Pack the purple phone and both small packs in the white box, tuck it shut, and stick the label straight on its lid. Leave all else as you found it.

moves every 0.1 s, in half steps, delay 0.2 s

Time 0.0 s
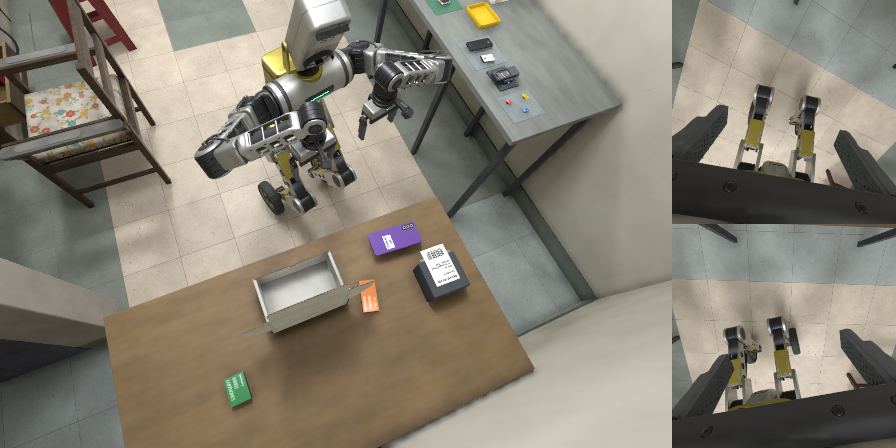C567 R497725388500600500420500439110e433703379 L546731429500600500420500440110e593709473

hold
R500498500 L500498500
R500490500e500490500 L500490500e500490500
R500480500e500480500 L500480500e500480500
R500472500e500470500 L500470500e500470500
R500464500e500464500 L500464500e500464500
R500454500e502458500 L500456500e498458500
R500450500e504456502 L500450500e498454500
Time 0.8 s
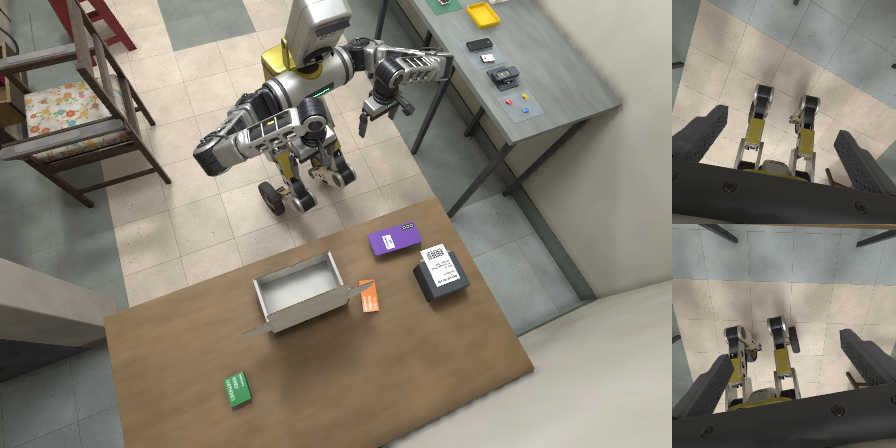C567 R497721388500600500420500439110e434699379 L546728429500600500420500440110e593705473

R500456500e502458500 L500454500e498458500
R500462500e500460500 L500462500e500462500
R500462500e500462500 L500462500e500462500
R500462500e500462500 L500462500e500462500
R500462500e500462500 L500462500e500462500
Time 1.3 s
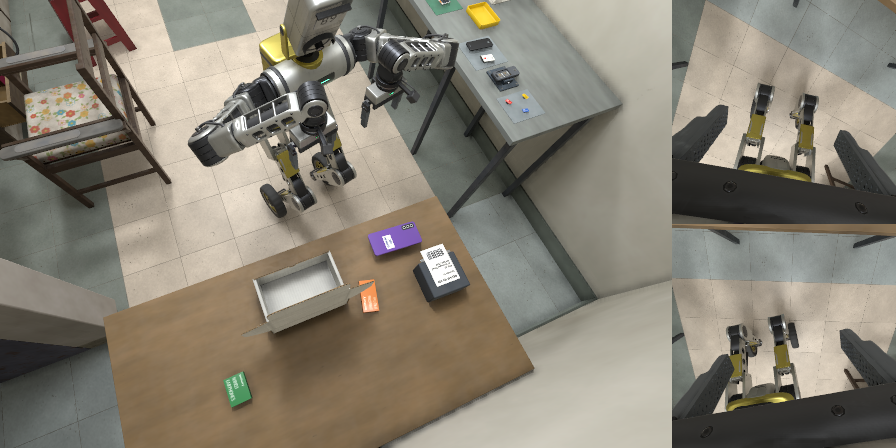C567 R497708388500600500420500439110e434687379 L546714429500600500420500440110e593693472

R500462500e500462500 L500464500e500462500
R500464500e500462500 L500464500e500462500
R500460500e500462500 L500460500e500460500
R500460500e500462500 L500460500e500462500
R500464500e500462500 L500462500e500462500
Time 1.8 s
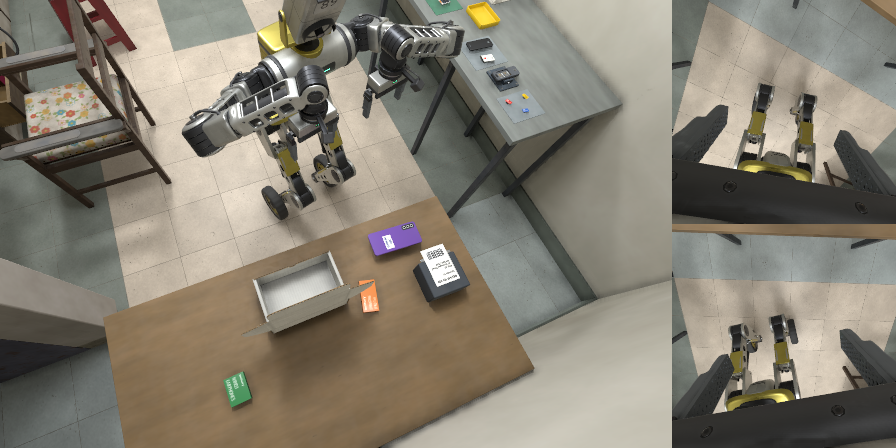C567 R497697388500600500420500439110e434676379 L546704429500600500420500440110e593682472

R500466500e498462500 L500466500e502464500
R500462500e500460500 L500462500e500462500
R500458500e500460500 L500460500e500460500
R500458500e500460500 L500458500e500460500
R500462500e500462500 L500460500e500460500
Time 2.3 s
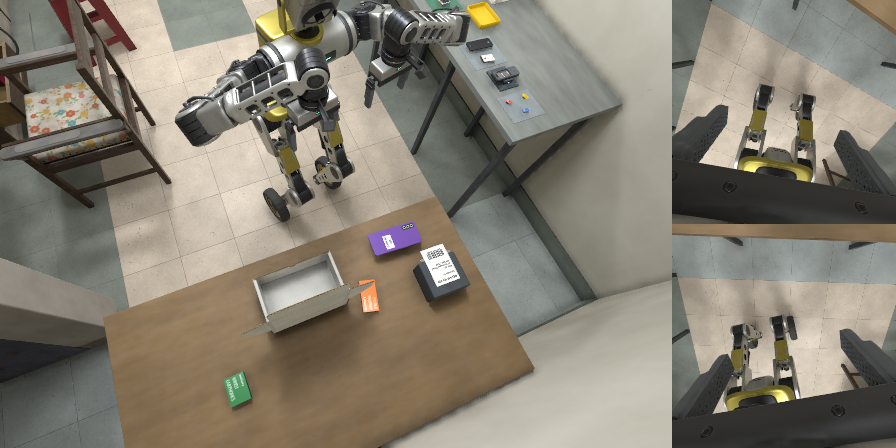C567 R497687388500600500420500439110e434666379 L546693429500600500420500440110e593672472

R500464500e500462500 L500464500e500462500
R500462500e500462500 L500464500e500462500
R500462500e500462500 L500464500e500462500
R500462500e500462500 L500460500e500462500
R500462500e500462500 L500460500e500462500
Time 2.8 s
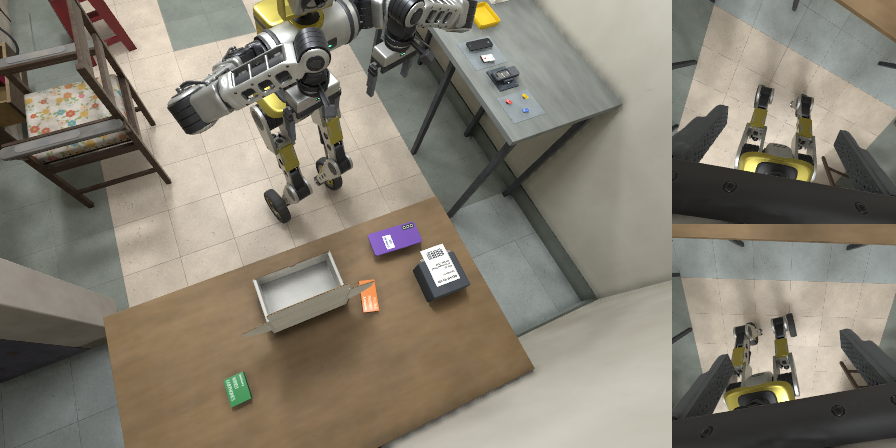C567 R497676388500600500420500439110e434655379 L546682429500600500420500440110e593661473

R500466500e498464498 L500466500e502464500
R500474500e496466498 L500476500e504468500
R500486500e496478498 L500486500e502480502
hold
hold
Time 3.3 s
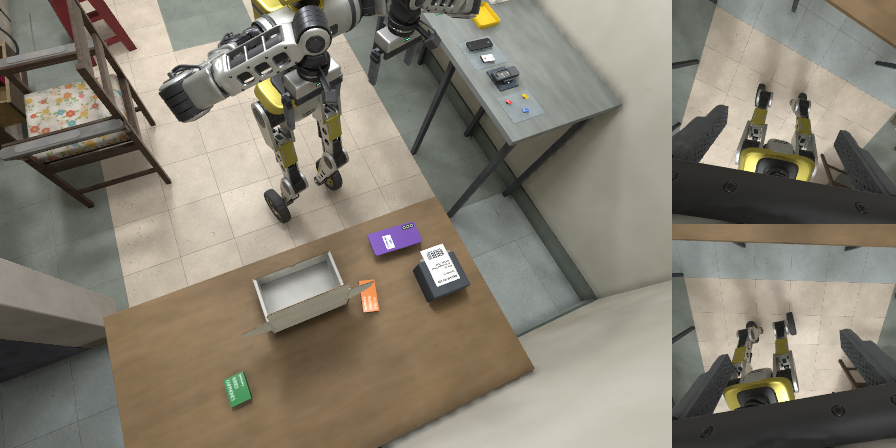C567 R497667388500600500420500439110e434644379 L546673429500600500420500440110e593651473

hold
hold
hold
R500498500
B500500495
B500500486
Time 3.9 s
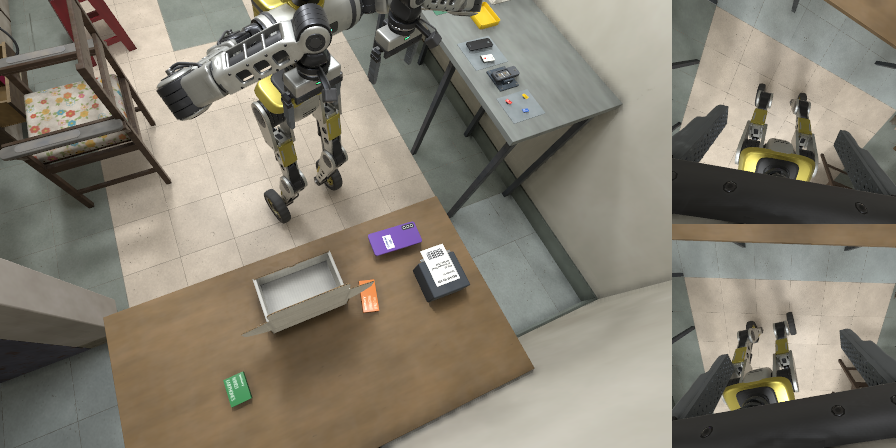C567 R497666388500600500420500439110e433644379 L546672429500600500420500440110e593650473

B501500477
B501500468
B502500460
R498500500 B502500453
L498498498 B502500446
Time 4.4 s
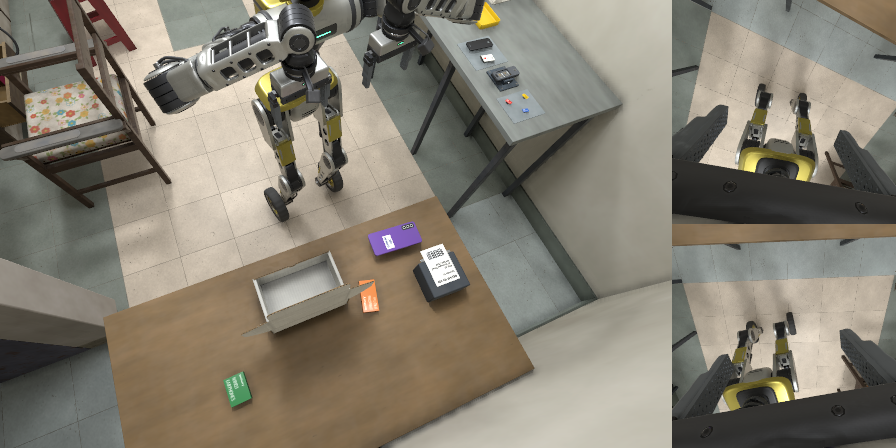C567 R489666387500600500416500446110e427644382 L541672424500600500416500446110e592650465

R498500500 B502500439
L498500500 B502500433
B502500429
B502500425
B503499423
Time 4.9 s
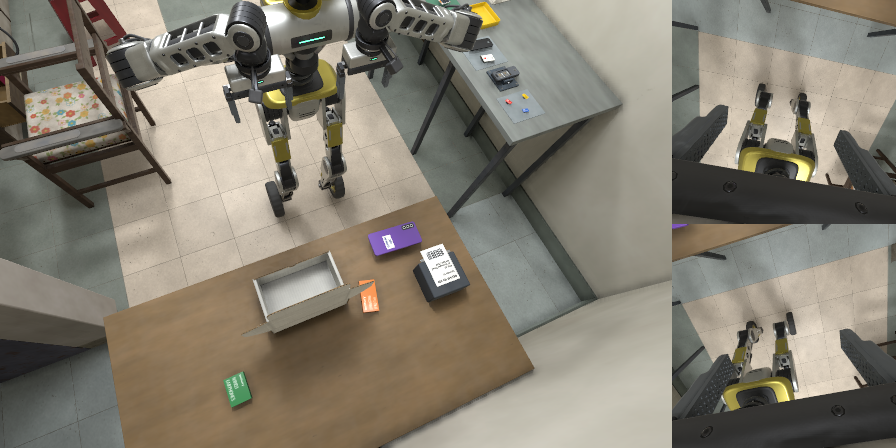C567 R466666387500600500406500467110e405644396 L525672411500600500406500467110e585650441

B503499421
R498500500 B503500420
B502500420
B502500422
B502500424
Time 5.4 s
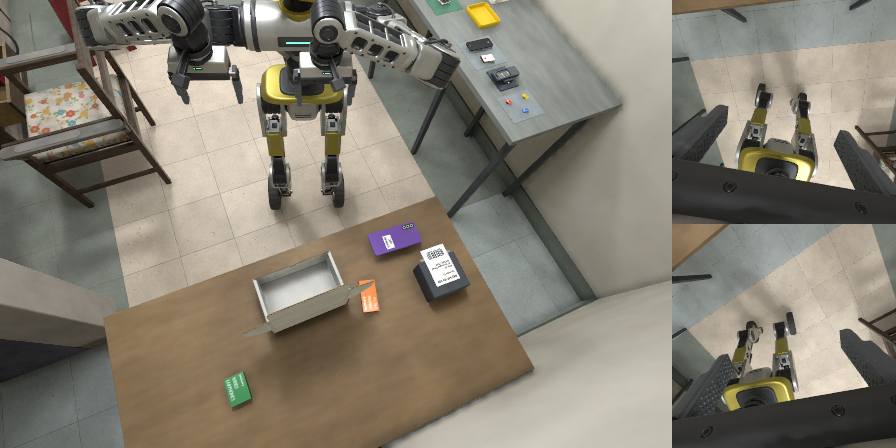C567 R437666396500600500400500497110e382644422 L501672401500600500400500497110e567650412

B503500427
B503500432
B502500438
B502500443
R502500500 B502500450
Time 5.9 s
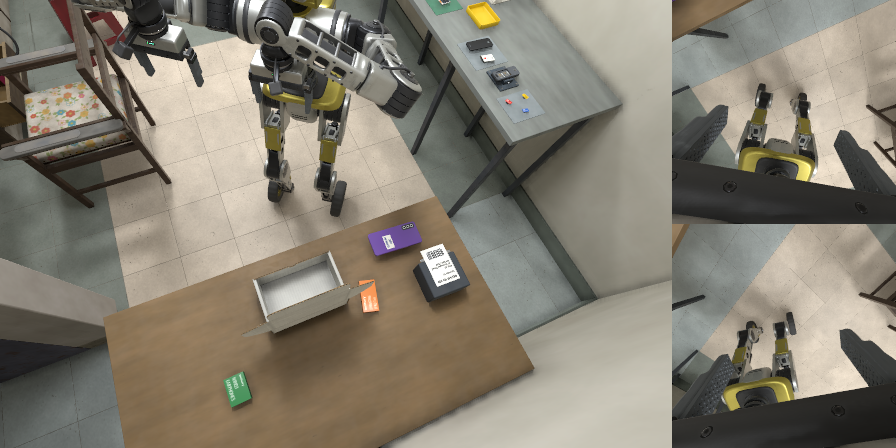C567 R416666410500600500403500522110e368644453 L479672398500600500403500522110e543650390

B501500458
B501500466
L502500500 B501500474
B501500483
R502500496 L502500498 B500500492
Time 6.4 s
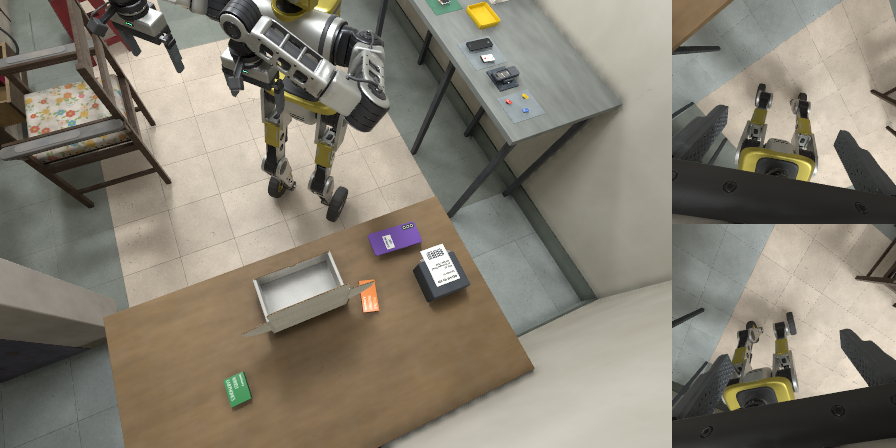C567 R403666423500600500409500540110e365644473 L463672400500600500409500541110e525650380

B503500502
B510500514
R498500498 B519500528
B528501540
R500500496 L500502496 B536502550
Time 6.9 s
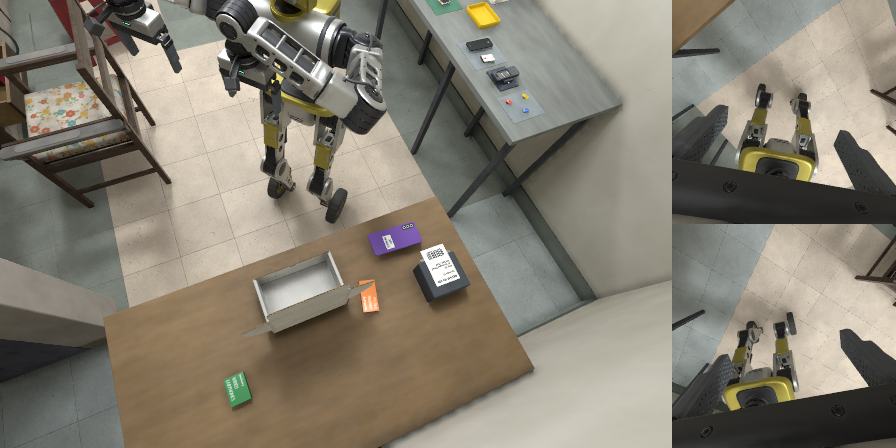C567 R403665420500600500408500540110e364644473 L462672398500600500408500540110e523650378

R502500496 B542502559
L502500498 B547502566
B550503571
B551504574
B551504574
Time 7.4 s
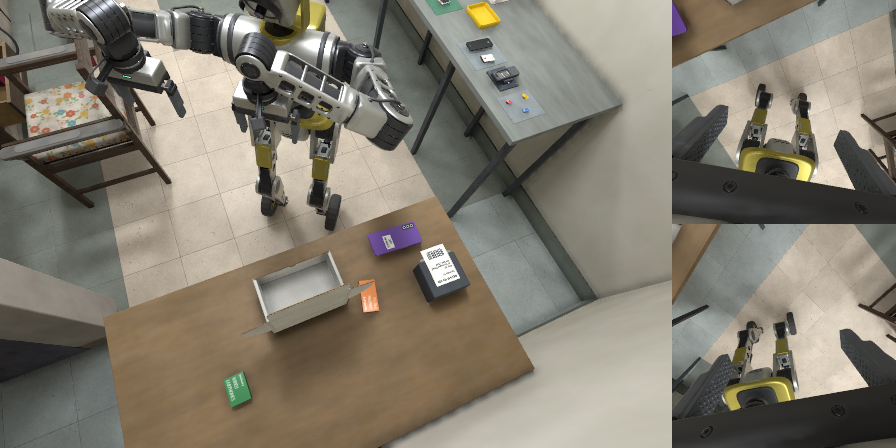C567 R409665387500600500402500522110e361644430 L472672377500600500402500522110e536650368

B550503571
B547503567
B542503561
L502500502 B536502552
B528501541
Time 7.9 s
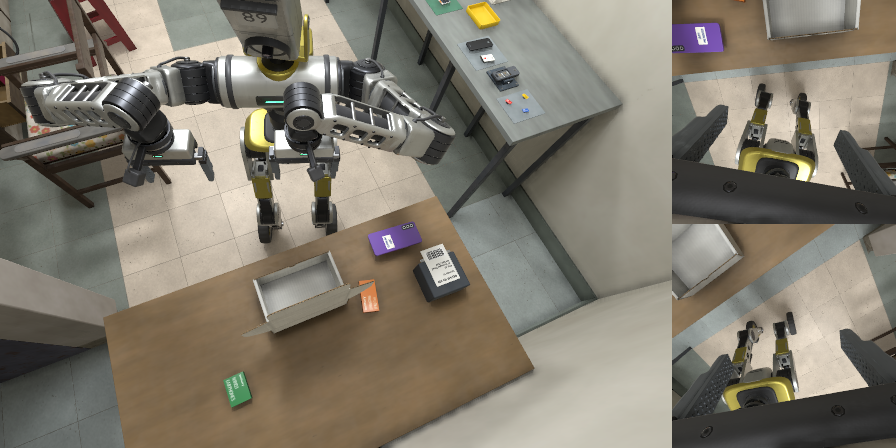C567 R432666340500600500400500492110e373644371 L496672349500600500400500492110e558650360

B520501529
B511500517
R498500504 L498498502
hold
hold
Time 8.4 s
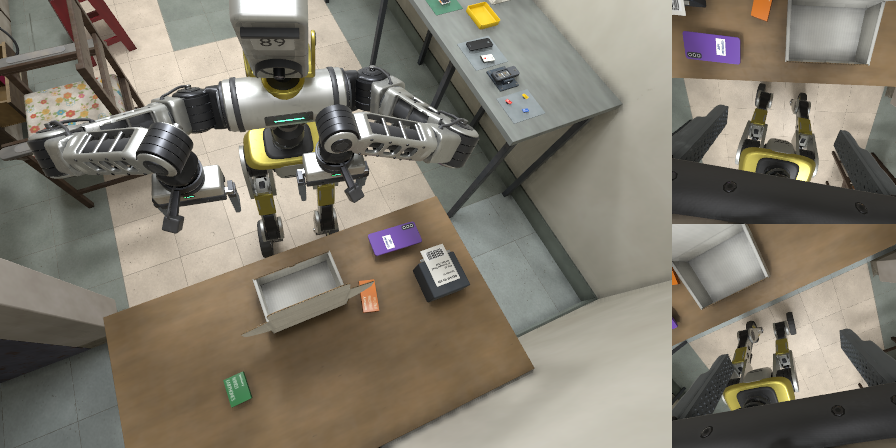C567 R446666323500600500402500480110e384644343 L508672340500600500402500480110e569650359

hold
hold
hold
hold
R500500500500500500471 L462504527518496527490e515494513
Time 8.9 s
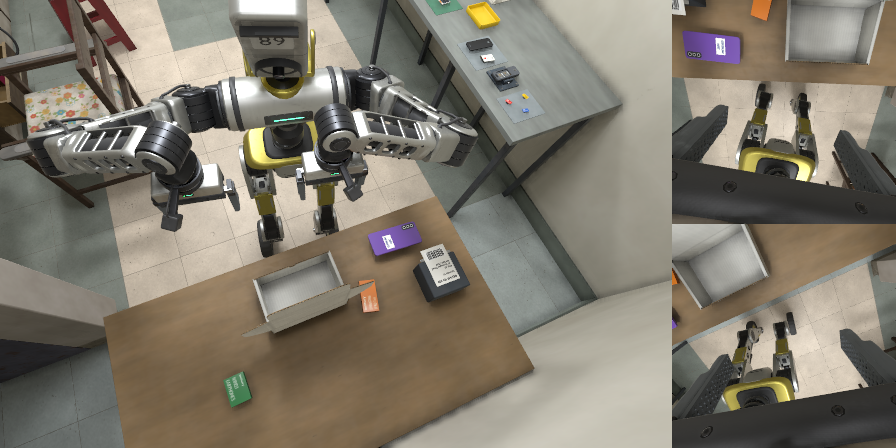C567 R445666324500600500402500480110e384644344 L507672340500600500402500480110e569650359

L426502553536492555500e529504516
L420488558542486561500e528526506
L424472555544482559500e522544498
L431456545546480555500e517556491
L439444538548478554500
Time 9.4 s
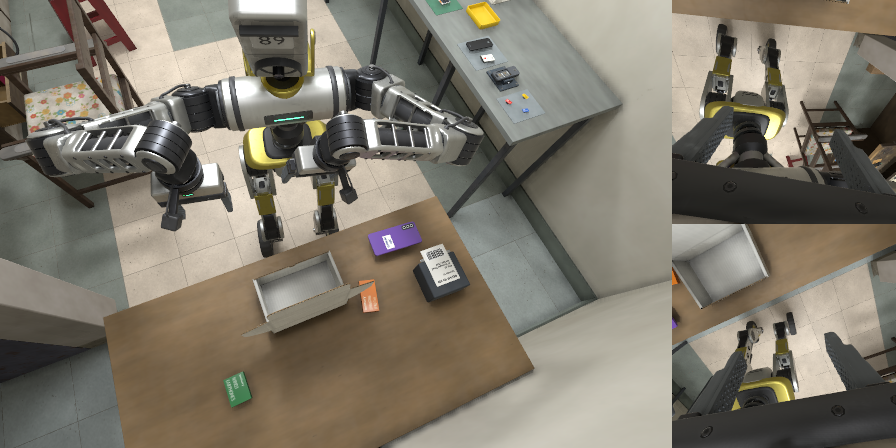C567 R445666324500600500402500480081e384644343 L493671351464590523409472469100e573651361

L448432528552474552500
L455422517555472550500
L464418501553470546500
L475420488553470540500
L486422475555470538500
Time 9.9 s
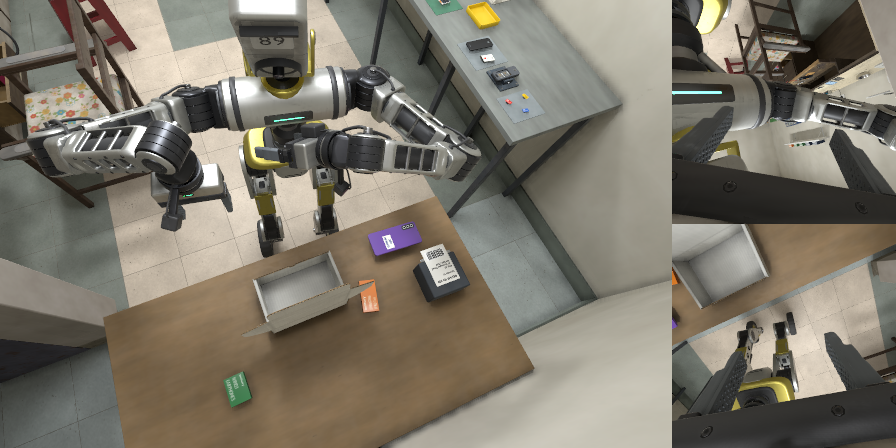C567 R445666324500600500402500480081e384644343 L478653359421545542440458432100e577665360

L493422459557468538500
L504426446560468536500e521528516
R508500503502502496500 L513436435562466534500e523518520
R551498516518506473500e502494502 L519450423560466530500e525516522
R596492527534514450500e504502494 L526466418554466526500e525510522
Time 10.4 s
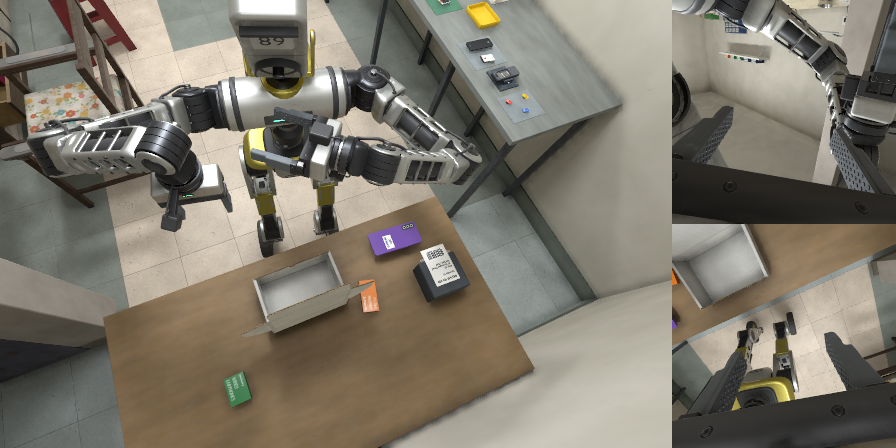C567 R445666324500600500402500480081e384644343 L476632348403495525475490404100e582674362

R608478528542520443500e509514485 L535482408554462524500e528504528
R603466523546522445500 L545496397556458524500e530492534
R593454517546524449500 L556512392555454522500e535486541
R585442512548526451500e510528479 L564528394553454518500
R578434502549526455500 L573542401549452516500
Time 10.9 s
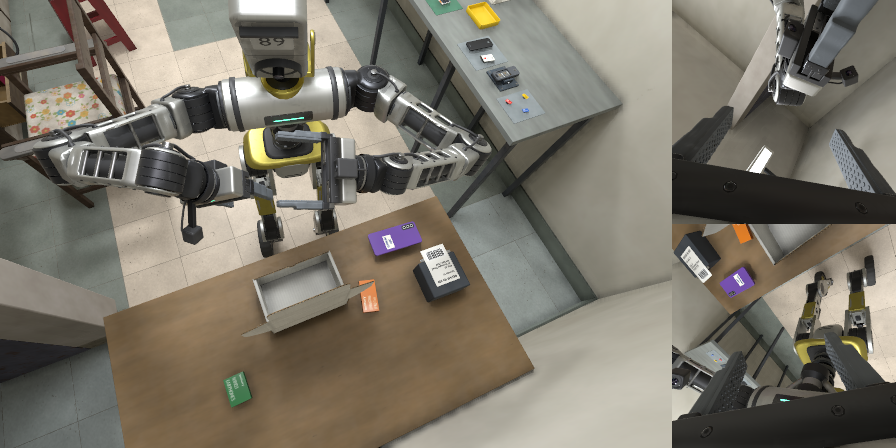C567 R467662330540588526409542500081e386646341 L484626326406470484504536407100e590675370

R569428491551528458500 L581552406547450513500
R562420478553530458500 L586560416545452513500
R554416468555530460500 L585568430545456513500
R545418453557530462500 L586574442547458515500e510464533
R536418442559530464500 L587580454547460515500e508468531
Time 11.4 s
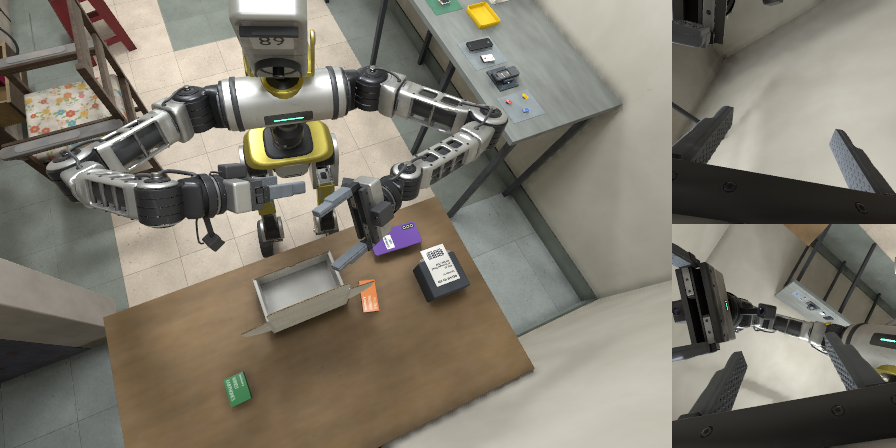C567 R489641328581540542442563552081e389653336 L507640297433480429532579447100e597665382

R525424434556530468500 L586594468551462516500e506468530
R515432425556530470500 L586604480555460518500
R508440412560530470500e502516494 L581606494557462518500
R501448402562530470500e502516494 L570604507555466518500
R493462397558530472500e502516494 L561606522553470516500
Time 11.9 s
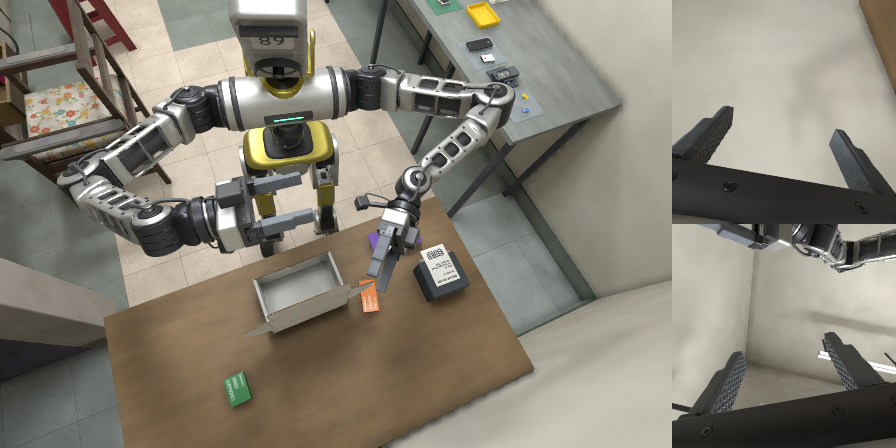C567 R497620310597493525479535591081e391658333 L531666287466513407527596504100e599657390

R488474393556528476500e506510494 L558608534555470514500
R482488386556530478500e504510496 L553606548555470514500
R474500380556532478500e502508498 L548606560555472512500
R467516377556534478500 L543600571557472510500
R462528379554536480500 L538594583557472510500e509518511
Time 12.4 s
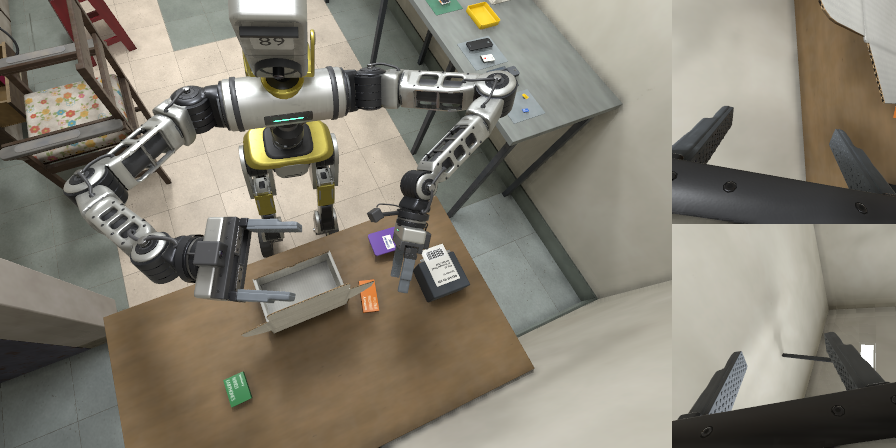C567 R494612280593466485510482598081e393661331 L548695296487556418505583556100e600654395

R456540383551536484500 L534586593558474508500
R452550388549536485500 L529580600558476506500
R447556398545536485500 L524570608558478504500e509520515
R444558410541536487500 L522558614560480502500e509524513
R442564420539534487500 L520546620560482502500e507516515
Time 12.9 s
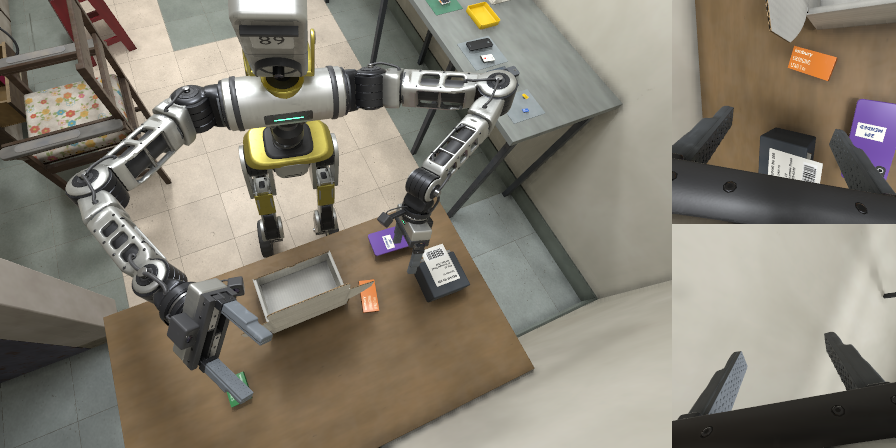C567 R481623247574470439531435570081e393661331 L557719321498591458481541589100e603657400

R439570425541534485500 L516540615554484502500
R437580431543534483500 L509556571534490500500e506526502
R434584439543534481500 L502578522e503530486
R430598447548536479500e506508494 L500590500e500530478
R429606457550538477500e508510495 L500584498e499536480
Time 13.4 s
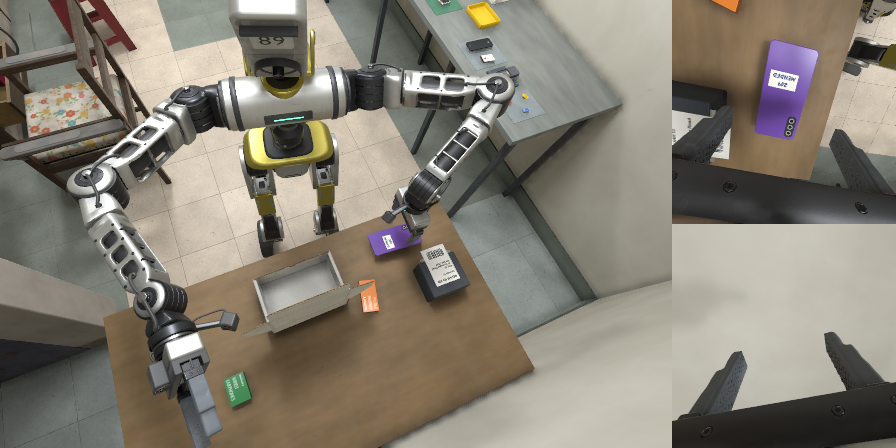C567 R464642226546491412534410527081e395660330 L562734347499600500469500595100e605663403

R434610471552536478500 L500550498e501530490
R441608484550534477500 L500514498e500510498
R446606496548532477500 L500500500
R453608507548530477500
R457608519550532477500
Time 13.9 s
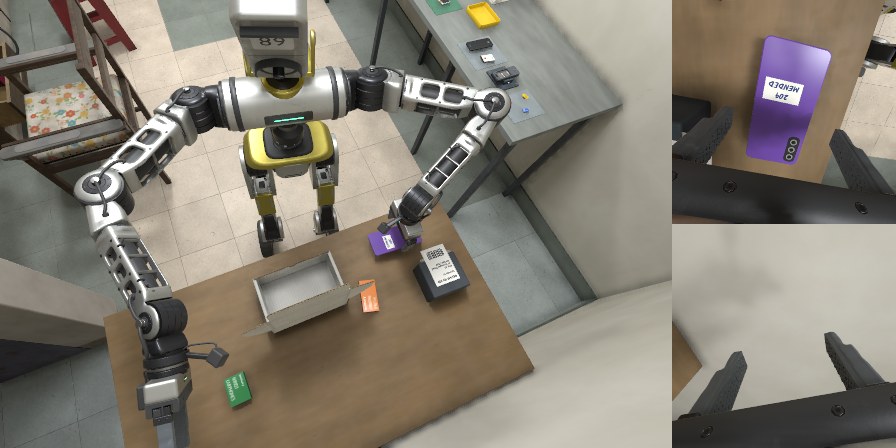C567 R446672218516529406513405473081e397662329 L562748347500600500469500595100e605670400

R462612531552534478500
R465616546556534480500
R468618558560536480500e508514497
R473608566558534480500
R481594573555532484500
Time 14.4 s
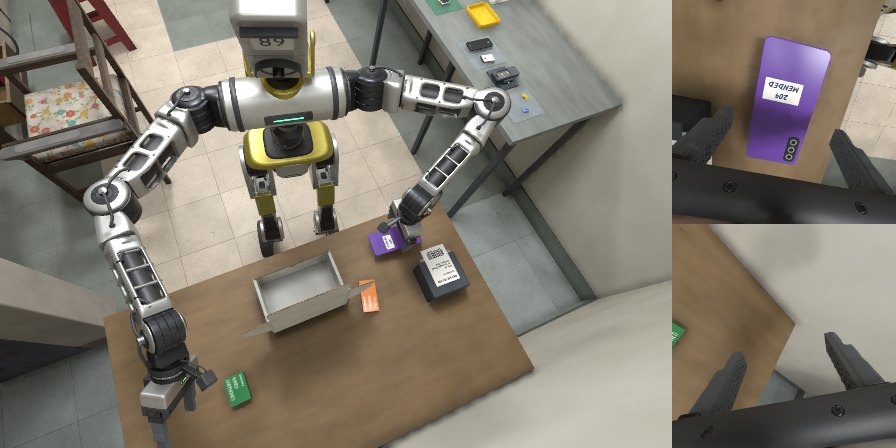C567 R435703226500570429479430431081e398668328 L561748347500600500469500595100e605670400

R486588585559532486500
R493580596561532486500
R497568602561532488500
R499554598557528490500
R500530560536516495500
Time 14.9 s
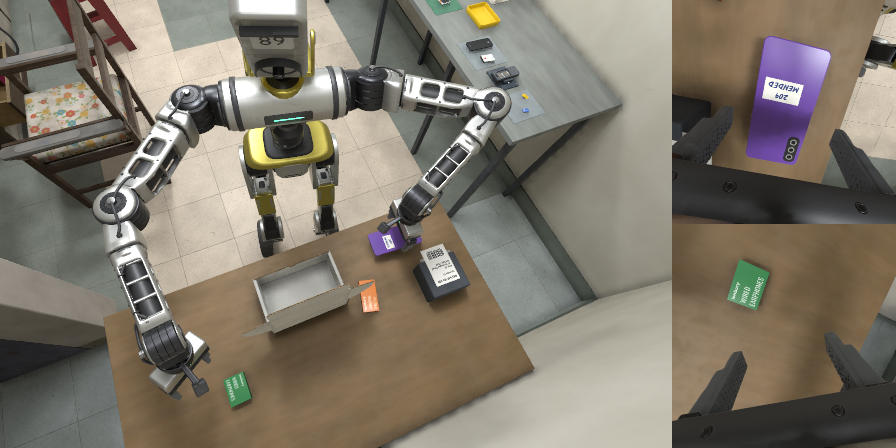C567 R431728250498597478446480418081e400673326 L562748347500600500469500595100e605670400

R499508520
hold
hold
R500500498
hold
R511504489496506498500e508498497 L502518500
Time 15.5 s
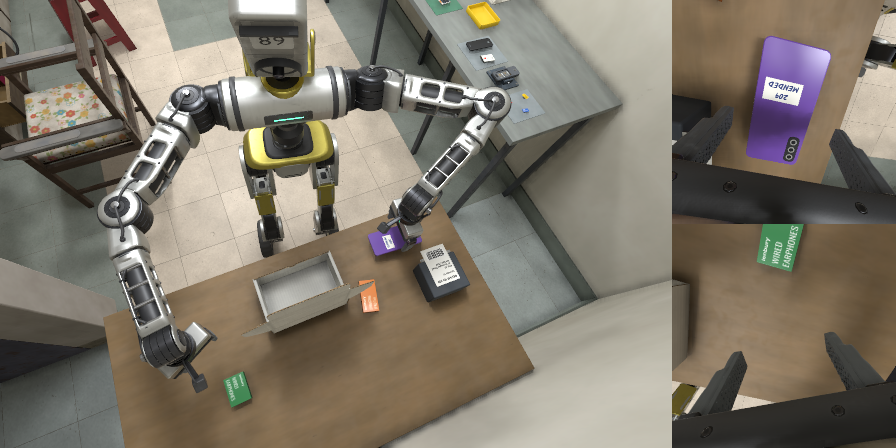C567 R431734261500600500438500422081e400677326 L562748347500600500469500595100e605670400

R530512472491516491500e519500493 L502548498
R545518461485522487500 L500558498
R547522457483524487500 L500550500
R543522459481524487500 L500530500
R539524463481524487500 L500512500
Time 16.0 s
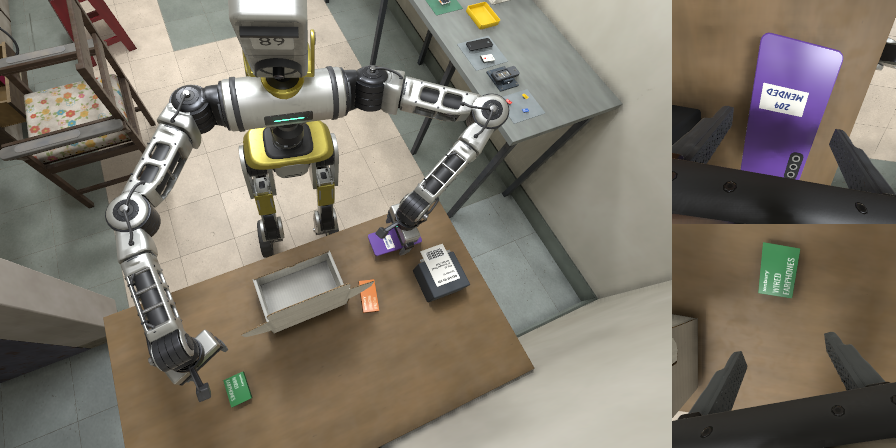C567 R437736255505600493430498429081e404677325 L562756347500600500469500595100e605672397

R532532468483526485500 L500502500
R524540474483526487500
R515546483481524487500
R507552490481524487500
R500544496487518489500
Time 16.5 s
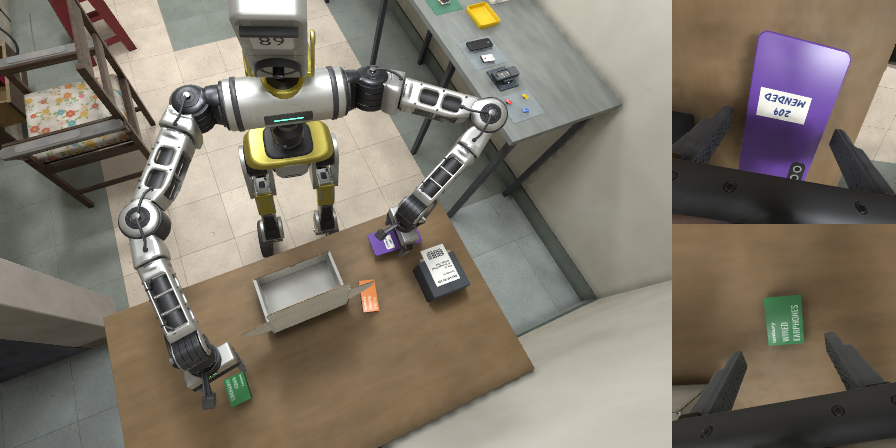C567 R447746245514595472413498450081e408683324 L562760347500600500469500595100e604674396

R500522500494508494500
hold
R500498500
hold
L500500500500498498462
hold
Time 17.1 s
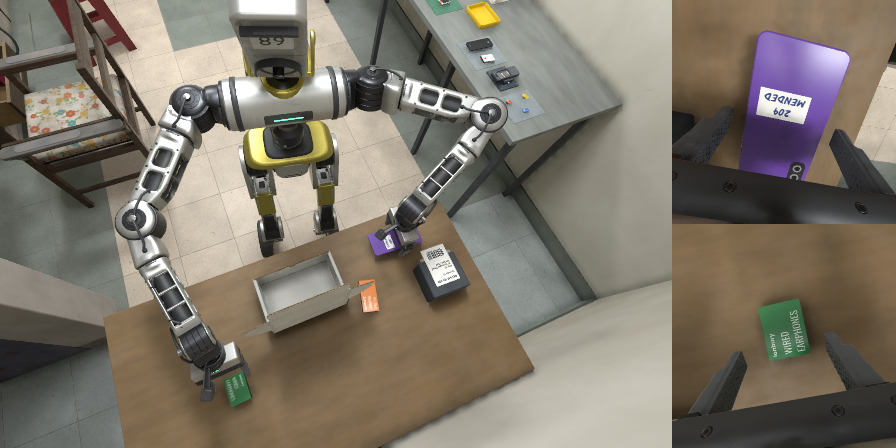C567 R448753245517591463409500460081e403688326 L562760347500600500469500595100e604674396

L500500500500500500500
hold
L500486500
L500462500
L500438500
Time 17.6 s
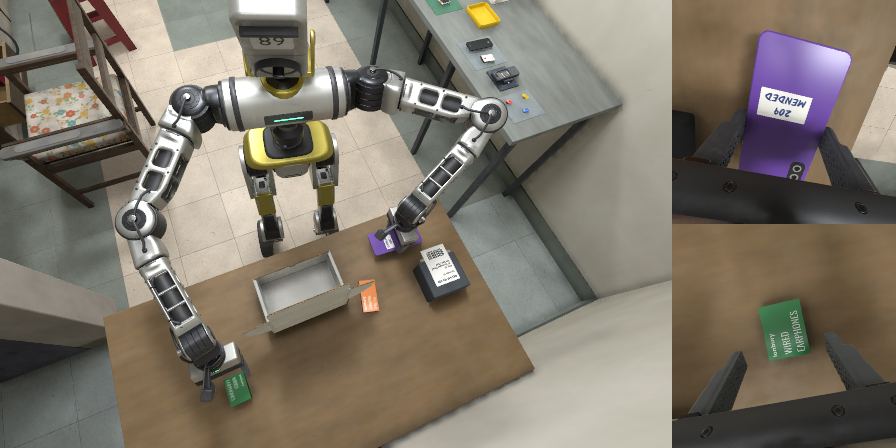C567 R448753245517591463409501459081e403688326 L562760347500600500468500595073e604674396

L500420500
L498432500
L498466500
hold
hold
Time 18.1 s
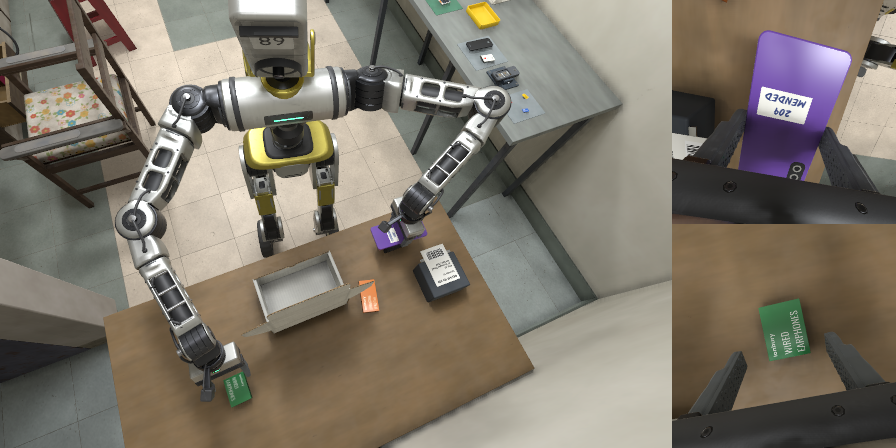C567 R448753245517591463409500459081e403688326 L562746347500600499468501595073e606670401

hold
R503524490 L464498477
R507546480 L425498453500498500500e466480407
R510556477 L408498443e454478392
R510548479 L408496443500498500500e447488400
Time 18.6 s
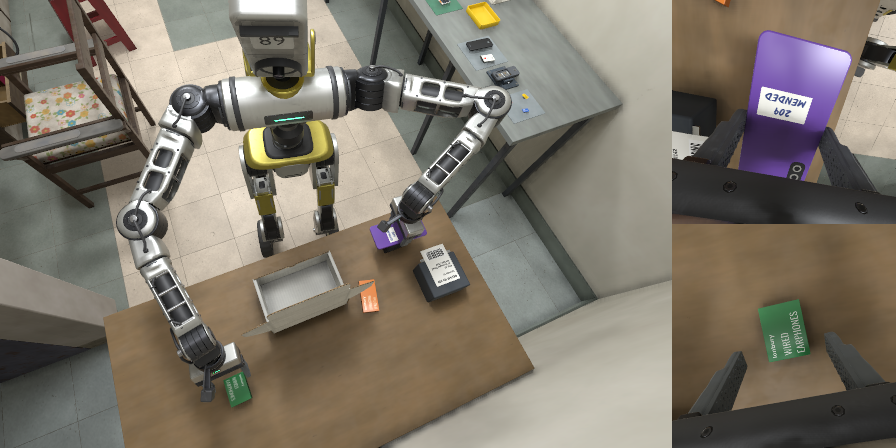C567 R448753244517591463409500460081e405689326 L561744346500600500468500595073e604669397

R509534487 L408498445e440492408
R505526490 L408498445500496502500e434494415
R500514494 L406496443e427498421
L408498445498498500500e421502426
L410498445498498500500e422508436
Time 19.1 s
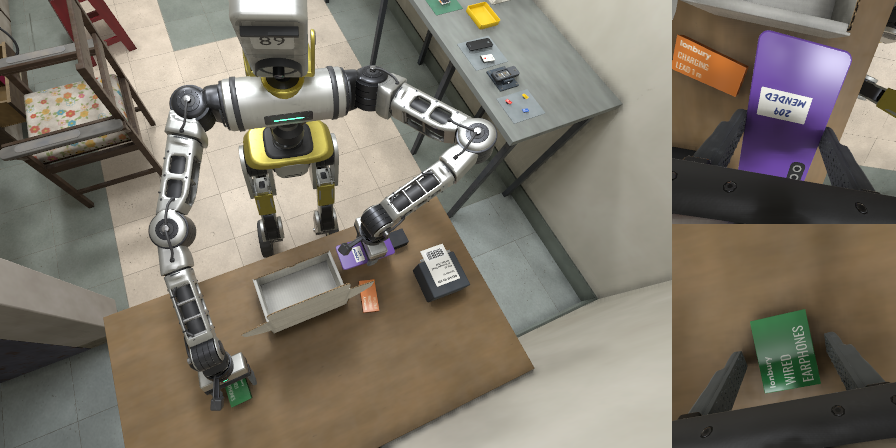C567 R450766239517592463409501459081e419696325 L533743329500600500465500594073e588665369

L410498445e416510442
L408498443500498502500e413508450
L408496443498496502500
L410498443
L415498448498498500500
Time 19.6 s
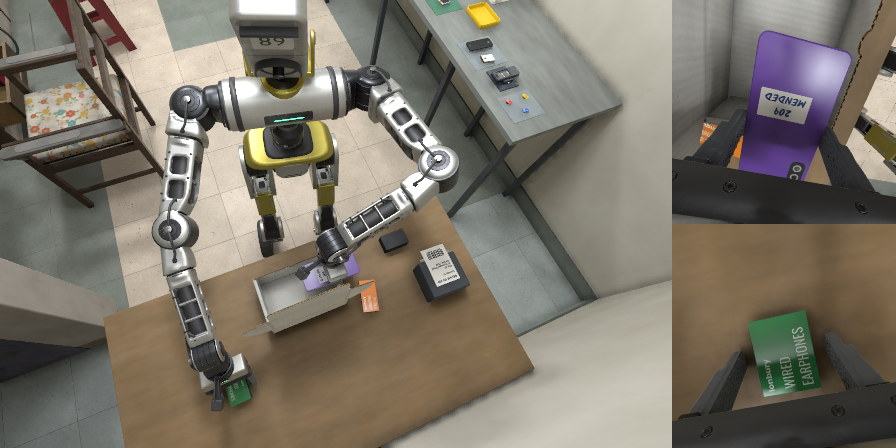C567 R450767239517591463409500459081e419697325 L507743314500600501464499593073e565667352

L448498468
L485498489
hold
hold
hold
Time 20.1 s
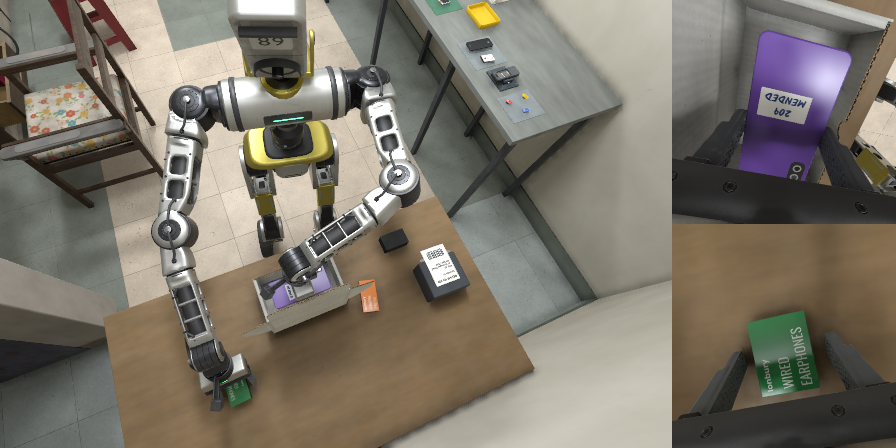C567 R450767239517591463409500459081e419697325 L490743304500600500462500592073e547671346

hold
R500500500498500500462
hold
hold
hold
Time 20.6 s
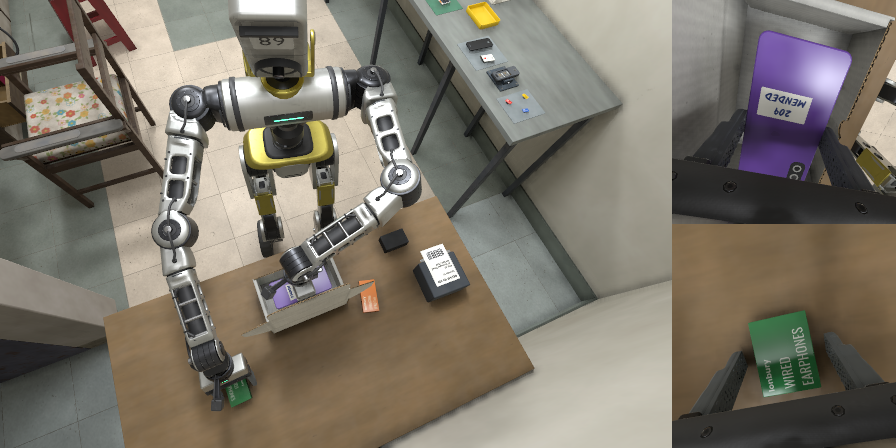C567 R450767239517591463409500459067e419697325 L490743304500600500462500592073e547671346

R500488504 L500514500
R495468512 L500544500e492518497
R488446521e434462501 L500564500
R486430529e427450505 L498570500
R486422533502500500500 L500568502500500500500
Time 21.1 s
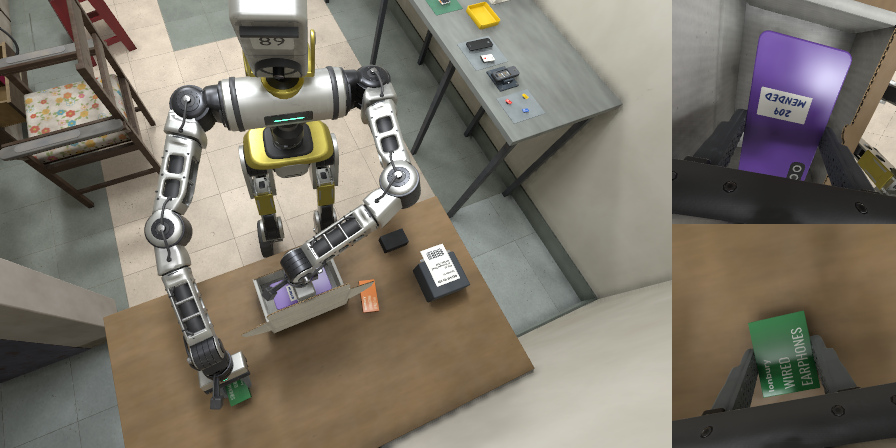C567 R450764240517591462409500460053e414695325 L490748304500600500462500592073e546673345

R486422533 L502564500
R488438525 L500552500
R495470512 L498536500
L500518500
hold
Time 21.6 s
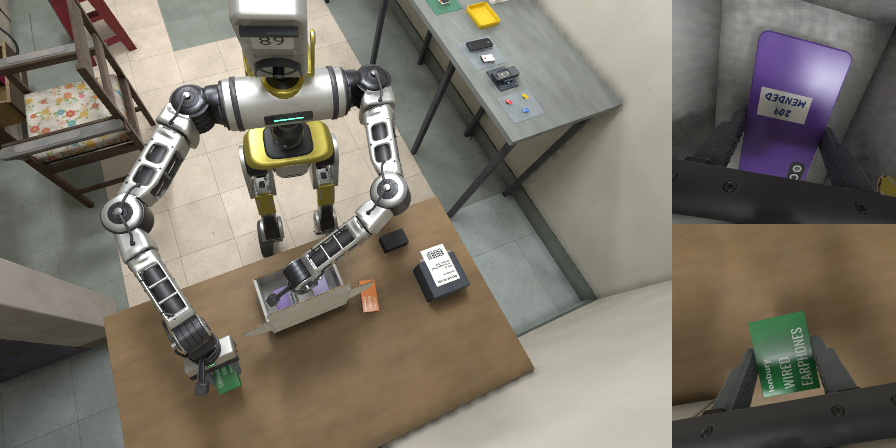C567 R446745248516591462409500460053e397683328 L490766304500600500462500592073e543684345

hold
hold
L500500500500500500514
L500500500500500500513
hold
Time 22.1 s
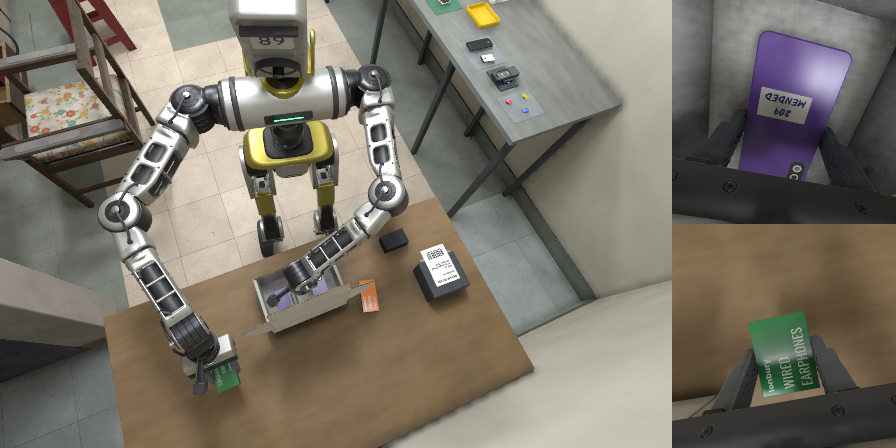C567 R446744248517591463409500460053e397683328 L490768304500600500462500592074e543685345

hold
R497500508 L500494500
R485496541 L500466500498494502500
R472492578 L500432500496486502500
R469492600e412482550 L500416500494478504500e524444500
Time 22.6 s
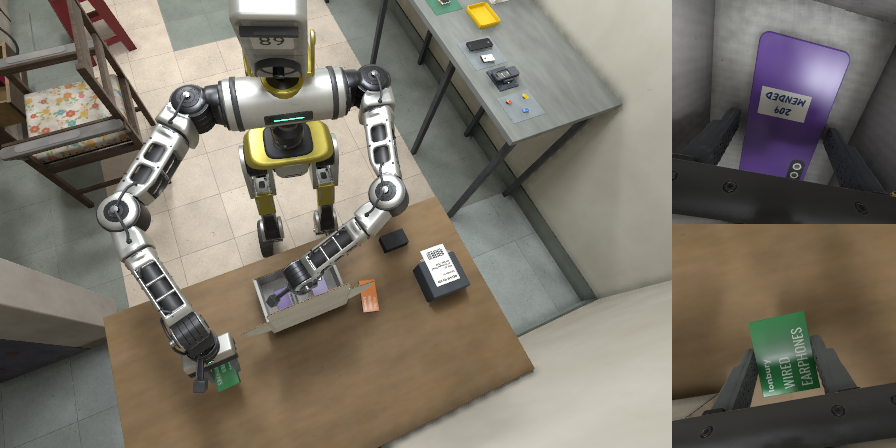C567 R446744250517591463409500459053e396683328 L490767304500600500461500592086e543685345

R475494604e424482549 L502418500492470505500e530438506
R501494600502502500500 L514432503489466507500
R529496596 L528446508489464507500
R558498580 L541460515490464505500
R582500564 L553474522490466505500
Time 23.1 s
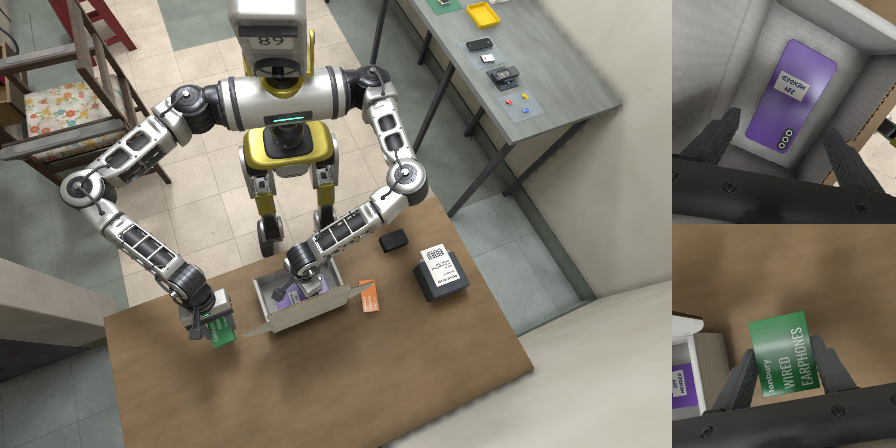C567 R442742277516591462408500460053e377679340 L492746304496599491439505579086e551671346

R595502551500502500500 L564486525491466507500
R599502543e567500455 L572494527491464507500e573480539
R601502541 L576498531490464505500e569480543
R593508539 L578500534490466505500e571490549
R572534527 L576500529489466507500e568496553
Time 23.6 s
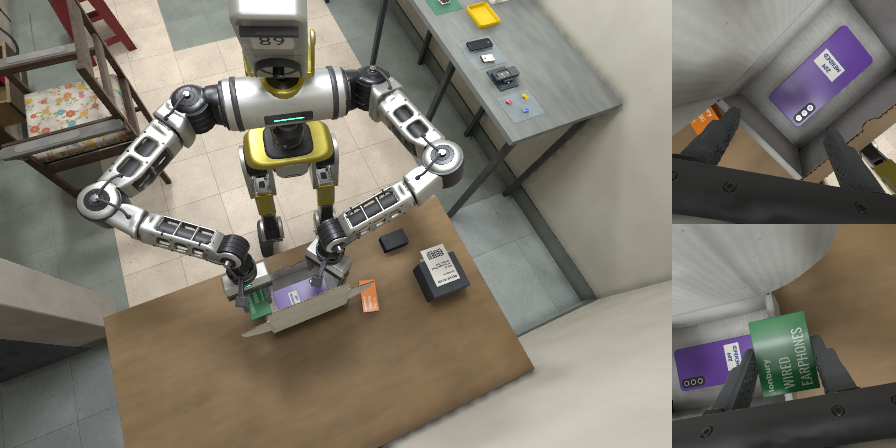C567 R466742292516591462408500461053e386680333 L509741311495598479415507553086e569664355

R545562517 L574502525491464507500e560500552
R520580507 L571508521492464505500
R504582502 L565516515490466505500
R500562500 L556526502490466505500
R500536500 L547536489490464505500
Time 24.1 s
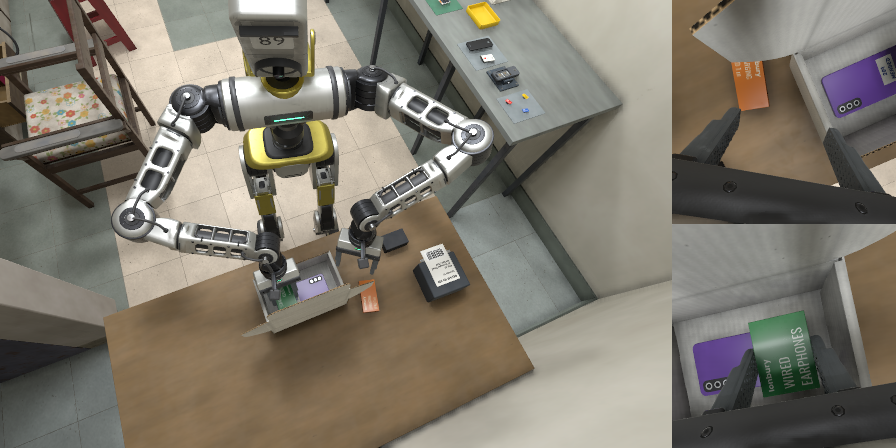C567 R479754298515591462408500462053e401687327 L528741318497595469403505524086e587663369

R500516500 L534550470490464505500
L523556460492468505500
L510536473494482504500e487522483
L503512490
hold
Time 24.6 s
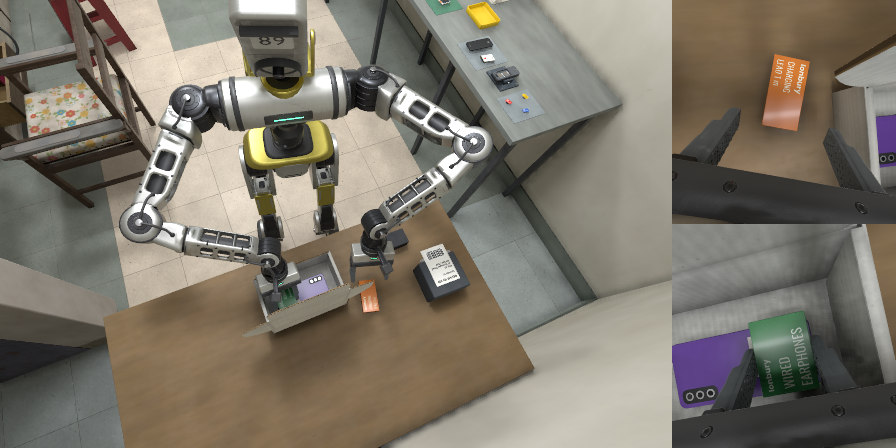C567 R480764298516591462408500461053e402693327 L540754312504592460401500489086e591672371

hold
R500500500500500500514 L500500500500500500488
hold
hold
hold
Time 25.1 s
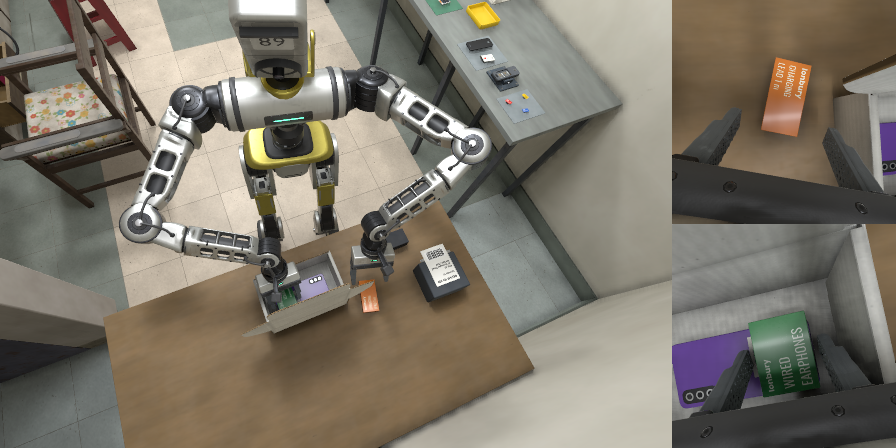C567 R479764298516591462408500461067e402693327 L540754311504591459401500489074e590672371

R500494500 L500504498
R502466500500494498500e494476498 L501522490
R502438500500486498500 L501540482
R502430500498478496500 L501546480
R502434500498470494500 L501542480
R492446495498464494500 L501532484
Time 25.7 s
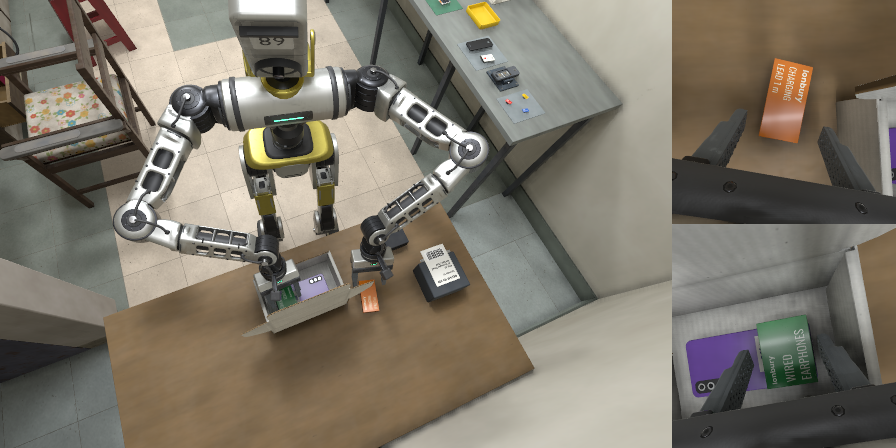C567 R480757298519591463410501457067e400688327 L540759309504591459401500489074e589675369

R481458491498464494500 L501522490
R471470488496464494500 L500512494
R463478485496464494500
R455484483496466494500
R449490480496466494500e454490531
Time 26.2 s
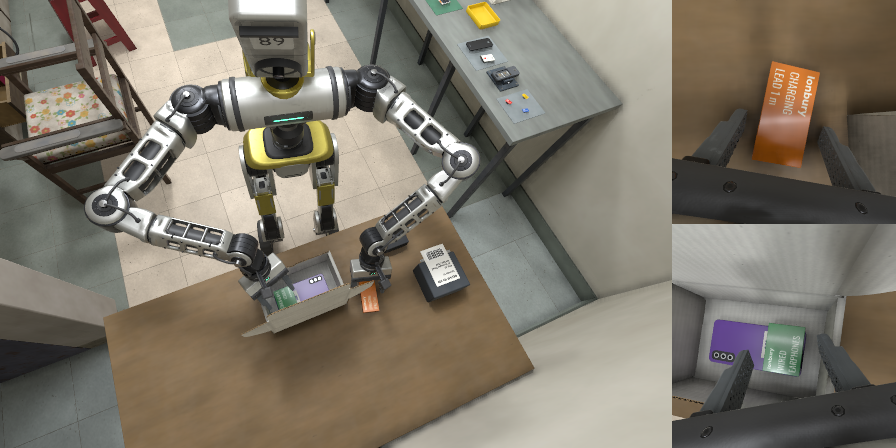C567 R476743296535589469428504430067e388681332 L540767306504591459401500489074e586680366

R445494478498464494500
R446494476498464494500
R450494476496464494500
R454492475496464494500
R458490473498464494500
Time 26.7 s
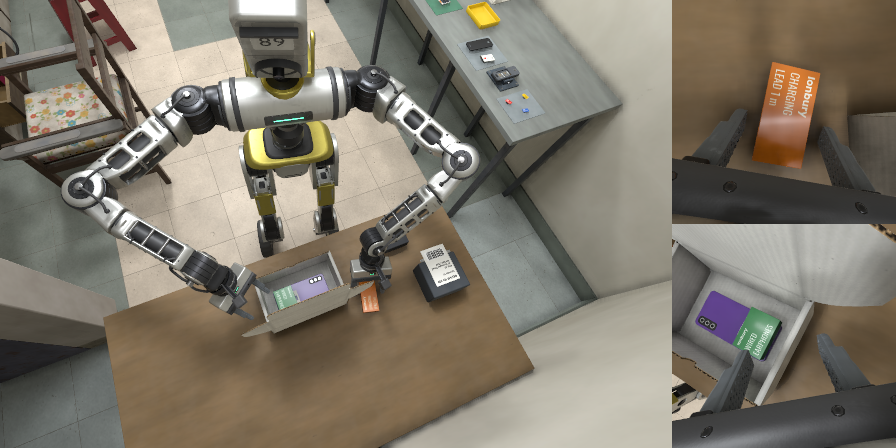C567 R462740291549585481456506411067e376680340 L540767306504591459401500489074e587680366

R464484471498464494500
R472478470496464494500
R480472469496462494500
R488468465496464496500
R497462462496464494500
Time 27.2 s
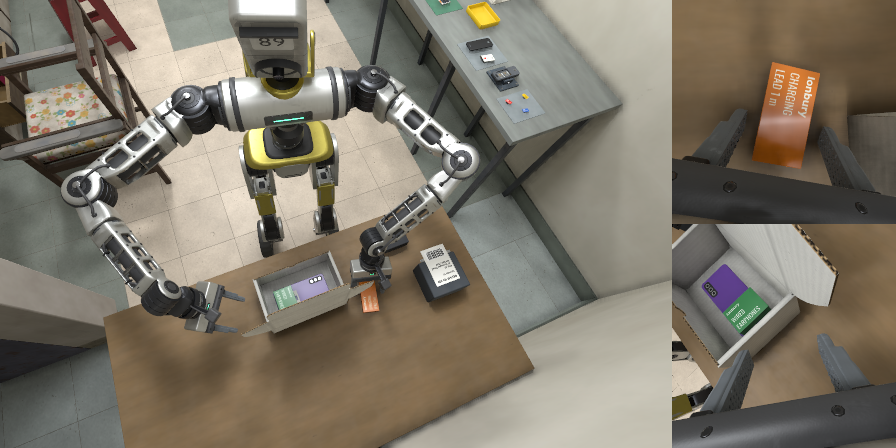C567 R451736283558581498488505401067e375683341 L540767306504591459401500489074e587680366

R503456460496464494500
R507454458496466494500e573480455
R507458460496468496500
R507462464496472496500
R504472474498480496500
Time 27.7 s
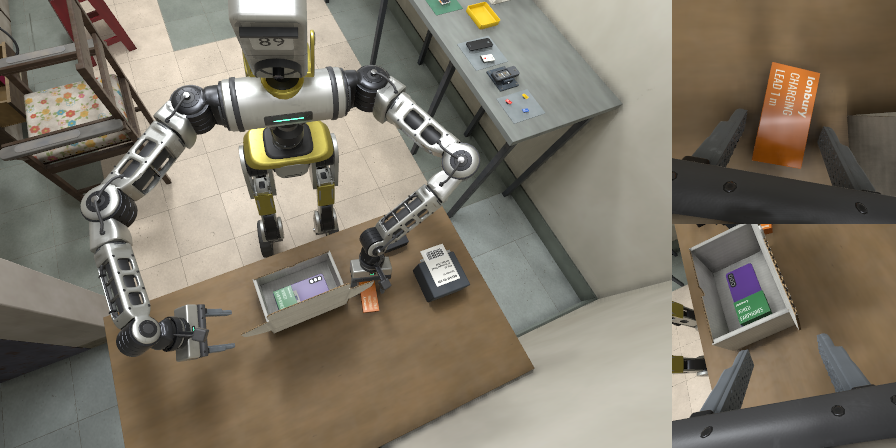C567 R450726274561578515520503402067e390681331 L540767306504591459401500489074e587680366

R501486488498490498500
hold
hold
hold
L500500500500500500462
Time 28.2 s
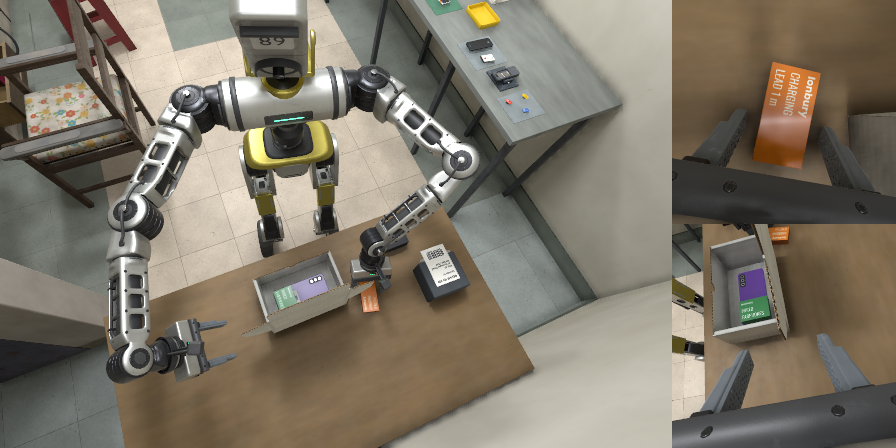C567 R451718267560576525539499408067e405678325 L540767306504591459401500489074e586680366

hold
hold
hold
L500490504
L499470514
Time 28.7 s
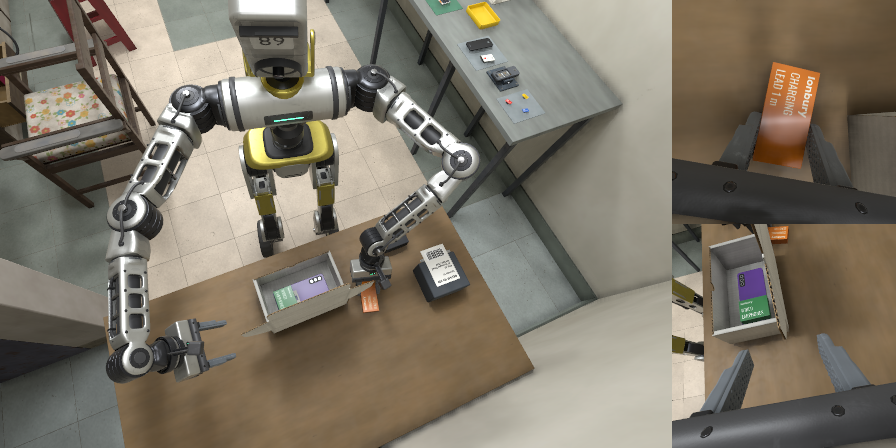C567 R451718267560576524538499408067e405678325 L540767306504591459401500489046e586680366

Re500500500 L498448524e513466515
L496434530e519456521
L496424534e518456525
L496422534
L496438528
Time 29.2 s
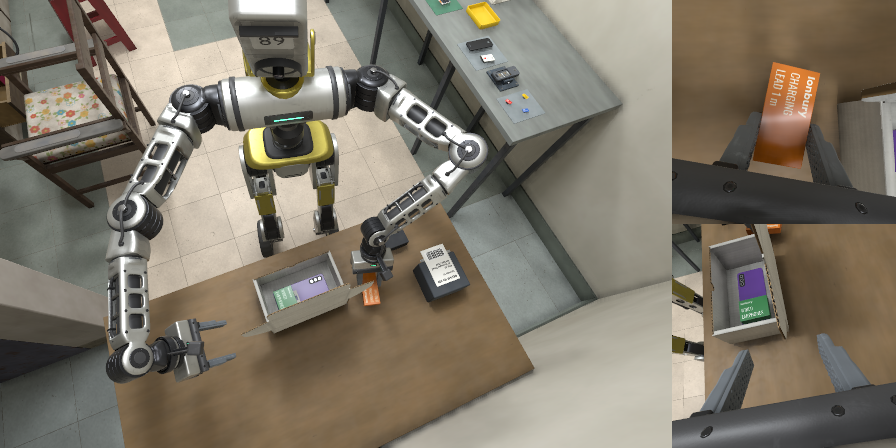C567 R451718267560576524538499408067e405678325 L540757310504591459401500489046e590673370

L497470514
L500494502
hold
L500500500
L503496514500496500500
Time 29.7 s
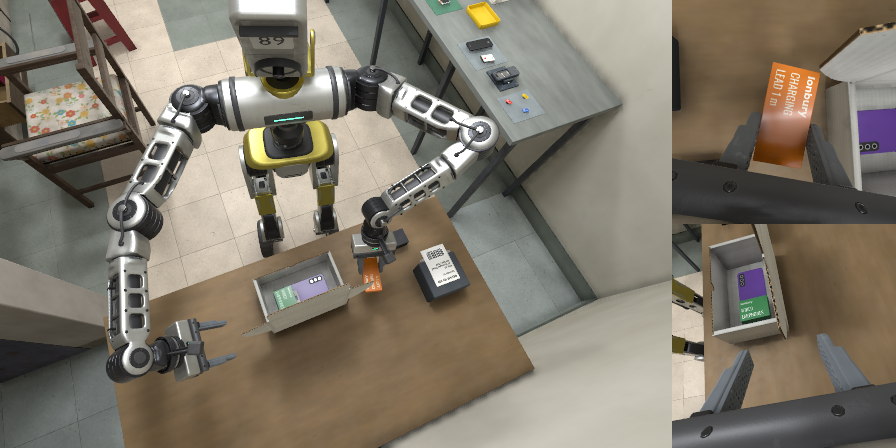C567 R451718267560576524538499408067e405678325 L539744316504591459401500489046e593667375

L507490541500490500500
L491486541500484500500
L451492513500482500500e465492455
L417498482502484498500e430494417
L408502469502486498500e416500414
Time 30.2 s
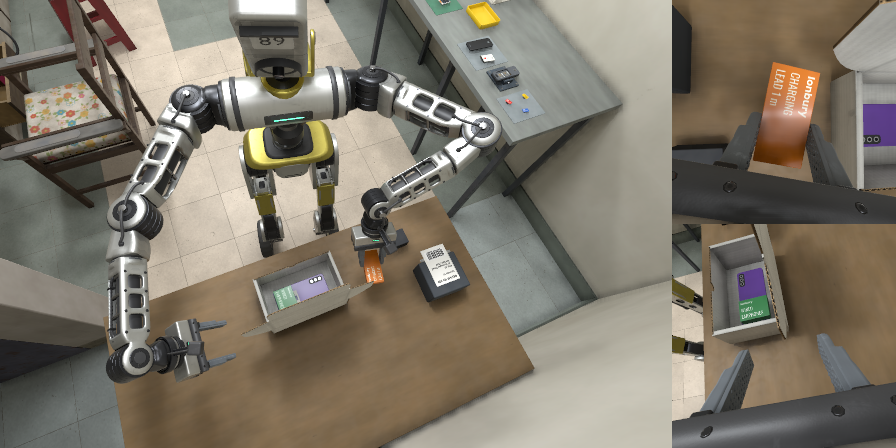C567 R451718267560577524538499408067e405678325 L539742322507591459402499482046e594667377

L410502468500488500500e415504426
L410500470498488502500e418506438
L410504468498488502500e416512446
L414510468500490500500e415516454
L432528475500492500500
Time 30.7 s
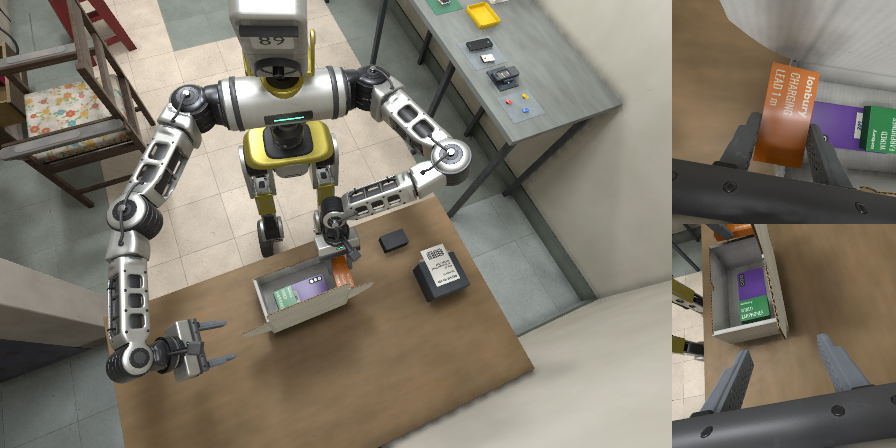C567 R451718267560577524538499408067e405678325 L515742315513591462405500468046e572666356

L461554485498494502500
L484572495
L496576498
L502564500e490532497
L502544500
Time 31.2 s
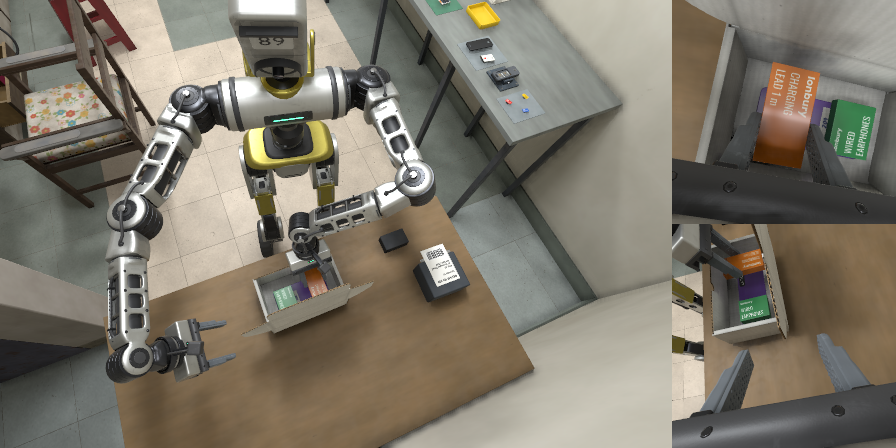C567 R451718267560577524538499408067e405678325 L500753310516591462408500461046e556676348

L500522500
L500510502
L500502500
hold
hold
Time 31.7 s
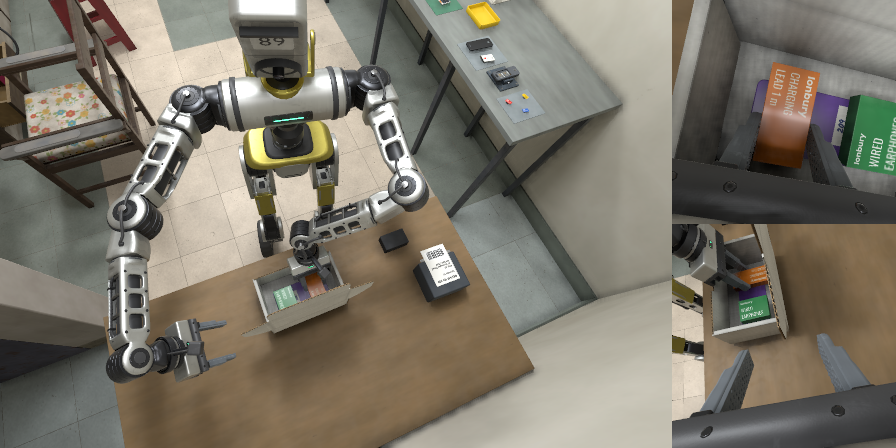C567 R451718267560576524538499408067e405678325 L500764310515591462408500462046e554681347

L500500500500500500515
L500500500500500500514
hold
hold
L500484500500502500500
L500452500500508500500
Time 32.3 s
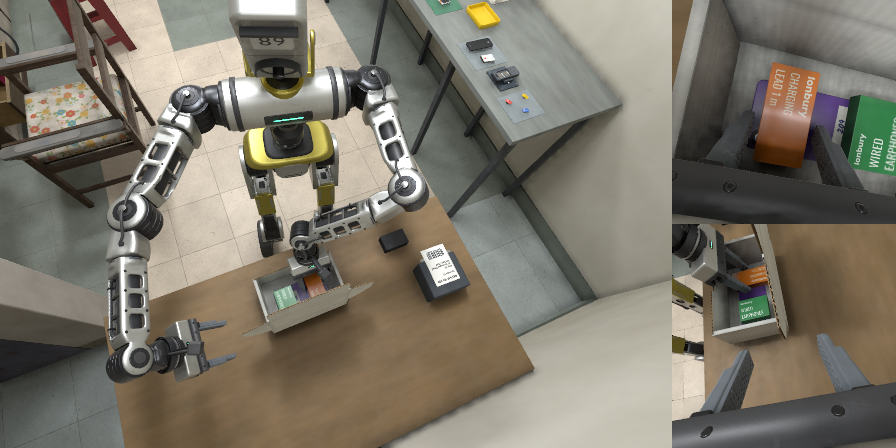C567 R451718267560576524538499408067e405678325 L500764310515591462408500462060e554681347

L500432500498518500500
L498430498494528502500e527450510
L502438500494532504500
L514450503494534504500
L526464506494536502500
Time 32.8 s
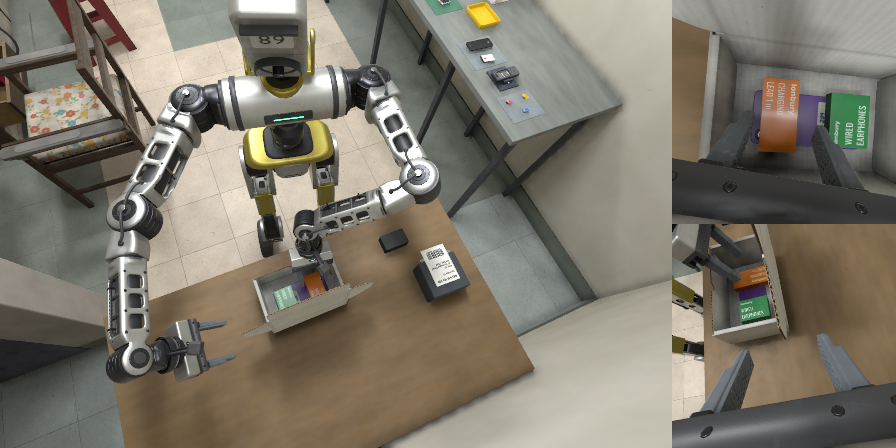C567 R451718267560576524538499408067e405678325 L499749309508590457403498477060e559673349

L535474511494536502500
L543482515494536502500
L549488518494534504500
L553492518494534504500
L557494518494536502500e569490569
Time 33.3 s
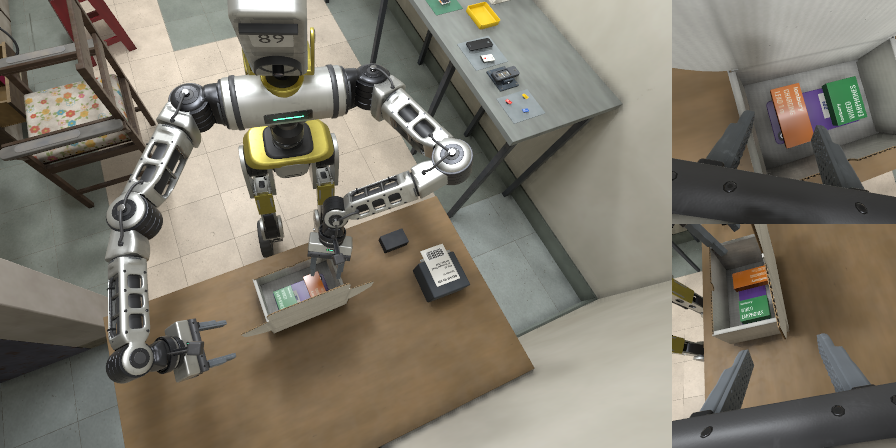C567 R451718267560576524538499408067e405677325 L507741312492588453400496508060e576666358

L557494518494536502500e559488570
L555494516494534504500e553490572
L553490512494534504500e543494567
L552486506494536502500e539504565
L548482499494536502500e534514559
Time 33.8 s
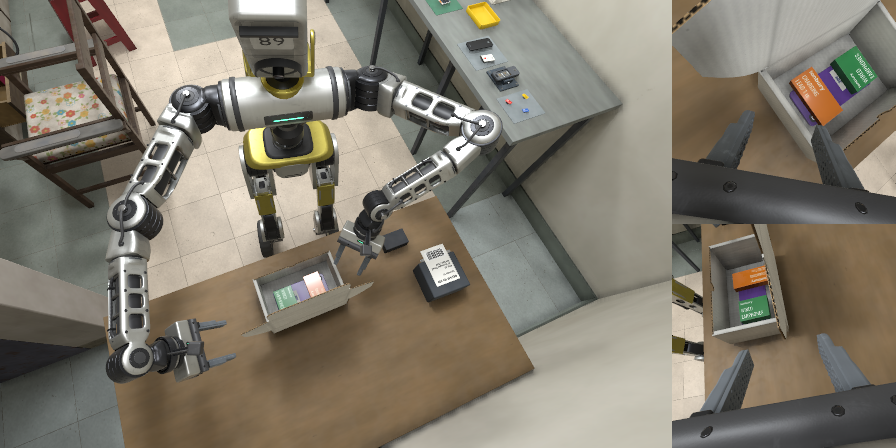C567 R451718267560576524538499408067e405678325 L524739317471584453410494544060e594664377

L543478493494536502500e525518548
L539472487494536502500e518518535
L533464480494536502500
L530458474492536501500
L526454468492538501500
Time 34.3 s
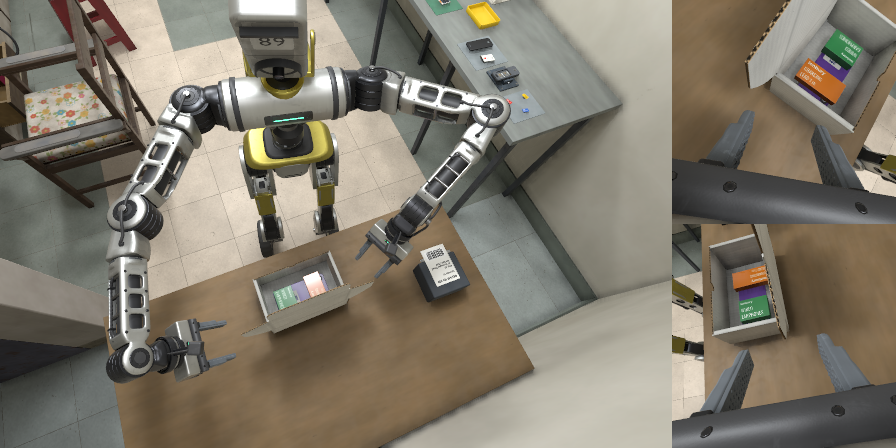C567 R451718267560576524538499408067e405678325 L536732315455580461430495571060e602667391

L524454466494538502500
L523452466494536502500
L518462473494528502500
L509480487496514502500
hold
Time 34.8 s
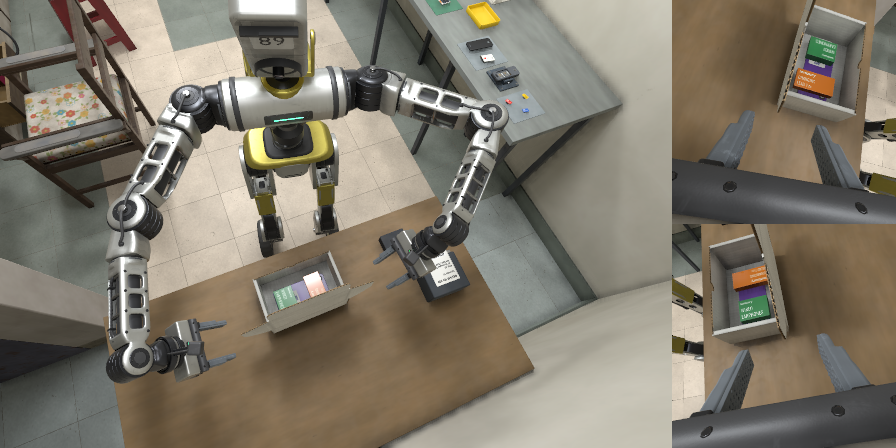C567 R451718267560576524538499408067e405678325 L543720306442577474458500591060e601669389

L500500500500500500500
hold
hold
R514518507500502500465 L484518495500498500472
R527536516 L471536492
R529538516500502500500 L469540490500498500500e489502479
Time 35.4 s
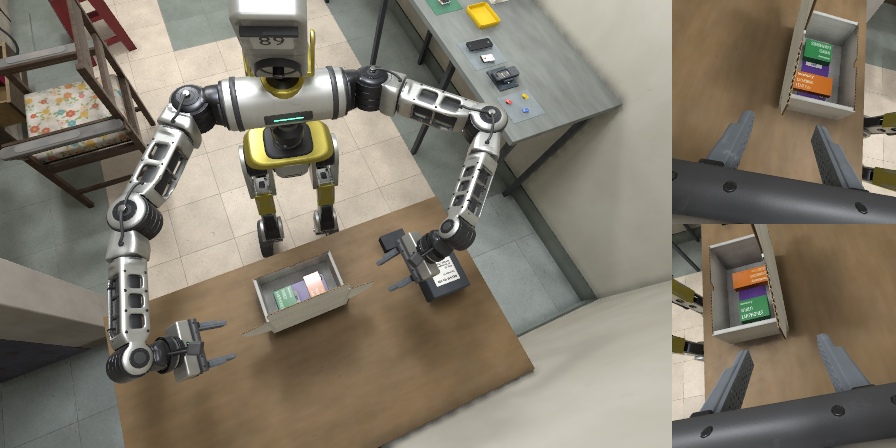C567 R452719267560576524538499407062e405678325 L544719305441576475461500592060e601670387

R527532512 L475536488e489504479
R525532510 L477530488
R523532510 L479530490
R514518505 L486518493
L496506498
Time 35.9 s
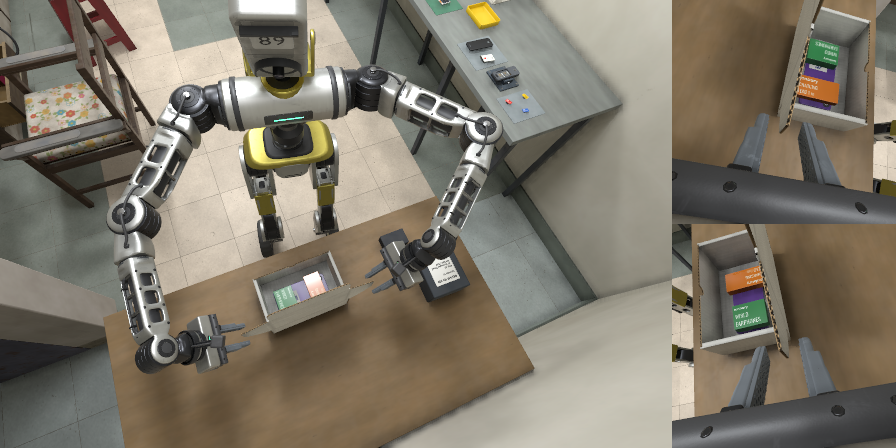C567 R459729271560577523537499407032e402683326 L536729302441576474460500592032e598672381

hold
hold
R500500500500500500468 L500500500500500500468
hold
hold
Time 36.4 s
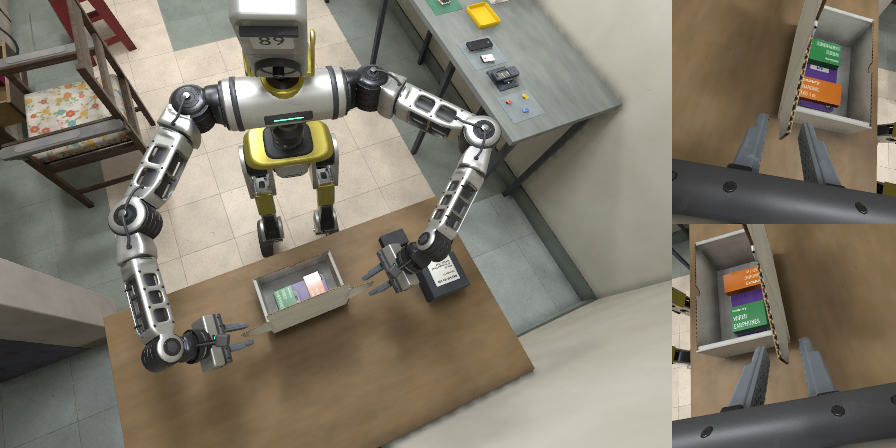C567 R460730271560577523537499407032e402684326 L535730302441576474460500592031e597673380

hold
R500500500500502500500 L500500500500498500500
R498500506500516500500 L498500506500484498500
R495500512500528500500 L493500512500472498500
R495500518500534500500e430494531 L491500515500466500500
R497500518500534500500 L491500513500466500500
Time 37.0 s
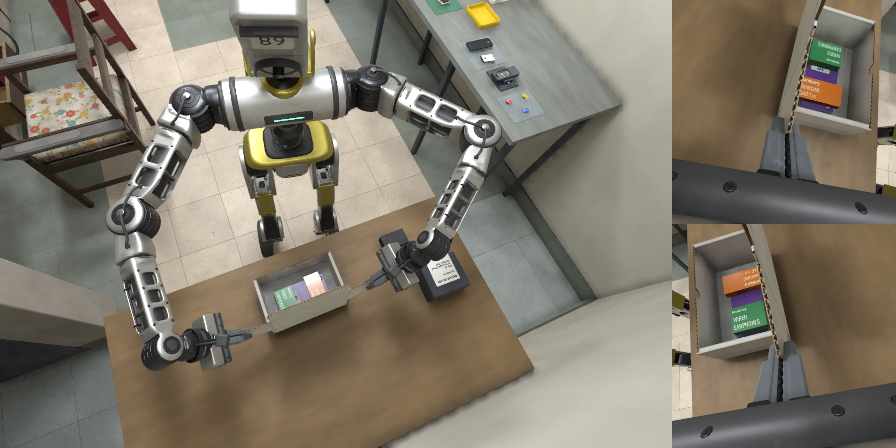C567 R460730272561577520532500405002e399685327 L534730302442577471456500590002e598672381

R499500516500534500500 L489500513502466500500
R499500516502534500500 L489500513502466500500
R499500518502534500500 L487500513502466500500e496478500
R501500518500534500500 L485500511502466500500
R503500516500532500500 L485500509502466500500
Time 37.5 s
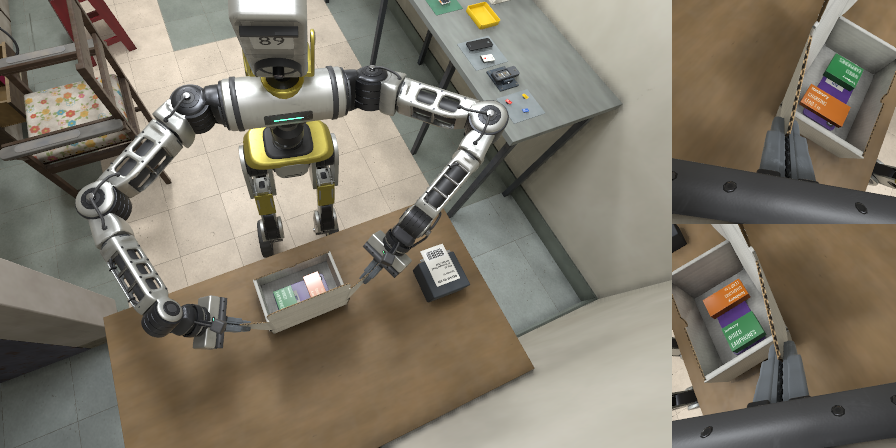C567 R459730276565576499500499400002e382683336 L532730306455576454429501571002e599665385

R503500516502532500500 L485500509502466500500
R505500516500534500500 L485502507502466500500
R505500516500534500500e485482513 L485502507502466500500
R507500517502534500500e489482509 L484500505502466500500
R507502515502534500500e494482506 L484500505502464500500
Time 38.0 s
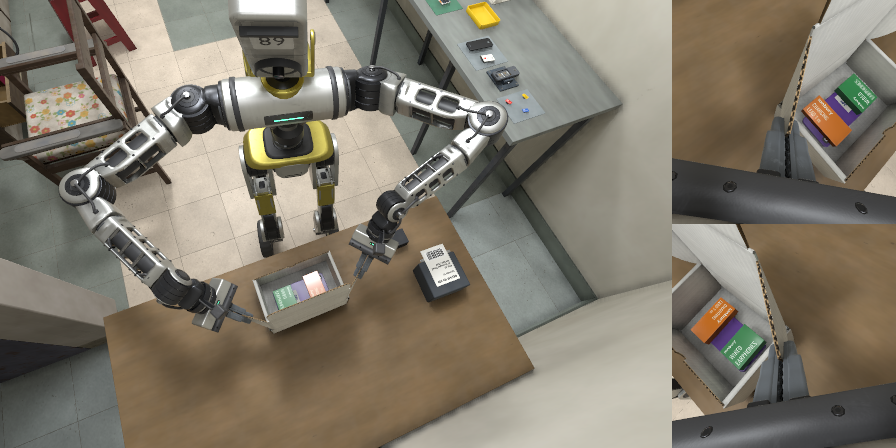C567 R460730280562576481471500404002e374681342 L528730309470576443412501547002e598665383

R509502515500532500500e498488500 L484502503500466500500
R509502515500532500500e502494496 L484500501500466500500
R511500513502534500500e507498492 L484500501502466500500
R511502513502534500500 L482500501502466502500
R513502513500534500500 L482502501500466500500
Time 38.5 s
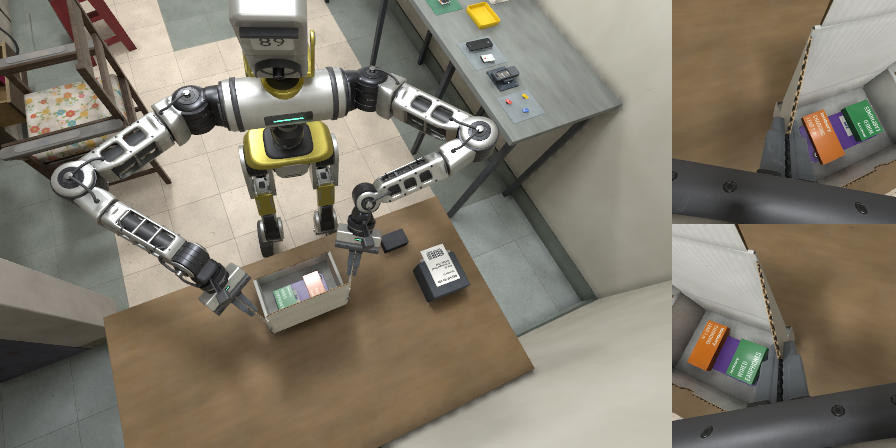C567 R462730285552576462441499419002e373677343 L524730310490576436401501516002e591667373

R513502513498534498500 L482502501498468500500
R511504513496532498500 L484504501496468500500e453502459
R511506513494532496500 L484504501494468500500
R511508515490530493500 L482508503490470497500
R509510515486528493500 L482510505484472495500e437508459
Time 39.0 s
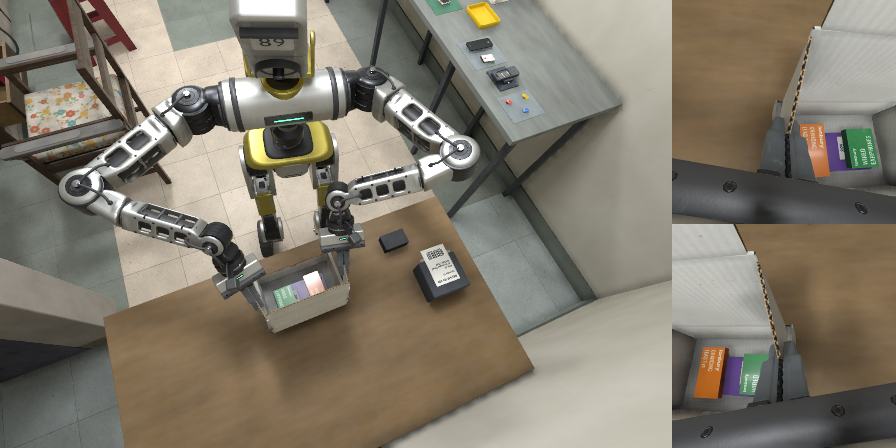C567 R465730288536575444416499445002e377679339 L519731310514575435402501480002e579668360

R503516516481520489500 L485514509478480494500e444508468
R499520516477512488500 L489518513474488492500e450522474
R495522516473506488500 L491522515471494488500e450534476
R495524514473502488500 L493522516471498488500e451534478
R493524514471500488500e495520508 L493524514471500488500e451538482
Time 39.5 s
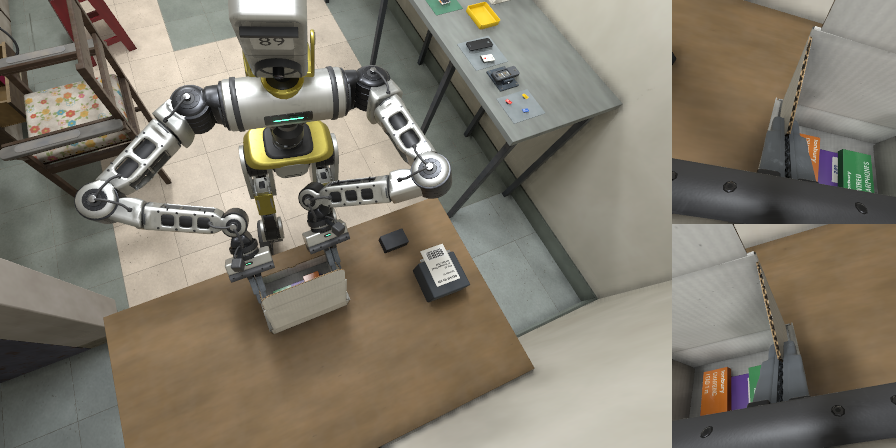C567 R467734293528560425406501465002e381687337 L515734312532560427409499459002e563672351

R493526512471500488500e493546520 L495526512471498488500e449542484
R495528510471500488500 L495528512471500486500e439540488
R495524510473500488500 L493524512473500488500e421506484
R497516508484500493500 L497514508484500493500e435488489
hold
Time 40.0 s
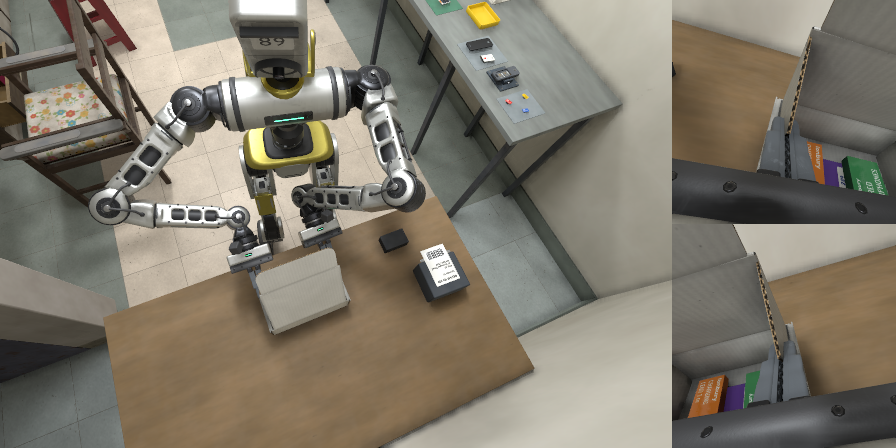C567 R466740296534531411406502465002e379700342 L513740316539532413409498459002e549682346

L500500500500500500500
hold
R500502500502500500540 L500500498
R500502500502500500540
R500500500502500500540
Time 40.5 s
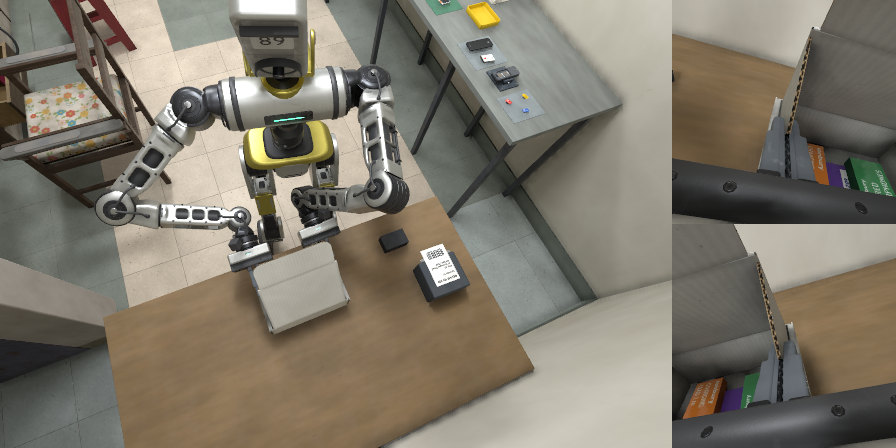C567 R465742297534523409406503465002e379703344 L513742317539524411409498459002e540680345

R500498500500500500527
R500498498
hold
R500498504
R490492531
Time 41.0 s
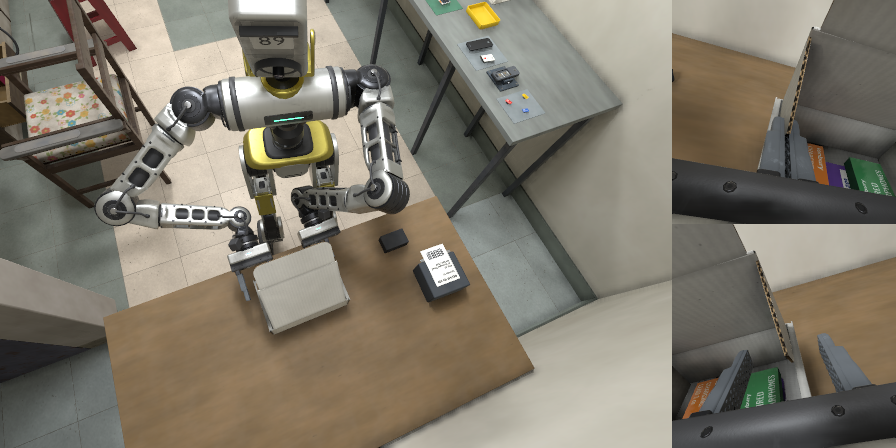C567 R465742297534524409406503465068e379703344 L513742317539524411409498459002e540680345

R478486555500498502500
R483488539503490512500
R493494510504482522500
R498498496504478526500
R498500494504478526500
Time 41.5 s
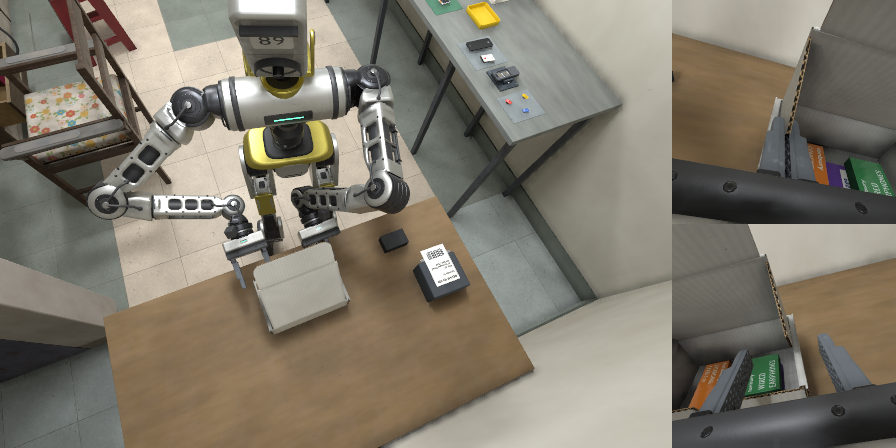C567 R462740305538527411408498460068e375701347 L513742317539524411409498459002e540680345

R498500494504478526500
R498500496506478527500e488456499
R498500496506478528500
R496498494506480528500
R496498496506480527500
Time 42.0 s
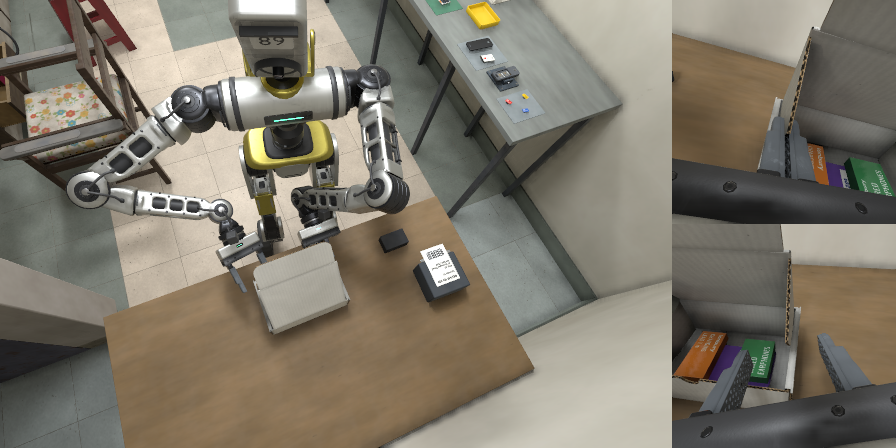C567 R462740304546542422422478441068e369691349 L513742317539524411409498459002e540680345

R496494496504478526500
R494492494504478526500
R495488492506478527500
R495482492506478528500
R495476490506478528500
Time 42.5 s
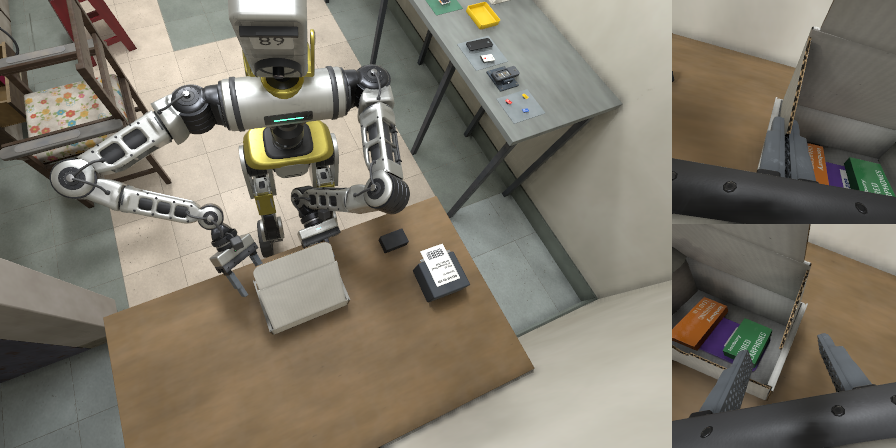C567 R461738303548556433441464428068e368681349 L513742317539524411409498459002e540680345

R495468488506478527500
R493456483504478526500e508452499
R491436479504480526500e508448503
R492422477506480527500
R492412473506480527500
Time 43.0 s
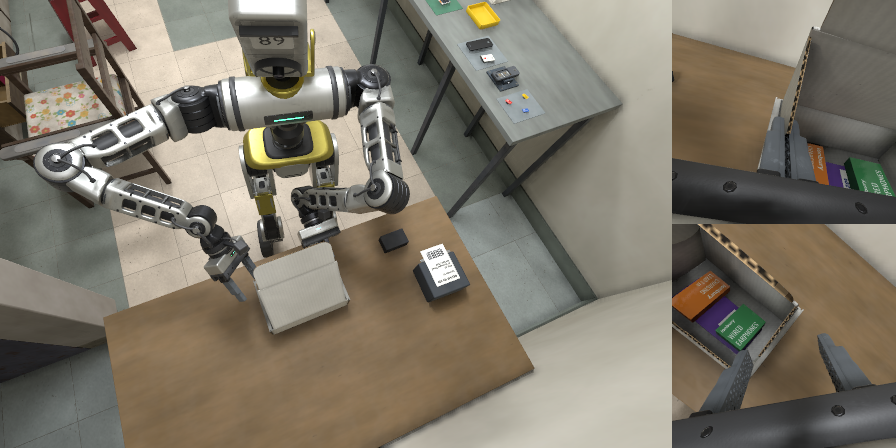C567 R459728299544573447471456415068e369667348 L513742317539524411409498459002e540680345

R494410473506480525500
R504416478506480525500
R517430485504478526500
R540454497504478526500
R562478508506478527500e581450464
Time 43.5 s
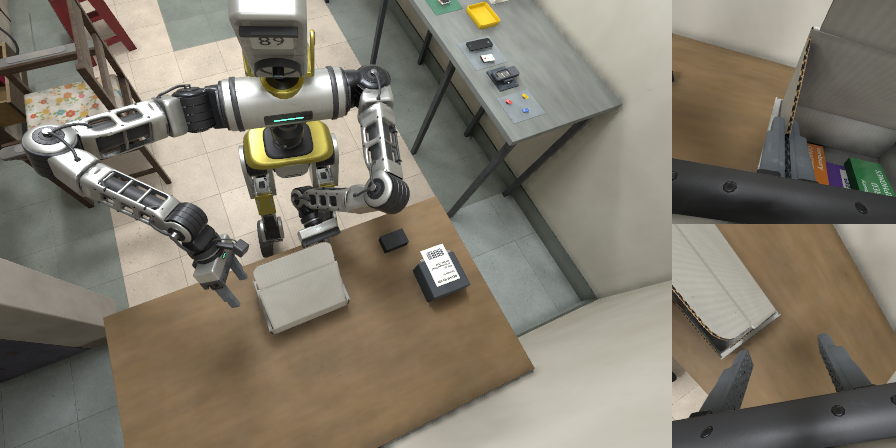C567 R458704292533585459499457410068e374652348 L513742317539524411409498459002e540680345

R579498518506478527500e597454461
R588510524504480526500e605466461
R592518527504480526500e611478464
R584518526504480522500e606486473
R546520527503488514500
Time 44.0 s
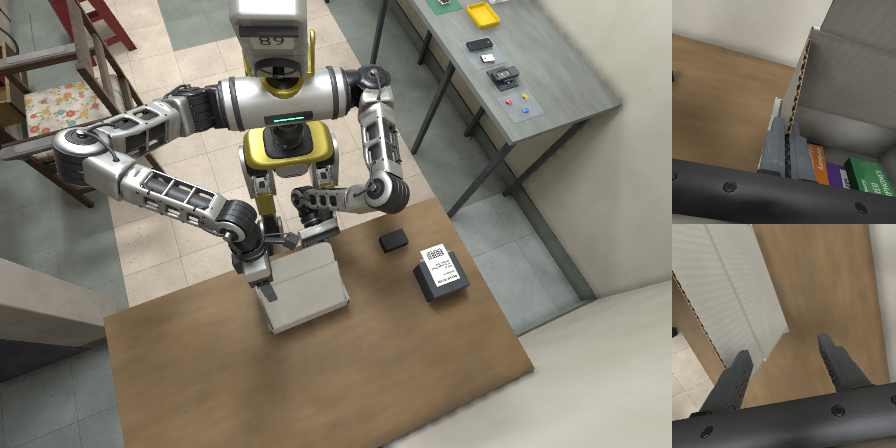C567 R478701296518593469528465411068e397640338 L513742317539524411409498459002e540680345

R506524528504496504500
R488530525508500503500
R488534521512500505500
R491540517512500505500
R493544516512500505500
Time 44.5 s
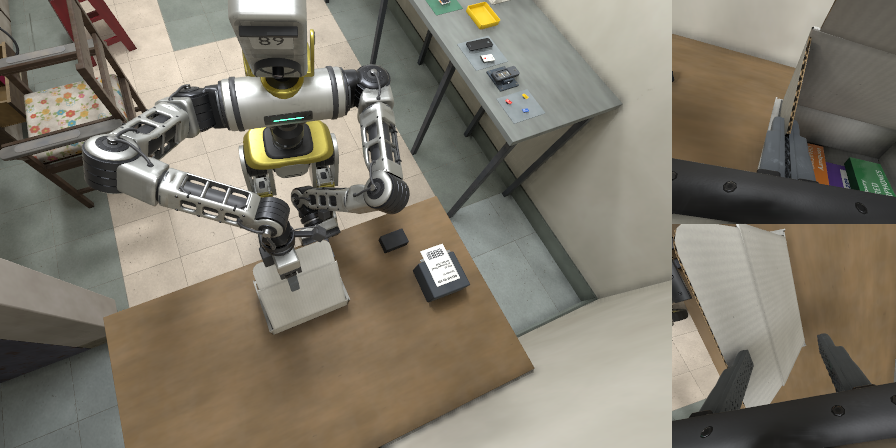C567 R485708303510596475538473411067e411639334 L513742317539524411409498459002e540680345

R493546514512500505500
R493546512512500505500
R495546510510500505500e511514491
R495544508510500505500
R498542500512500505500
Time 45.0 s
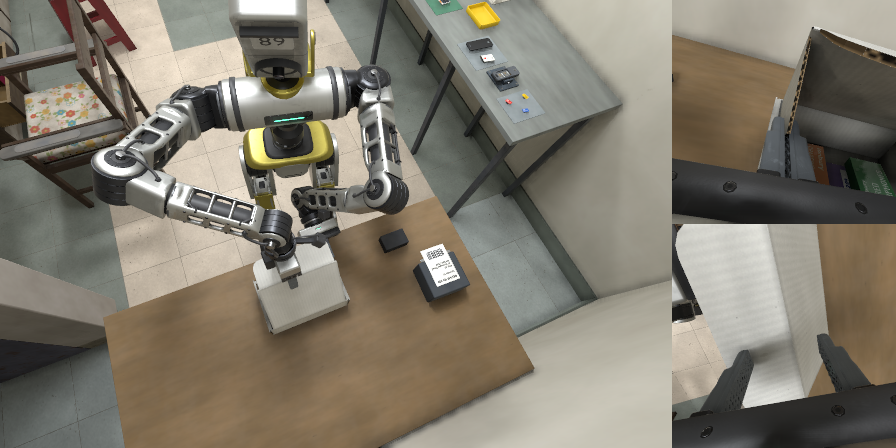C567 R484718307506599487539485409067e412644331 L512742317539523411409498459002e540681345

R501542490512500505500
R505542482512500505500
R508538478512500507500
R508534476518500507500
R508530476520500507500
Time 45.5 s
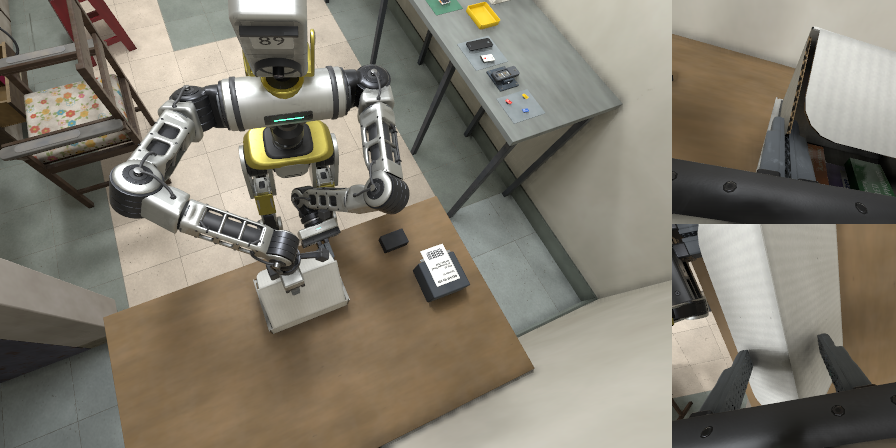C567 R484727306502600496539496408068e417650327 L512742317539524411409497459002e540681345

R505518484512500505500
R502508494504500502500
hold
R500504498
R500504498498502500494 L498500502500500502524
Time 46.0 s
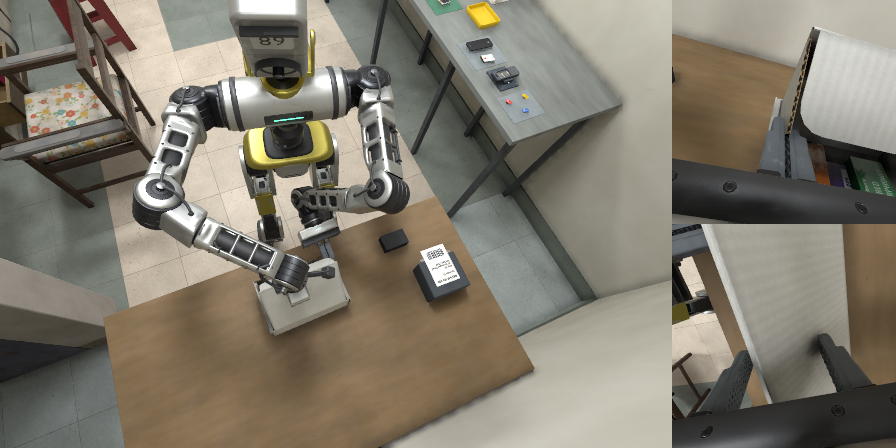C567 R486732302496599509539510409068e425657325 L513742317540524412409498459002e540680345

hold
hold
hold
L500500506502500500500
L483490539514500505500e482474497
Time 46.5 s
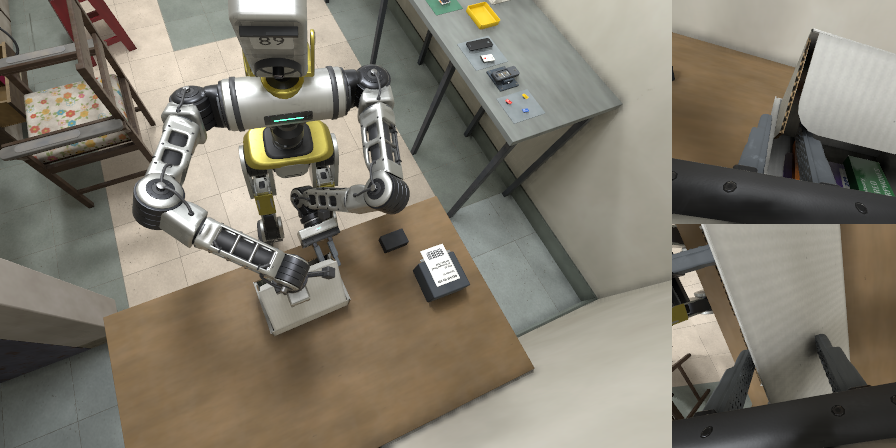C567 R486732301496600509539509408063e425657325 L512742317540524412409497458026e540680345

R498504500498500498500e500502498 L473482568525502510500e472456498
R496512506488500493500e484488503 L496488558520512499500e490460499
R493522510477500490500 L532502530509522485500e506474502
R493526512473500488500 L549508518506526478500e514476503
R493526512473500488500 L547510515506526478500e518484503
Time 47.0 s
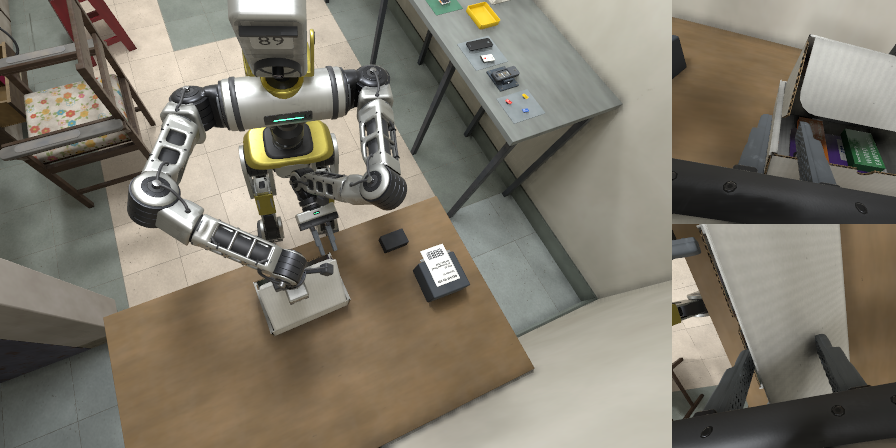C567 R486734302499600502539502408063e423656325 L511740328534536413407502464026e537674344

R493528512477500490500 L545510515506526478500e572520509
R493530512481500491500e494498502 L547510515506526478500e638558528
R493532512484500493500 L551510518503526480500e668572556
R493530512488500495500e492512497 L547508517503526480500e659560579
R495520508494500498500e494514496 L527502510501516486500e596534559
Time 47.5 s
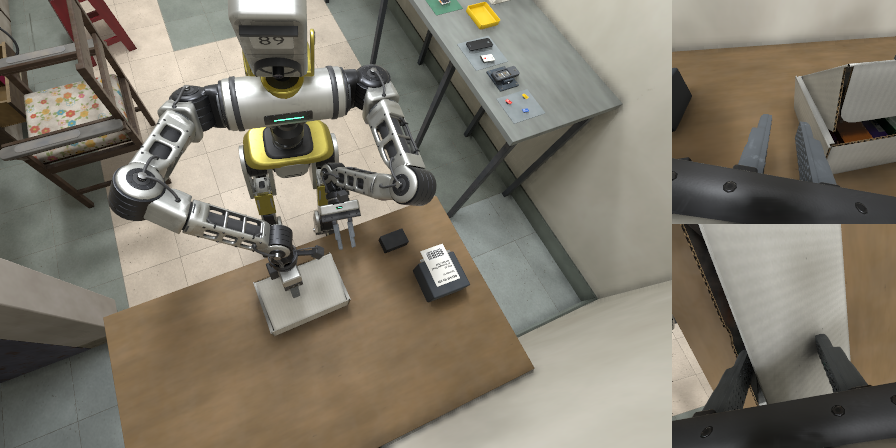C567 R484740305510597478538476411064e417652327 L524742332518535408403523489026e555676347

hold
hold
R498506502
R498506502504500502516 L504502500500502498500e511504509
R495510508512500505500 L522504508503512490500e558512552
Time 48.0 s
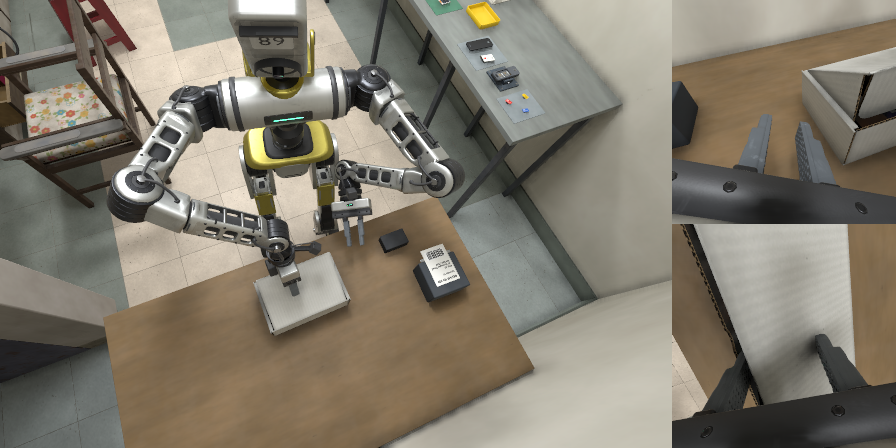C567 R484743307512596473538471412064e416653326 L529743334512535407405531499026e577685358

R493514514521500510500 L541508513503520482500e603514600
R495514510523500512500 L553506518504524476500e611506632
R495516508525500512500 L553504518504524474500e594496643
R496516506525500512500 L553502516502522472500e570486637
R498516504523500512500 L557502514502518470500e551482632
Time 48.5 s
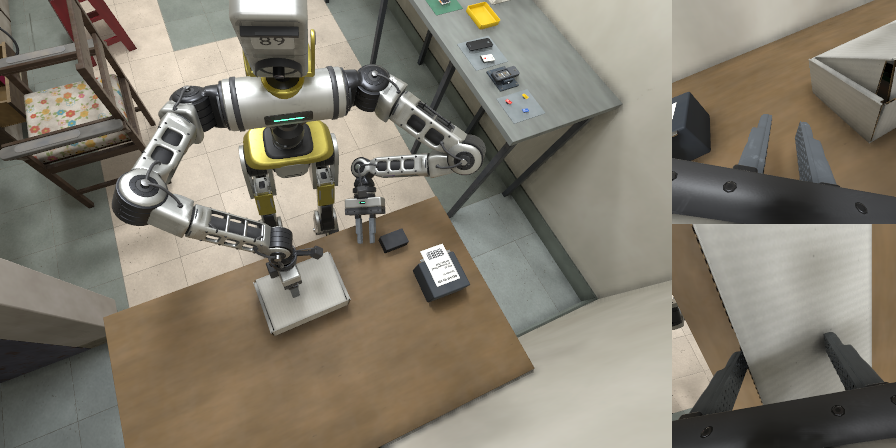C567 R483745308506599486539485409080e417655326 L538744337504536407411544514026e595687377

R498516502523500510500 L559500512502516468500e535480629
R498514500523500510500 L559496510500512468500e520486620
R498510500516500507500 L560494508500510468500e508488611
R500502500 L560494508500508468500e497492600
R500476498 L560492508498506466500
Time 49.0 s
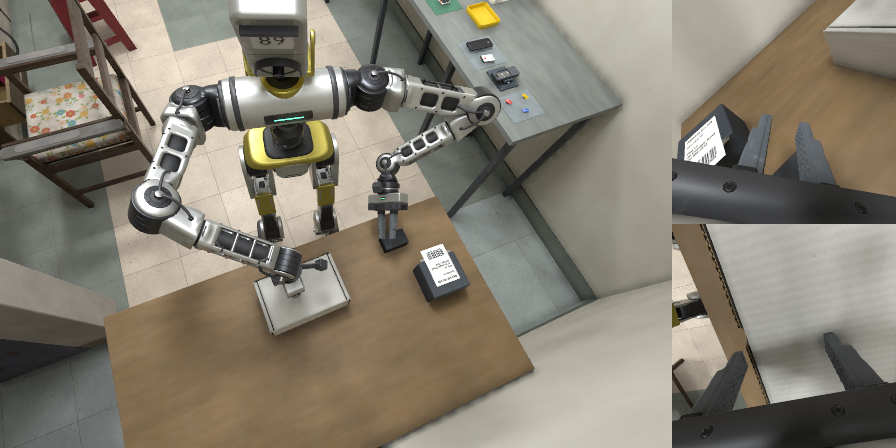C567 R483748309497600507540508409080e421662324 L554744341501537407431568527026e608683413

R504450494500500496500 L560492508498506466500
R520438475499500488500 L562490506498504466500e492488560
R537438455499502480500e496494502 L560490506498504466500e491482545
R548442439502502472500e500502500 L560492508498506466500e491478535
R548450441502500470500 L560492508498506466500
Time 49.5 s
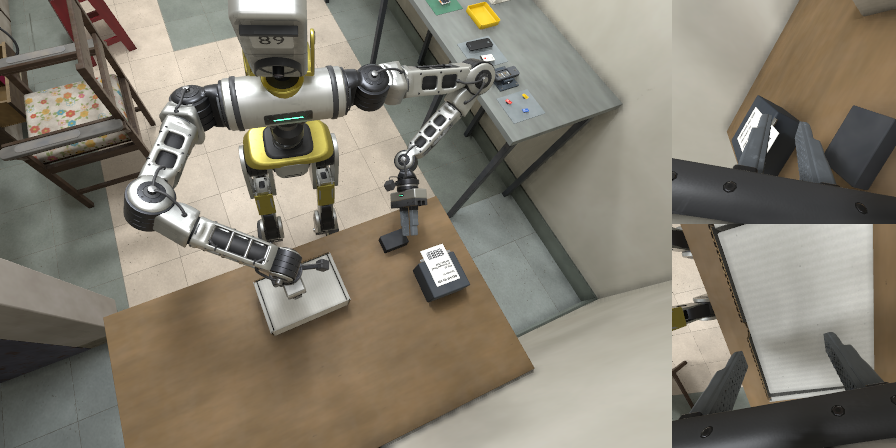C567 R486738306503600508540506409080e420659324 L571742343507535406459586529026e606680436

R531468464499500482500 L560490506498504466500
R511490489498500494500 L556490506498504470500
L534494504499502482500
hold
L500500500
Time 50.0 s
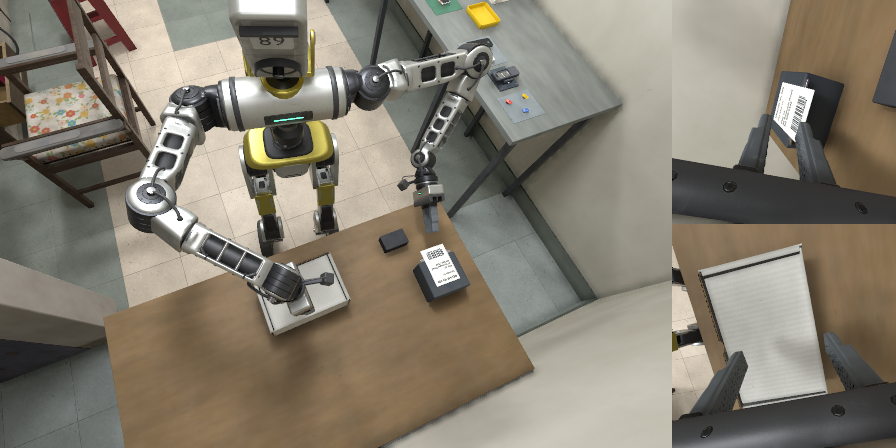C567 R494729296519598508540500408080e421660324 L587739345512530406488595529026e603675445

L500500500500500500500
hold
R500500500500500500460 L500504498498500500500
R500500500500500500460 L503518490492500497500
R500500498500500500460 L503534482484500493500
R500502498500500500468 L502542478480500493500
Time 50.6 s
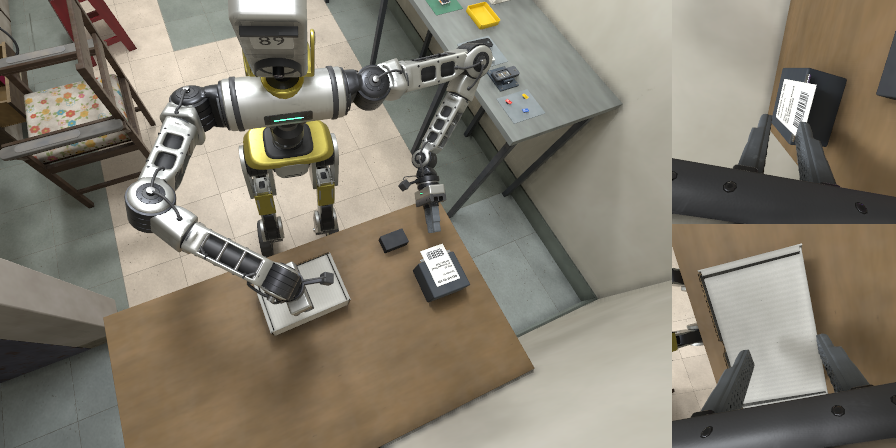C567 R494729296519598508540500408050e420660324 L587740344513529405490596528026e603675445

L502538478482500493500
L502528476488500495500
L502516474494500498500e501524462
L504508474e499516480
L504506476e499512486
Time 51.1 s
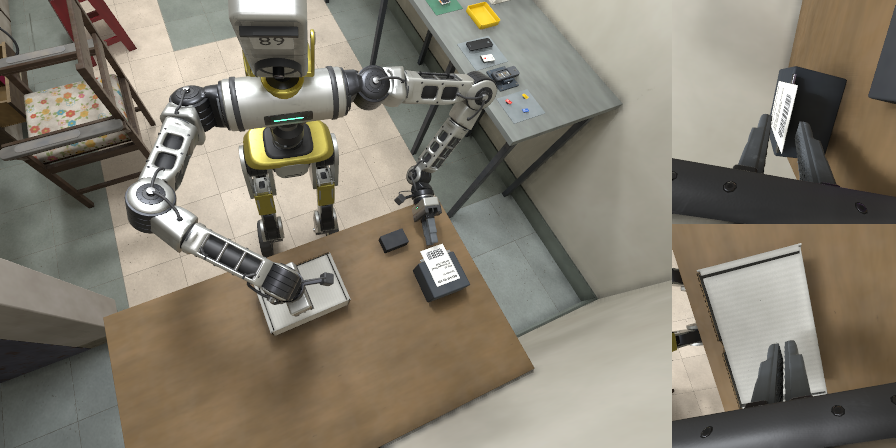C567 R494729296519598508540500408005e420660324 L588749338514514402495599514026e607683427

L503502484
hold
hold
hold
L500500500498500500474
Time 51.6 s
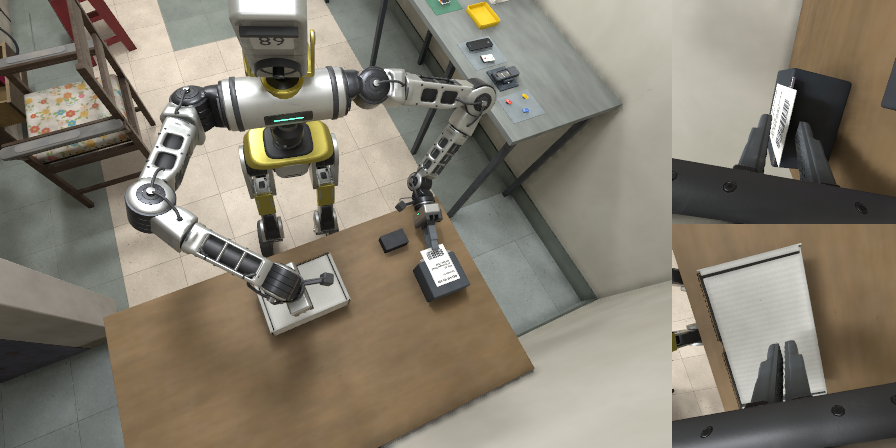C567 R494729296519598508540500408005e420660324 L588750334514514402496599513026e607686423

hold
hold
R500500500
L500502502
L497494508
L495480516
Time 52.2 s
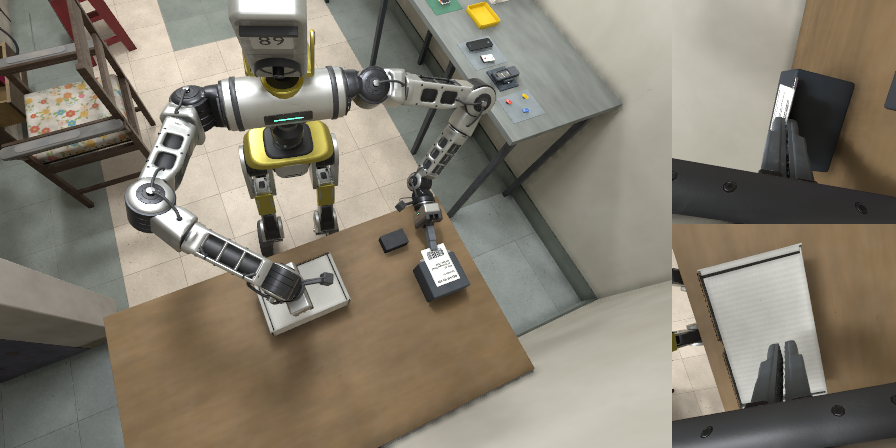C567 R494729296519598508540500408005e420660324 L588749334514512402496599512000e607686423

L492458522
L487442515
L467442508
L444450500502498500500
L418470490
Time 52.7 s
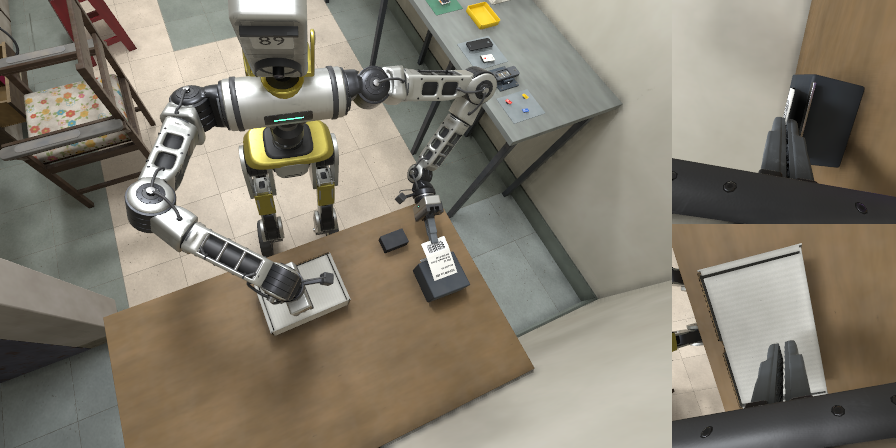C567 R494729296519598508540500408005e420660324 L587743337514513402496599513000e607681431

L401488479
L396496475500498502500
L395498477e492560389
L395498479
L395496477
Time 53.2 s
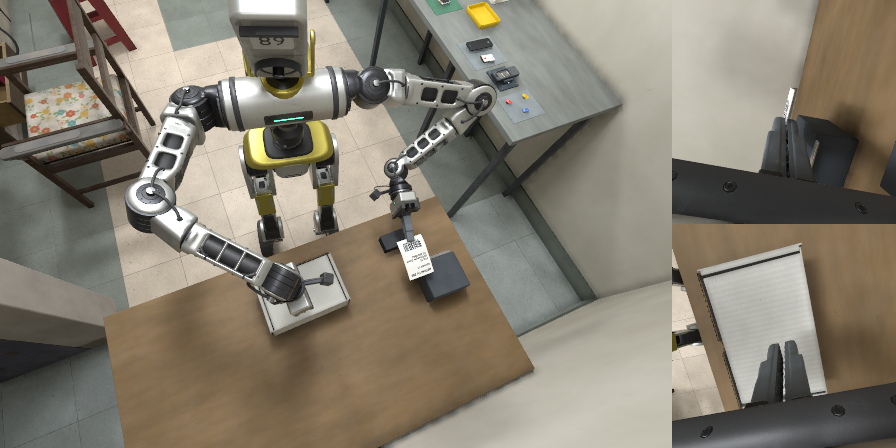C567 R494729296519598508540500408005e420660324 L564734334515514402495599514000e607687420

L393498476502498500500
L393498476e430570389
L395498477e417562398
L395496477500498500500e408558411
L393496478e403564433
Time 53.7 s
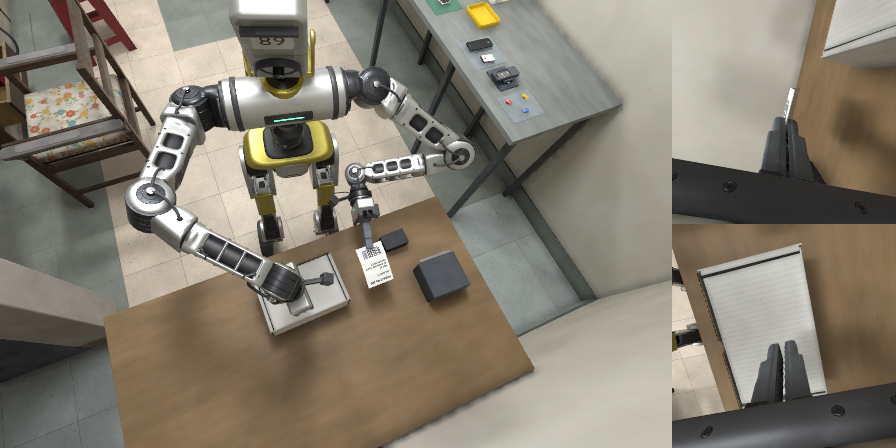C567 R494729296519598508540500408005e420660324 L535733328517515403494599514000e595706389

L395496477502500502500e400572465
L404498475e404576491
L412500472500500500500e408568503
L424502467500500500500e418550502
L437504461500500500500e430524491
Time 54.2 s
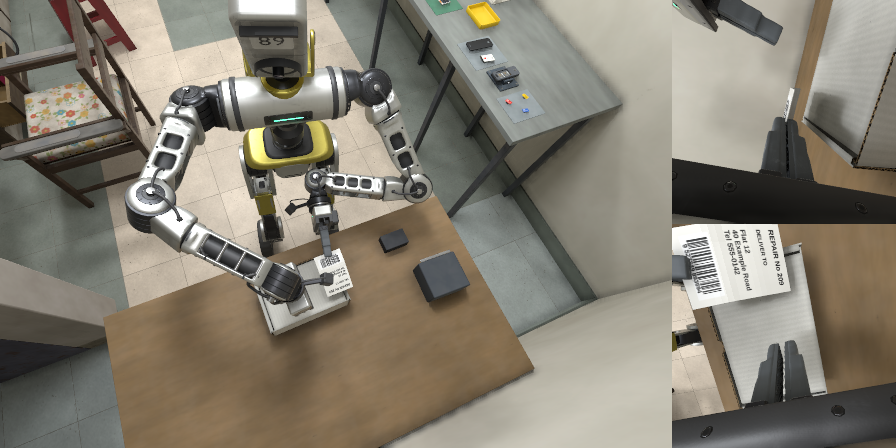C567 R494729296519598508540500408005e420660324 L506732321518517403494599516000e568725374

L445504456500500500500
L453504459
L472504474
L491502491
hold
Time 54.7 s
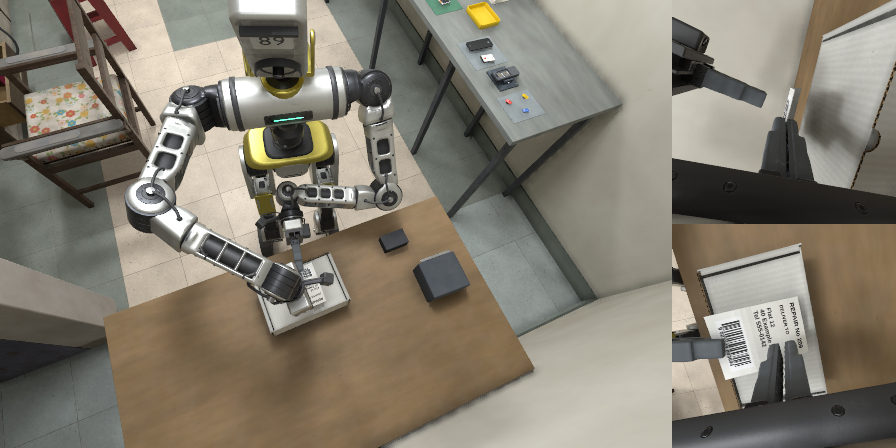C567 R494729296519598508540500408005e420660324 L489733311519517403494599516000e549732371

hold
R502516496495500510500 L500518502502500502500
R503532492493502518500 L500536502504500502500
R505538490490502521500 L500540504510500505500
R505538490491500519500 L497536508516500507500
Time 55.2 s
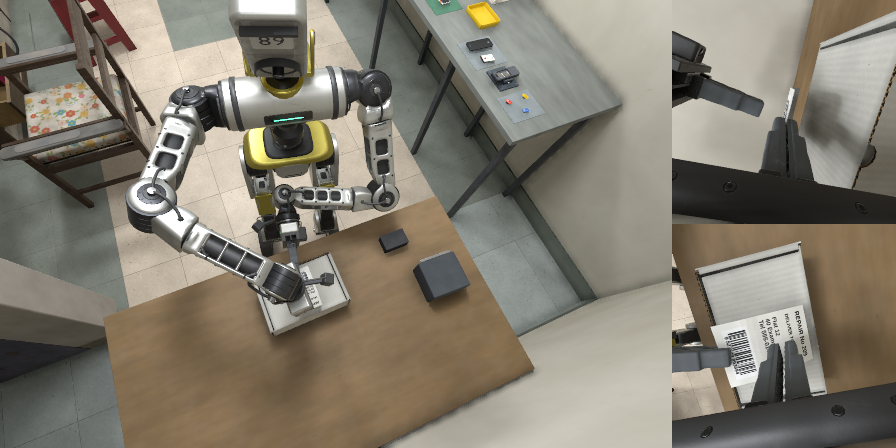C567 R494730295516598507540500408005e422660324 L487735310519518403493598517000e548732371

R502538494493500516500 L495532508521500510500
R500536496495500510500e528510500 L498526506525500510500
R500536498e518510499 L498516504516500507500
R502534498 L498506502506500502500
R500530500500500500500
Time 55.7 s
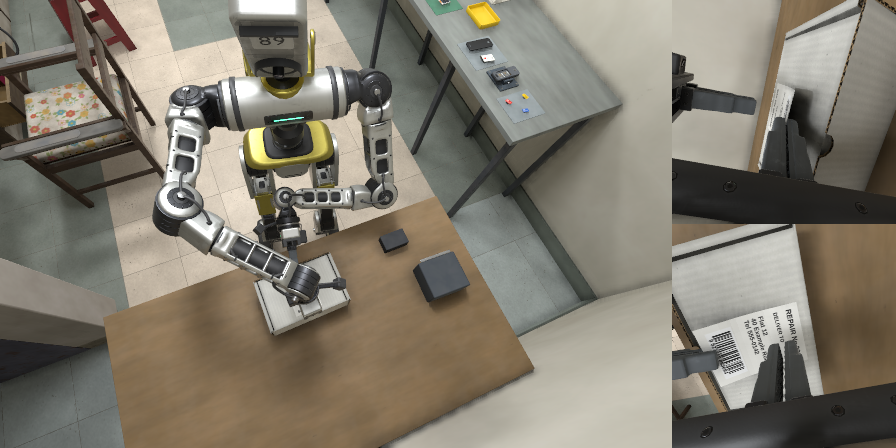C567 R495740294501600501540500408005e433663324 L487744311518532407487595530000e548735375

R500524500 L500498502
R500520500
R500516500
R500510500 L500500500
hold
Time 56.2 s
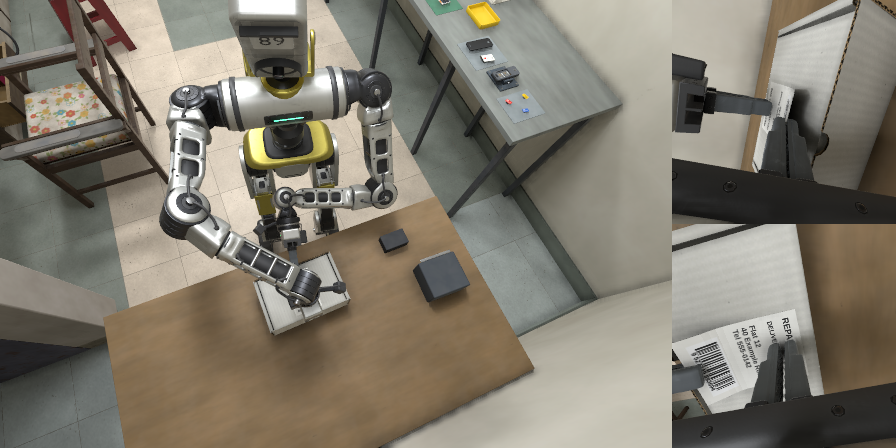C567 R495749293500600500540500408005e434667323 L487745312517537409485593535000e548735375

hold
L500500500500500500514
L500500500500500500508
hold
hold
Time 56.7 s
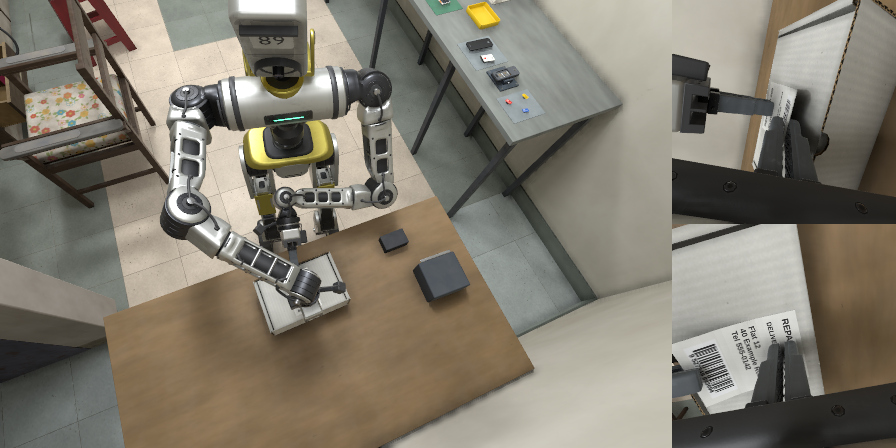C567 R495749293500600500539500408004e434668323 L487745312517536408485593534015e548735375

L500498504
L497494516
L494490524e498500500
L496488526e498500498
R498500502 L496476524
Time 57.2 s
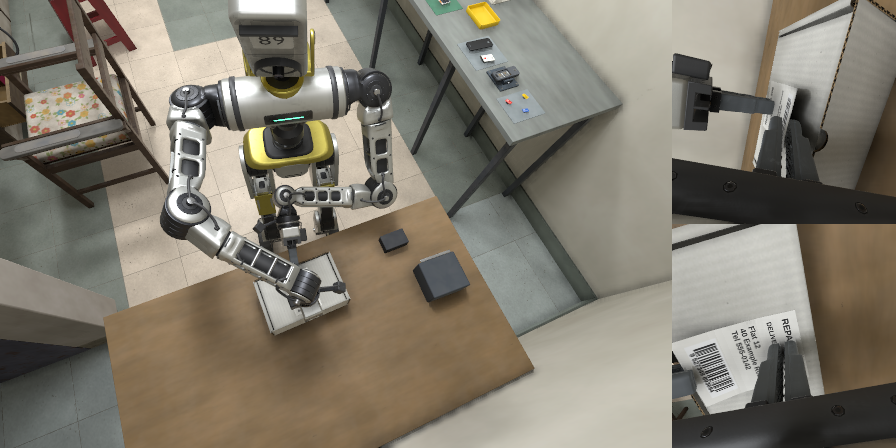C567 R495749293500600500539500408004e434668323 L486744314517537408485593534006e547736375

R495486508 L494460524
R488482523 L497460518e486504503
R478488549 L499480510
R480506549 L500496502
R490522523e494498500
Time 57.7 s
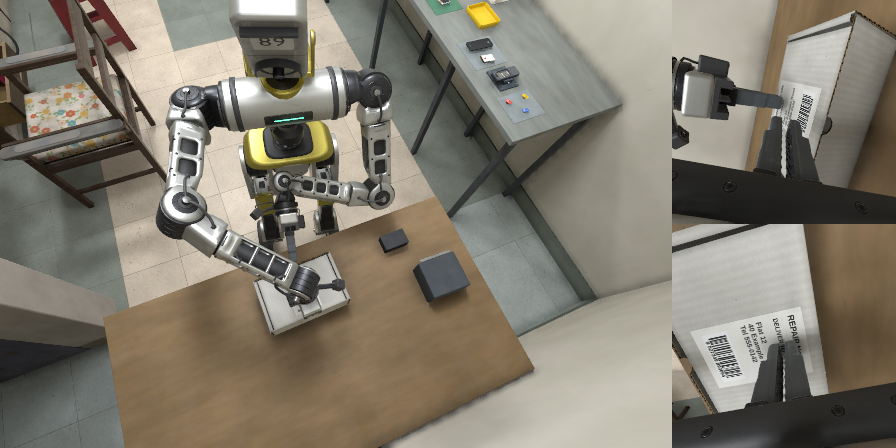C567 R494747296500600500540500408005e432666323 L485737320517537408485593534006e545736375

R498524504
R500512500
R500502502
R498488506
R490482523
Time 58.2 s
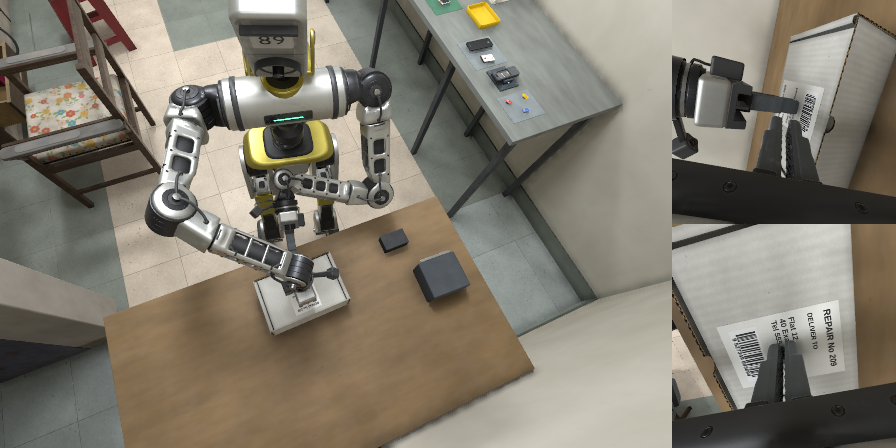C567 R491749302501600499539499408005e429664323 L485736321517536408485593534006e545736375

R478488549
R478506549
R488522523e498500500
R498524506
R502512500
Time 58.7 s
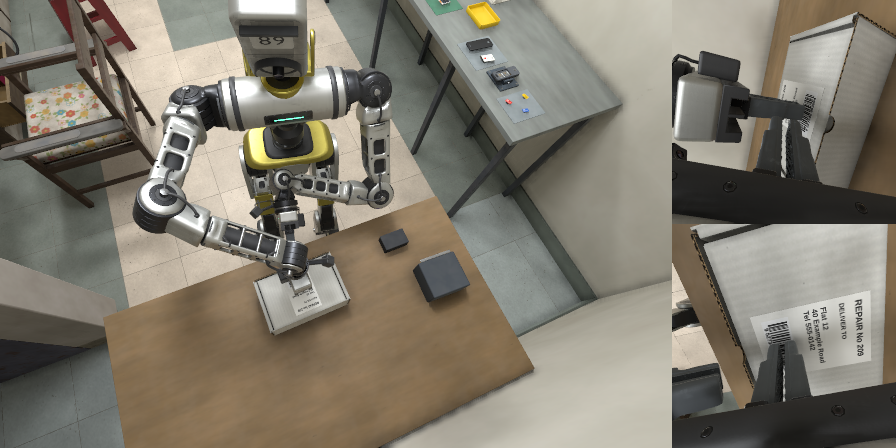C567 R487747310501600500540499408005e424660324 L485736321517537408485593534006e545736375

R502496498
R502472496
R507440484
R514418473
R512430471e505470508
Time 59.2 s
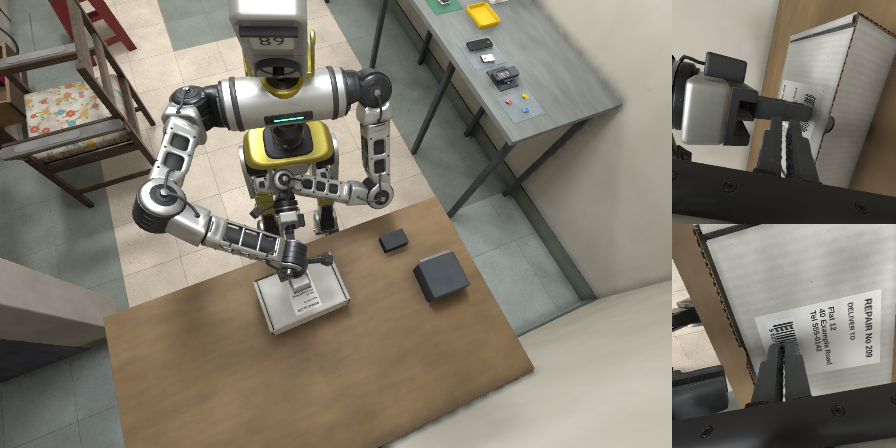C567 R487747310500600500540500408005e424660324 L485736320517537409485593534006e545736375

R507468484
R502494496
hold
hold
R477470490500500500540 L532492478502504504540
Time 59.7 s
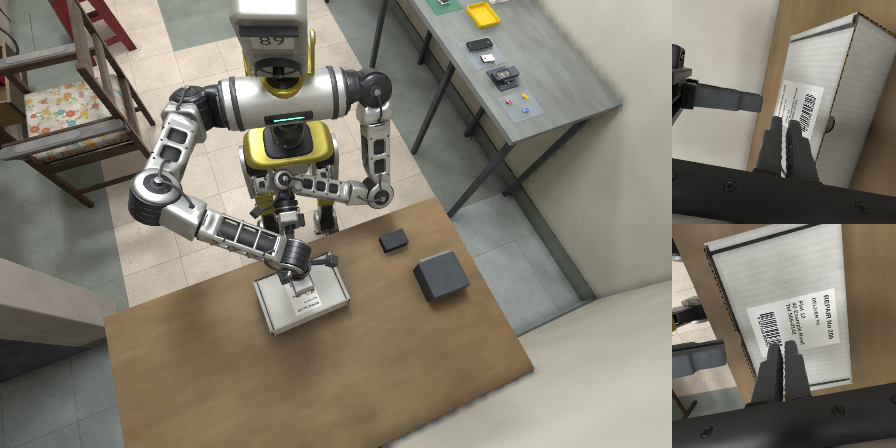C567 R489734305500600500540500408005e424654325 L485736321517537409485593534006e545736375

R451444478500500500540 L563484458503508508540
R428450467500500500540 L576478451505510508540
R412470462500500502540e431490513 L576478451505510508528
R405478457500500500540e431496515 L576480451505510508500
R405480457500500500512e435498517 L577480455505510508500
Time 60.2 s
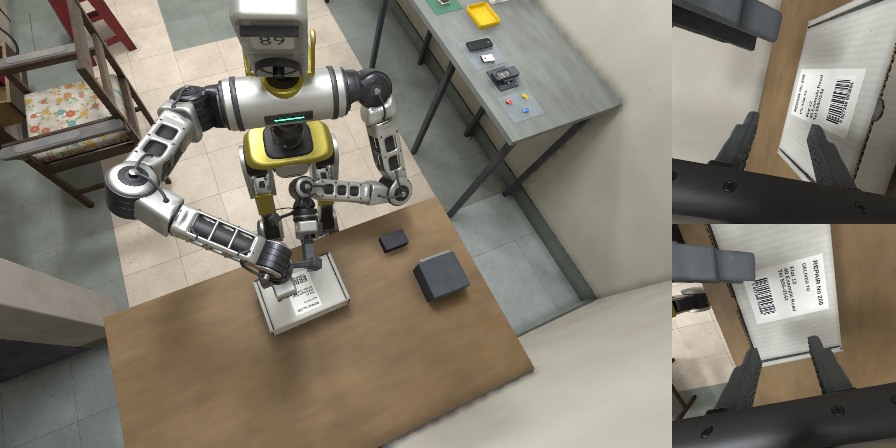C567 R477725300500600500540500408063e415651327 L498733312510540409483591538065e558733376

R407478457e440498520 L579476465505510508500
R407478457 L582474480505510508500
R407480457 L584474500505510508500
R413480460 L583474516505512508500
R448486476 L582474528507512509500
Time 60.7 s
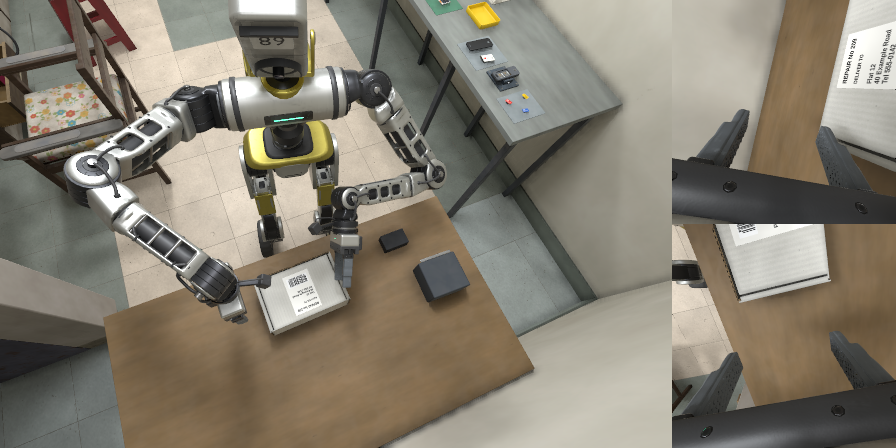C567 R451719288501600500540500408091e397651332 L520726303497546411479587545070e581722383

R482496493 L582474534507510511500
L580474534505510510500
L574476531505510508500
L545484519504506504500
L516494507
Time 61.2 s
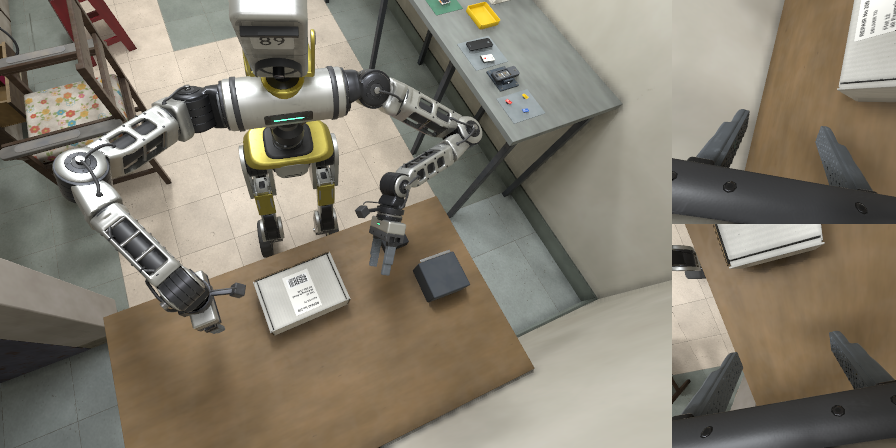C567 R441716284500600500540500408091e391653335 L540720310485550414477582552070e602703404

hold
hold
hold
hold
hold
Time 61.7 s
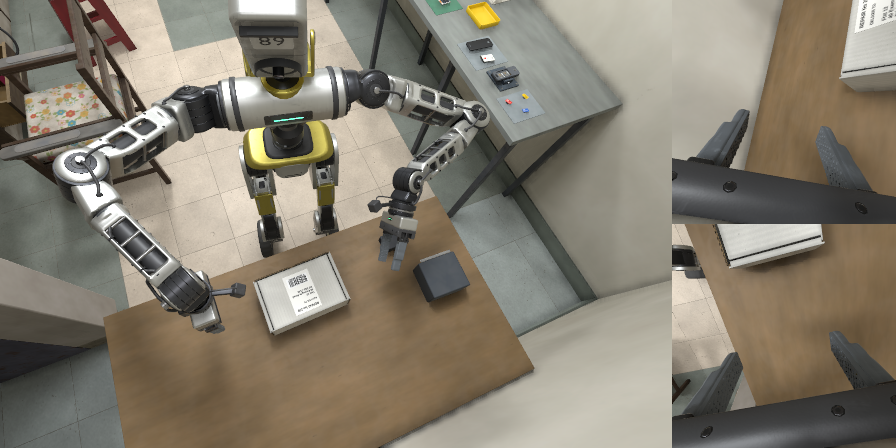C567 R441716284500600500540500408091e391652335 L546717312482551416477581554070e605695412

hold
hold
hold
hold
hold
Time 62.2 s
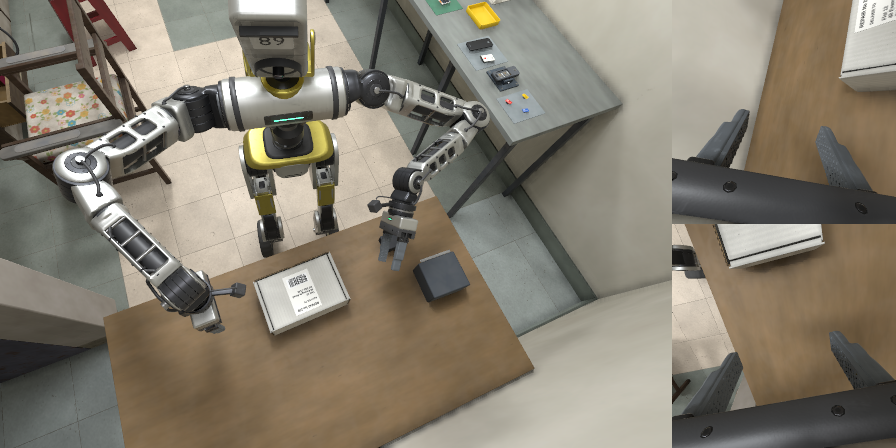C567 R441716284500600500540500408091e391652335 L546718312482551416477581554070e605696412

done
